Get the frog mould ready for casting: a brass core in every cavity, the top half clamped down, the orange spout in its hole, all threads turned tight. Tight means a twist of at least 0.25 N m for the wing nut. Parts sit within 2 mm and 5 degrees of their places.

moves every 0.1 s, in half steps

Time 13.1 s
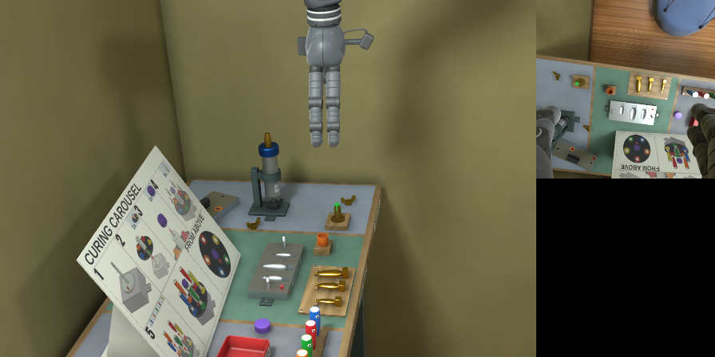C526 R520635583501600500485500401152t500408677i515590678m485590678e630529598

R502496497t500501500i500499500m500499500
R499508494t500509500i500491500m500491500
R497528490t500512500i500488500m500488500
R494556485500502500500t500511500i500489500m500489500
R490578477t500509499i500490499m500490499
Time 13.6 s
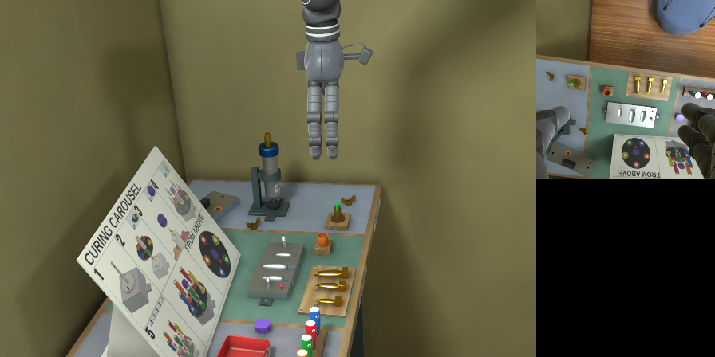C526 R519644581501600500484500401135t500420677i515578679m485578679e627531600

R487594474502504501500t500507500i500489500m500489500
R487600472t500506500i500489500m500489500
R487602472499504502500t500506500i500496500m500496500
R488602473t500507500i500496500m500496500
R488604473499504502500t500499500i500497500m500497500
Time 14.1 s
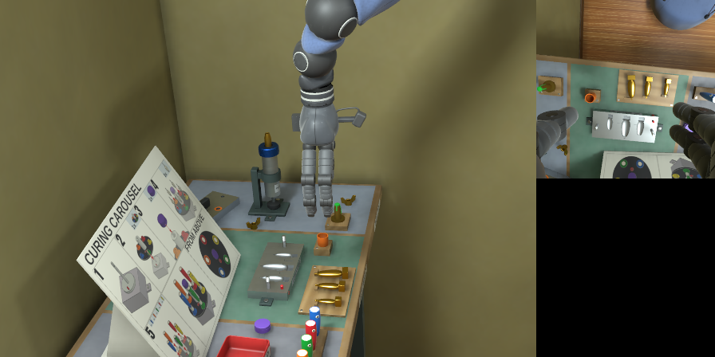C526 R515672574501600500481500402114t500431677i515567678m485567678e614541605

R487602472t500509501i500488500m500488500
R487598472500502503500t500502500i500499500m500499500
R488594473500504503500t500510500i500494500m500494500
R492580478t500499499i500505500m500505500
R494556485
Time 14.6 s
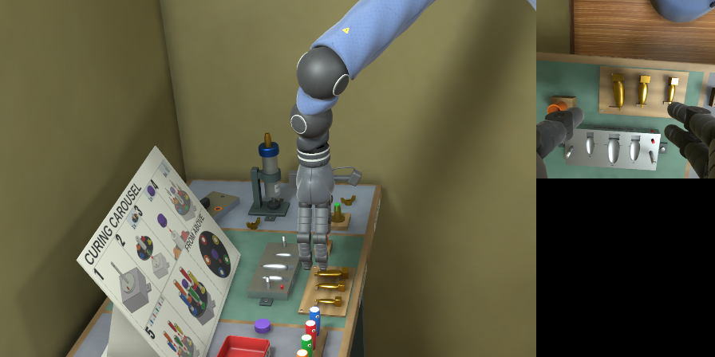C526 R512697568501600500478501402103t500436677i515562678m485562678e599551606

R496532489
hold
hold
hold
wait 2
R502496497
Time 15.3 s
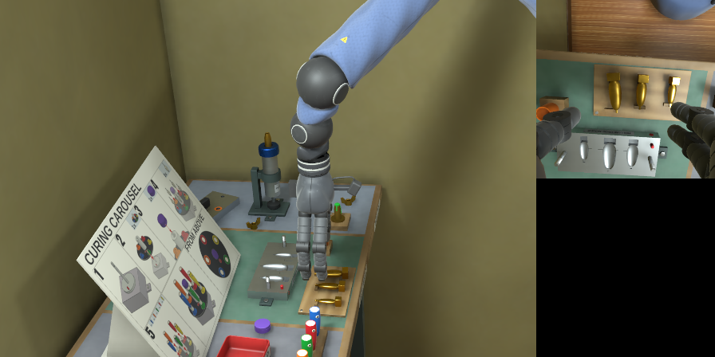C526 R512699568500600500478500402109t500433677i515565678m485565678e597553606

R502494497
hold
hold
R502498497t500502500
R510498490500490503500t500512500i500492500m500492500e505510509
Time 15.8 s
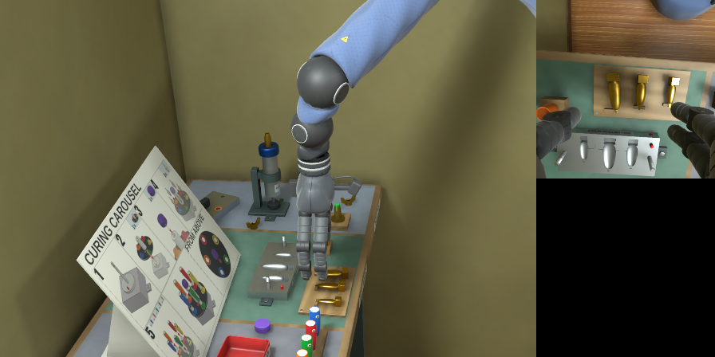C526 R512699567500600500479500402108t500434677i515565678m485565678e597553606

R520498485500478503500t500514500i500489500m500489500e511506509
R528498481502470501500t500511500i500489500m500489500e512502507
R529498480502468501500i500489500m500489500e510498503
R530500478502466501500t500502500i500489500m500489500
R532500479502464501500t500503500i500488500m500488500
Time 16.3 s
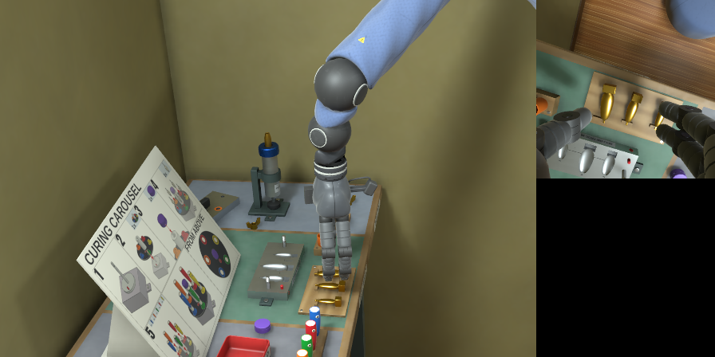C526 R519700563498600501507501400079t500447677i515548678m485548678e600552607

R532500479500466503500t500506500i500488500m500488500
R528502481500468503500t500511500i500488500m500488500
R521514486502476501500t500512500i500487500m500487500
R512524492500486500500t500512500i500487500m500487500
R504518495t500512500i500487500m500487500
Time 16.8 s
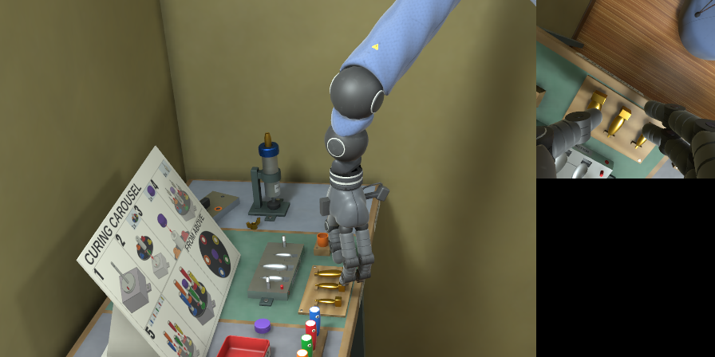C526 R524704559497600501529502404046t500461677i515530679m485530679e602552608

Rt500512500i500487500m500487500
Rt500512500i500494500m500494500
Rt500513500i500494500m500494500
R502496497t500504499i500495499m500495499
Rt500511496i500488496m500488496
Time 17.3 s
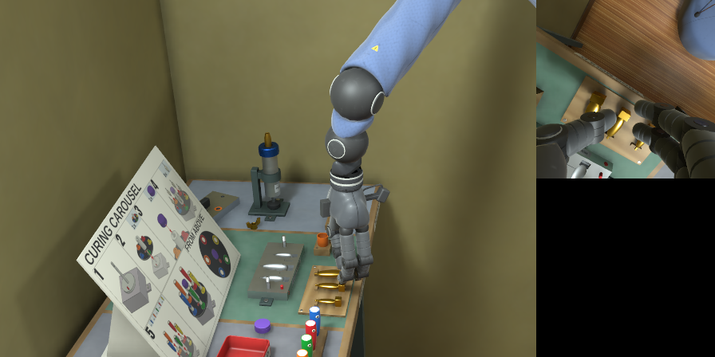C526 R524704559497600500528501404020t500477677i515520678m485520678e601553608

R501506498t500503499i500497499m500497499
R500522500t500511497i500493498m500493498
R500534500t500498502i500505502m500505502
R501534498t500498502
R500524497
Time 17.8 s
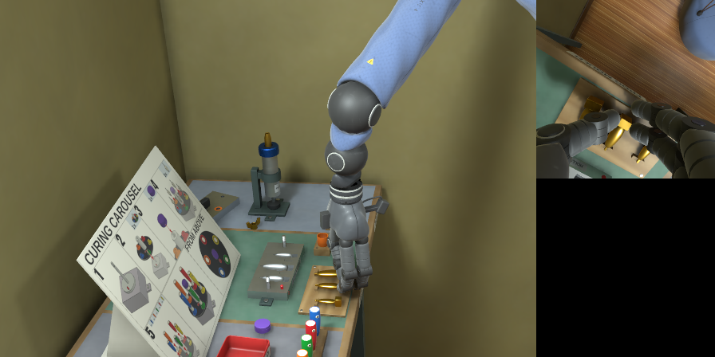C526 R524711560497600500528501404013t500481676i515517678m485517678e598556609

R501510498
R501500498
Ri500501500
Rt500498500m500502500
R501498498t500498501
R501496498
Rt500503501i500495500m500496501
Rt500504500m500496500
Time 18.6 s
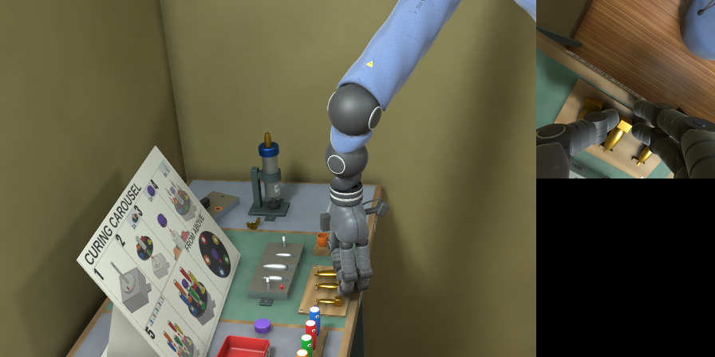C526 R524711560497600501528501404016t500480677i515518678m485519678e597556609

R502496497t500505500i500495500m500495500
Rt500506500i500495500m500494500
Rt500500499i500495500m500499500
Rt500500499i500495500
Ri500495500
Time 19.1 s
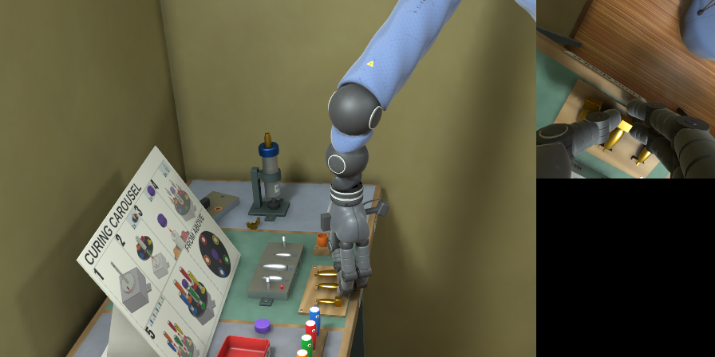C526 R524711559497600500528501404008t500483677i515510678m485516679e597556609

Rt500506499i500499499m500495499
Rt500510498i500497498m500492498
Rt500512496i500496497m500490497
Rt500510496m500490496
Rm500489496
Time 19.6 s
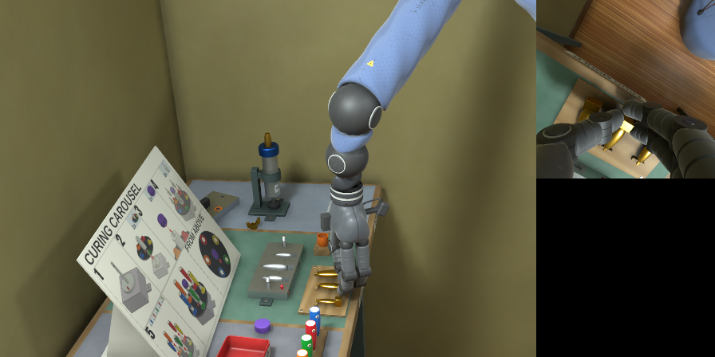C526 R524711559497600500528501404002t500486676i515505676m485516679e598556609

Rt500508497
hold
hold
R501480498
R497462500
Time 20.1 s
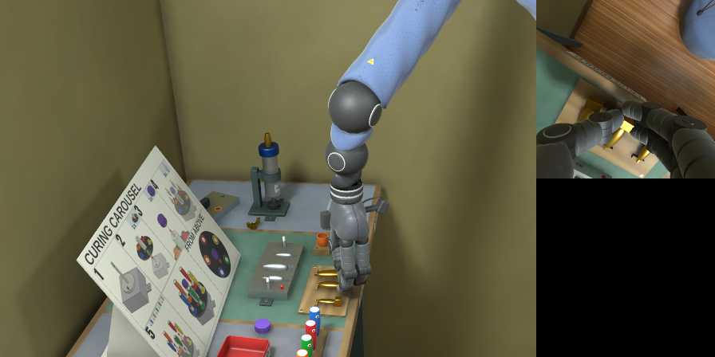C526 R524710560497600500528501404002t500486676i515505675m485516679e598556609

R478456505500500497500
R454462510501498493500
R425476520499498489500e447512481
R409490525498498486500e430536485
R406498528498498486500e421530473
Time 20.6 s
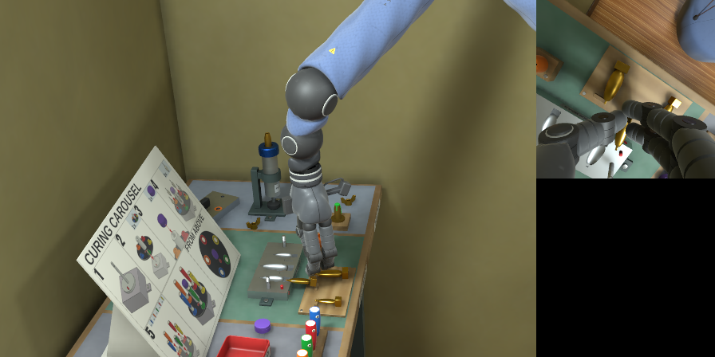C526 R510703564504600499529498404000t500490675i515505675m485511677e590555604

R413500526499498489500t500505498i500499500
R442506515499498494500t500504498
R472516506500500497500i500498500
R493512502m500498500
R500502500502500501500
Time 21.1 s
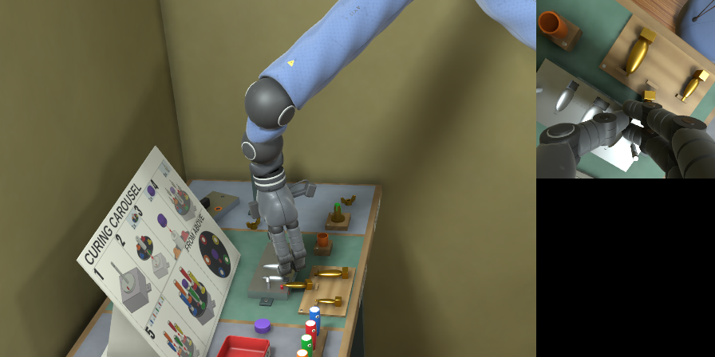C526 R496706568511599498530495405000t500492674i515505676m485506676e577559598

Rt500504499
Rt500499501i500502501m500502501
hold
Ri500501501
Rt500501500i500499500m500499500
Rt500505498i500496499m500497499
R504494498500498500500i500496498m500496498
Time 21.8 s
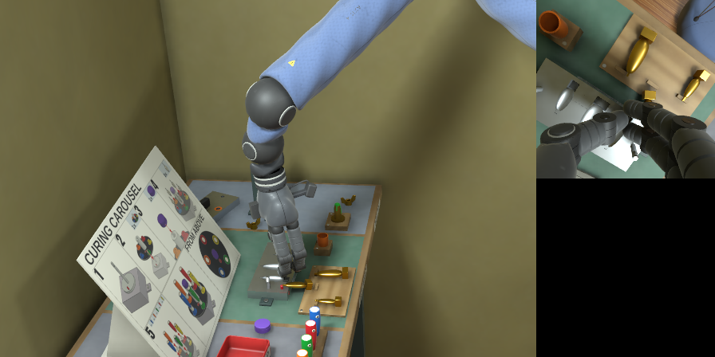C526 R496706568511599498530495405000t500492675i515506677m485507677e577558597

R513488493502486501500t500500499i500501499m500501499e509512515
R523482487500476503500t500491501i500510501m500509501e522516527
R531486486499468507500t500486502i500514502m500514502e530508526
R532492485498464509500t500487502i500513502e531498519
R532498485498464509500e531498519
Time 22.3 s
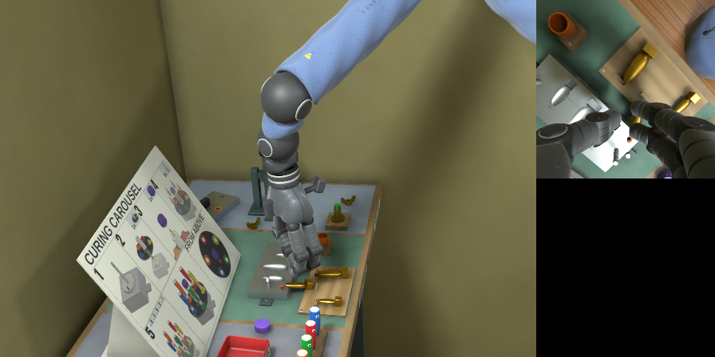C526 R502704566506600500551497414014t500481676i515517678m485518678e584559602

R531498486498466509500e531500519
R528498487499468507500e529500518
R524498489499474507500
R515498494499486504500
hold
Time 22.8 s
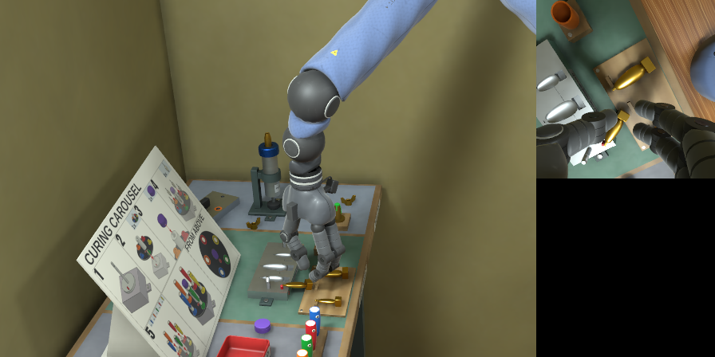C526 R508704563500600500570500429019t500478677i515520678m485520678e591558606

hold
R500498497
R500510497500498500500
R500524497
R500532497502498501500
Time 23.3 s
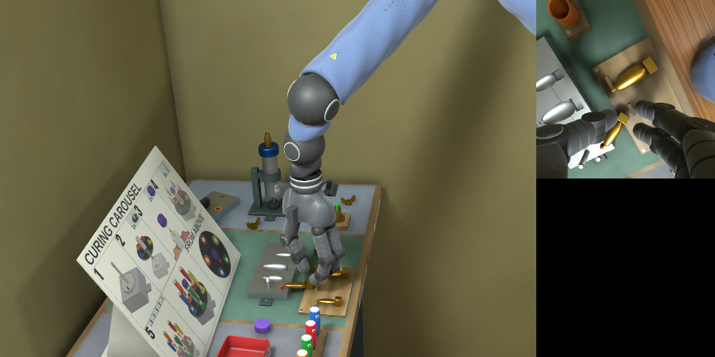C526 R508707563500600499571500430020t500478677i515520678m485520678e590559606

R501526498
R501514498
R501502498500500500500
hold
Rt500504500i500495500m500495500
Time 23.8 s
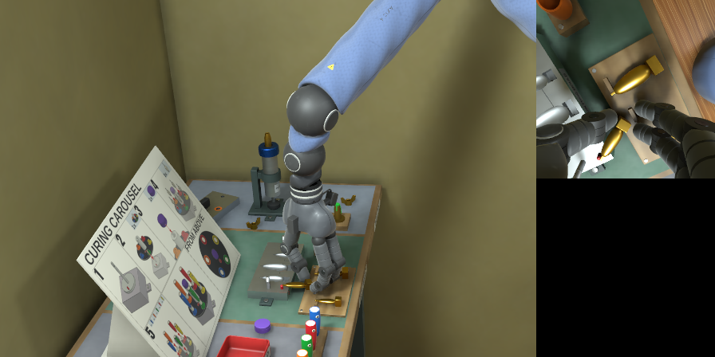C526 R507711563500600500571500430019t500478677i515520678m485520678e588561606

Rt500505500i500494500
Rt500505500m500494500
Rt500505500i500494500m500494500
Rt500501500i500494500m500499500
Ri500494499
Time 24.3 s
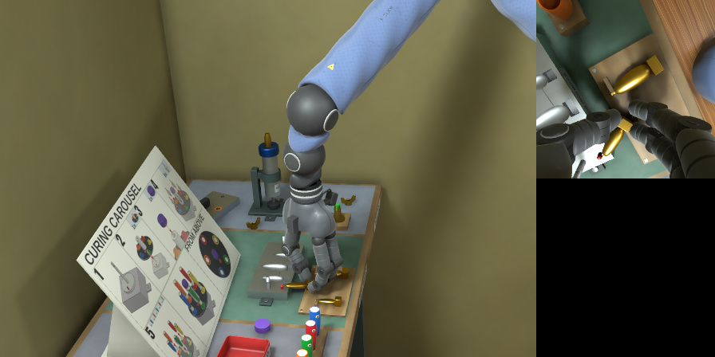C526 R507711563500600500571500430009t500483677i515513679m485516679e588561606

Rt500502499i500497499m500497499
Rt500506498m500494498
Rt500508497i500496498m500492497
hold
hold
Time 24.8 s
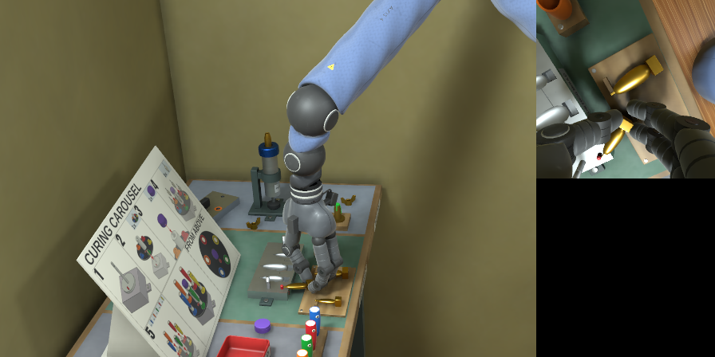C526 R507711563500600500571500430006t500485676i515511678m485516679e588561606

Rm500492497
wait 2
R501494498t500507498i500495498m500491497
R501488498t500508497m500490496
R501472498i500494497
R498458499501502498500m500489496
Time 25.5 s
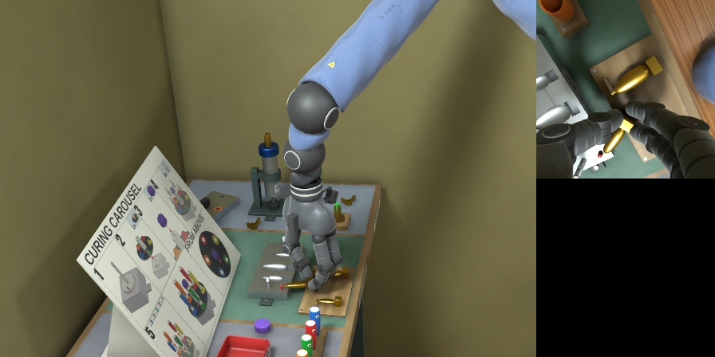C526 R507709564500600500571500430004t500486676i515507677m485516679e589560606

R493452499501512493500
R485454503501522486500i500499500
R478464508501528480500
R477478510501530480500
R476494511501530480500
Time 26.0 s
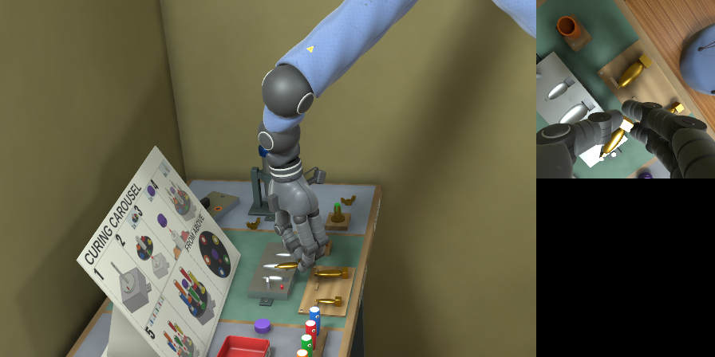C526 R504700565511599499559493419002t500486676i515505676m485516679e583555599

R474504510502530478500e436528472
R471510508502530478500e432546479
R469514506501530480500e436556485
R478522505501524486500e447550489
R488524503502514491500
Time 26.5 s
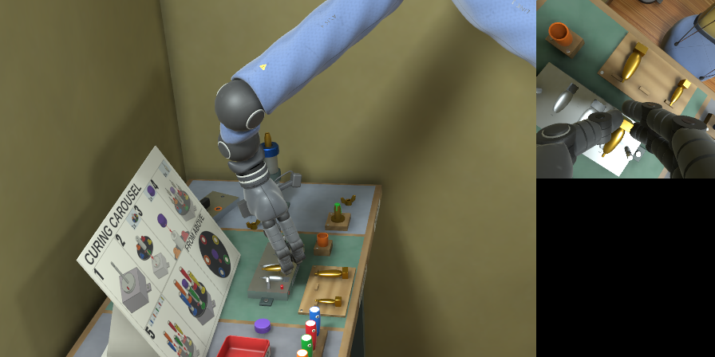C526 R496704568529595494531485406002t500486676i515505676m485516679e568565594

R496514499
R500502497
hold
hold
R498502499498502499500
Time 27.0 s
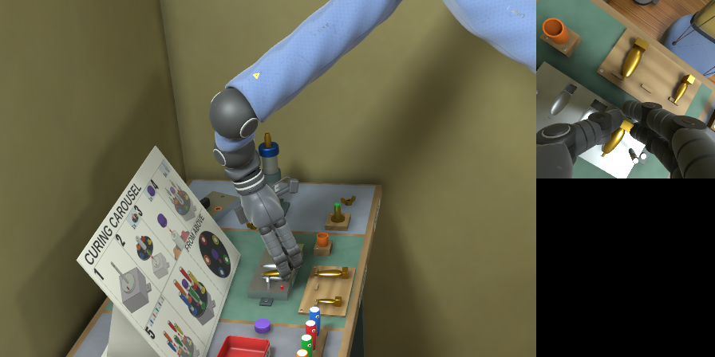C526 R496706568531595494528485405002t500486676i515505676m485516679e566567593

R498504499498504496500
R498506499
R501504498500498497500
R501502498500492500500
R501500498500488500500
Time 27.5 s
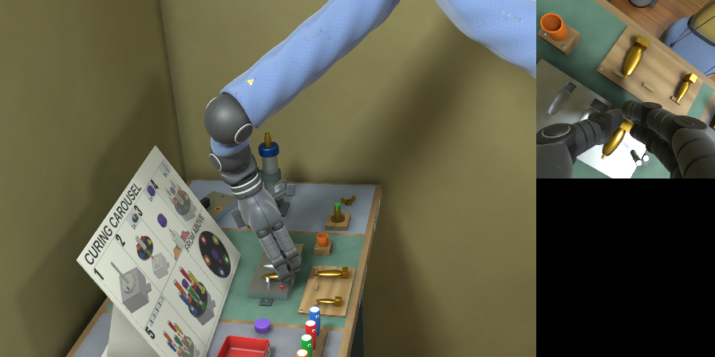C526 R495708568533594493528483405002t500486676i515505676m485516679e563568592

R500502497500490500500
R500502497
R498502496502500501500
R499502494502504501500
R499502494500504500500
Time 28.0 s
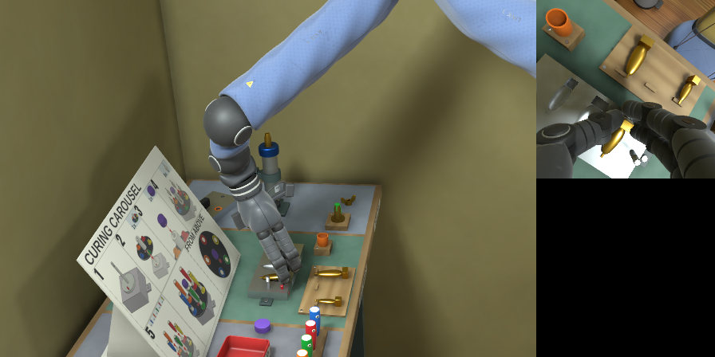C526 R495708568533594494532483407002t500486676i515505676m485516679e562568591

R499502494
R499502494500502500500
hold
R500502497
hold
Rt500505498m500492497
Rt500501499m500497499
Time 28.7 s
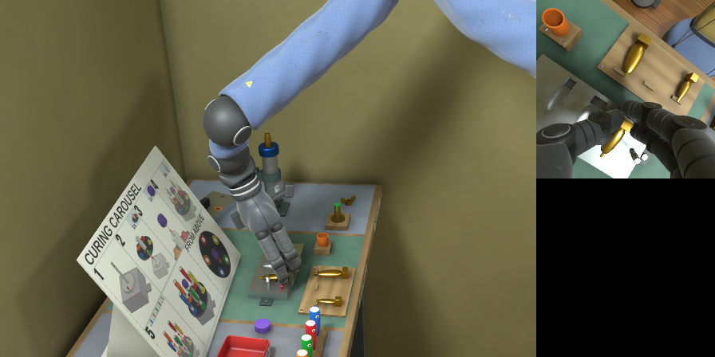C526 R495708568533594494530483406002t500486676i515505676m485516679e562568591

Rt500499500i500501500m500501500
Rt500497500i500503500m500502500
Rt500496500i500504500m500503500
Rt500495500i500505500m500504500
Rt500495501
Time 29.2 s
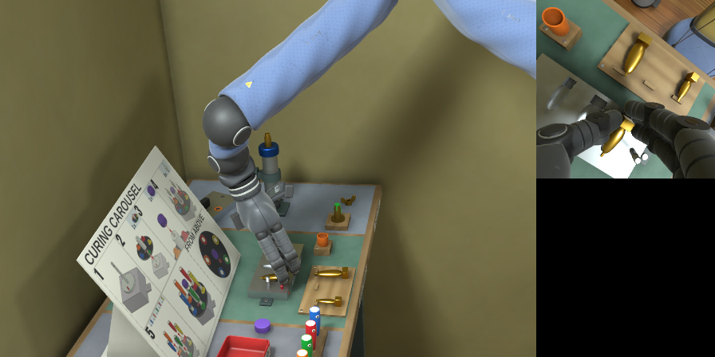C526 R494708568533594494530483406006t500484675i515508676m485518678e562568591

Rt500495501m500505500
Rt500494502m500505501
Rm500506501
Rt500493503m500506502
Rt500493503m500507502
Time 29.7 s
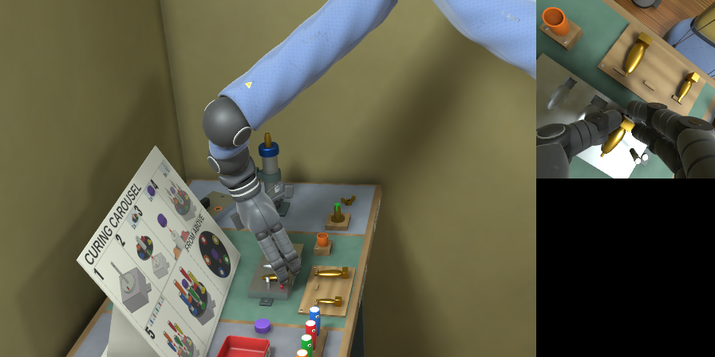C526 R494708568533594494530483406008t500484674i515510676m485518677e562568591

Rt500492503
Rt500491503m500508502
hold
Rt500491504m500509503
Rt500491504
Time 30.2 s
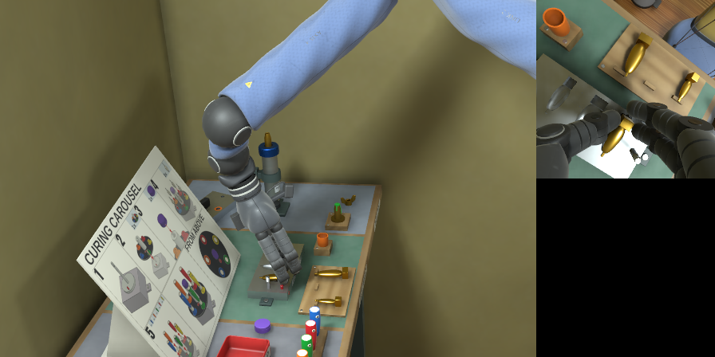C526 R494708568533594494530484406010t500482675i515510676m485519678e562568590

Rt500490504m500510503
R502502497
R503504500
Rm500509502
hold
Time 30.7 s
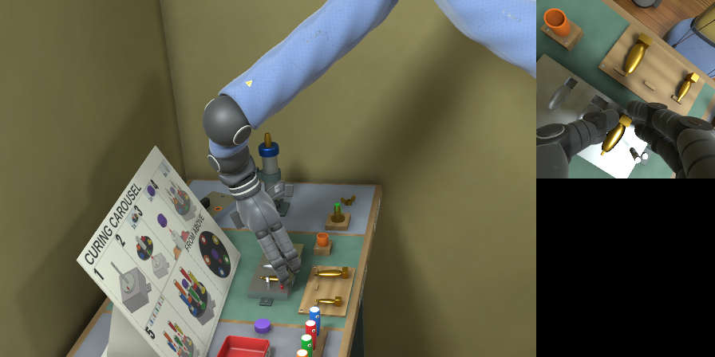C526 R494708568533594494530483406014t500480676i515510676m485522679e562568591

hold
R504486498
R510468497499500502500t500488502i500508501m500509501
R540460501503500510500t500494500i500510501m500501499
R573466504505500519500t500502498i500510502m500495498
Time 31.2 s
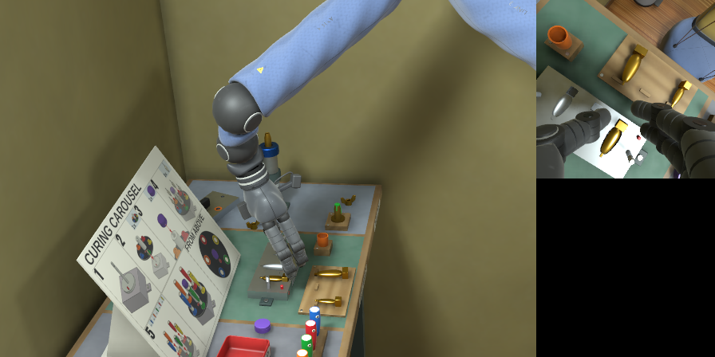C526 R497703568530595494531485406030t500470678i515515676m485530680e568564594

R596478507505500527500t500506498m500493498e634498598
R603488508505500529500
R603496508505500529500i500502501
R594498503505500529500m500498500
R567510502502500520500m500499500
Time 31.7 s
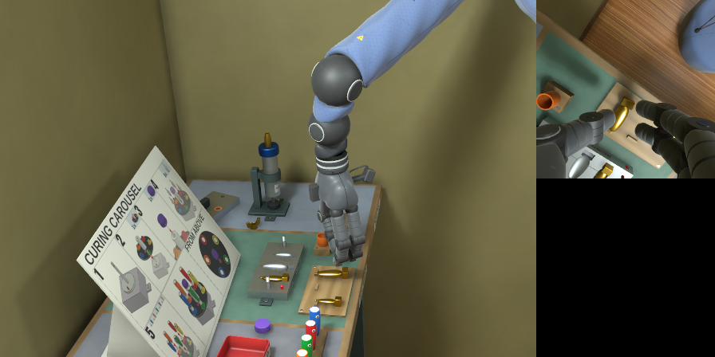C526 R524701571501600500533499406024t500476676i515522678m485523678e606566618

R533522500501500508500
R508520499
hold
hold
hold
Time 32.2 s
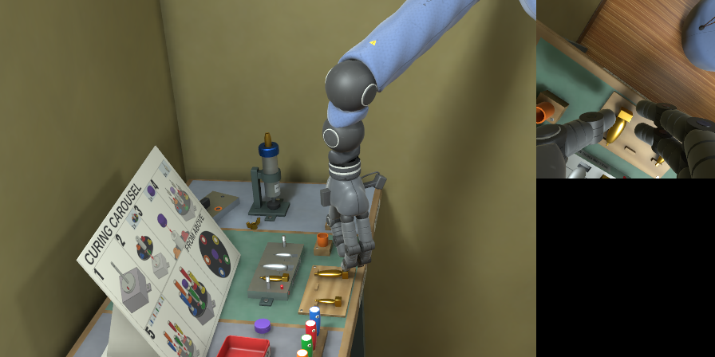C526 R526704571500600500533500406023t500476676i515522678m485522678e611569621

hold
hold
R500514497500498500500
R500528497e488522506
R501532498e487526507
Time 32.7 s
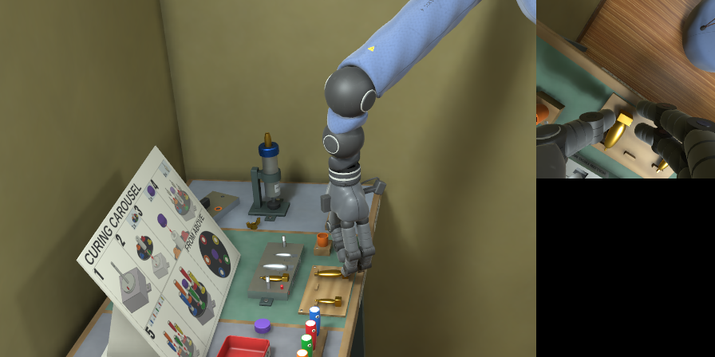C526 R526708571500600500534500406023t500476676i515522678m485522678e609570621

R503528500
R501514498
R502504497
hold
Rt500504500i500496500m500496500
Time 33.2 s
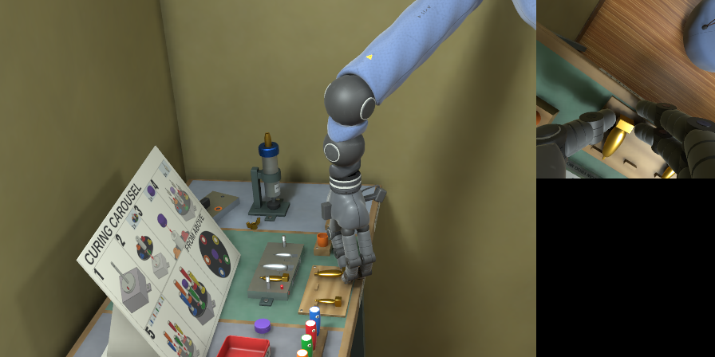C526 R526711571500600500534500406023t500476676i515522678m485522678e608573622

Ri500495500m500495500
Rt500504500i500495500m500495500
Rt500504500i500495500m500495500
Rt500504500i500495500m500495500
Rt500499500i500495500m500499500
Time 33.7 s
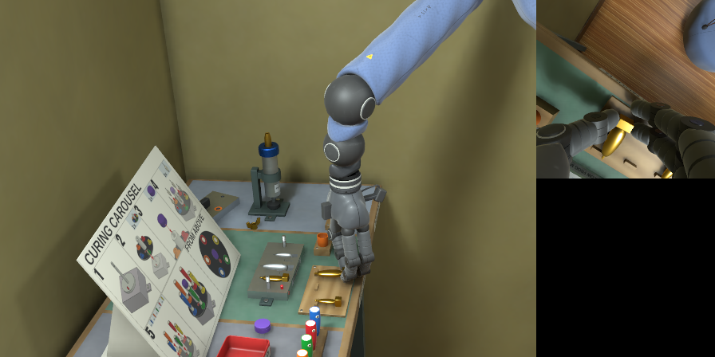C526 R526711571500600500534500406013t500481677i515515678m485518679e608573622

Rt500499500i500494500
Ri500494500
Ri500494500
Rt500503499i500499499m500496499
Rt500507497i500497497m500493497
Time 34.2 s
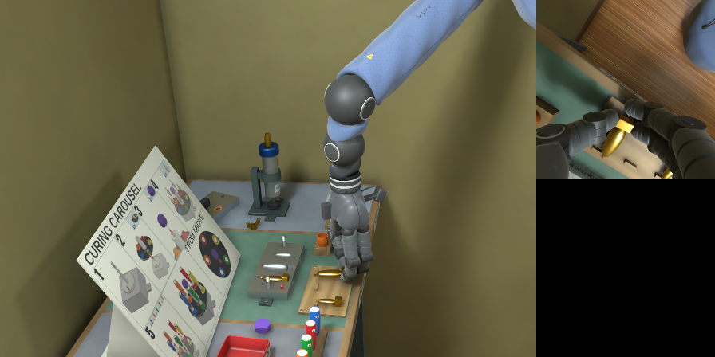C526 R526711571500600500534500406010t500480677i515508678m485518679e608573622

Rt500512495i500495496m500490496
Rt500511496m500490496
hold
Rt500508497m500489496
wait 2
R502478497
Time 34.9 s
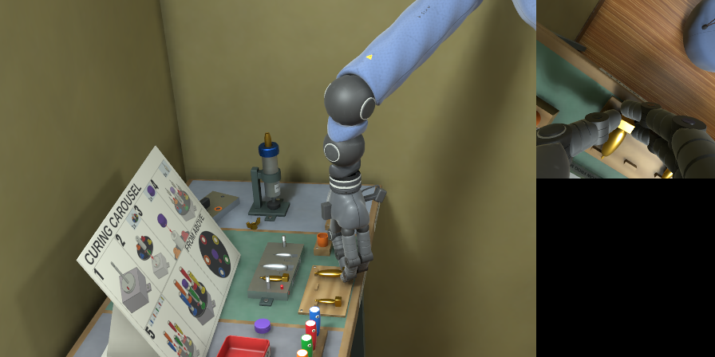C526 R526711571500600500534500406005t500483675i515503674m485517678e608573622

R498462499
R479456504501502498500
R455462508501504496500
R426476513499506494500
R408490519501508493500e420492462
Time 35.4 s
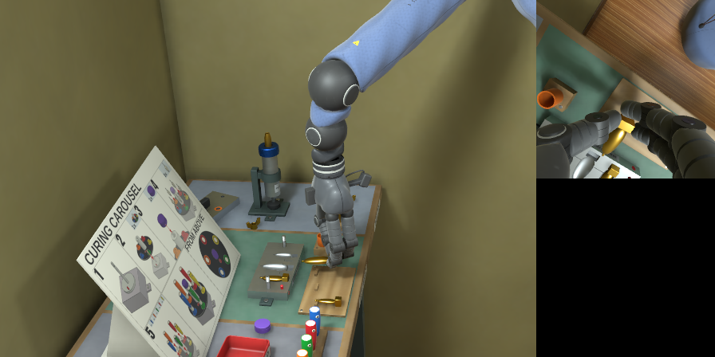C526 R520704572502600500532499405005t500483675i515503674m485517678e602567617

R404496521501510493500
R414498518501510496500
R442506512501506498500
R473514504
R493512502
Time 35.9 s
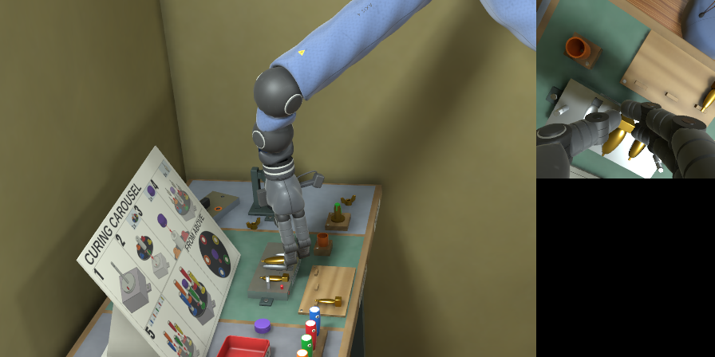C526 R499705577508600499525497403005t500483675i515503674m485517678e586567608

R500502500502500501500
hold
hold
hold
R501498498500500497500
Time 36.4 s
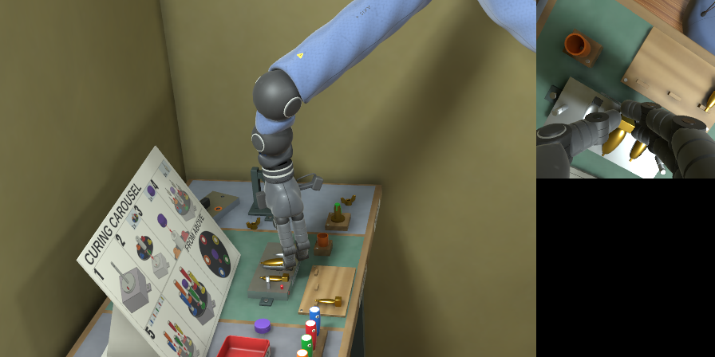C526 R498706578508600500525498403005t500483675i515503674m485517678e585567608

R503500500499500494500
R501502498
R501502498501496498500
R503502500500492500500
R503502500500490500500
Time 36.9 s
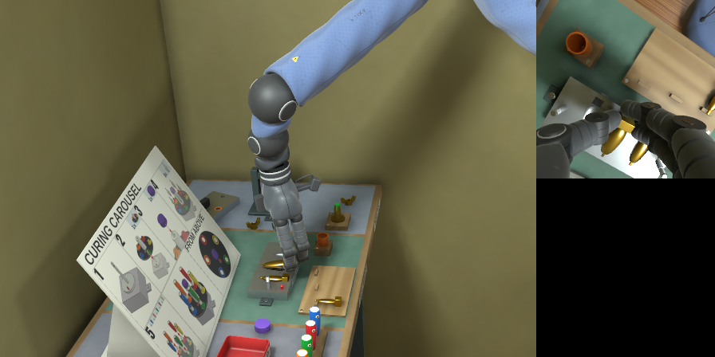C526 R498708578510599500528497404005t500483675i515503674m485517678e582567607

R501502498500492500500
R500500497
R499500494502500501500
R498500493502504501500
hold
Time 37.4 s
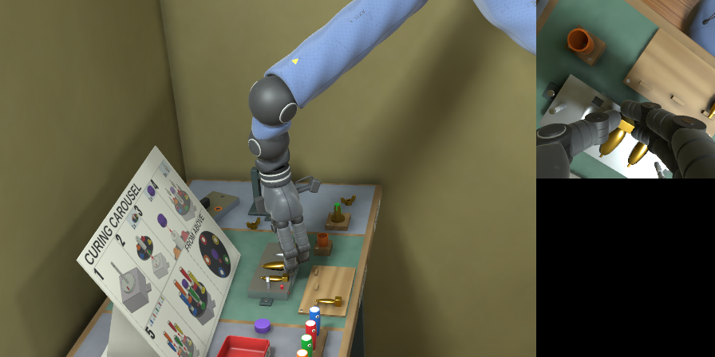C526 R498708578510599500530497405005t500483675i515503674m485517678e582567606

R498498496500502500500
R499498494
hold
hold
hold
Rt500504499m500494498
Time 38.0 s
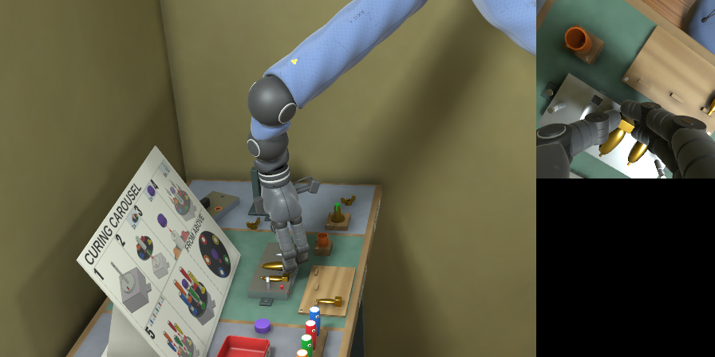C526 R498708577510599500529497404005t500483675i515503674m485517678e581567606

R500500497t500499500m500499500
Rt500499500i500502500m500502500
Rt500498500i500503500m500503500
Rt500498499i500504500m500504500
hold
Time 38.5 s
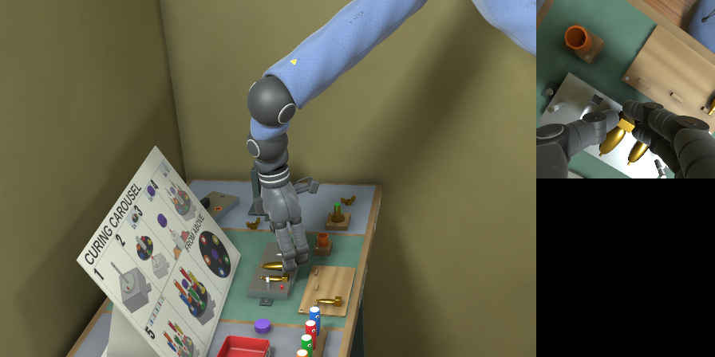C526 R498709577510599500529497404010t500480675i515506674m485519677e581567606

R502498497t500498500
Rm500503501
hold
Rm500504501
hold
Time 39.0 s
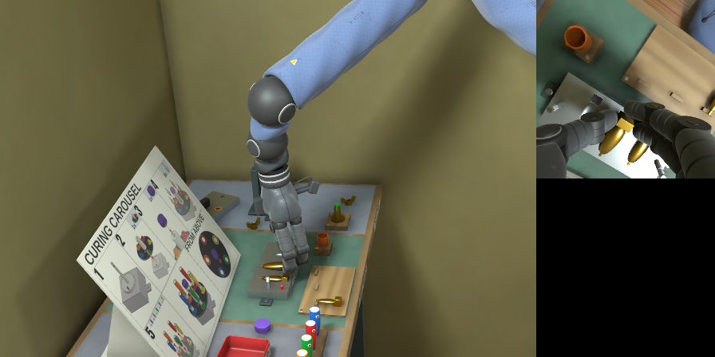C526 R498709577510600500529497404013t500478675i515507674m485520677e581567606

Rm500504501
Rm500503502
R503498500m500503502
R504498501
R504498501t500501500m500503501
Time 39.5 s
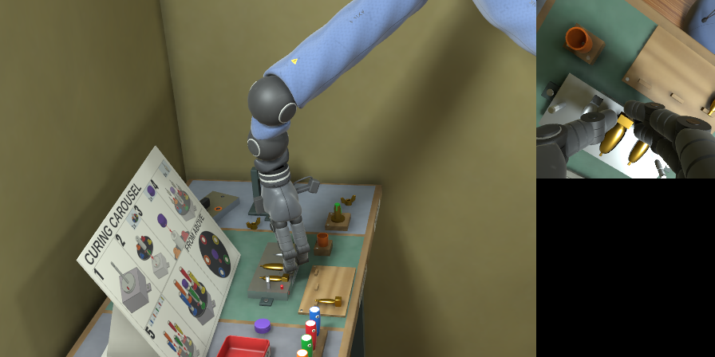C526 R498708577510600500529497404013t500478676i515507674m485521678e582567606

Rt500503500m500503501
hold
Rm500502501
hold
R503490500
R504474498
R512462484502500501500t500499501i500511504m500496500
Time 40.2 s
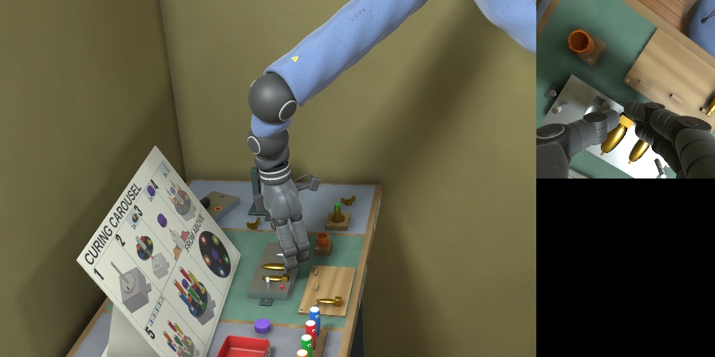C526 R498706578510600500529497404011t500481676i515507674m485523679e583566606

R529462464501498506500m500495499e532492515
R546472445501494511500e546498526
R559484429502492514500i500504501e549502529
R562492422502492517500
R565498419502494517500
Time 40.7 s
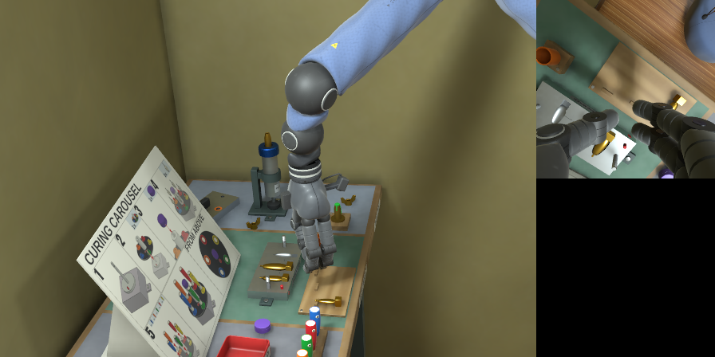C526 R509701563499600502534502406015t500480676i515518678m485519678e594563611

R562498422500494516500
R557498428500492513500
R544504445500494510500
R525518469
R510522487
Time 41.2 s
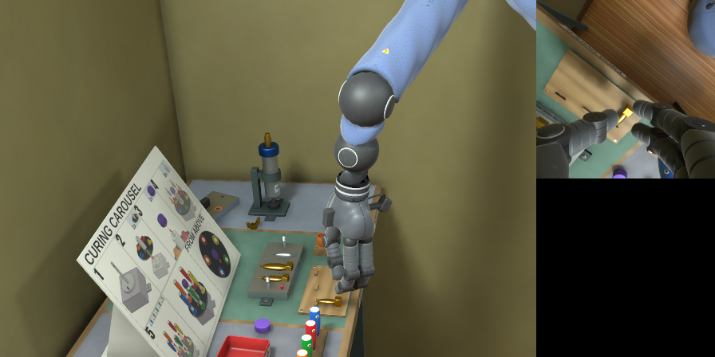C526 R521702548488599503538507408016t500480676i515518678m485518678e598563613

R502512497
hold
hold
hold
hold
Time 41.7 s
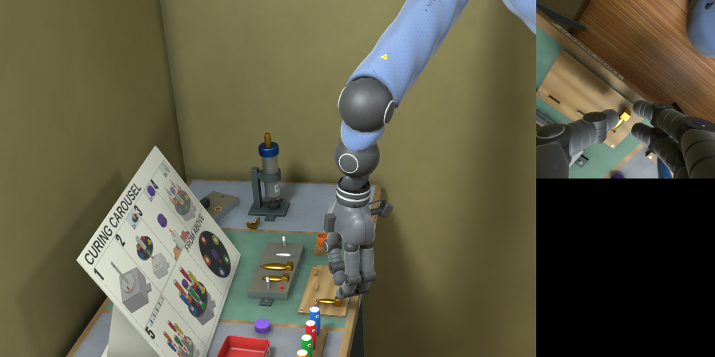C526 R522704548488599502538507408016t500480676i515518678m485518678e597564613

R500512497
R500526497500502500500e488526508
R500532497
R501528498
R501514498
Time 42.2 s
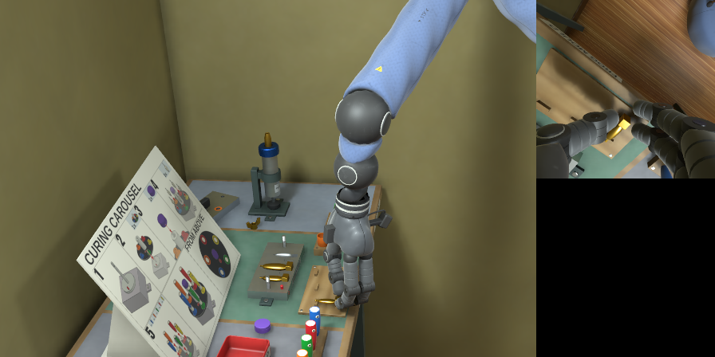C526 R521711548489599502537506407016t500480676i515518678m485518678e594568614

R501502498
hold
Rt500505500i500495500m500495500
hold
Ri500495500m500495500
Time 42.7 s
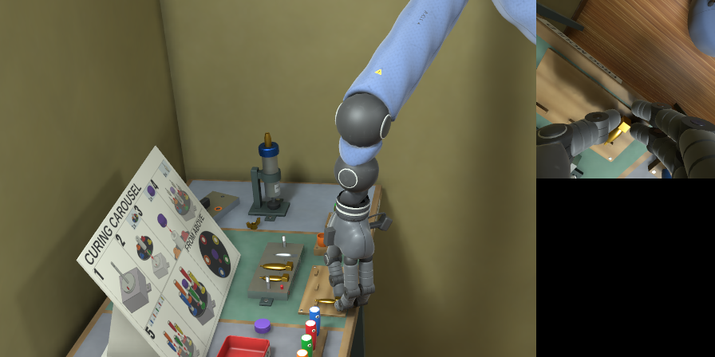C526 R521711548489599502537506407009t500483676i515515678m485515678e594568614

Rt500505500i500494500m500495500
Rt500500501i500495500m500499500
Rt500499500i500494500
Rt500502499i500499499m500497499
Rt500506497i500498498m500495498
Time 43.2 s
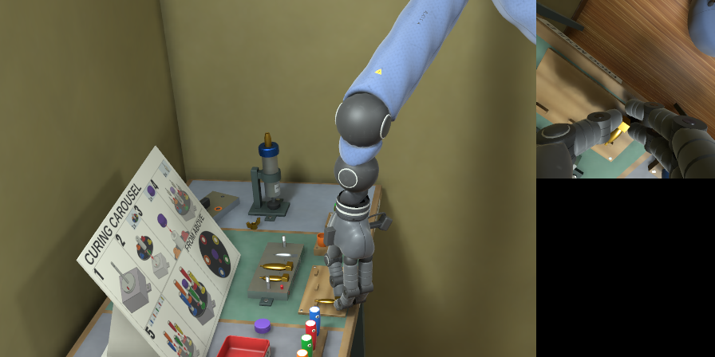C526 R521711548489599502537506407004t500484677i515508678m485514679e594568614

Rt500508497i500498498m500494498
hold
Rm500494498
Rt500504499
hold
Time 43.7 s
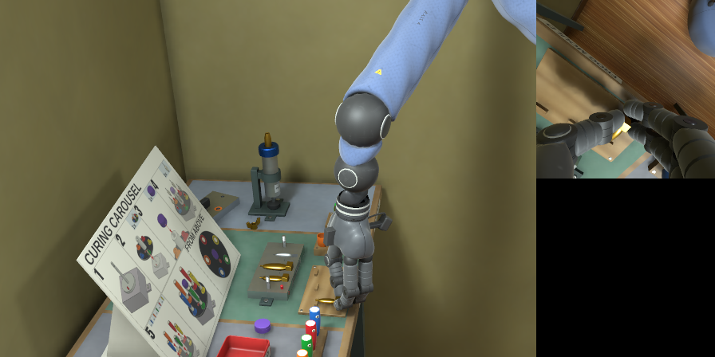C526 R521711548489599502537506407000t500487676i515507676m485514679e594568614

hold
R502480497
R500464500
R493452512
R486452530501500496500
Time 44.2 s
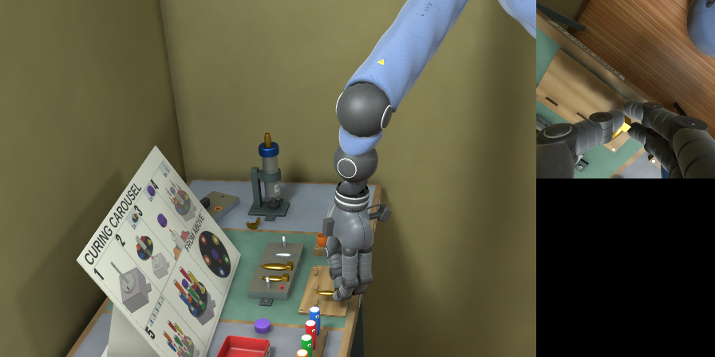C526 R521707548488599502537506407001t500487676i515507676m485514679e597565614

R474460556499500492500
R462472574499500489500
R456484585500500487500e498508503
R456490588502500488500
R456498588502500488500
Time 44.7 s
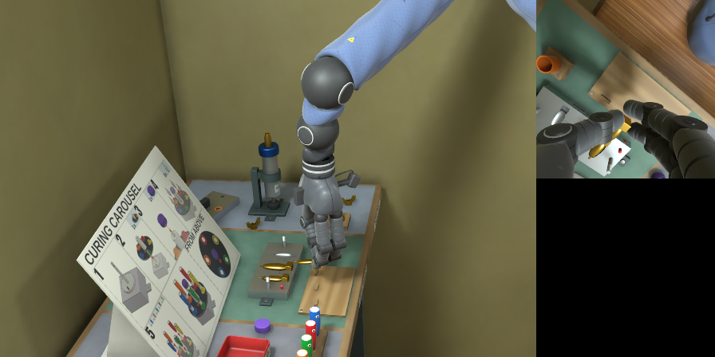C526 R511699568498600501538501407001t500487676i515506676m485514679e600565614

R457502586502500488500t500505498m500493497
R458510582502500488500
R464516571502500491500
R476524547502500494500
R490524523
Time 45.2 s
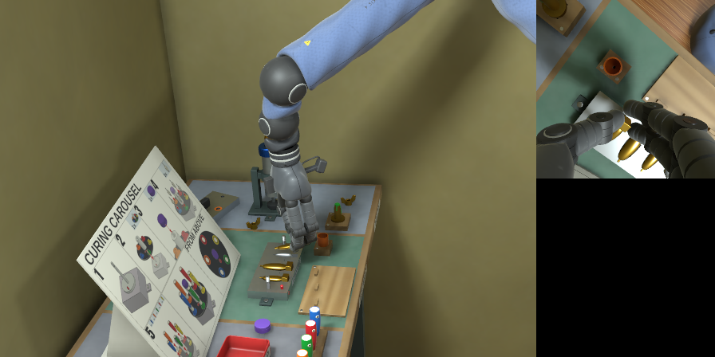C526 R502704588508600500538497407000t500487676i515506676m485513678e591566611

R499514504
hold
hold
hold
hold
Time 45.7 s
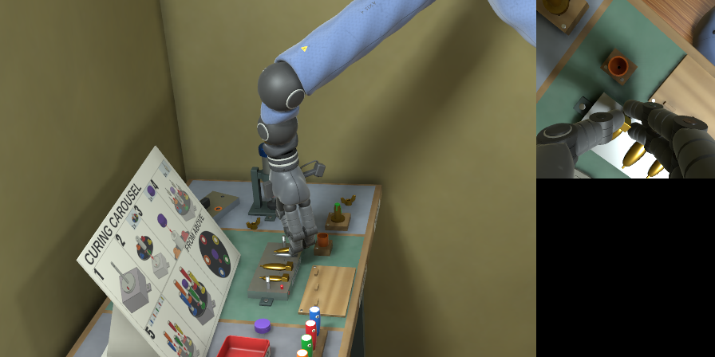C526 R501706589508600501538498407000t500487676i515506676m485513678e590566611

R500502497500502497500
R500504497
R500504497500500497500
R502504497500496500500
R501504498500488500500
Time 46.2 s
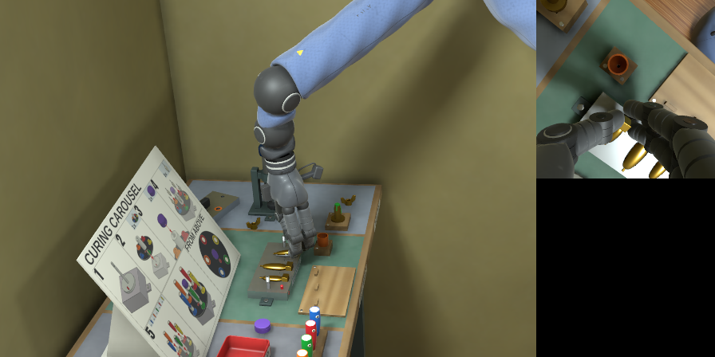C526 R501707589510599501538497407000t500487676i515506676m485513678e588567610

R501502498500484500500e492510501
R501502498500488500500
R501502498
R500500497500502500500
R499500494500506500500
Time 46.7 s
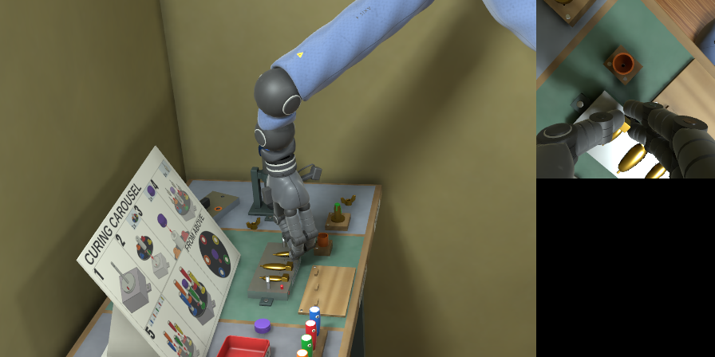C526 R501708589510600501545497411000t500487676i515506676m485513678e587568610

R498500493500506500500
hold
R498500496
hold
R498500496502502501500
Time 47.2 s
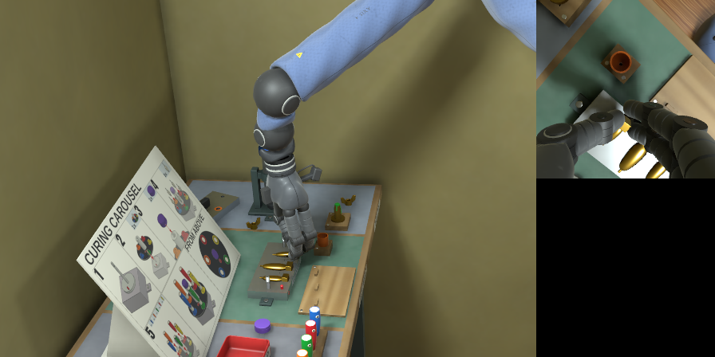C526 R501708588510600501543497410000t500487676i515506676m485513678e587568610

hold
hold
Rt500503499m500495499
Rt500501500m500498500
Rt500499500i500501500m500501500
Rt500498500i500503500m500502500
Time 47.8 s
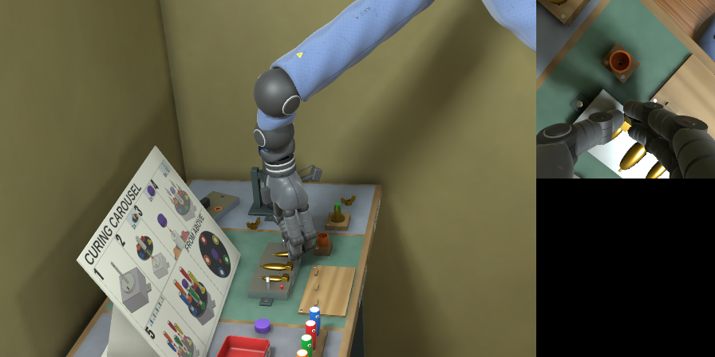C526 R500708588509600501542497409001t500487676i515506676m485514678e587568610

Rt500497500i500504500m500504500
Rt500497500i500504500
Rt500497500m500504500
Rt500497500
Rt500497500m500504501
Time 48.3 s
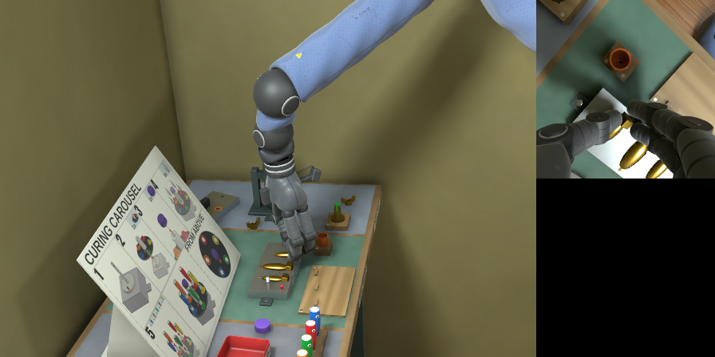C526 R500709588509600501542497409008t500483676i515511676m485517677e587568610

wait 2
Rt500498501
hold
Rt500501501i500499501m500499501
R503498500t500503501i500499502m500497501
hold
Rt500505500i500497501m500495500
Rt500505500i500496500m500495500
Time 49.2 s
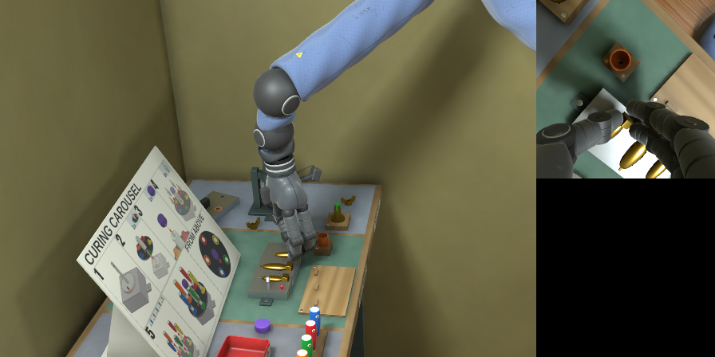C526 R500708588509600501542497409005t500485677i515510678m485515678e587568610

R503500500501500498500t500505500m500499500
Rt500501500i500499500m500499500
Rt500502499i500498499m500497499
Rt500503497i500497498m500495498
Rt500504498
R503498500i500497499m500494498
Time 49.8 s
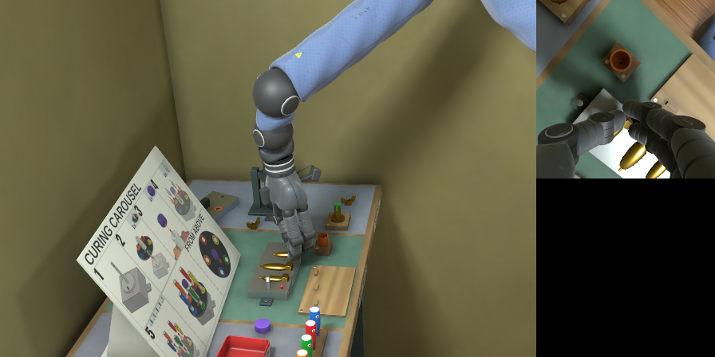C526 R500708588510600501542497409000t500489676i515505677m485514678e586568610

hold
R504498501
hold
hold
hold
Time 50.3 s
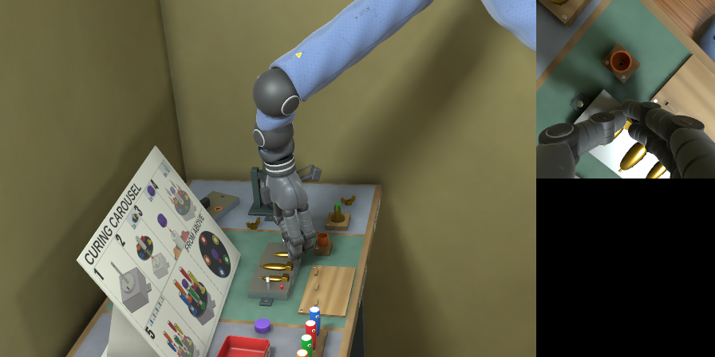C526 R500708589510600501542497409000t500490676i515504677m485514678e587568610

R503496500
R502494501
hold
R502494501
hold
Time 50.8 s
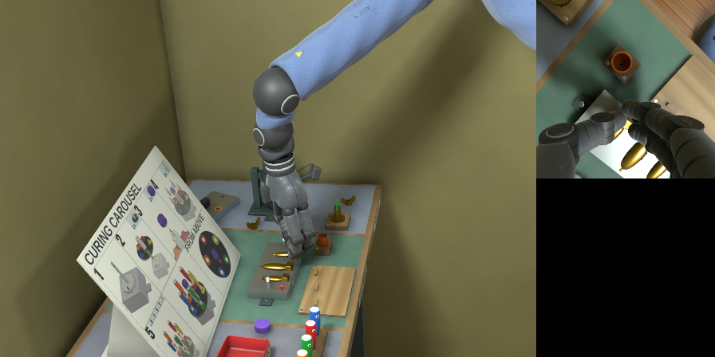C526 R500708589510600501542497409000t500490676i515504677m485514678e587567609

R503494502
Rm500494498
R503496502
R502496501500500500500
R502496501m500495499
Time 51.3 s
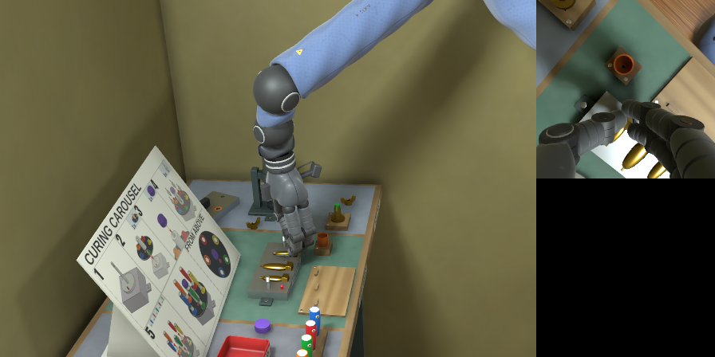C526 R501707590510600501542497409000t500490676i515504677m485513677e587567610

hold
hold
hold
R502498497
hold
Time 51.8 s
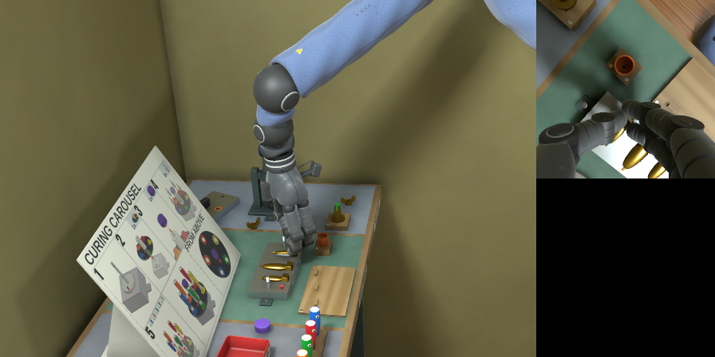C526 R501707590510599501542497409000t500490676i515504677m485512677e588567610

R501498496
R501498496
R502498494t500503499
hold
hold
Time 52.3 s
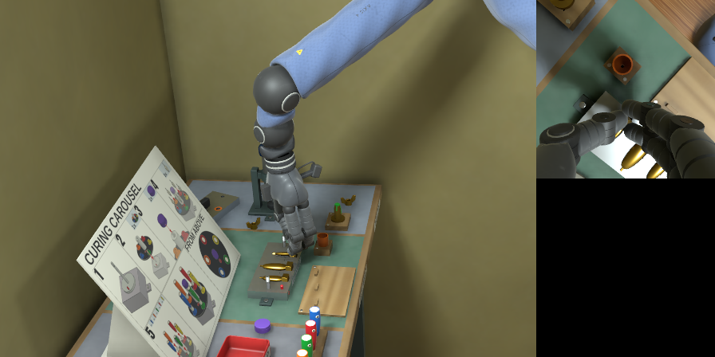C526 R501707589510599501542497409000t500491675i515504677m485509677e587567610

hold
R500480497t500501500i500500499m500501500
R501464498t500494501i500507501m500506501
R502456497t500487501i500515501m500512501
R502462497t500485501i500517501m500512501
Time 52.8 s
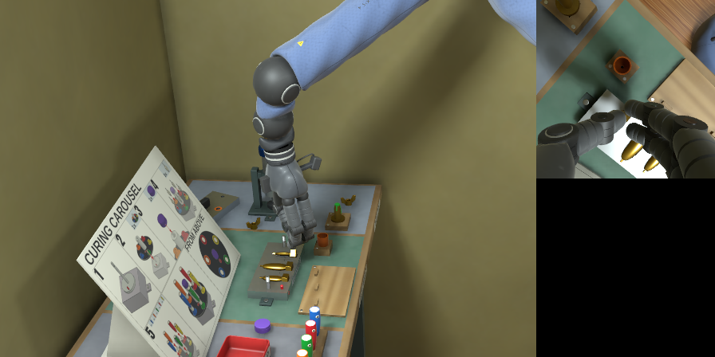C526 R501702589510600501542497409003t500486676i515510678m485514677e589564609

R501476498
R501490498t500495500
Rm500502500
hold
R501496498500502500500t500504500i500496500m500496500
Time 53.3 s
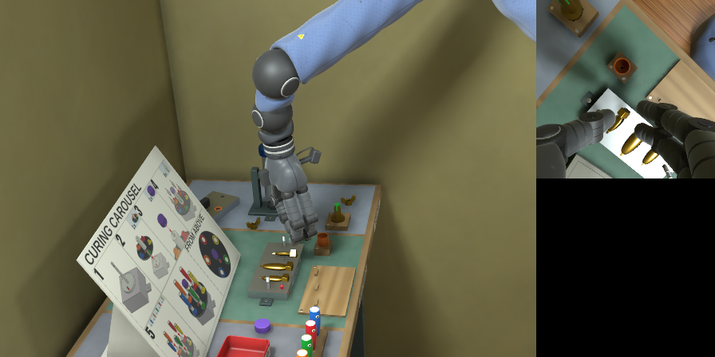C526 R501699589510599501542497409024t500476676i515523678m485522678e590563609

R502498497500512503500t500505500
R504500498499526507500i500495500
R506500499498544512500i500498500
R506500502499560514500t500510496i500492497m500492497
R507502501499566514500t500503499i500497499m500497499e548546546
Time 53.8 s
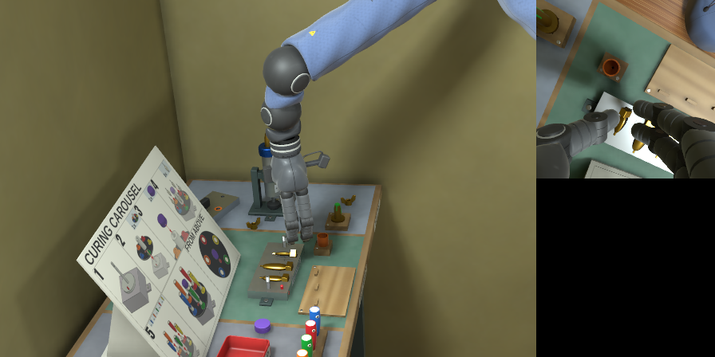C526 R501700589503600499513499401012t500482676i515517678m485517678e597567615

R506504499499568517500t500509497i500493498m500493498
R506504499499570517500t500498501i500501501m500501501
R506502499498572516500t500504499i500497499m500497499
R507504498498572516500t500494503i500504502m500504502
R507504498499570517500t500495502
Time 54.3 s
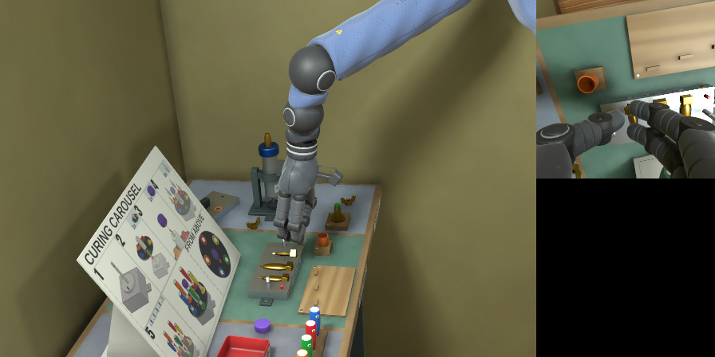C526 R502701590488599501451495413003t500487674i515513676m485513676e609576624

R506504499498570519500e531534522
R506502499498570519500
R507504498499570517500
R505502497499570517500e502516507
R505504497498570516500
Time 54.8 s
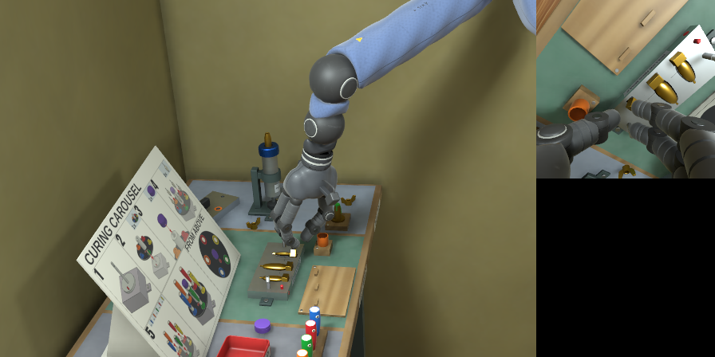C526 R503703590477597511413484454012t500482676i515516678m485516678e613581627

R504504498498570516500
R504504498499572517500e473502492
R504504498500570516500
R504504498499568514500
R502502497499562514500e456482478
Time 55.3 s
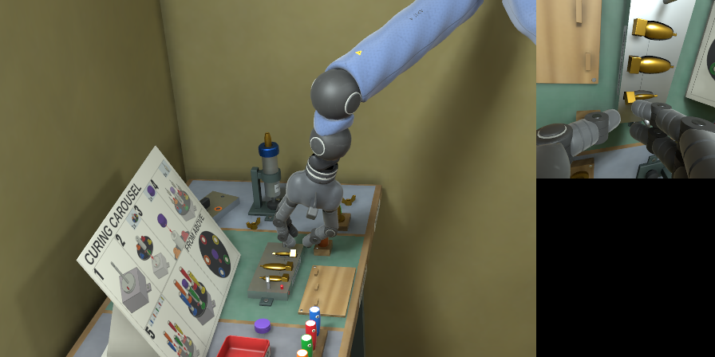C526 R503705591475593527407469520012t500482676i515516678m485516678e606580624

R504500498500550513500e461466472
R504498498501536508500
R504498498499518504500
hold
R503498500500500500500
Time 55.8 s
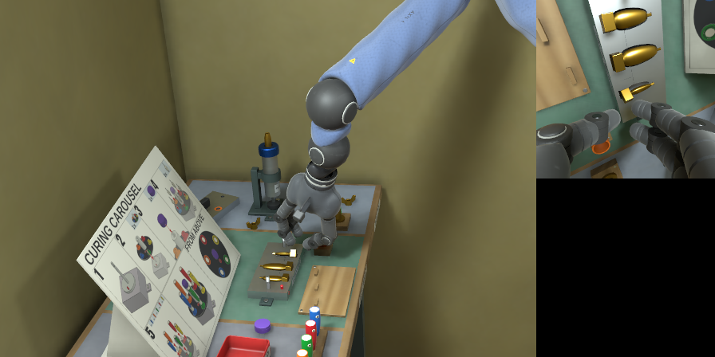C526 R504705591477591534419463545012t500482676i515516678m485516678e600575619

hold
hold
hold
R500504497
R500510497
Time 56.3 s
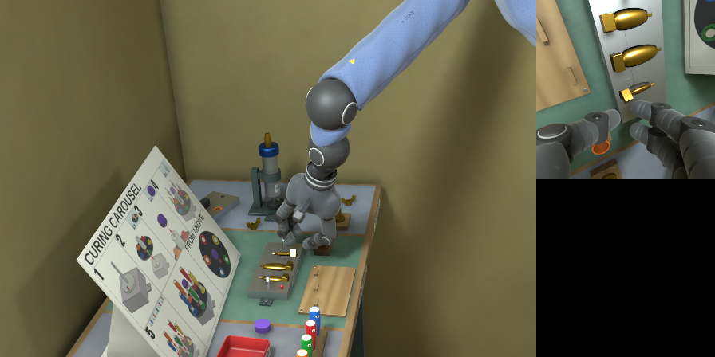C526 R504706591477591534419463545012t500482676i515516678m485516678e599575619

R500512497
R501508498
R502502497
R501500496
R499498494
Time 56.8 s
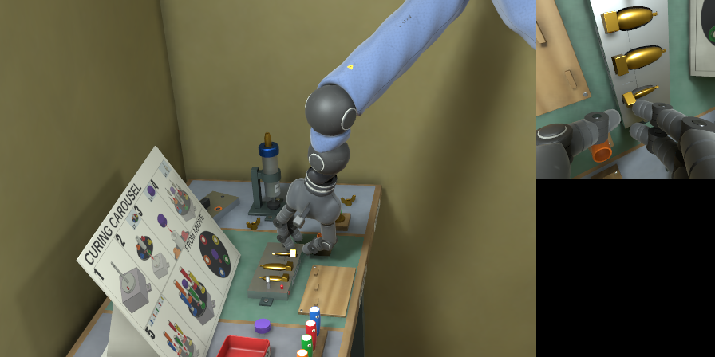C526 R504708591477591534419463545012t500482676i515518678m485516678e598575619

R501496493
R501496493i500498500
R499494492
R499494492i500497499
R499496492
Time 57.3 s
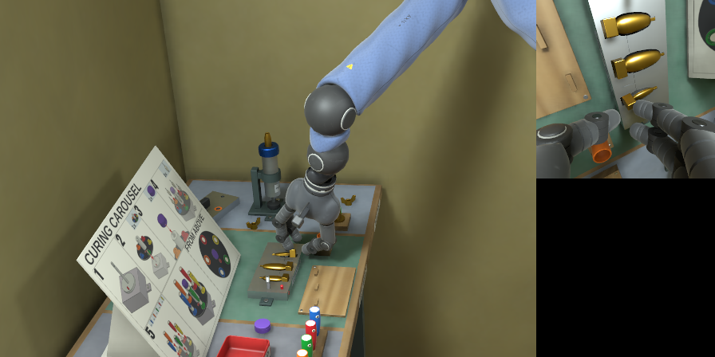C526 R503707590477591534419463545013t500482676i515518679m485516678e597575618

R501496493i500496499
R502496491
R502496491
R502496491
hold
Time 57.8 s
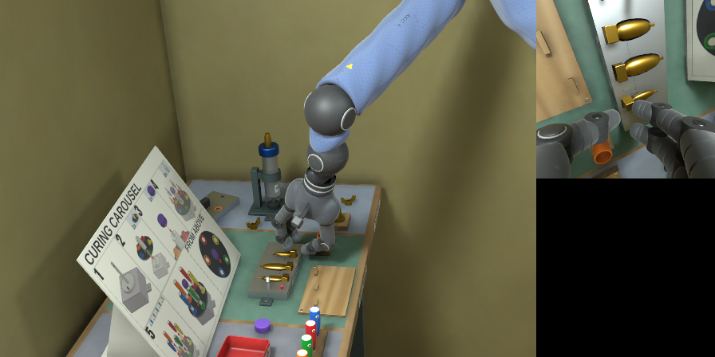C526 R503707588477591534419463545012t500482676i515517678m485516678e596574618

R507498495i500497499
R508498496
R508496496
R507496498
R505492497
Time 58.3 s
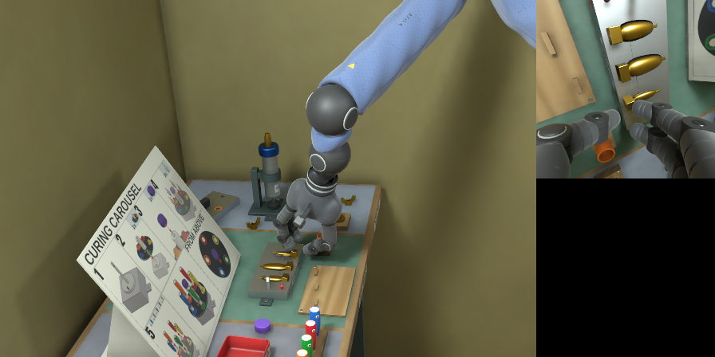C526 R504707588477591534419463545012t500482676i515517678m485516678e597574618

R502482497i500496499
R501472498
R501468498i500499500
R501470498i500502501
R501480498
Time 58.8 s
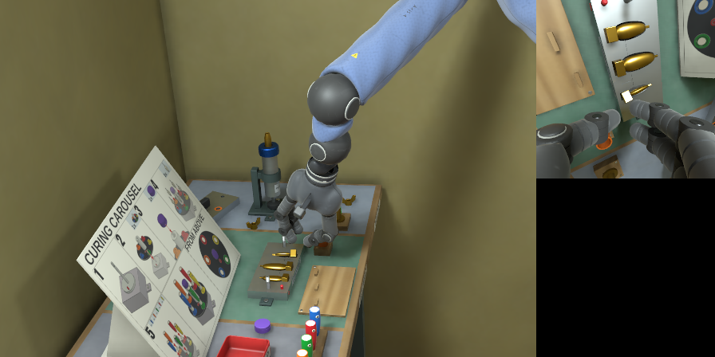C526 R504701588477591534419463545011t500482676i515514678m485516678e599571618

hold
hold
R501510508500498500500i500501500
R501520518500496500500
R501528521500496500500
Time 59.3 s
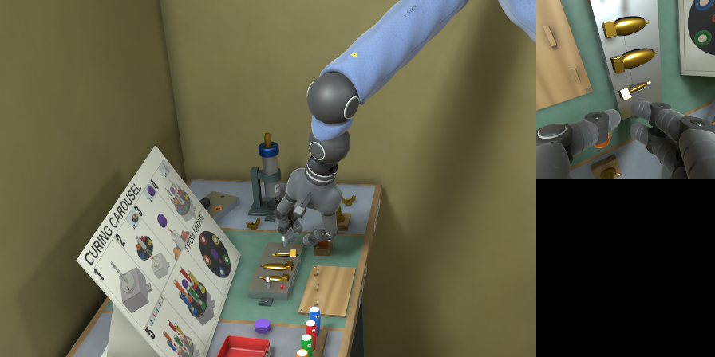C526 R504703590477591533418463544012t500482676i515516678m485516678e600573619

R501526518500496500500
R499516507
R500506497502498501500
R500500490
R500498490
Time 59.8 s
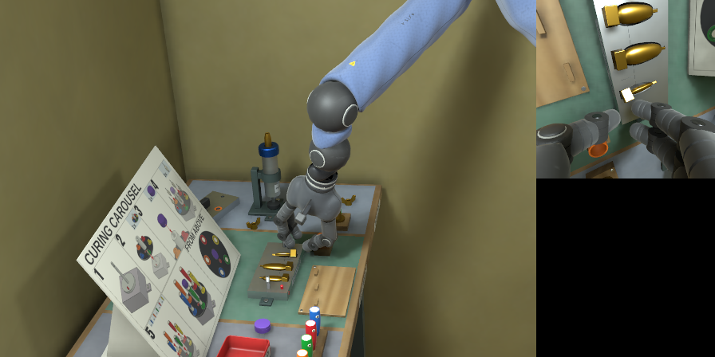C526 R504707592476591533417463542012t500482676i515516678m485516678e600575620

hold
R501496493
R501494493
R501492493
R501494493
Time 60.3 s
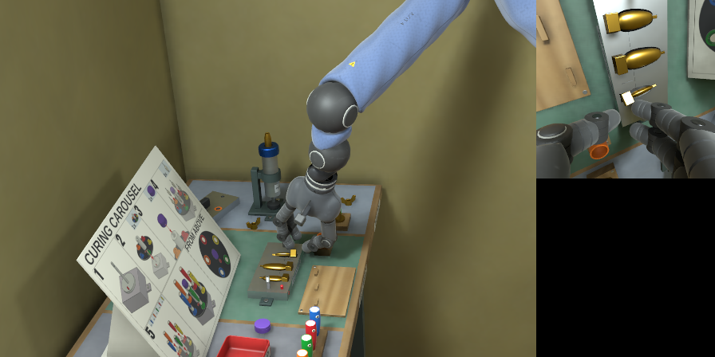C526 R503707591476591533417463542012t500482676i515516678m485516678e599574619

R502494491
R502494491
R501494493
R499496492
R499496492
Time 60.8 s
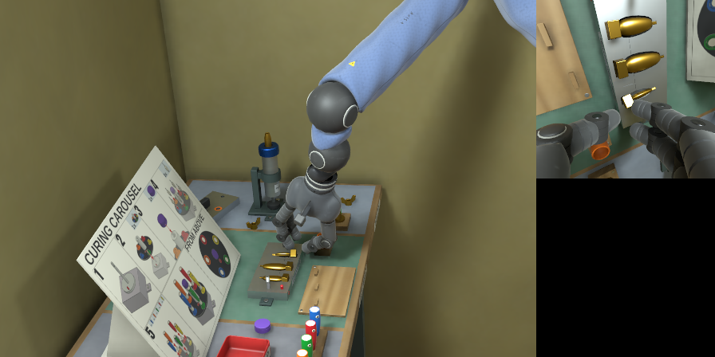C526 R503706590476591533417463542012t500482676i515516678m485516678e598574618

R501494493
R502494491
R503496492
R507496495e504512508
R507496498
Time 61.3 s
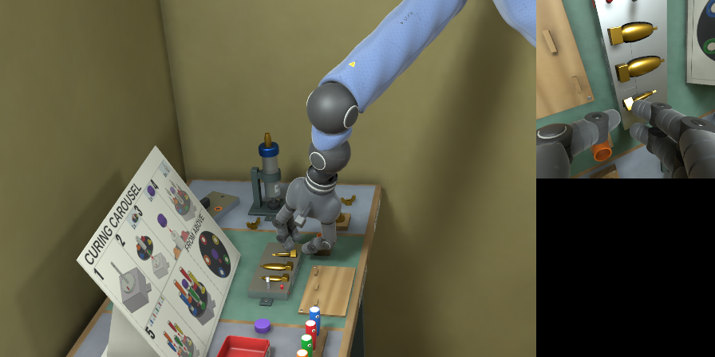C526 R503706588476591533417463542012t500482676i515516678m485516678e598574618

R507498498
hold
hold
hold
R503496505
R504496514
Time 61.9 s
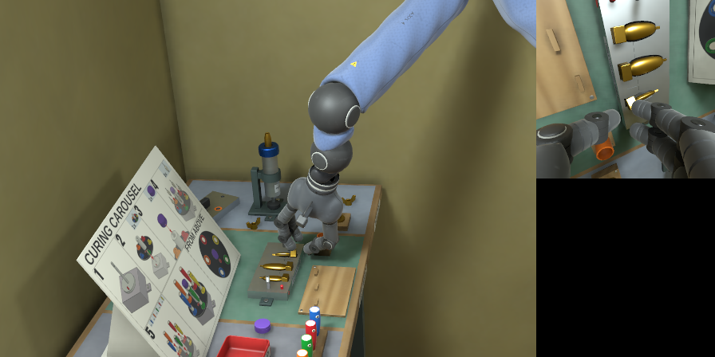C526 R504706588476591533417463542012t500482676i515516678m485516678e599574619

R506496518
R506498518
R506502512
R502504507
R501504498
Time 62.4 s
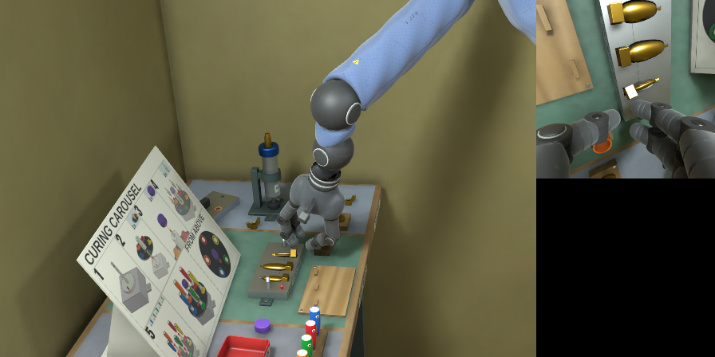C526 R505707592476591533417463542012t500482676i515516678m485516678e602576621

R501502493
R500498490
R500496490
R501496493
R501494493
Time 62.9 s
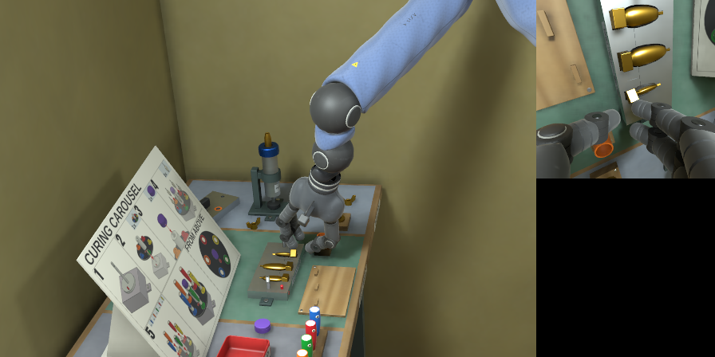C526 R505707591476591533417463542012t500482676i515517678m485516678e600575620

R501494493
R499494492
hold
hold
hold
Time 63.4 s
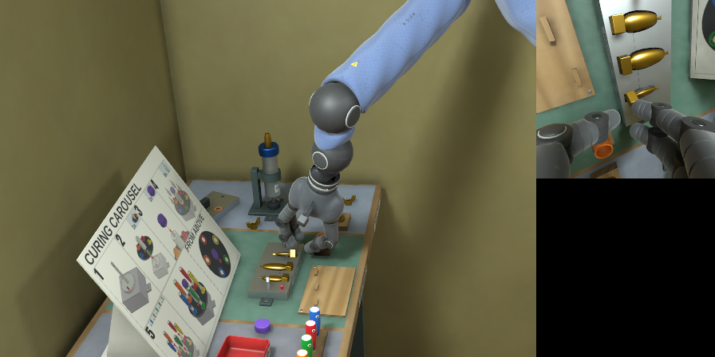C526 R505707590476591533417463542012t500482676i515517678m485516678e600575620

R501496496
R501494493
R500494490
R502494491i500499499
R501494493
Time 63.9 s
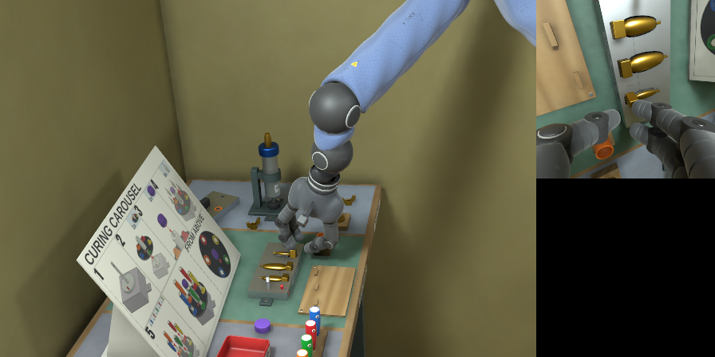C526 R504706589476591533417463542012t500482676i515517678m485516678e599574619

hold
R499496494
R502496494
R505496494
R505496494
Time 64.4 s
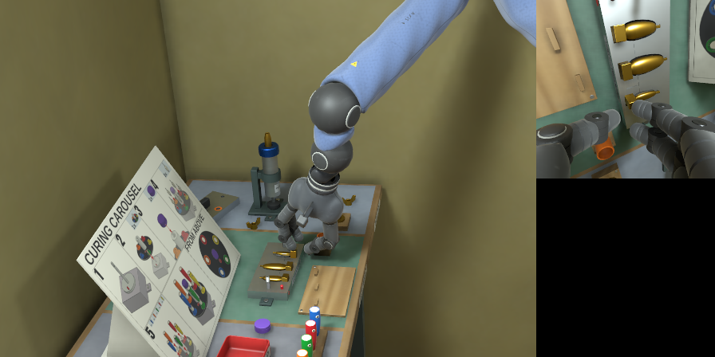C526 R504706588476591533417463542012t500482676i515517678m485516678e598574619

R505496494i500500501
R505498494
R507498495i500498500
R507498495
hold
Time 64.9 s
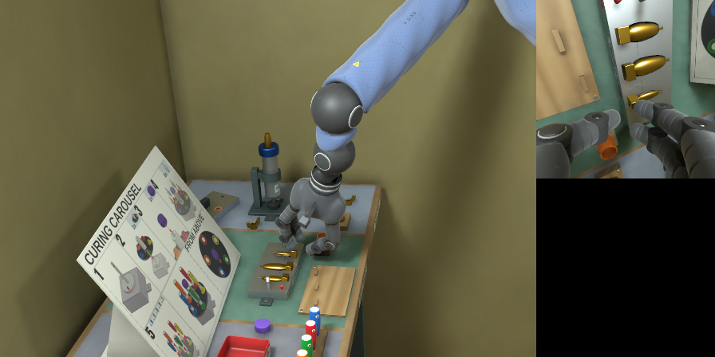C526 R505706587476591533417463542013t500482676i515520679m485516678e599574619

Ri500495498
R502498497i500494498
Ri500493498
Ri500493498
Ri500492497
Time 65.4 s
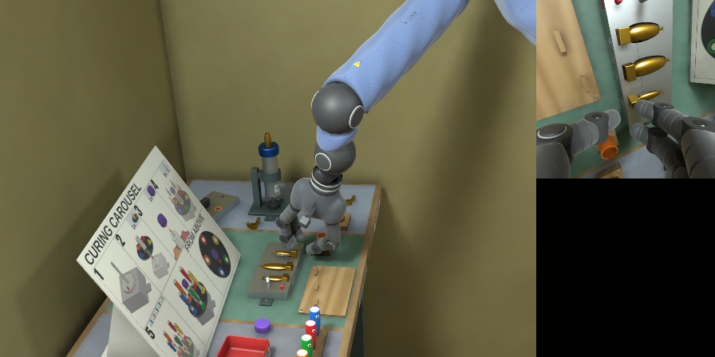C526 R505706587476591533417463542013t500482676i515520679m485516678e599573619

hold
Ri500492497
Ri500492497
Ri500492498
Ri500492498
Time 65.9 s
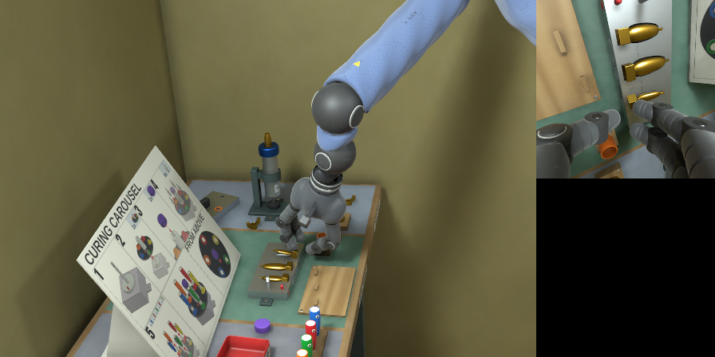C526 R505706587476591533417463542012t500482676i515518678m485516678e599573619

Ri500492498
hold
R504500495i500492498
R502500494
R502500494i500491498
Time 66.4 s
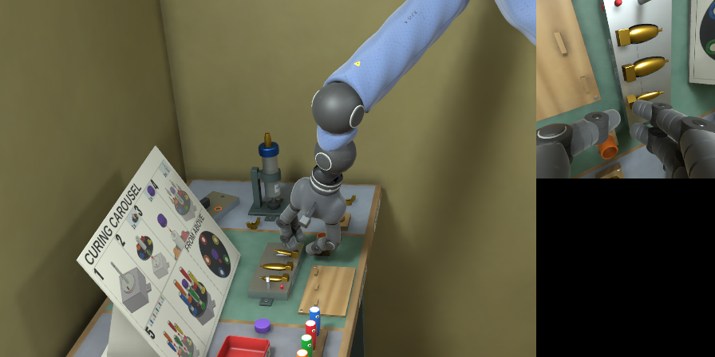C526 R505706587475591533417462542012t500482676i515517678m485516678e599573618

hold
R504502495
Ri500492497
hold
hold
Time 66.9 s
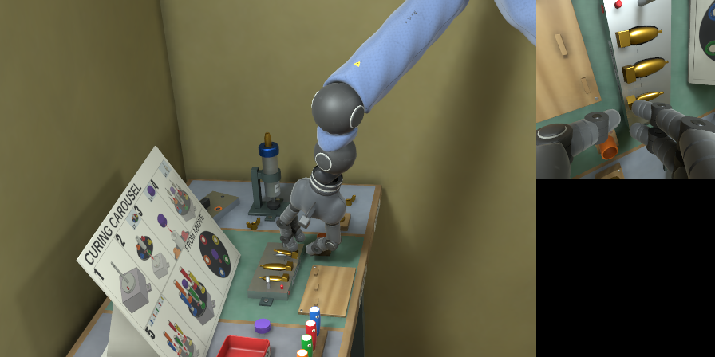C526 R505705586475591533417462542012t500482676i515517679m485516678e598573618

Ri500492497
hold
hold
Ri500498500
hold
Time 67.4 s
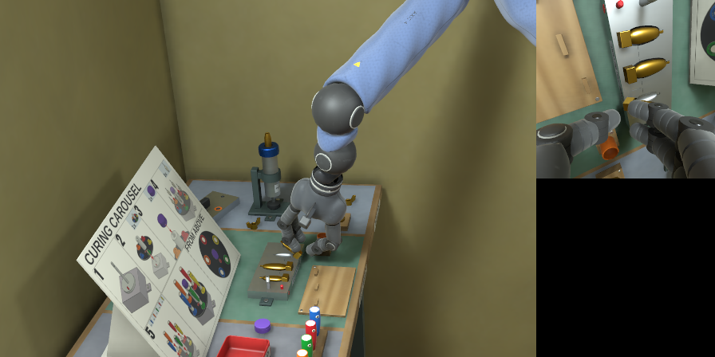C526 R505706586476591533417463542010t500482676i515512676m485516678e598573618

R501498498i500499500
Ri500500501
R497498500i500501501
R496496499i500502501
R493498499i500503501
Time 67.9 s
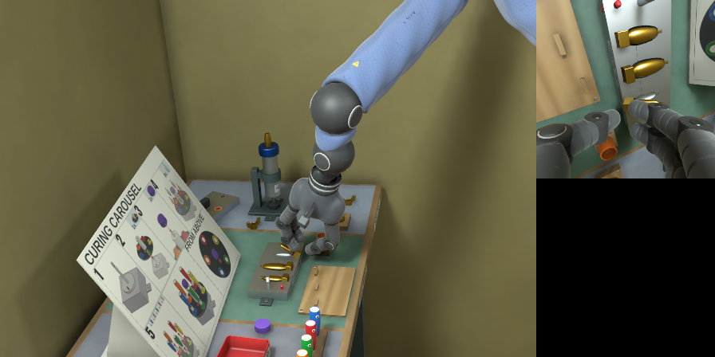C526 R505706586476591533417463542010t500482676i515512677m485516678e598573618

R493498499i500503501
R496498499i500503501
R496498499
R496498499
R496498499
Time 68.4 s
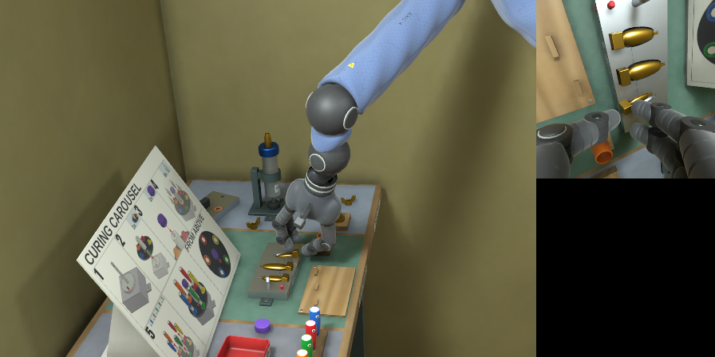C526 R503706587476591533417463542012t500482676i515516678m485516678e596573617

R496498499
hold
R500494497
R500492497
R501490498
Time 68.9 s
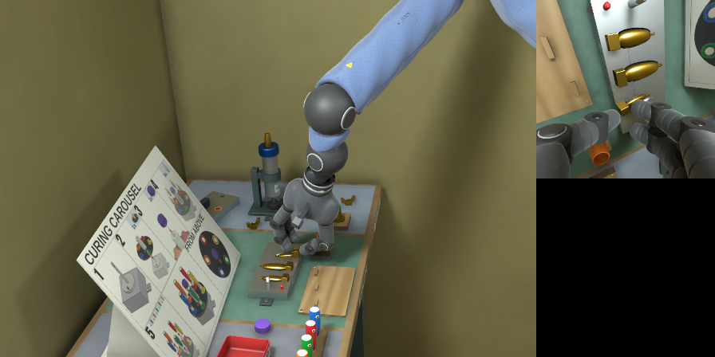C526 R502706587476591533417463542012t500482676i515516678m485516678e596573617

R501488498
R504484498
R505482497
R505484497
hold
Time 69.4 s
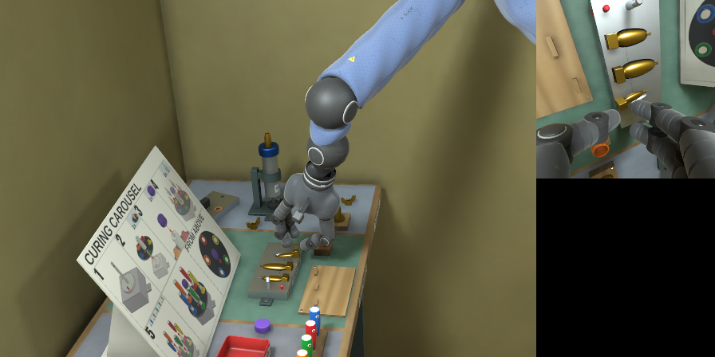C526 R502703587476591533417463542012t500482676i515516678m485516678e597571617

hold
hold
R501496498500488497500t500498500i500502500m500502500e513516513
R503496500502474494500
R503496500505456491500t500499500
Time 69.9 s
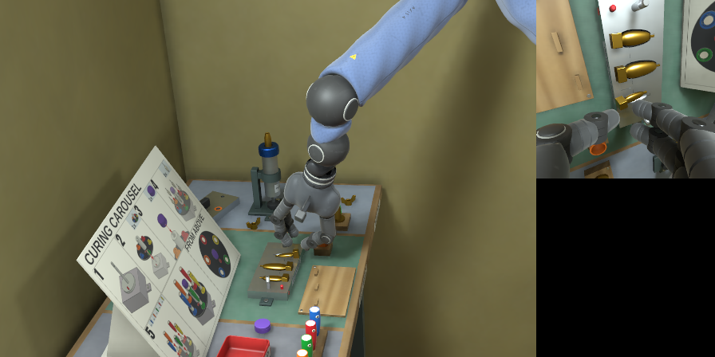C526 R503703587475592531413465534014t500481676i515517678m485517678e600573619

R503496500504442488500
R503496500503434487500
R503496500504432485500e546524526
R500494500506430487500
R500496500506430487500
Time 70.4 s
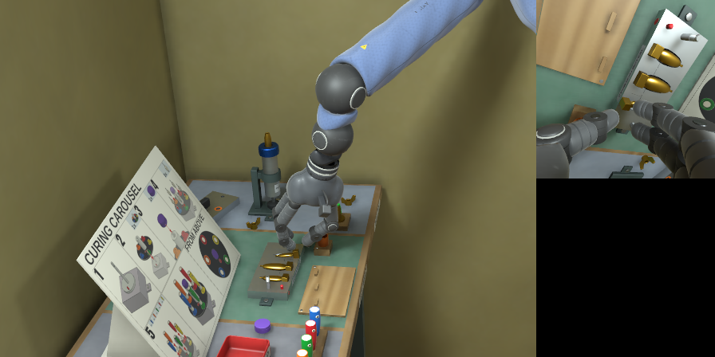C526 R502702587472594519405476478015t500481676i515518678m485518678e610576624

R503494500504430485500
R501494498504430485500
R500496500506430487500e506506505
R500496500506432487500
R502496501505432484500
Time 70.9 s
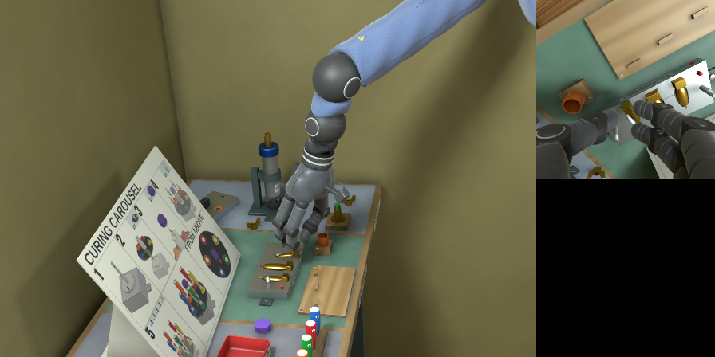C526 R503702587476597507431488429015t500481676i515518678m485518678e613576625

R503494500505430484500
R500494500506430487500e476490486
R500494500506430487500
R500496500504432485500
R500494497505432484500
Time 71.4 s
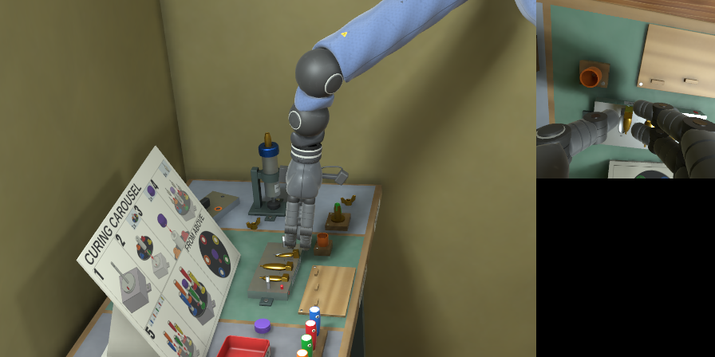C526 R503702588487599499487498401015t500481676i515518678m485518678e607570620

R500494497506434487500
R500494497506438487500
R501496498505452491500
R500498500503468492500
R503496500501484496500
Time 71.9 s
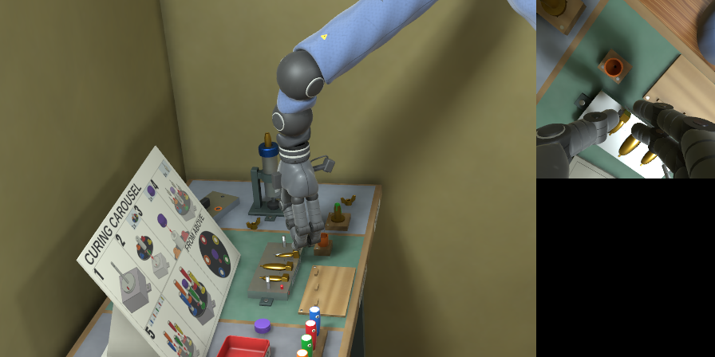C526 R503702588499600500538500408015t500481676i515518678m485518678e598562612

R501496498
hold
hold
R501510496
R501524496502502501500e490524510
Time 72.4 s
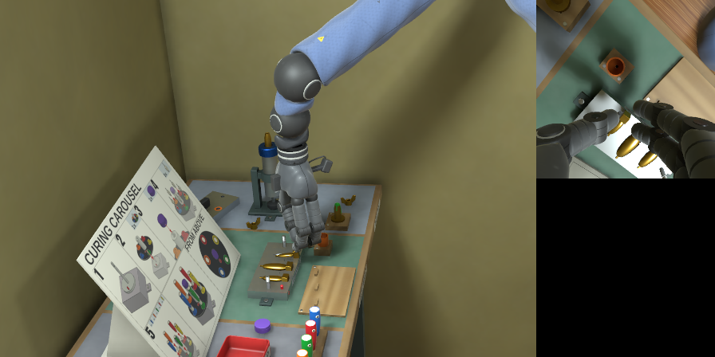C526 R503703588501600500542500409015t500481676i515518678m485518678e597562612

R502530497
R502524497
R502512497
hold
R501496498
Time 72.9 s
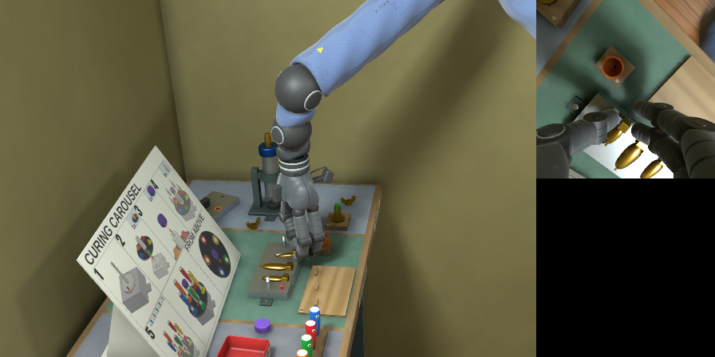C526 R503708587500600500542500409015t500481676i515518678m485518678e595565613

Rt500504500i500495500m500496500
Rt500505500m500495500
Ri500495500m500495500
Rt500505500i500494500m500495500
Rt500499500i500495500m500499500
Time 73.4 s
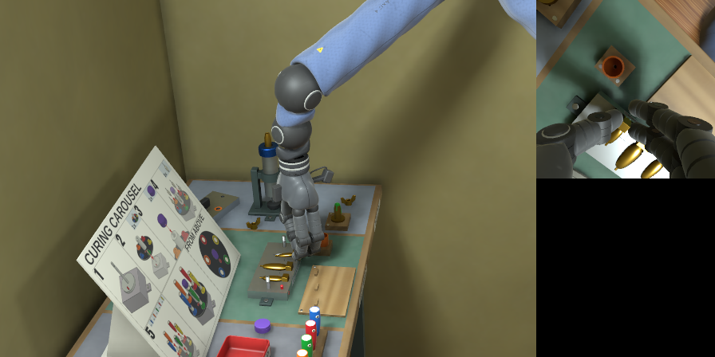C526 R503708588500600500542500409006t500485677i515513678m485514679e595565613

Rt500499500i500494500
Rt500502499i500499499m500497499
Rt500507498i500498498m500495498
Rt500508497i500498498m500494498
hold
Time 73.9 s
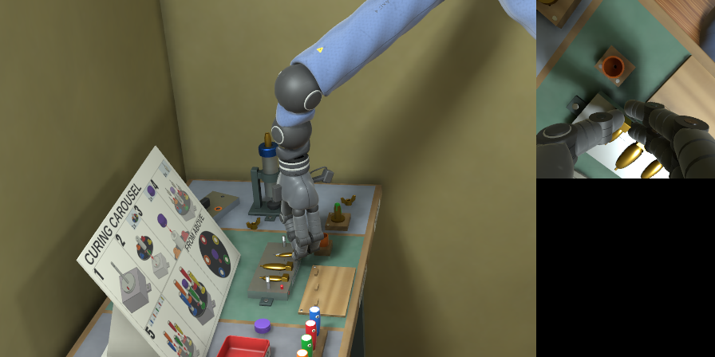C526 R503708588500600500542500409001t500487676i515507677m485514679e595565613

Rt500505498
Rm500493498
Rm500493497
R501494498500502500500
R499484502501504496500
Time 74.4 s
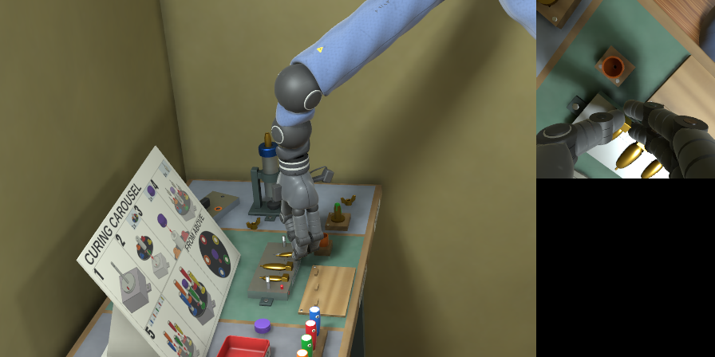C526 R503708588501600500541500409000t500487676i515507676m485514679e595565613

R495474503502504491500
R492482504502504488500
R491496505502506491500
R496502505502504494500
hold
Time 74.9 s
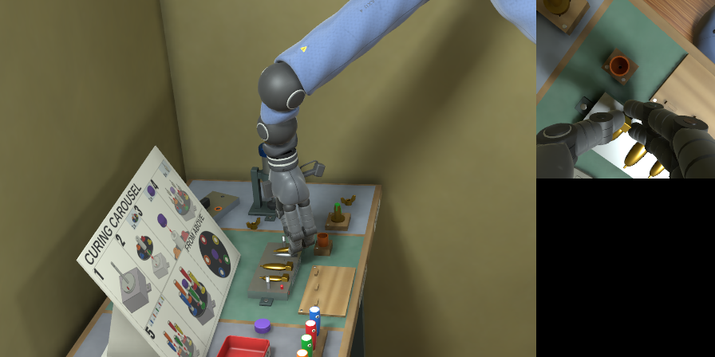C526 R501706589508600501537498407000t500487676i515507676m485514679e589563608

R502496497
hold
hold
hold
R502502497500500497500
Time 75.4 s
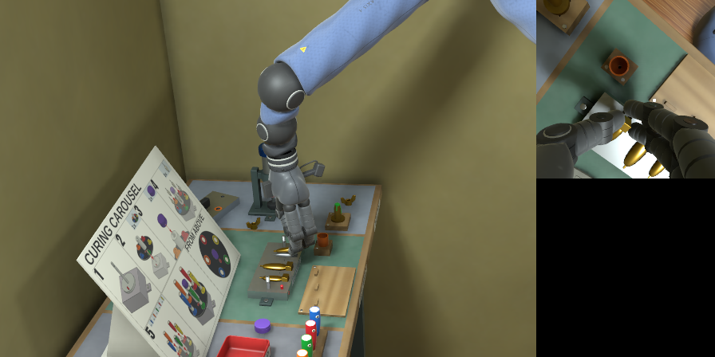C526 R501706589508600501537498407000t500487676i515507676m485514679e588563608

R501504496499498494500
R500504497500496497500
R501502498500494500500
R503502500500490500500
R501502498500486500500
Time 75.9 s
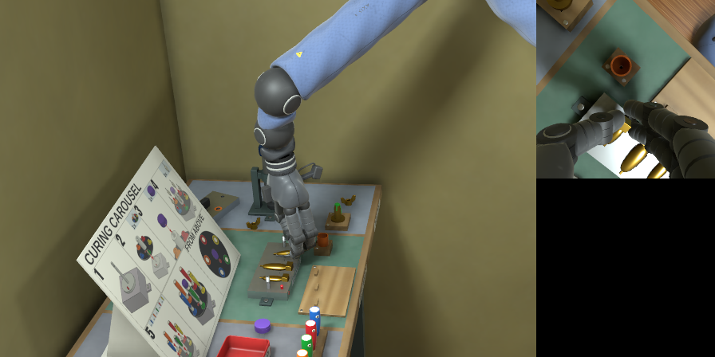C526 R501708589511599501542497409000t500488676i515507676m485514679e586563607

R500502497500488500500
R500502497
R500500497500502500500
R499500494500506500500
R499500494500506500500
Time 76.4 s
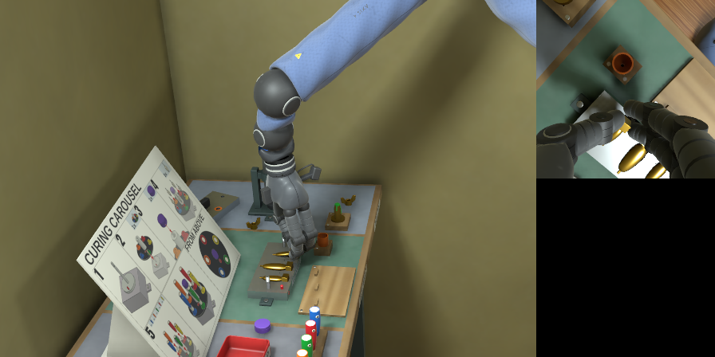C526 R501708589510599501544496410000t500487676i515507676m485513678e585563606

R498500496
R500500497503504500500
R501500498503506500500
R501500498500504500500
hold
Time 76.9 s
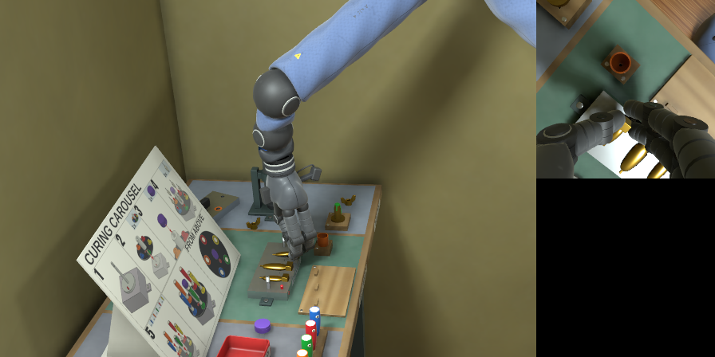C526 R501708589511599501542497409000t500488676i515507676m485514678e585563606

hold
Rt500501500m500496499
Rt500499500m500499500
Rt500498500i500502500m500501500
Rt500497500i500503500m500503500
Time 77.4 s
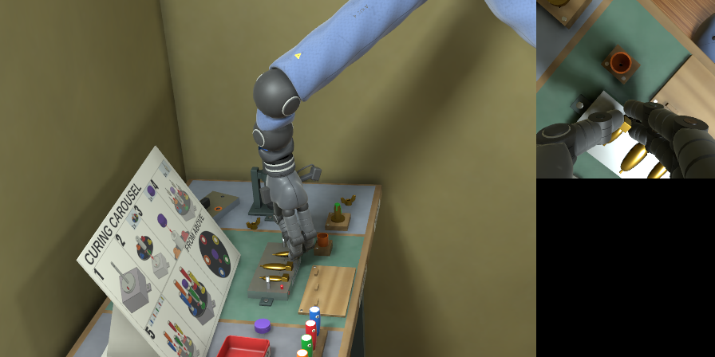C526 R501708589510599501542497409003t500486676i515507676m485515678e585564606

Rt500497500i500504500m500504500
hold
Rm500504501
Rm500504501
hold
Rt500499500m500504501
hold
Rm500504501
hold
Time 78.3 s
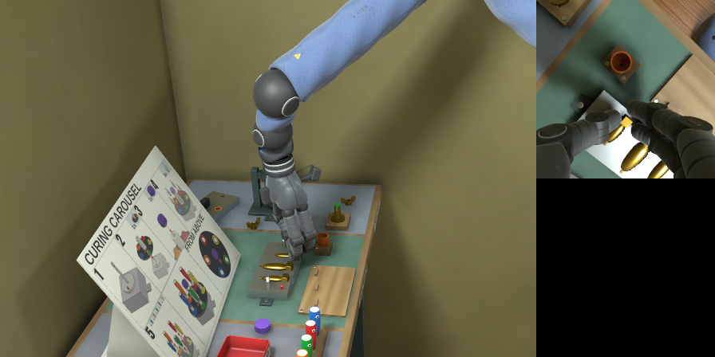C526 R500709589510599501542497409009t500483676i515511676m485518678e585564606

R502488497
R502468497m500503502
R502444497i500504500m500499500
R502424497i500505501m500497499
R504424498t500499500m500496499
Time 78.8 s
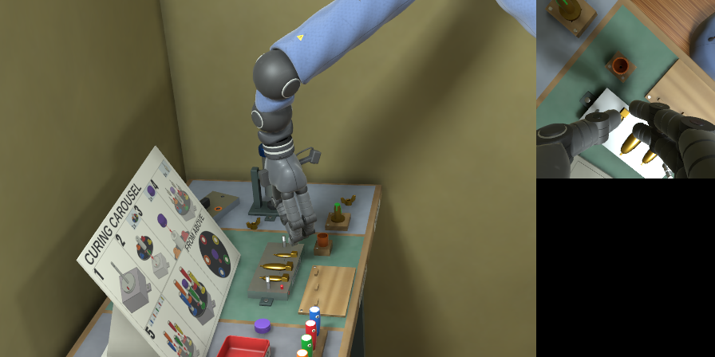C526 R501699589510599501541497409011t500483676i515513677m485520678e589558605

R502436497t500499501e511480493
R501458498i500502501e504492495
hold
R501494498
hold
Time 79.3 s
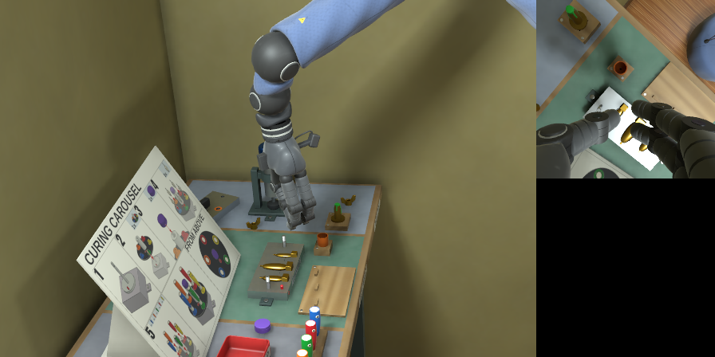C526 R501690589511599501541497409012t500482677i515516678m485517678e591555604

hold
hold
B501501501
B507506508
B517516520
B525523529
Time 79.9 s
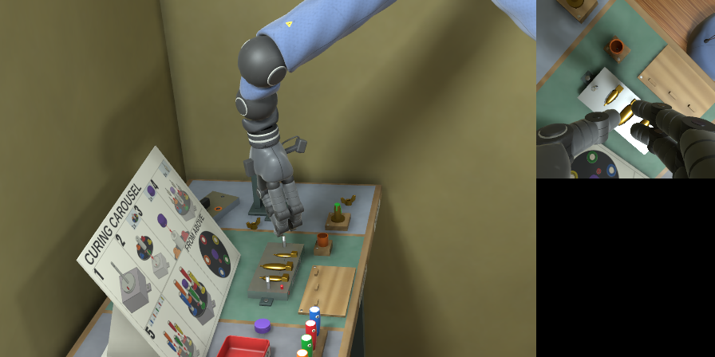C526 R490690579510599501545496411012t500482677i515516678m485517678e583555600

B526523529
B518516520
hold
hold
hold
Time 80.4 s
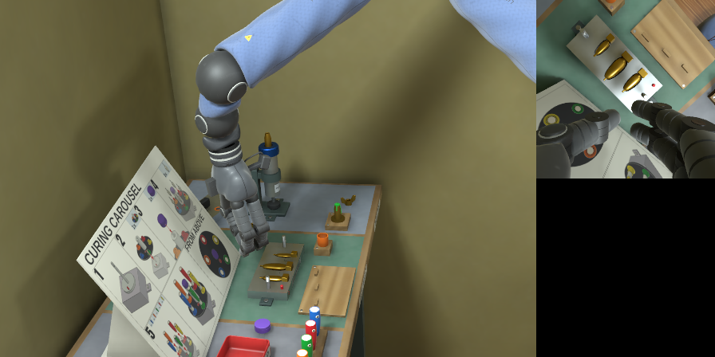C526 R477690566510599502549497413012t500482677i515516678m485517678e566554590

hold
hold
R496498493
hold
hold
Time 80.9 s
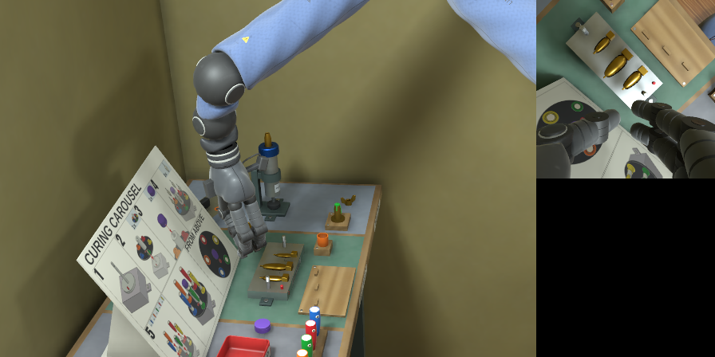C526 R476690566511599502549497413012t500482677i515516678m485517678e565554589

hold
hold
R493494516500496500500t500497500i500504500m500503500
R486490539499494501500t500494500i500506500m500506500
R478486564500490503500m500505500
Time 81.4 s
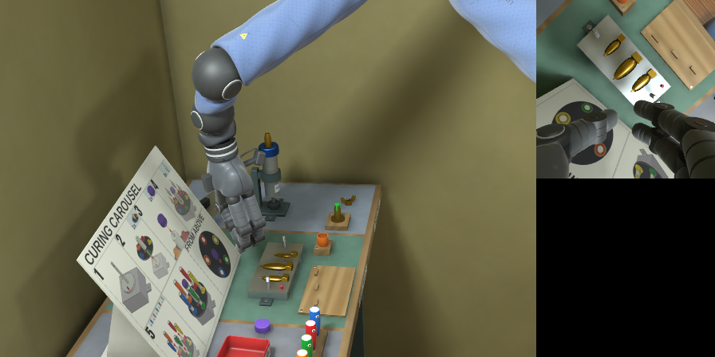C526 R475689570510599502551496414017t500480677i515519678m485519678e565554589

R471484583499486504500
R469482594499482504500
R473484601499482504500
R480488608502482504500
R486492608502482504500
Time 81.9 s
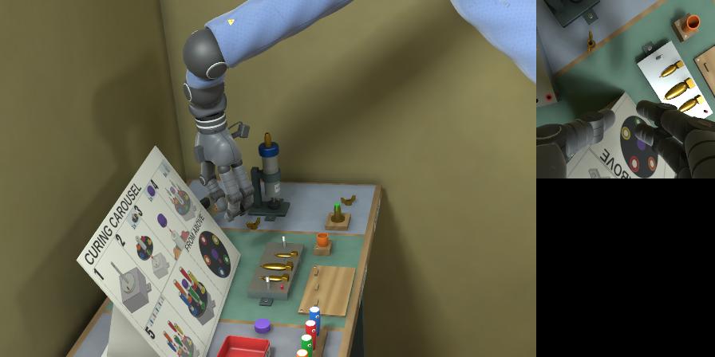C526 R467686599507600501565497424024t500476677i515522678m485522678e566555590

R487496606500482506500e492524512
R483502608500482506500e485532510
R473510601500482506500e466536501
R459514596502482504500e447544492
R449520589502482504500e434554485
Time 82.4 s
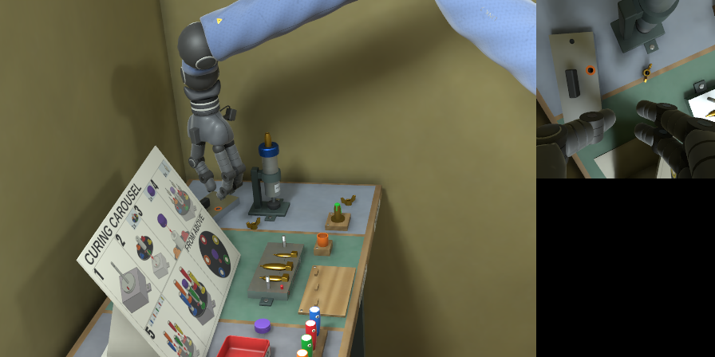C526 R459689626503600500577498436024t500476677i515522678m485522678e560561590

R441526582500482506500
R441526579500482506500
R447526571502484504500
R466530545502490504500
R482532519
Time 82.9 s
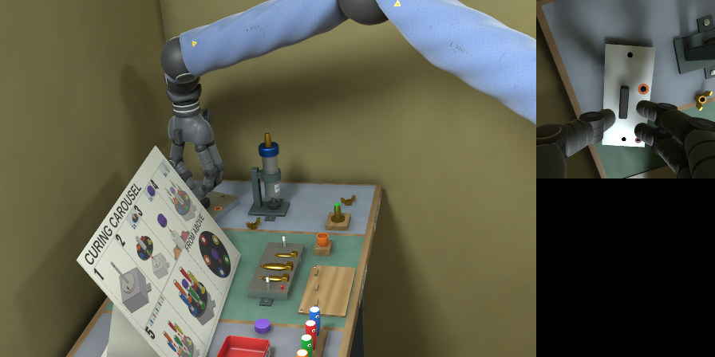C526 R446698644501600499584499446024t500476677i515522678m485522678e544576585

R497518503
R501504499
hold
hold
hold
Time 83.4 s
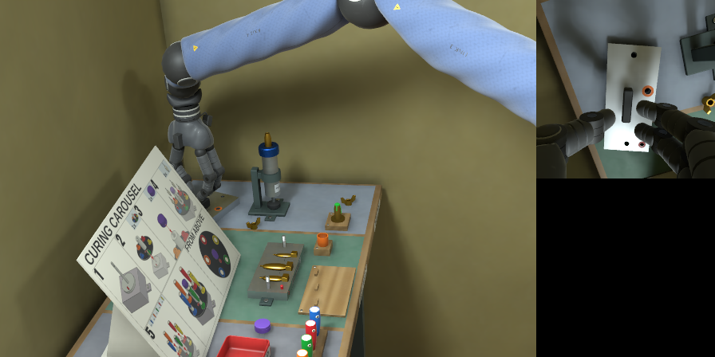C526 R446700644500600500584500446024t500476677i515522678m485522678e543578586

R506506500
R509514503
R509522503
R506524500
R504526498
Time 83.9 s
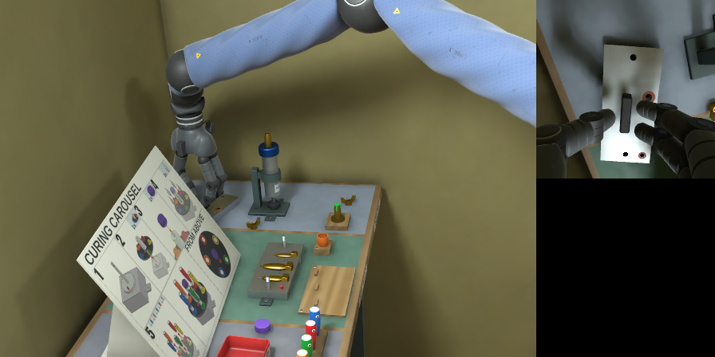C526 R447705645500600500584500446024t500476677i515522678m485522678e543581587

R501522499
R501512499
hold
hold
Rt500505500i500496500m500496500
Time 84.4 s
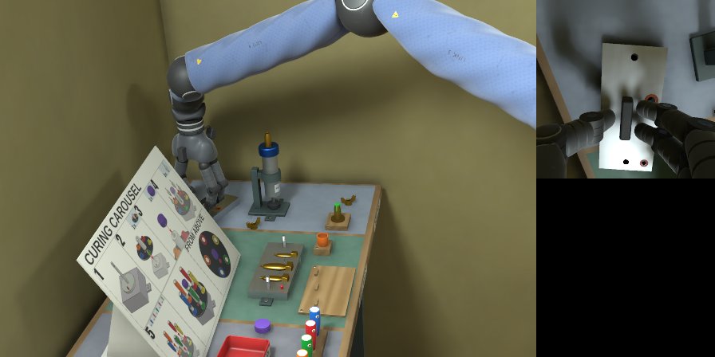C526 R447708645500600500584500446024t500476677i515522678m485522678e543583588

Rt500506500m500495500
R503496497i500495500
Rt500506500i500495500m500495500
Rt500506500i500495500m500495500
Rt500501500i500495500m500495500
Rt500506497i500496498m500496498
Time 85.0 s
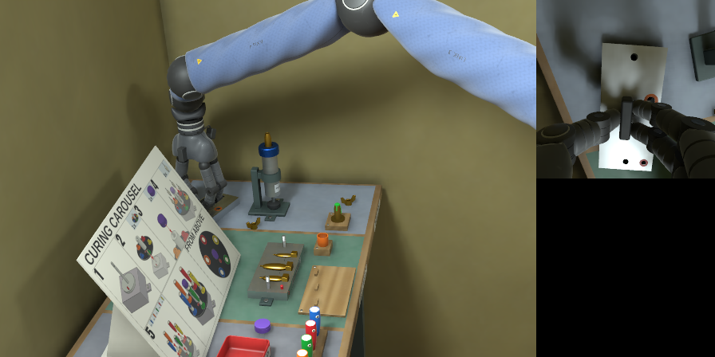C526 R447708645500600500584500446011t500483678i515517679m485516679e543583588

Rt500516492i500488495m500488495
Rt500527486i500481491m500481491
Rt500528485i500479490m500479490
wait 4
R503492497
R503490497
hold
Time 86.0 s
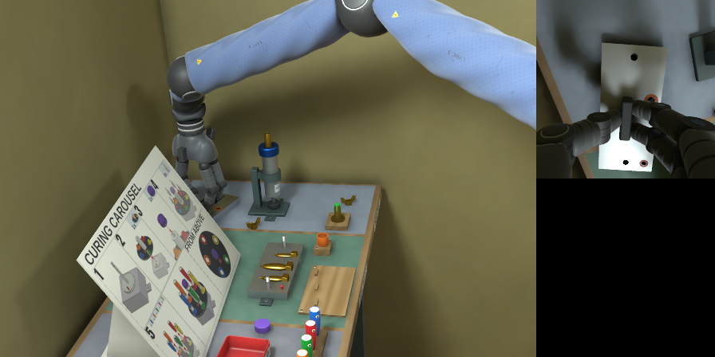C526 R447708645500600500584500446008t500485676i515515677m485515678e543583588

hold
hold
R503472497
R504450496
R505428491
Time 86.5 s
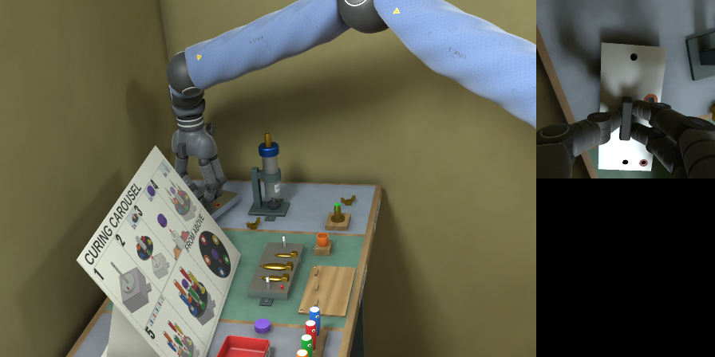C526 R447704645500600500584500446008t500485676i515515677m485515678e544580587

R507412487500498500500
R507396481500494500500
R506386476500492500500
R512384473501492499500e502454474
R513384471501492499500
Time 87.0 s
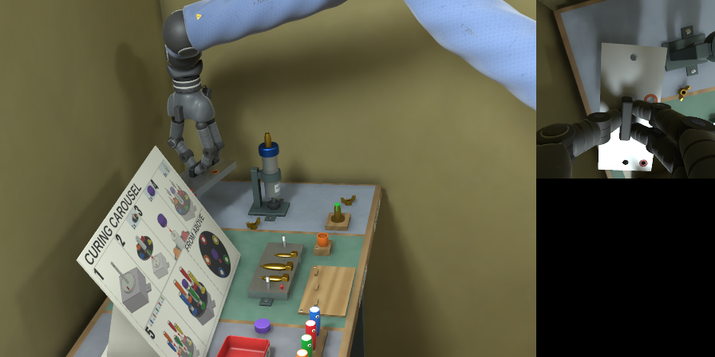C526 R448679640499600500587501451008t500485676i515515677m485515678e549564583

R517388467499492499500
R523390461499492499500
R531398452500492500500
R541410442501494499500
R556442432500494497500e553468514
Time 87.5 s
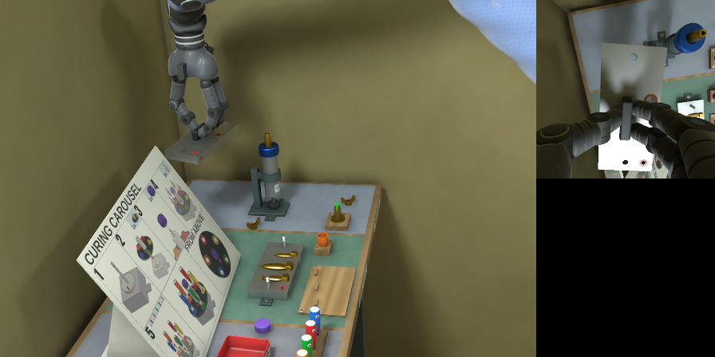C526 R453655631499600501590501456008t500485676i515515677m485515678e560545577

R566476425499492499500e569496549
R573518429497490497500e572510560
R572540430497492497500
R569552424499492499500
R563550422499492499500
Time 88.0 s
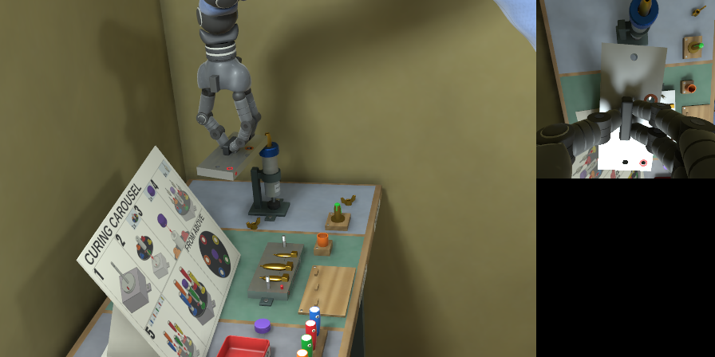C526 R472658611499600501593501464008t500485676i515515677m485515678e582543591

R557544413499492499500
R548536411499492499500
R550542415499492499500
R555552428499492499500
R562564446499492499500
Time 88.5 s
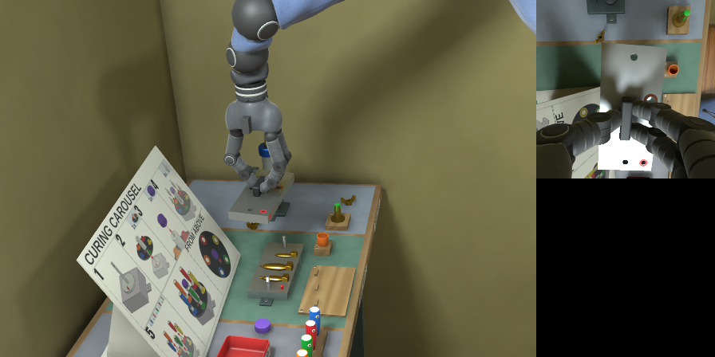C526 R486672590500600501596501471008t500485676i515515677m485515678e592546597

R568572460499492499500
R568572468497492500500
R564564473497492500500e528550540
R552548480
R536532485500496500500
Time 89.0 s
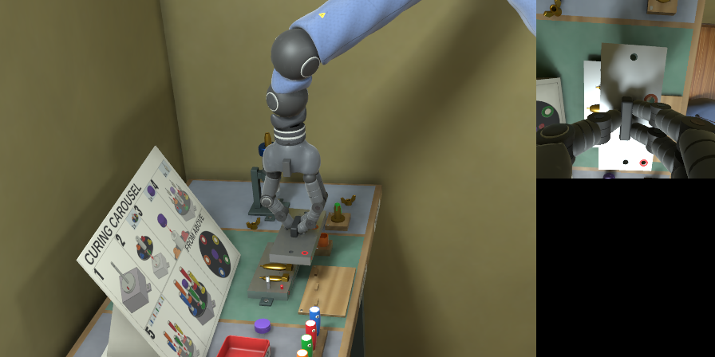C526 R502691582500600500597500477008t500485676i515515677m485515678e600556607

R518512490
hold
hold
hold
hold
hold
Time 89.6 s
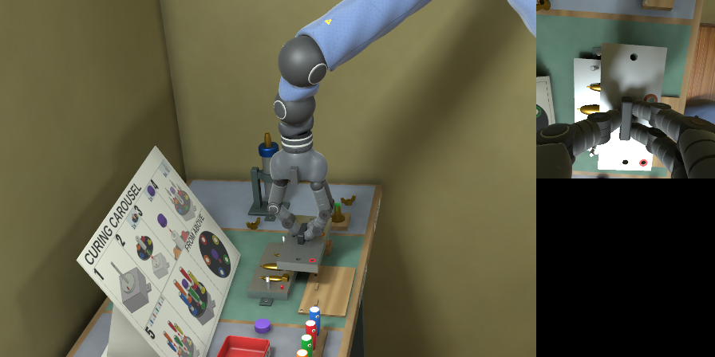C526 R504693581500600500598500478008t500485676i515515677m485515678e601557608

R501494499
hold
R501494499
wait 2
R487494496500500497500
R472494495
R452494493500500497500
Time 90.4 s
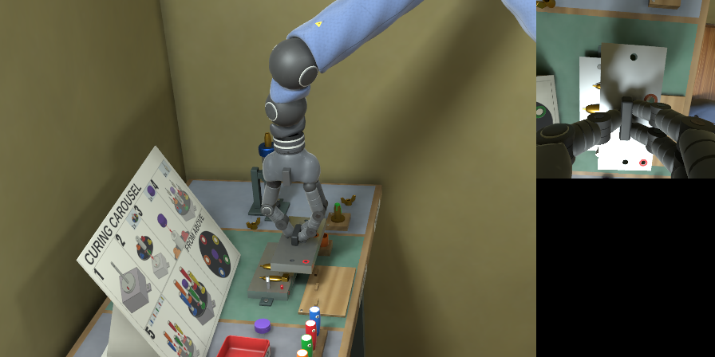C526 R501693581501600500598499478008t500485676i515515677m485515678e596556606

R445494492498500496500
R445494492
R453496494500500497500
R474500498
R491506497t500526487i500479490m500478490
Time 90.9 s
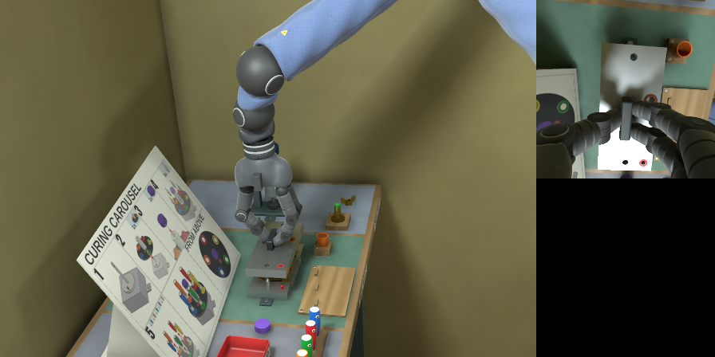C526 R489695580505600499597495478008t500485676i515515677m485515678e582555599

R501506499
R503504497
R503502497
R501502499
R501498499
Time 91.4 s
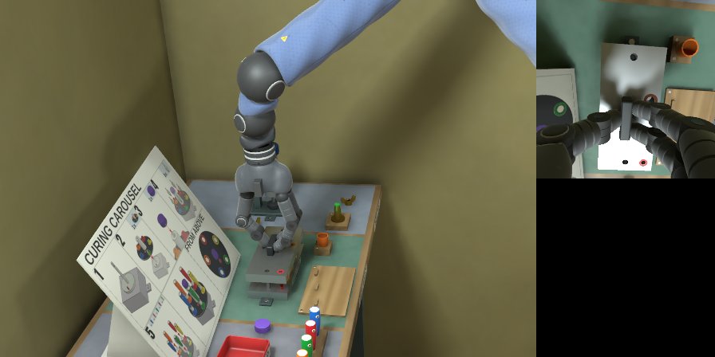C526 R489698580504600499598496478008t500485676i515515677m485515678e581556600

hold
hold
R503504497
R501518499
R501524499
R501530499t500520491i500484493m500483493
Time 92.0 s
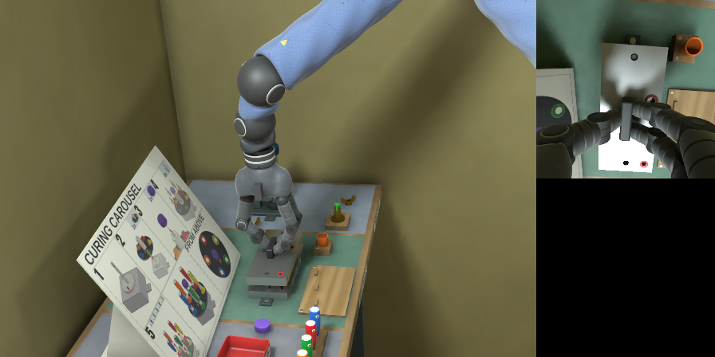C526 R488700580504600499598496478007t500485676i515515677m485515677e580557600

R504530498t500507497i500494498m500494498
Rt500499500i500501501m500501501
Rt500499500i500503501m500503501
Rt500496501i500502500m500502500
Rt500495500i500503499m500503499
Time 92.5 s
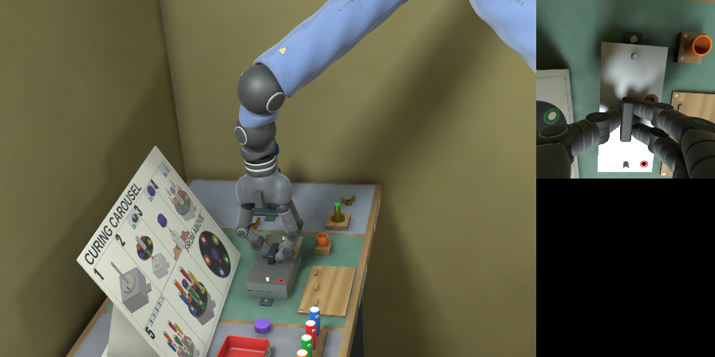C526 R488704580504600499597496478011t500484676i515518678m485518678e579559600

R503498497t500492501i500505500m500505500
Rt500491501i500504500m500504500
Rt500491502
Rt500492501
Rt500493501
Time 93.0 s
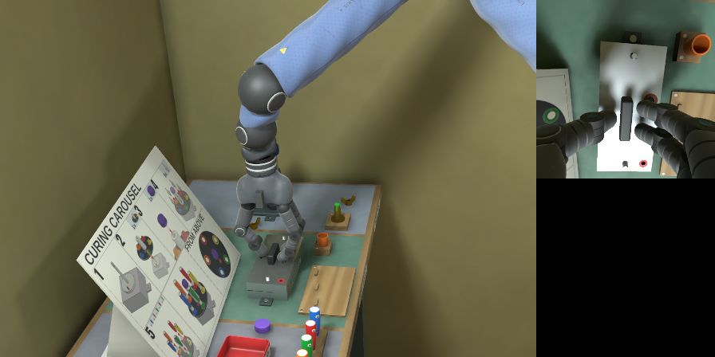C526 R489704580504600499598496478022t500478676i515522678m485522678e579559600

Rt500493502
hold
hold
R501498499t500502501i500496500m500495500
R501496499t500503500
Rt500504500
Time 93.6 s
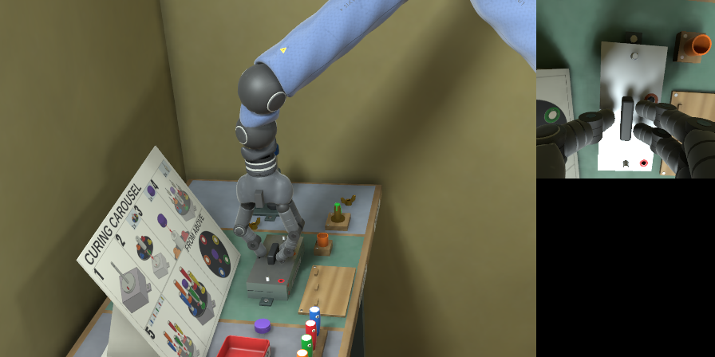C526 R489704580504600499598496478023t500475676i515521678m485521678e579559600

Rt500505500i500496500m500495500
Ri500496500m500495500
R501496496t500504500m500501500
R500498494t500499500i500501500m500499499
Rt500509496i500493497m500491496
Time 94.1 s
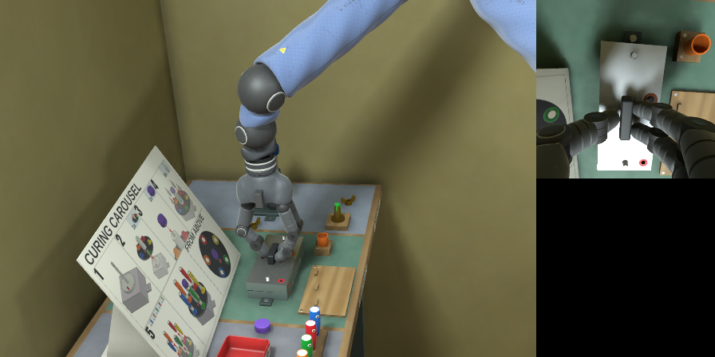C526 R489704579504600499598496478013t500481676i515517678m485517678e579559600

R501498499t500519491i500485494m500483493
R503500500t500526487i500479491m500477490
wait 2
R500496497
hold
R498496496
hold
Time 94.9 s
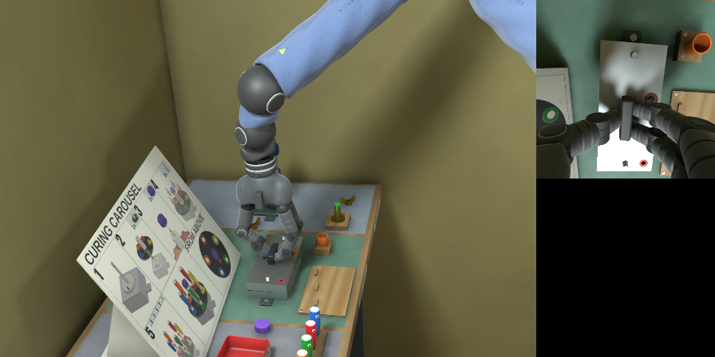C526 R489704579504600499597496478008t500485674i515515677m485515677e578559600

hold
R501496499
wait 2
Rt500512495i500490496m500489496
Rt500500499i500499500m500499500
Rt500498500i500501500m500501500
Rt500497500i500503500m500503500
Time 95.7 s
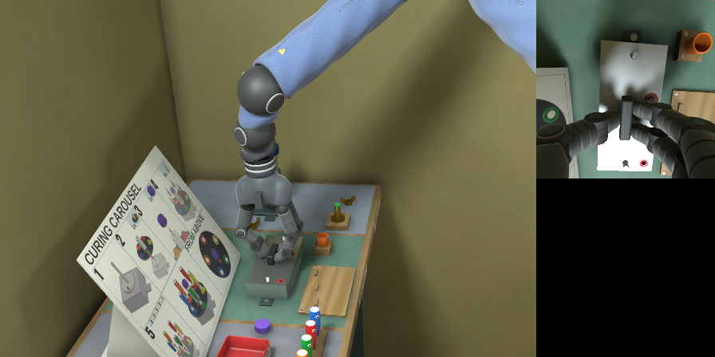C526 R488704579504600499598496478012t500483675i515517677m485517678e578559600

Rt500497500i500503500m500503500
hold
Rt500499500
Rt500499501i500502500m500503500
Rt500498501i500502500
Rt500497501i500503500m500503500
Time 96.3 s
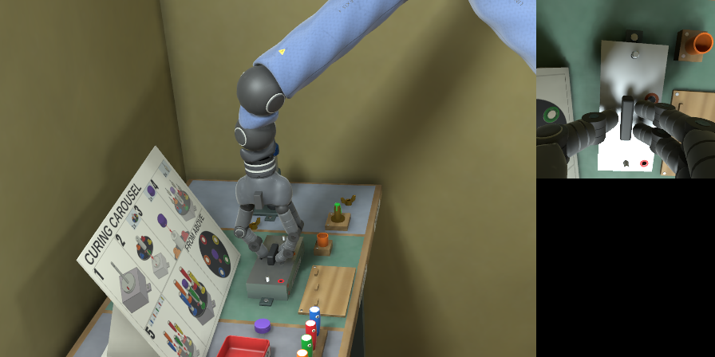C526 R488704579504600499598496478018t500480675i515520677m485521678e578559600

Rt500497501
Rt500497501
Rt500497501
R503488497
R503470497
R509450508500496500500t500491500i500508500m500508500
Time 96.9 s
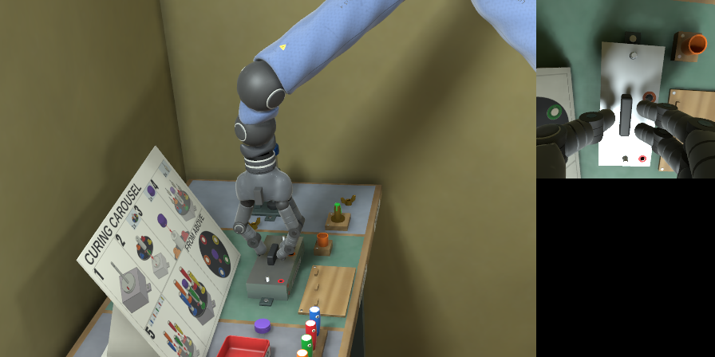C526 R489700579504600499598496478024t500476677i515522678m485522678e579558600

R521436528500490500500t500492500
R534440551500484500500
R546452571500478500500e560492521
R552468582500474500500e563500524
R556476586501472499500e560500521
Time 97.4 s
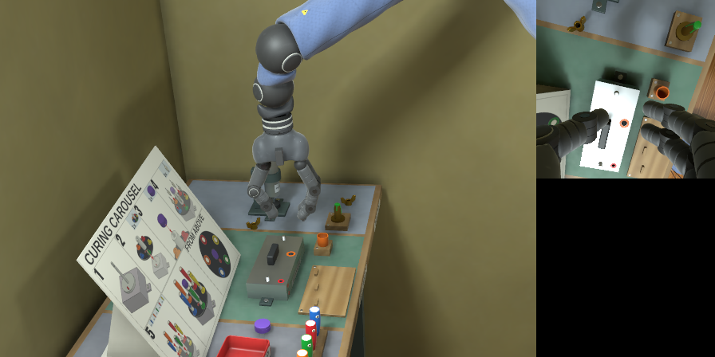C526 R499689597503600499600496497040t500468677i515530678m485530678e595553604

R556482586503472500500
R556486586503472500500
R556492589501472499500
R556498589501472499500
R556508586503472500500
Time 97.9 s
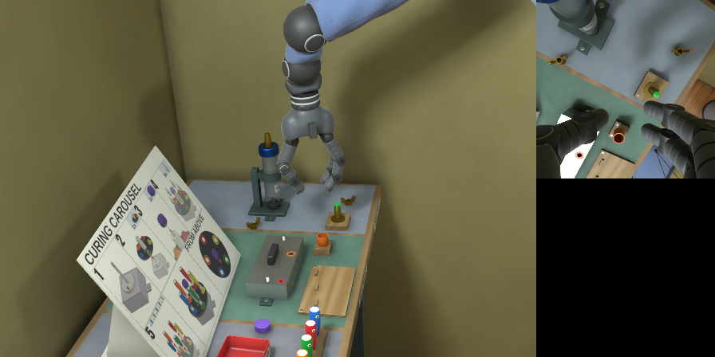C526 R514687621503600500597497523040t500468677i515530678m485530678e611553608

R556516586503472500500
R555528585501472499500
R552540582501472499500
R547546575503472500500
R546546571503474500500
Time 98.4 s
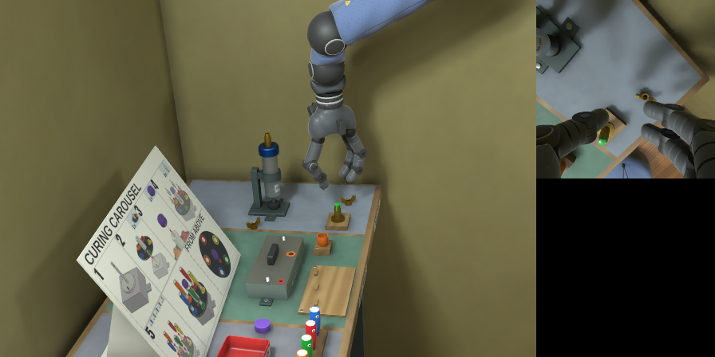C526 R527697643503600501588496547040t500468677i515530678m485530678e619557611

R535542553501480501500
R521540528501490501500
R509528508
hold
hold
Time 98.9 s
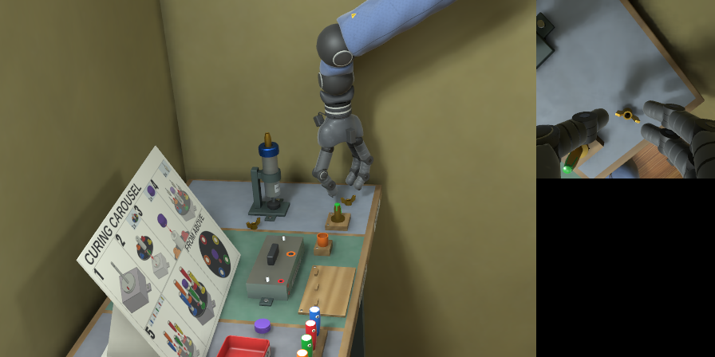C526 R531705649503600502585496553040t500468677i515530678m485530678e620561614

hold
hold
R504506498
R506516500500504500500
R507522501
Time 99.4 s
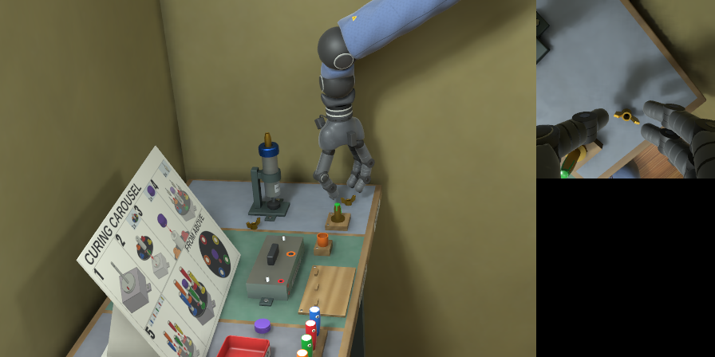C526 R531708649503600502586496552040t500468677i515530678m485530678e620562614

R506524500
R503522497
R501518496
R501508499
hold
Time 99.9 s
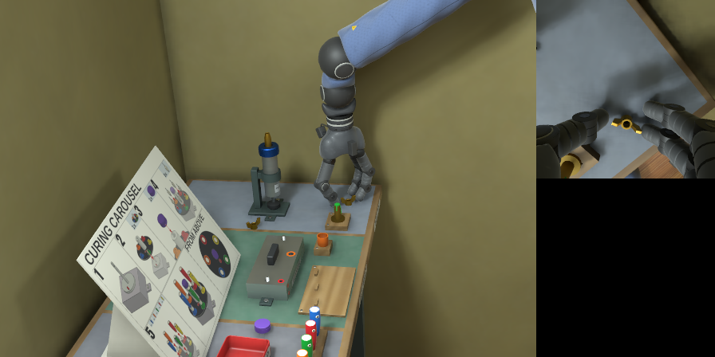C526 R532713649503600502586496552040t500468676i515530678m485530678e619566616

hold
R503498497t500504500i500497500m500496500
Rt500505500i500496500m500495500
hold
Rt500505500i500496500m500495500
Rt500500501i500496500m500501500
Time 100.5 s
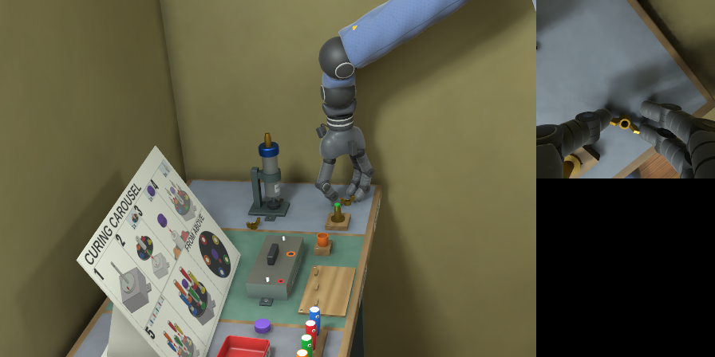C526 R532713649503600502586497552032t500472677i515526678m485526678e619566616

Rt500499500
Rt500501500i500501501m500499500
Rt500505499i500499500m500495499
Rt500506499m500494499
Rt500506498i500498499
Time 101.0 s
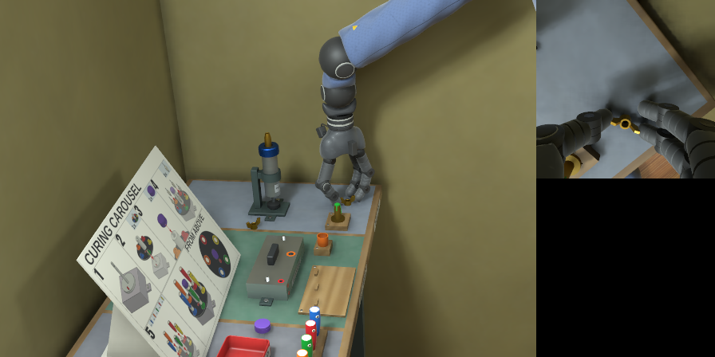C526 R532713649503600502586497552029t500473677i515524678m485526678e619566616

Rt500506498i500498499m500495499
Rm500494499
Rt500504499
R501494499
R501480499
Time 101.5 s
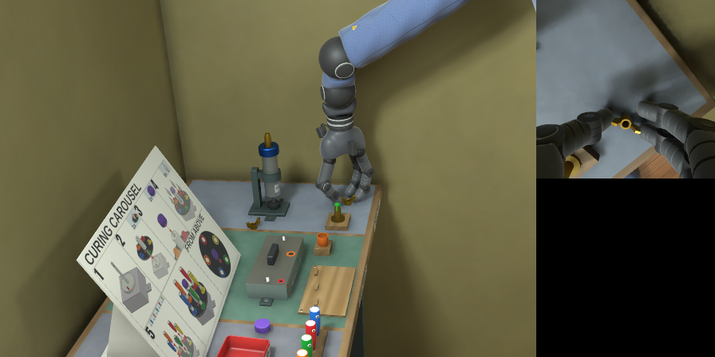C526 R532712649503600502586497552028t500474676i515522677m485527679e619566616

R500464497
R498450490
R492444482
R478440465
R463438446
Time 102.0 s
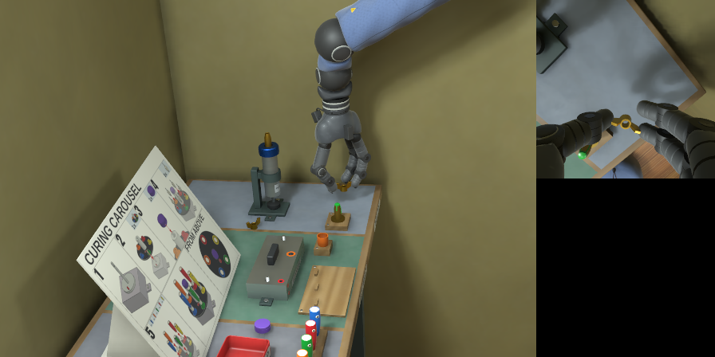C526 R528700644503600502586497552028t500474676i515522677m485527679e620559612

R456440428
R457446418
R461460411501498499500
R463476402
R460492399
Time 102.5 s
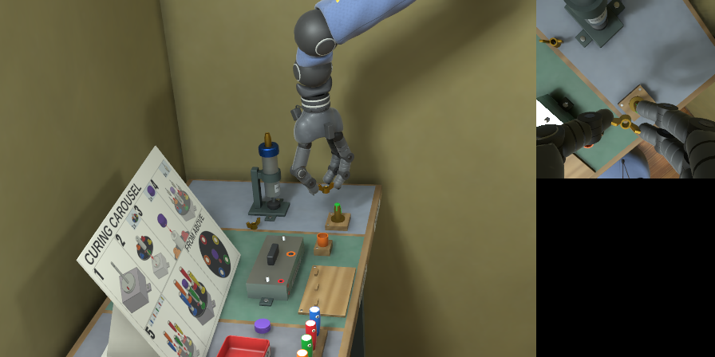C526 R517690621504600503585495552028t500474676i515522677m485526679e613550606

R455504405
R439514413
R430520423497498500500
R426524436
R428524445499498501500
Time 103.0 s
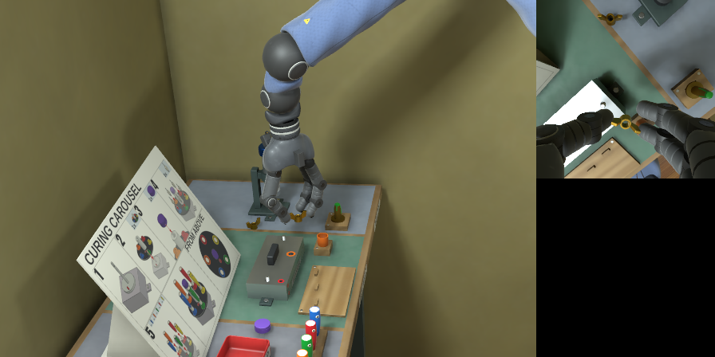C526 R499695601505600503585495553028t500474676i515522677m485526679e594550601

R451526465
R475526482
R494516495
hold
hold
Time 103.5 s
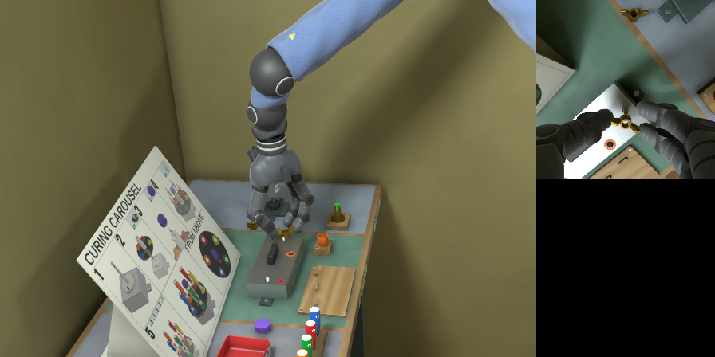C526 R494700597504600502584495553028t500474676i515522677m485526679e585553599

hold
hold
R500496503
R496498507m500493497
R496498510503500500500
R497498509
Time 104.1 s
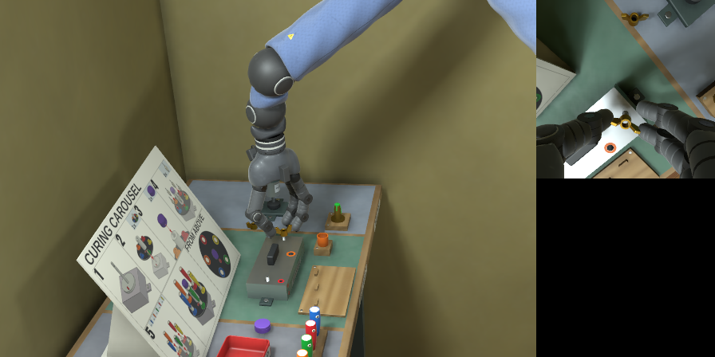C526 R493701599504600503584495553028t500474676i515522677m485526678e585553599

R500498503
R501502499
R503504497
R503504494
R501502496
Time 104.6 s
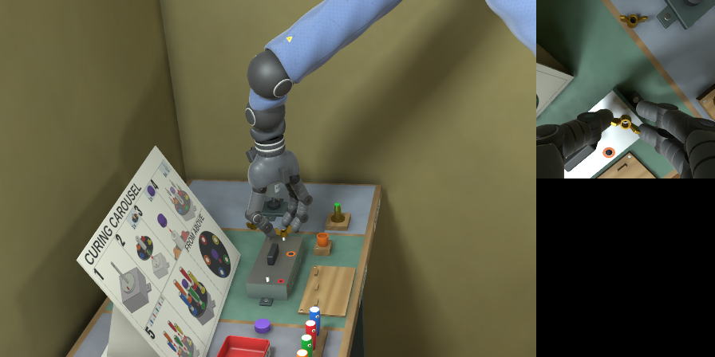C526 R493702599504600503584495553028t500474676i515522677m485526678e584553599

R501500499
hold
R501498499
hold
hold
Rt500503499m500495499
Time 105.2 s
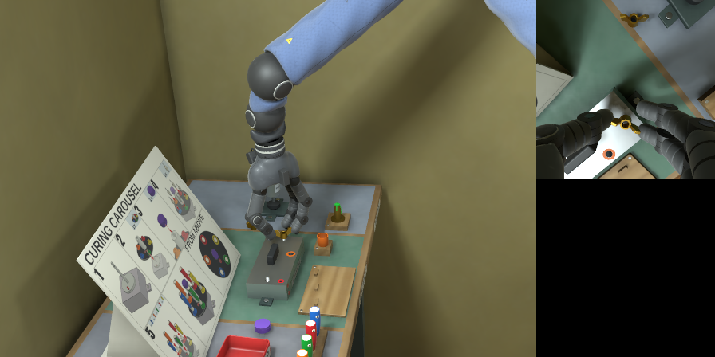C526 R493703599504600504584495553028t500474676i515522677m485526678e584554599

Rt500501500m500498500
Rt500499500i500501500m500501500
Rt500498500i500503500m500502500
Rt500497500i500504500m500503500
hold
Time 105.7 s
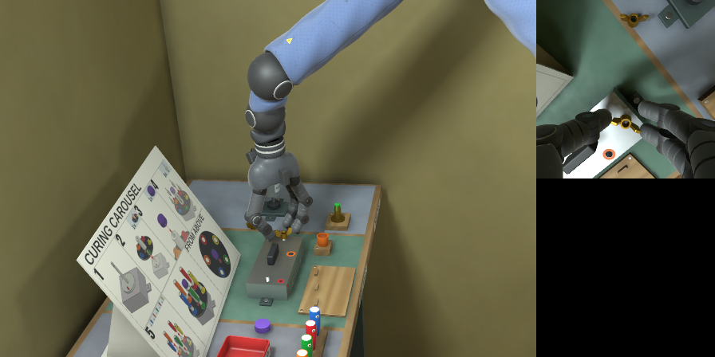C526 R493703599504600504584495553034t500471677i515526677m485529678e584554599

hold
Rt500499500i500503501m500500499
R503496497t500501500m500499500
R508494486499500501500t500505499i500499500m500496499
R515490476497500503500t500502500i500499500m500497500
R521490478t500505498i500496499m500497499
R522492491t500510497i500492498m500493498
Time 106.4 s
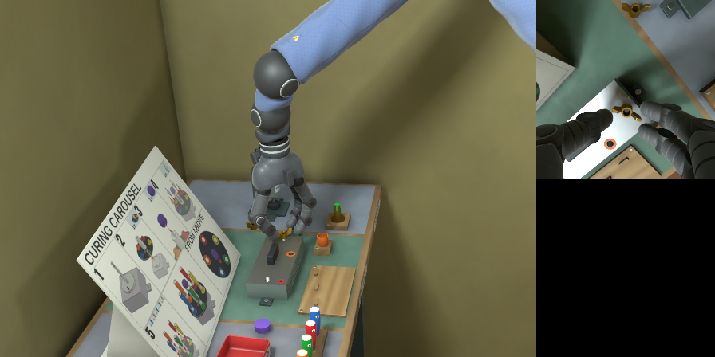C526 R495702596502600502584497553031t500473676i515526677m485527678e587553601

R509494505t500499501i500500501m500500501
R496496516m500501501
R490498531t500493502
R493498545t500496501e493520510
R516498548t500498500i500501500e515518517
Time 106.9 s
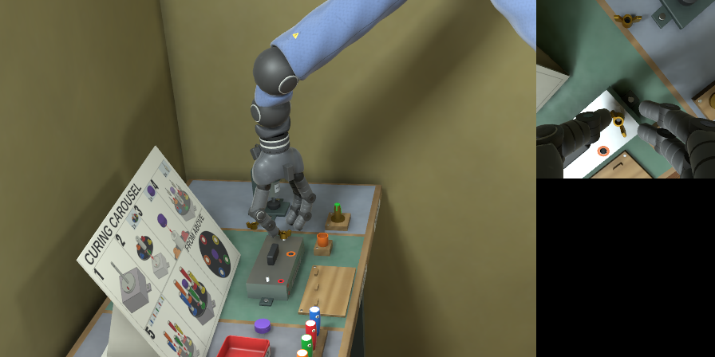C526 R495701602503600502584496554032t500471677i515526678m485526678e588554602

R542498537e535512522
R557496507e542506520
R552496474t500503499
R530496448t500504499
R500496439t500504499
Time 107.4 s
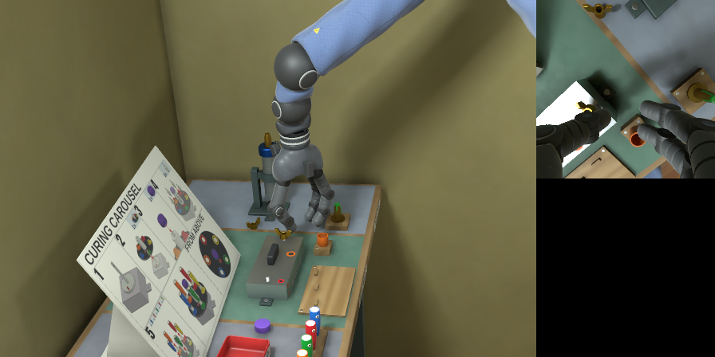C526 R505701602502600502585497553031t500473676i515526678m485526678e598555606

R468498453
R448498476
R448498511t500496501
R463498539t500495502
R494498553t500495502
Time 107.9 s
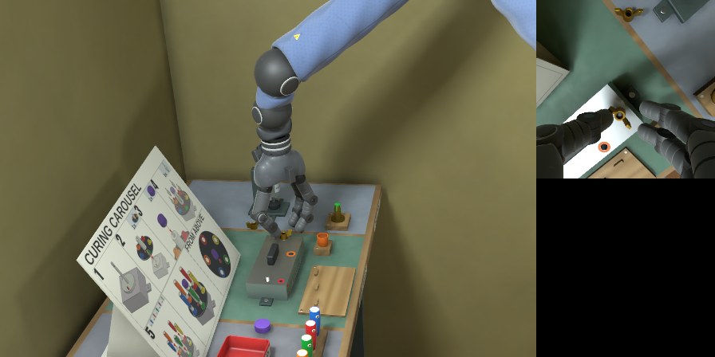C526 R495702600503600502584496553032t500472676i515526678m485526678e587554601

R527496550
R550496523
R559496493t500503499
R543496463
R520498441t500504499
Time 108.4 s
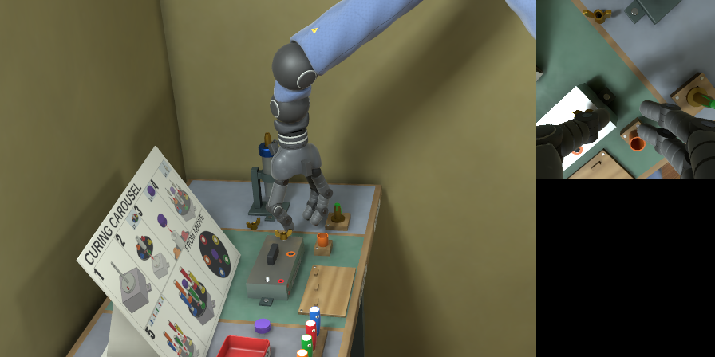C526 R504702605502600502585497553034t500469677i515526678m485526678e597555605

R483498442t500502499
R456498459
R446498493
R451498525t500496501
R477496547t500495501
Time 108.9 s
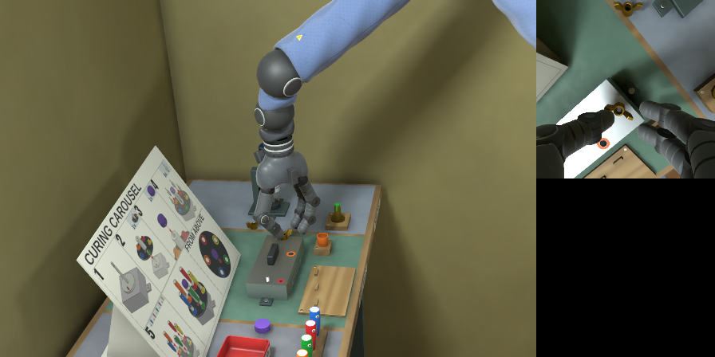C526 R496702599503600502584496553030t500474676i515526678m485526678e587554601

R509496555t500497501
R539496540t500499501
R555496511e547514526
R552496477t500503500
R537498452t500505499
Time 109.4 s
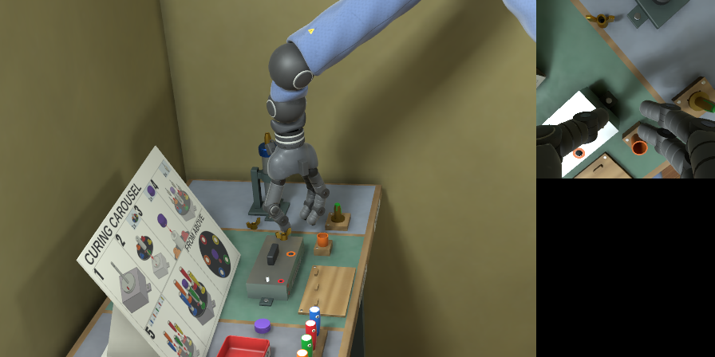C526 R502702606502600502585497553036t500468678i515526678m485526678e597555606

R503498442
R472498448t500502499
R450498475t500498500
R445498506
R463498536t500495501
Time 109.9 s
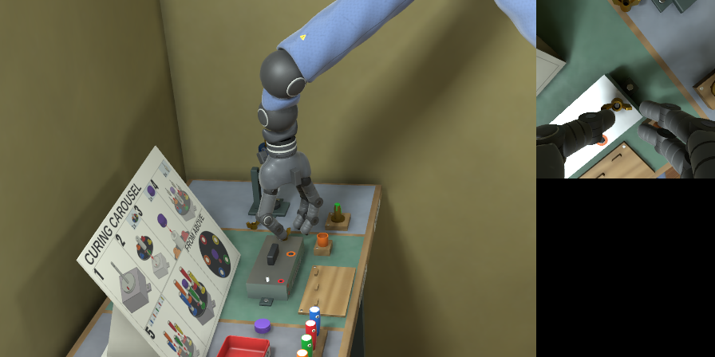C526 R498702597503600502585496553028t500476675i515526678m485526678e588554602

R490498554t500496501
R524496550t500498501
R548496528
R555496494
R547496465t500503499
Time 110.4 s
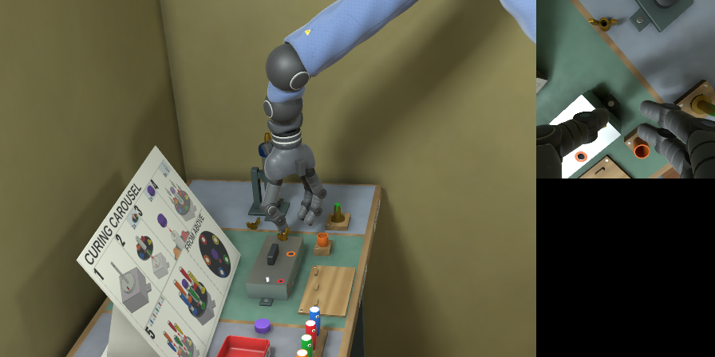C526 R501702607502600502585497553036t500468678i515526678m485526678e595555605

R521498446t500504499
R493498441t500503499
R464498460
R450498486
R458498510499500499500t500496501
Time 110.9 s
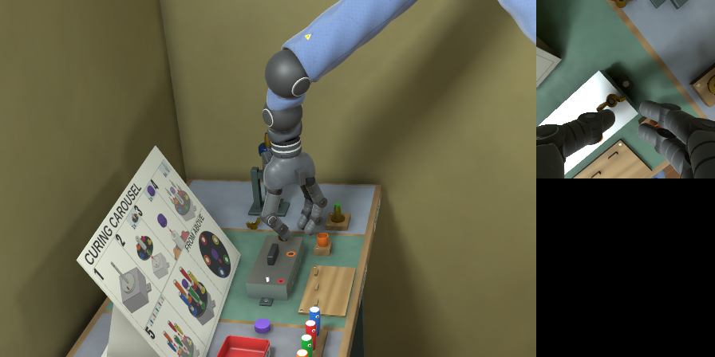C526 R501702597503600503585496553028t500476675i515526678m485526678e590554602

R472496523
R490496529t500496501
R499496527t500498501
R506496520
R509496517
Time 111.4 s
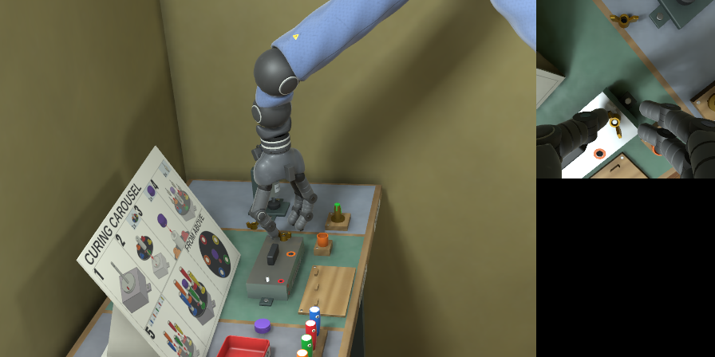C526 R496702602503600502584496554036t500468677i515526678m485526678e588555602

R512498514t500505499
R513498512t500507499
R513498512t500509498
R514498511t500512498
Rt500515497
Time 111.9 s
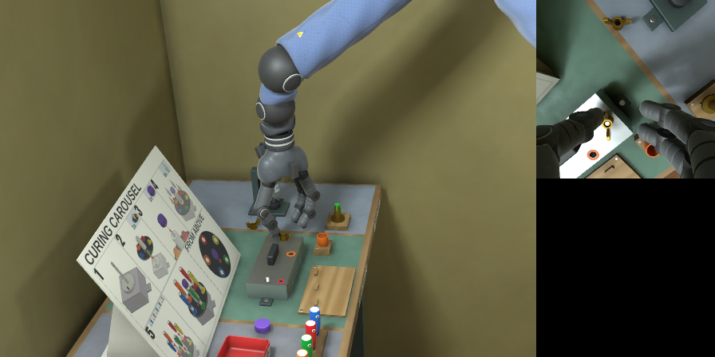C526 R497702604503600501584497554041t500462679i515526678m485526678e591555603

Rt500517496
Rt500520495
Rt500521495
Rt500523494
Rt500524493
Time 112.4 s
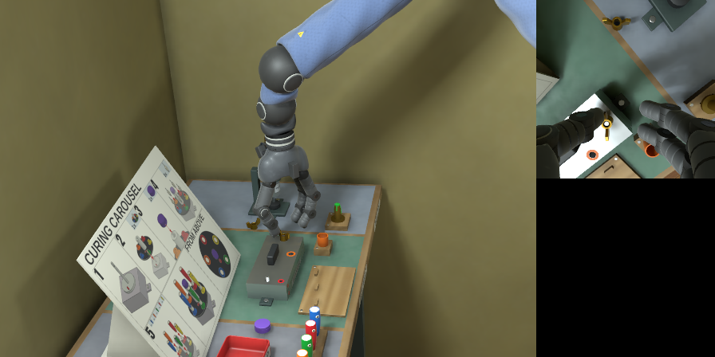C526 R498702604503600501584497554041t500463678i515526678m485526678e591555603

Rt500526493
Rt500527492
Rt500528492
Rt500528491
Rt500529491
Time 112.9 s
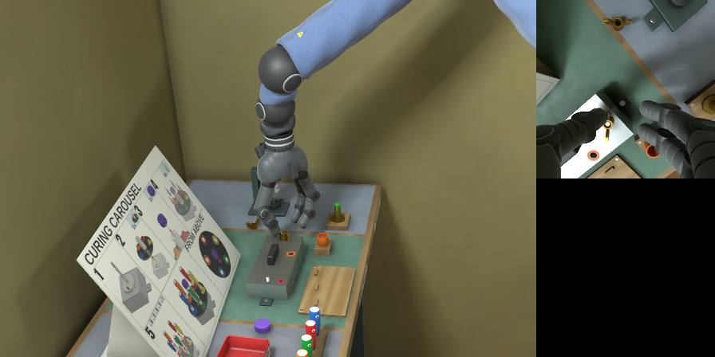C526 R497702604502600501584497554038t500466678i515526678m485526678e591555603

Rt500529490
R504498504t500530489
R496498499t500531489
R491494495t500530489
R493486493
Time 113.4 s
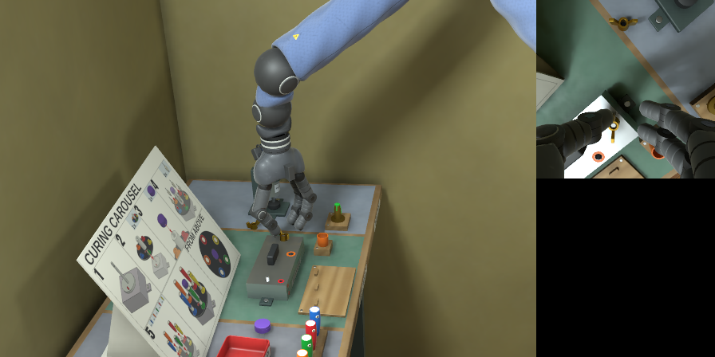C526 R495702603503600501584497554028t500475676i515526678m485526678e588555602

R496470496
R500456503500500500500t500518491i500501500m500501500
R479468522500490500500t500501498i500504500m500504500
R449488543501480501500t500479507
R427508557501474499500t500474509
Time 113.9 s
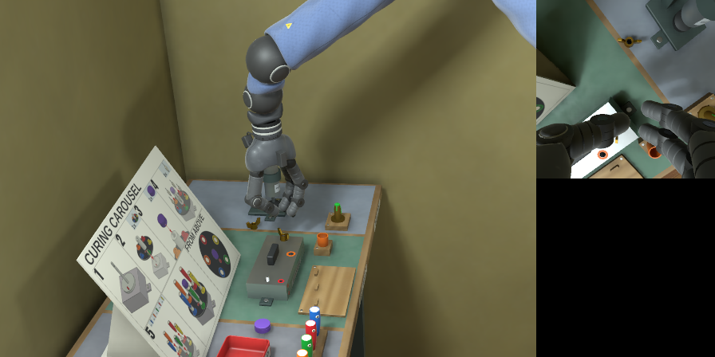C526 R489696607503600502580497559017t500489670i515529678m485529678e584552598

R423516565501472499500t500479507e419530478
R424514566501472501500m500501500
R432512563500474503500
R453514544502480504500t500498500
R475522523503488503500
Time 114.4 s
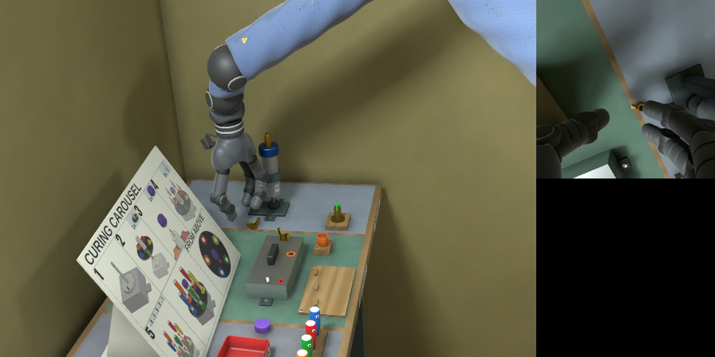C526 R471702623503600502565496576039t500469677i515530678m485530678e565558592

R493516507
R500504500
hold
hold
R498508496
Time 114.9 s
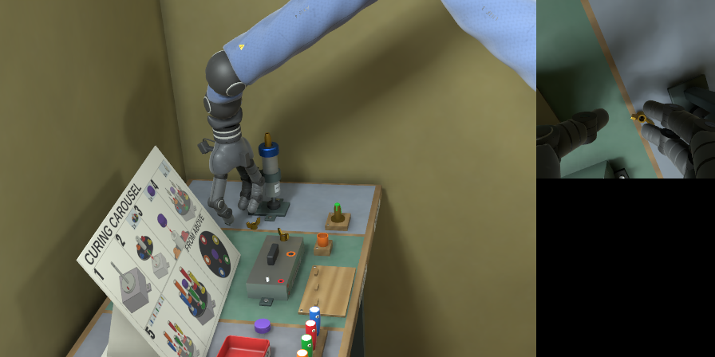C526 R470704624502600503563496578040t500468676i515530678m485530678e564560592

R497520494
R498526496
R500522497
R501512499
hold
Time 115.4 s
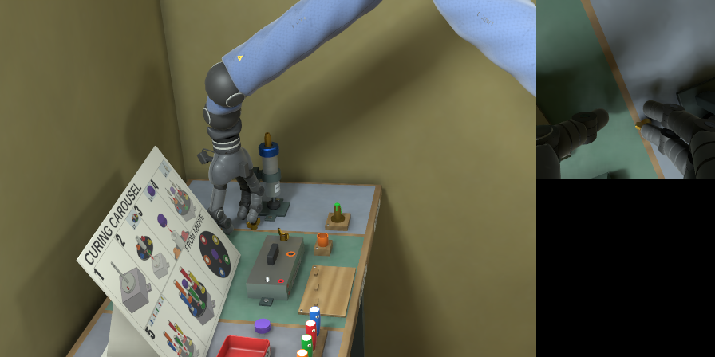C526 R469710624502600503563496578040t500468676i515530678m485530678e561563592

R497496494
R493496490
R490496488
R488496489
R488496489
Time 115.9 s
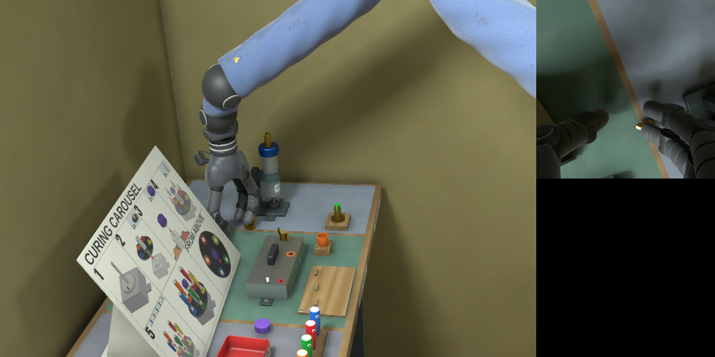C526 R466711622502600503563496578040t500468676i515530678m485531678e559564591

R490494490
R496484493
R504474498
R517472508
R530478518
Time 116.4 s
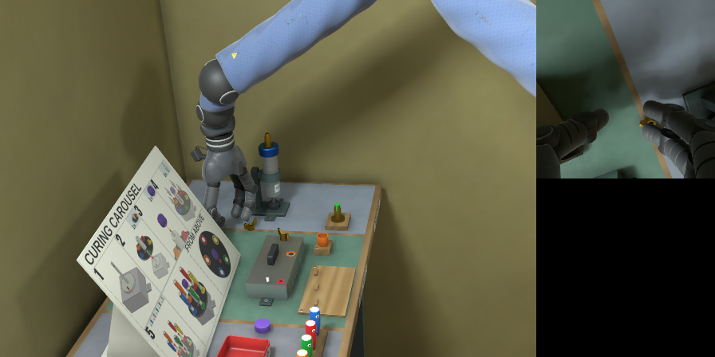C526 R466707622502600503563496578040t500468676i515530678m485531678e560561590

R532486522
R527492518
R517496508
hold
R501494499
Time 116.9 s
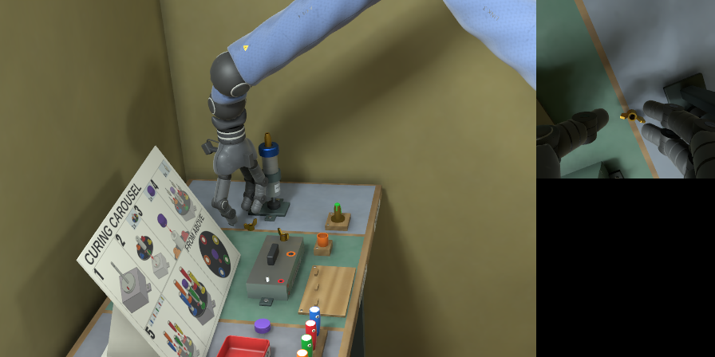C526 R471706626502600503563496578040t500468676i515530678m485531678e565560593

hold
hold
hold
R507502501500492500500
R510510504500486500500
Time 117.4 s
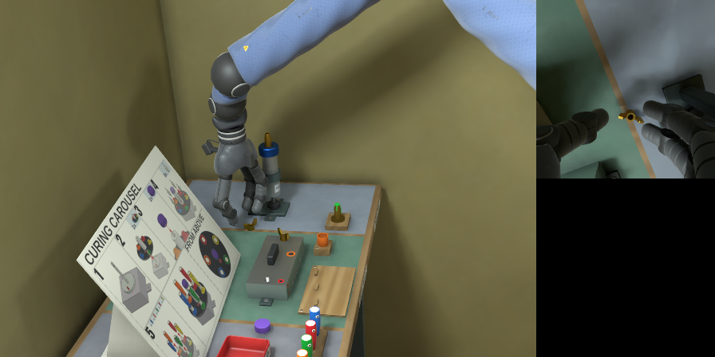C526 R472706626502600503560496580040t500468676i515530678m485531678e565560593

R510516504500488500500e493522510
R507520501500492500500
R504522501
R504522498
R503512497
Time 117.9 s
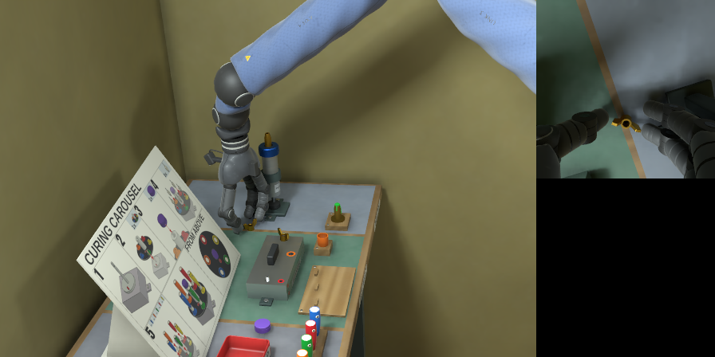C526 R473713627502600503556496583040t500468676i515530678m485531678e564563594

hold
hold
Rt500504500i500495500m500496500
Rt500505500m500495500
Ri500495500
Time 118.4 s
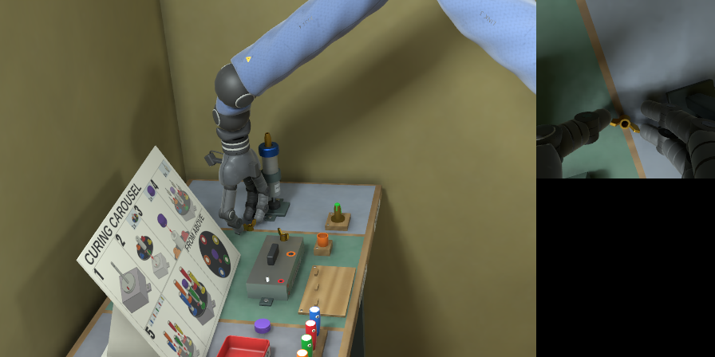C526 R473713627502600503556496583033t500471676i515527678m485528678e564563594

Rt500505500i500494500m500495500
Rt500501500i500499500m500499500
Rt500504499i500498499m500497499
Ri500498499m500496499
Rt500506499i500496499m500494499
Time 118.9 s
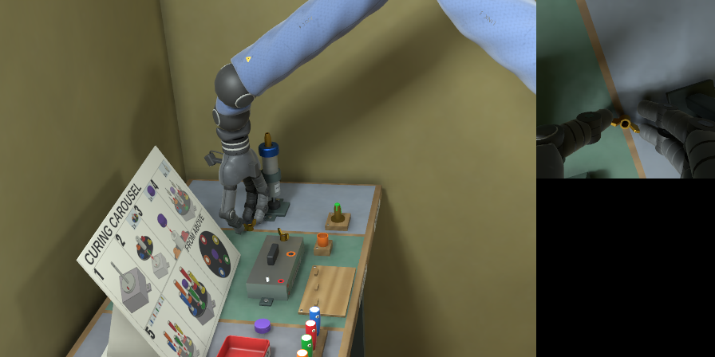C526 R473713627502600503556496583029t500473676i515523678m485527678e564563594

Rt500505499
hold
Rm500493498
R501494499
R501478499
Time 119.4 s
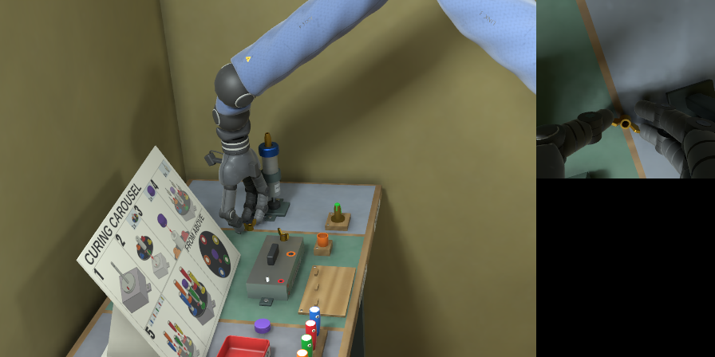C526 R473712627502600503556496583027t500474677i515520677m485527679e564563594

R503460497500502500500
R504448487500512500500
R508446474500524500500
R507452457500544500500
R511460442500560500500
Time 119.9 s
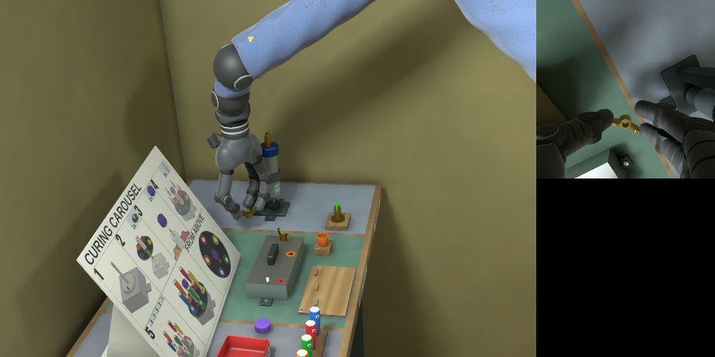C526 R474701622502600503570496571027t500474677i515520677m485527679e569557594

R512464435499570499500
R514466430499574499500e519512518
R513472427499574499500
R515478426499574499500
R513484425499576499500
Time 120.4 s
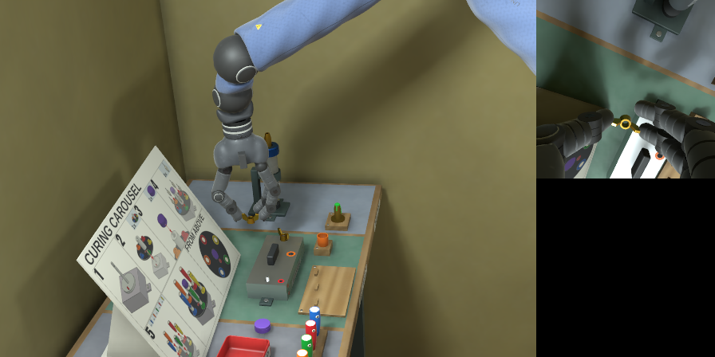C526 R477694602503600500600497505027t500474677i515520677m485527679e576558598

R515490423499574499500
R516496422499574499500
R516498422499574499500
R516500422499576499500
R515502423499574499500e499532518
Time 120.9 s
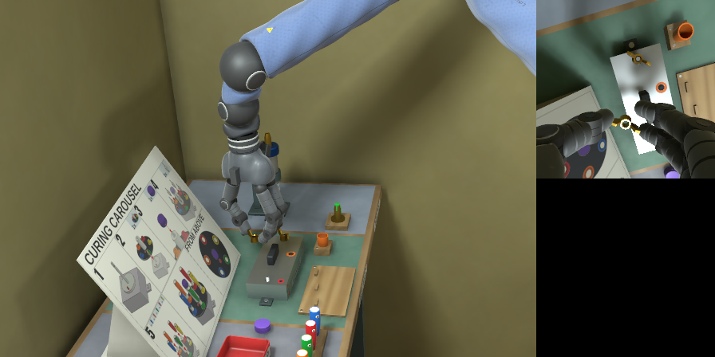C526 R481693584503600498584496446027t500474677i515520677m485527679e579562602

R515506423497574500500
R516510425497574500500
R515510426499572499500
R512510429499568499500
R510518449497548500500
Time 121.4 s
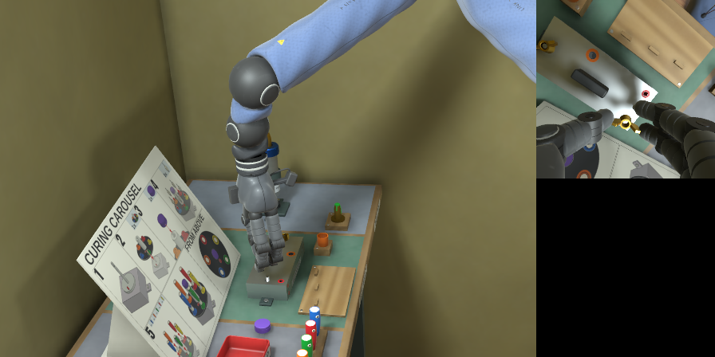C526 R484697563501600497529496404027t500474677i515520677m485527679e578567605

R508522471497528500500
R504514490
hold
hold
hold
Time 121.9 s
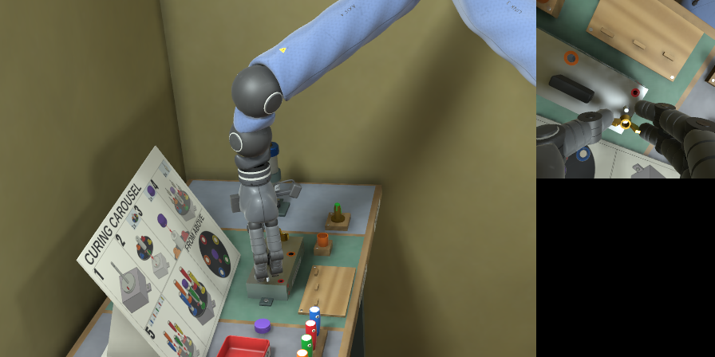C526 R485700561501600495522495402027t500474677i515520677m485527679e577569605

R508498500
R514500500
R518500501501500499500
R517498500
R510500498
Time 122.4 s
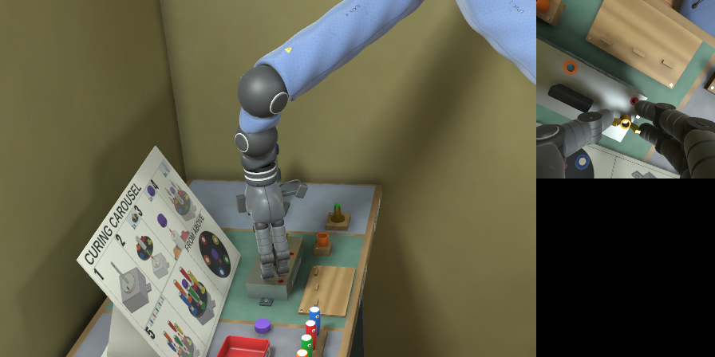C526 R488700562502600496522496402027t500474677i515520677m485527679e579570606

R503502497
R497504497
R497504497
R500502497
R503500497
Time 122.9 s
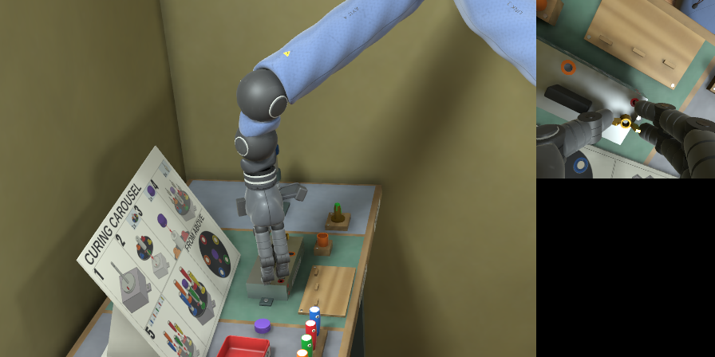C526 R488702562502600496522496402027t500474677i515520677m485527678e578570606

hold
R501498499
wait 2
Rt500502499m500497499
Rt500501500m500499500
Rt500498500i500502500m500501500
Rt500497500i500503500m500503500
Rt500496500i500505500m500504500
hold
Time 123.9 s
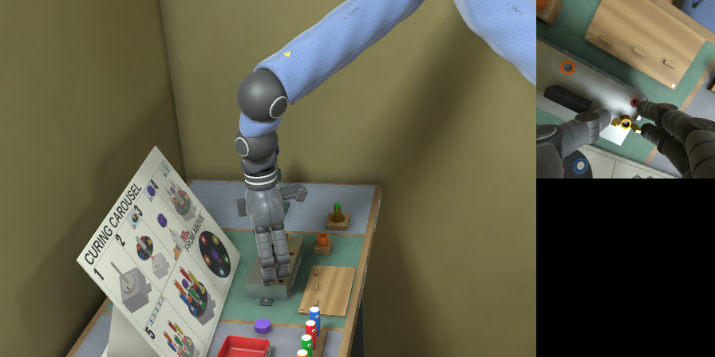C526 R488702562502600496522496402034t500471677i515523677m485530679e578570606

Ri500506501m500501500
Rt500499500m500499500
R493496496t500502499i500500501m500497499
R479492494501502501500t500508498i500494499m500494498e481506493
R474490489t500503499i500498499m500497499
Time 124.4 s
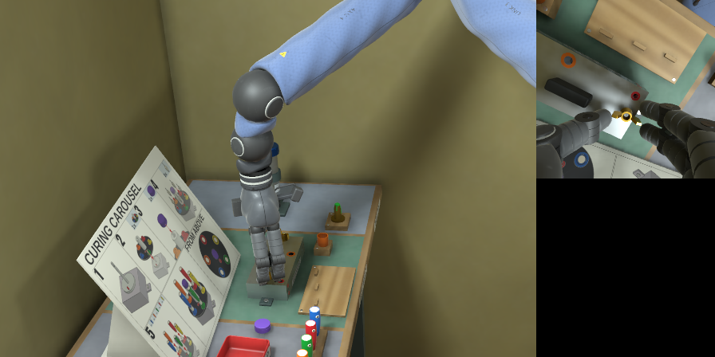C526 R485702561501600496521496402030t500473676i515524678m485528677e576570605

R481492482501500501500t500508498i500494498m500493498
R498494484t500498501i500503501m500500501
R514494494m500500501
R531494502
R545498499
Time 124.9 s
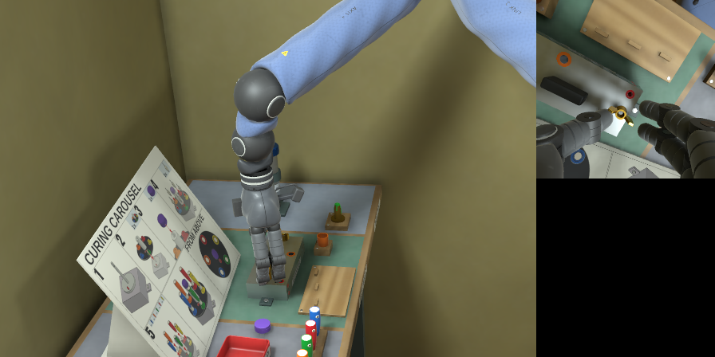C526 R487701559501600497521497402031t500473676i515526678m485526678e576570605

R549498483t500498501i500501500
R538498456
R510498443t500501500
R477498448
R454498470t500504499
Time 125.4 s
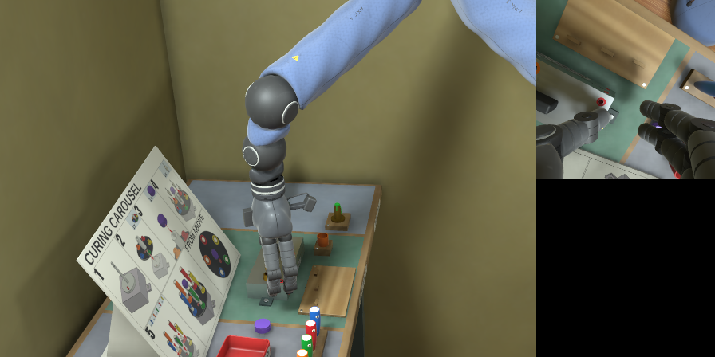C526 R490701549501600497521497402034t500470677i515527678m485527678e575568604

R445496500t500504499e463504481
R457496531t500502499e486512498
R482498554t500499500e513514515
R516498553t500497501e533516526
R545498537t500495502e548518534
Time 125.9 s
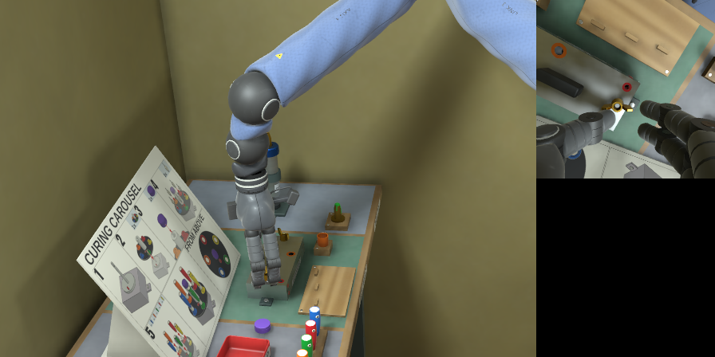C526 R485701559501600496521496402029t500475676i515527678m485527678e574569604

R555498505t500495502
R553496473t500496501
R530498451
R497498442t500501499
R466498457t500503499
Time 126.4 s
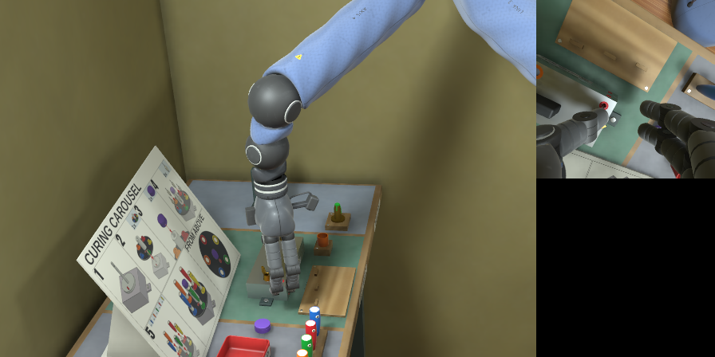C526 R492702552501600497521497402037t500467678i515527678m485527678e577569605

R446496482t500505499
R447496513
R466498542t500502500
R497498555t500499500e522520523
R530496550t500497501
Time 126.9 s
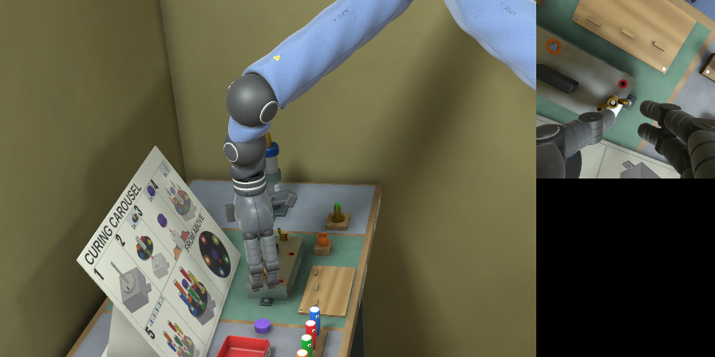C526 R483702557501600497521496402028t500476676i515527678m485527678e572569602

R550496525t500496501
R558498491t500496501
R544498462t500498500
R514498444
R482498447
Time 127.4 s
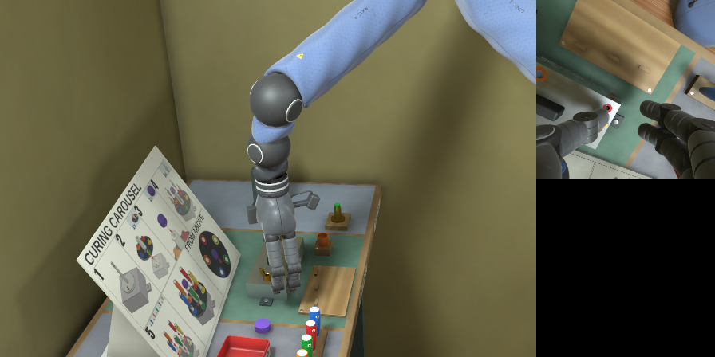C526 R492702552501600497521497402036t500468677i515527678m485527678e578569606

R455498466t500503499
R448496497t500504499
R456496530e484512496
R480496550
R512498558
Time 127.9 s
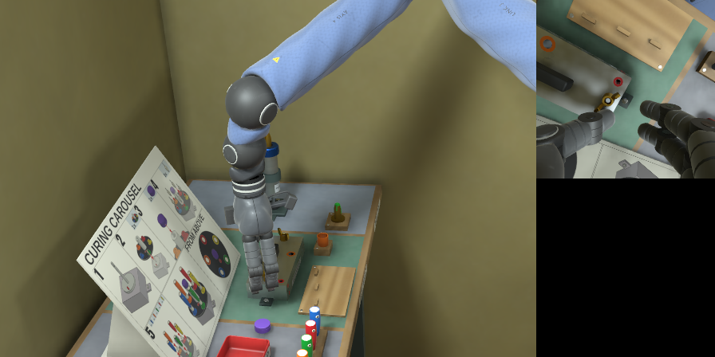C526 R482702554501600497521496402028t500476675i515527678m485527678e571569602

R539498540t500496502
R558498511t500496502
R553496479t500497501
R533496451t500499500
R500496442
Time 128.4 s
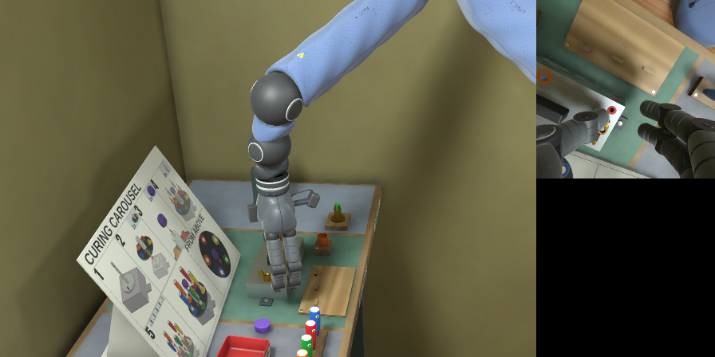C526 R493702553501600497521497402036t500468678i515527678m485527678e579570606

R468498453t500503499e453496474
R450498477t500504499e453502477
R445496511t500504499
R463498539t500502500
R492498553t500499500
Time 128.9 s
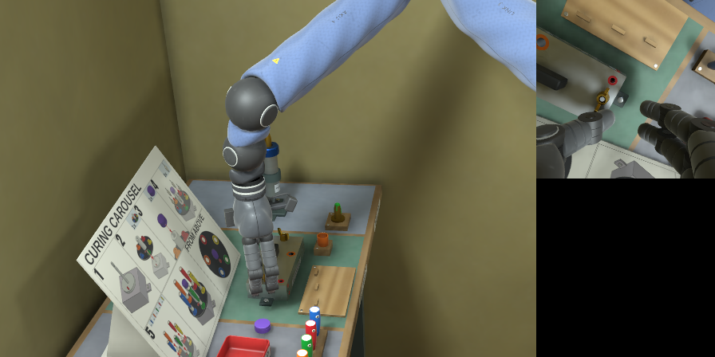C526 R482702554501600497521496402028t500476676i515527678m485527678e570568601

R518498548t500497501
R533496529t500495501
R536498509t500495501
R531498496
R524496489
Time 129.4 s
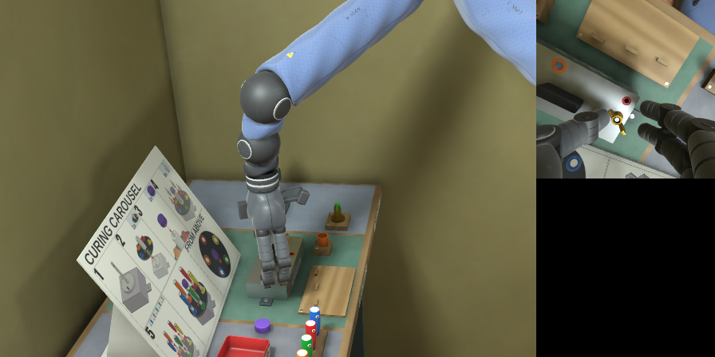C526 R488702559501600497522497402034t500470677i515527678m485527678e578570606

R519496485t500501500
R515498484t500503500
R514498485t500505499
R512498484t500508499
R511500483t500511498
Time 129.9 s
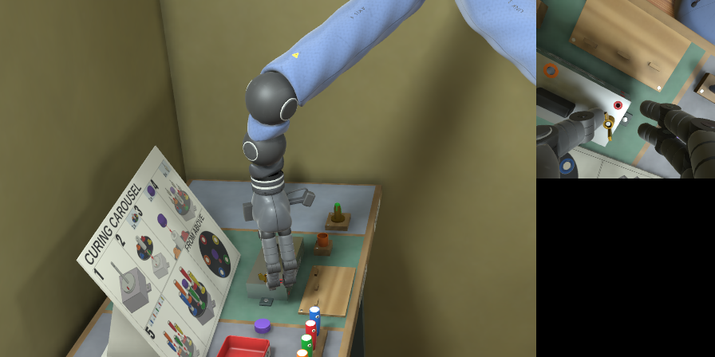C526 R490702556500600497522497402042t500462678i515527678m485527678e578569606

R508500486t500513498
R508500488t500516497
Rt500518496
Rt500520495
Rt500522495
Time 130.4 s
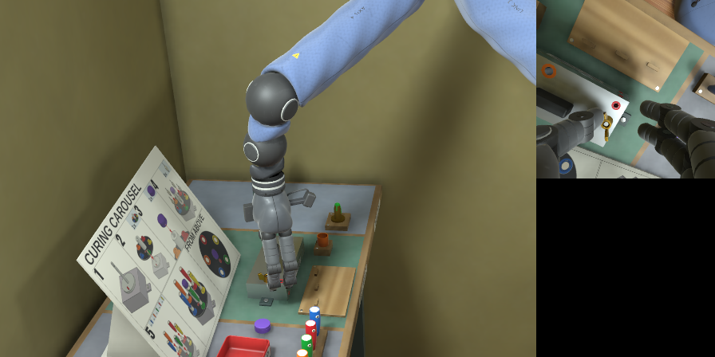C526 R491702556500600498522498402042t500462678i515527678m485527678e578569605

R507500487t500524494
R507500481t500525493
R507500481t500527493
R505498483t500528492
Rt500530491
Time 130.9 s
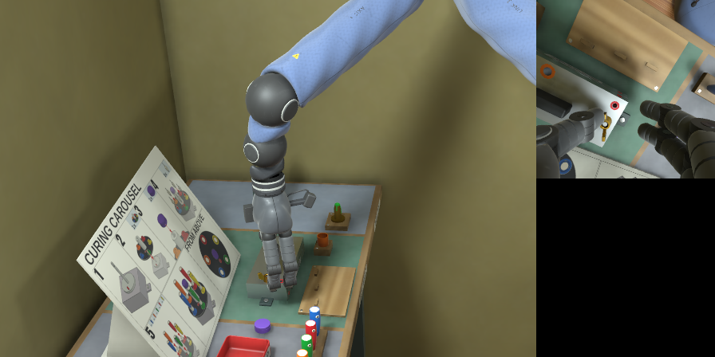C526 R491702555501600498521498402041t500463678i515527678m485527678e577568605

Rt500532490
Rt500533490
R507500490t500535489
R510500498t500536488e509520514
R509496505t500535487
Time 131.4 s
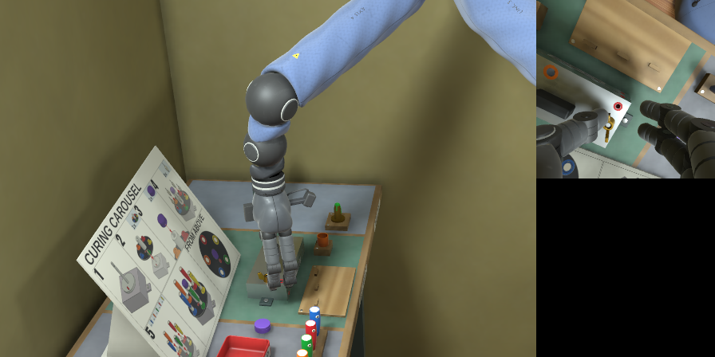C526 R491702557500600498521498402035t500469678i515527678m485527678e578569606

R509490508t500534487
R509476505t500531487
R508458500t500526488
R516460515500502500500t500515493i500499500m500499500
R531478551500504500500t500490505
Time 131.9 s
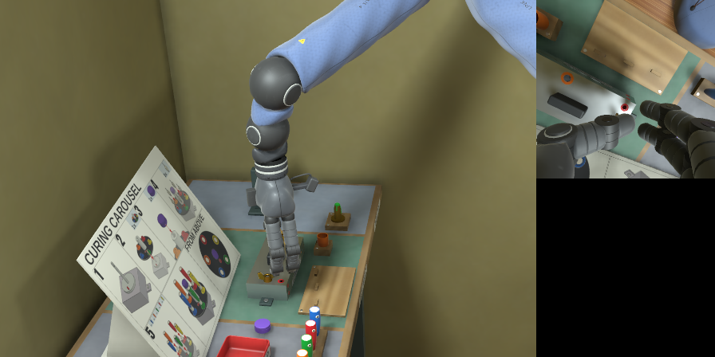C526 R493696559501600497521497402005t500499666i515527678m485526678e583568607

R546494582501506501500t500477510
R554500595503508500500t500477509e579544547
R556502595503508500500t500485505
R555502593503508500500t500493502
R555502590504506498500
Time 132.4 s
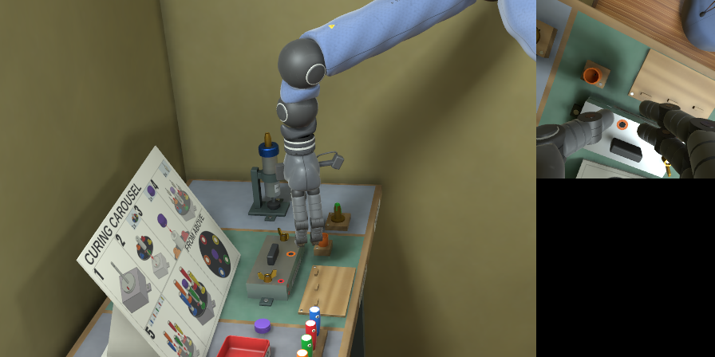C526 R506696584499600498515498401029t500474676i515526678m485526678e605579619

R552500588504506498500
R540508568504506498500t500499500
R525522540e524516509
R510522515e500490497
R503508503
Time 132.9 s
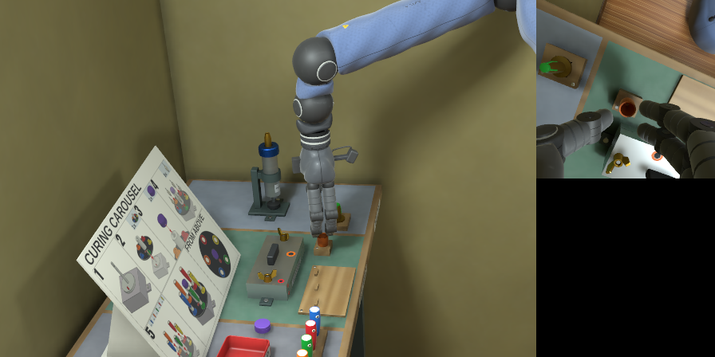C526 R514701599500600499511499401030t500473677i515526678m485526678e616586624

hold
hold
R506500500501512501500e500492497
R506506500501526501500e498478493
R506510500500532500500e495472490
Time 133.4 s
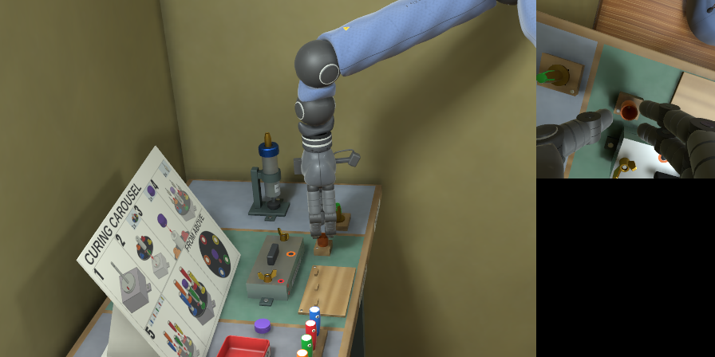C526 R515702599500600500499500400030t500473677i515526678m485526678e616583623

R506516500500528500500e491478492
R506524500500518500500e491494497
R504528498
R503518500
hold
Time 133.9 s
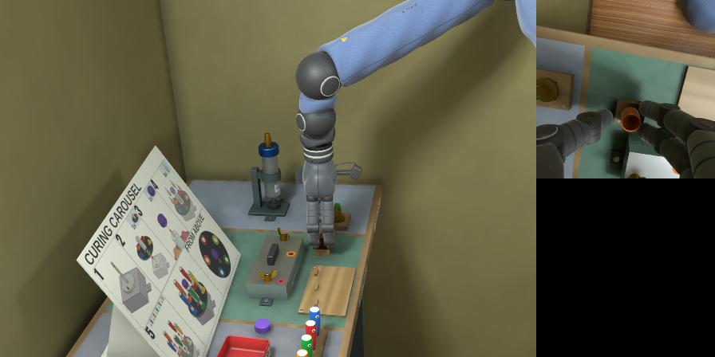C526 R516708600501600500488500401030t500473677i515526678m485526678e614580622

hold
R501496496t500504500i500496500m500496500
Rt500505500i500495500m500495500
Ri500495500m500495500
Rt500505500i500495500m500495500
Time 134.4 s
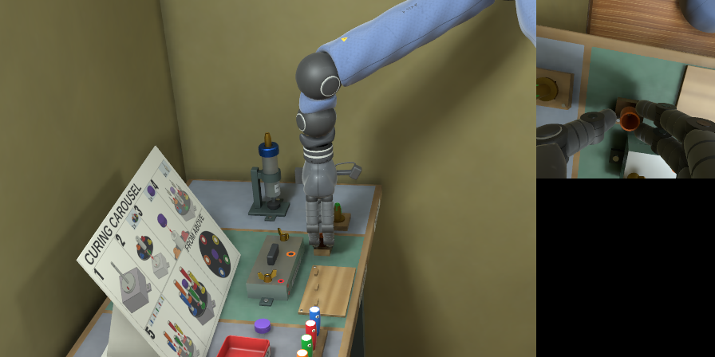C526 R515708599500600500488500401021t500478676i515521678m485521678e614580622

Rt500505500i500495500m500495500
Rt500505500i500495500m500495500
Rt500505500i500499500m500499500
Rt500502499i500498499m500498499
Rt500506498i500494498m500495498
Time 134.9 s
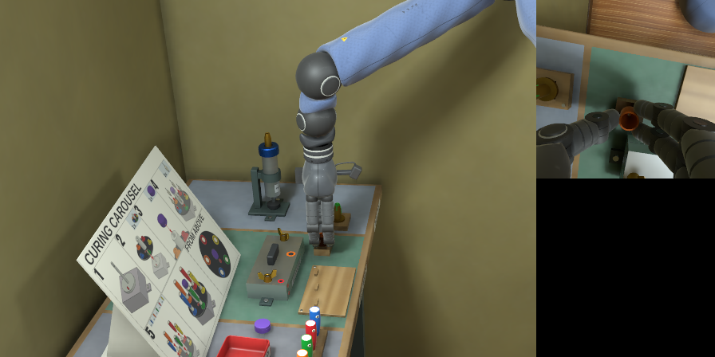C526 R515708599500600500488500401014t500482677i515519679m485519678e614580622

Rt500509495i500490496m500491496
Rt500510495i500490496m500491496
Rt500511495i500489496m500491497
hold
Rt500510497i500490497
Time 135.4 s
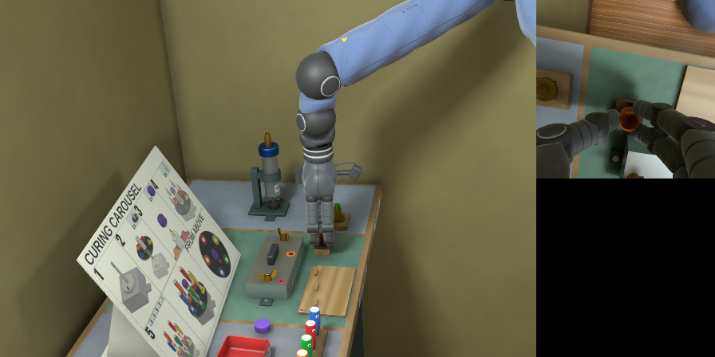C526 R515708599500600500488500401012t500483676i515517678m485517677e614581622

hold
R501492499
R503478497
R503460497
R498448493502500504500
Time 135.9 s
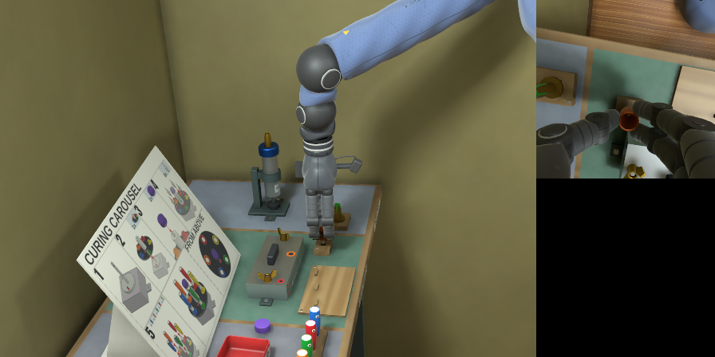C526 R515704599500600500488500401012t500483676i515517678m485516677e616579621

R491448486502500510500
R476464470502500521500
R463484454502500530500
R457496446504500537500
R456500445503498538500
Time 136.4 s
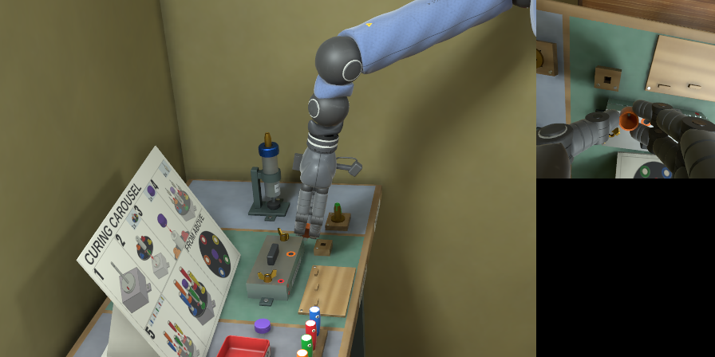C526 R506697590476597503488500401012t500483676i515517678m485516677e624585624

R465504453502498532500
R476506467502500524500
R488506481
R495500490
hold
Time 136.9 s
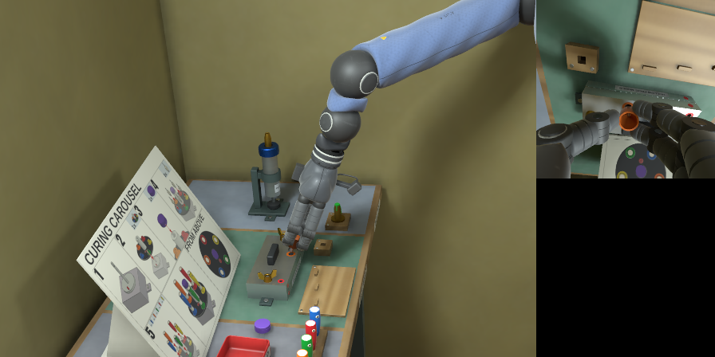C526 R501699584463593504489499401012t500483676i515517678m485516677e628595627

R501496499
hold
R500502500506502497500
R496508499510504493500
R497510494507504493500
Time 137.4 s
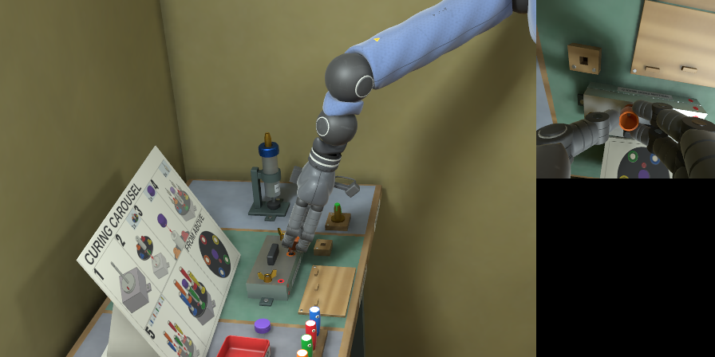C526 R501700584466594508487504401012t500483676i515517678m485516677e623588625

R500508494
R506504500500500497500
R507500501500500494500
R503500500500500489500
R496498499500500483500
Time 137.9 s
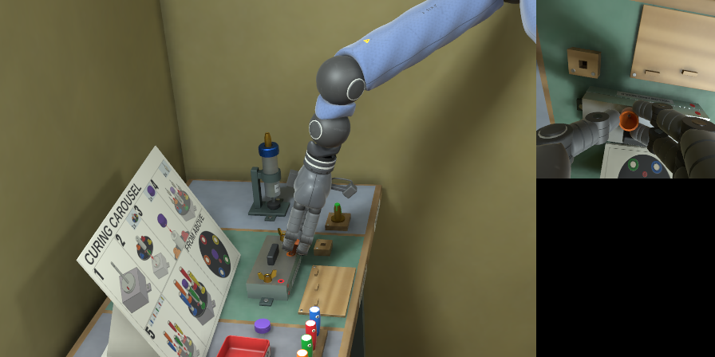C526 R501702584472596508487504401012t500483676i515517678m485516677e617582623

R493500499498498479500
R493500499498498479500
R497498500498500487500m500493498
hold
hold
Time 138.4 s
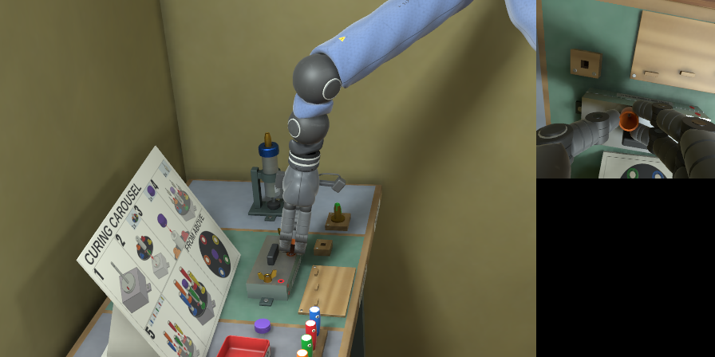C526 R500702584484598506488504401012t500483676i515517678m485516677e607573617

hold
R497502500500500486500
R492504500498500473500
R487506499498498470500
R490504499499498475500t500508497i500492497m500495499
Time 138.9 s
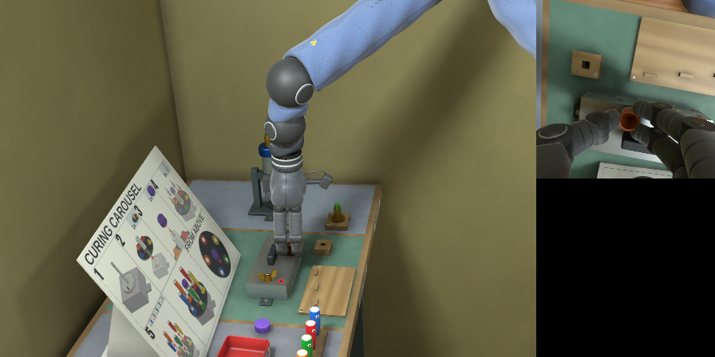C526 R498703584500600504490504401012t500483676i515518678m485517678e593566611

R497500500500500486500t500503499i500497499m500498499
Rt500499500i500501500m500501500
Rt500497500i500502500m500502500
Rt500496500i500503500m500502500
Rt500496500i500503500m500503500
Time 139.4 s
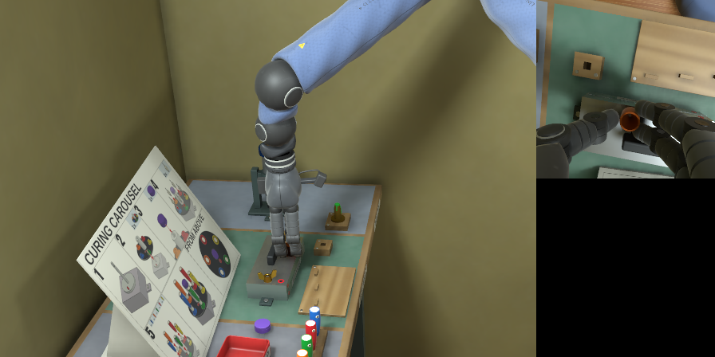C526 R498703584504600504489504401018t500480676i515521679m485520678e588564608

Rt500497500i500503500m500503499
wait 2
Rt500499500m500500501
Rm500500501
Rt500499500i500499499
Rt500499500
R501494499
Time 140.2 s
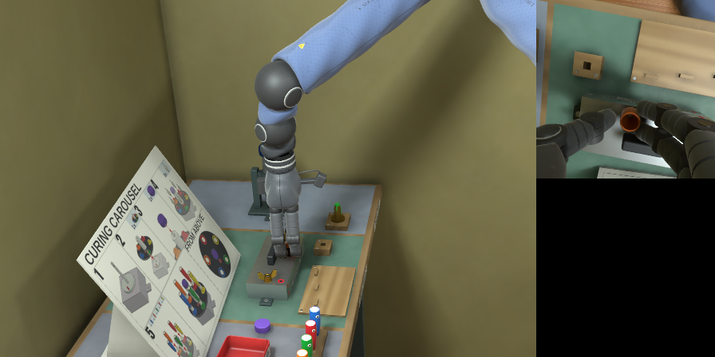C526 R498703584504600504489505401023t500477676i515522678m485522678e588564607

R501476499
R503456497t500495500i500505500m500504500
R507436496t500487500i500513500m500513500
R514426494
R524416492
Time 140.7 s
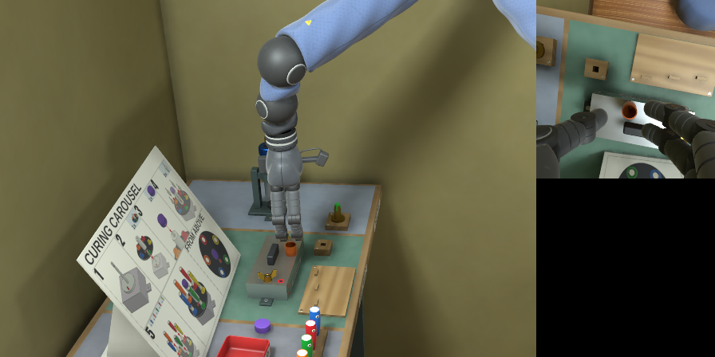C526 R500690584504600504489504401045t500465677i515533678m485533678e593559607

R532412492
R532424492e538482500
R525446494e524492501
R513474495
hold
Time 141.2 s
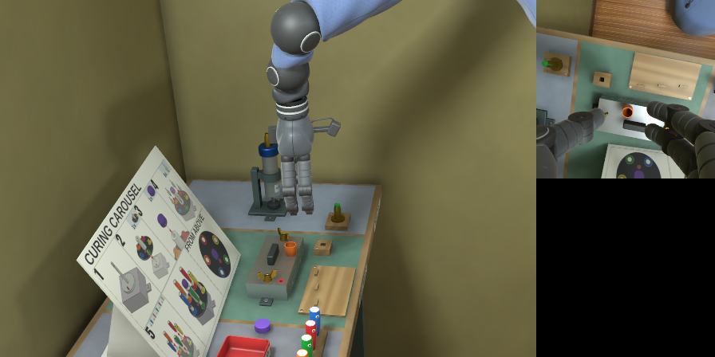C526 R505676583504600504490504401049t500463676i515535678m485535678e603554607

hold
hold
hold
hold
hold
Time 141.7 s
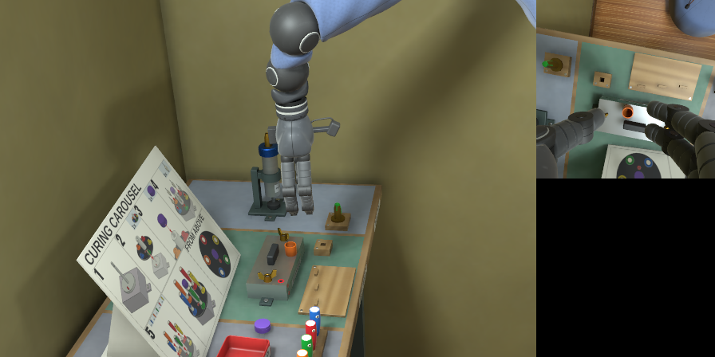C526 R505676583504600504489505401049t500463676i515535678m485535678e603554606

hold
hold
hold
hold
hold
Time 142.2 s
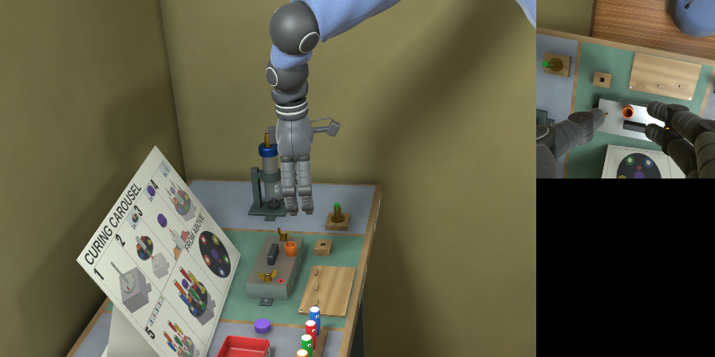C526 R505676583504600504489505401049t500463676i515535678m485535678e603554606

done
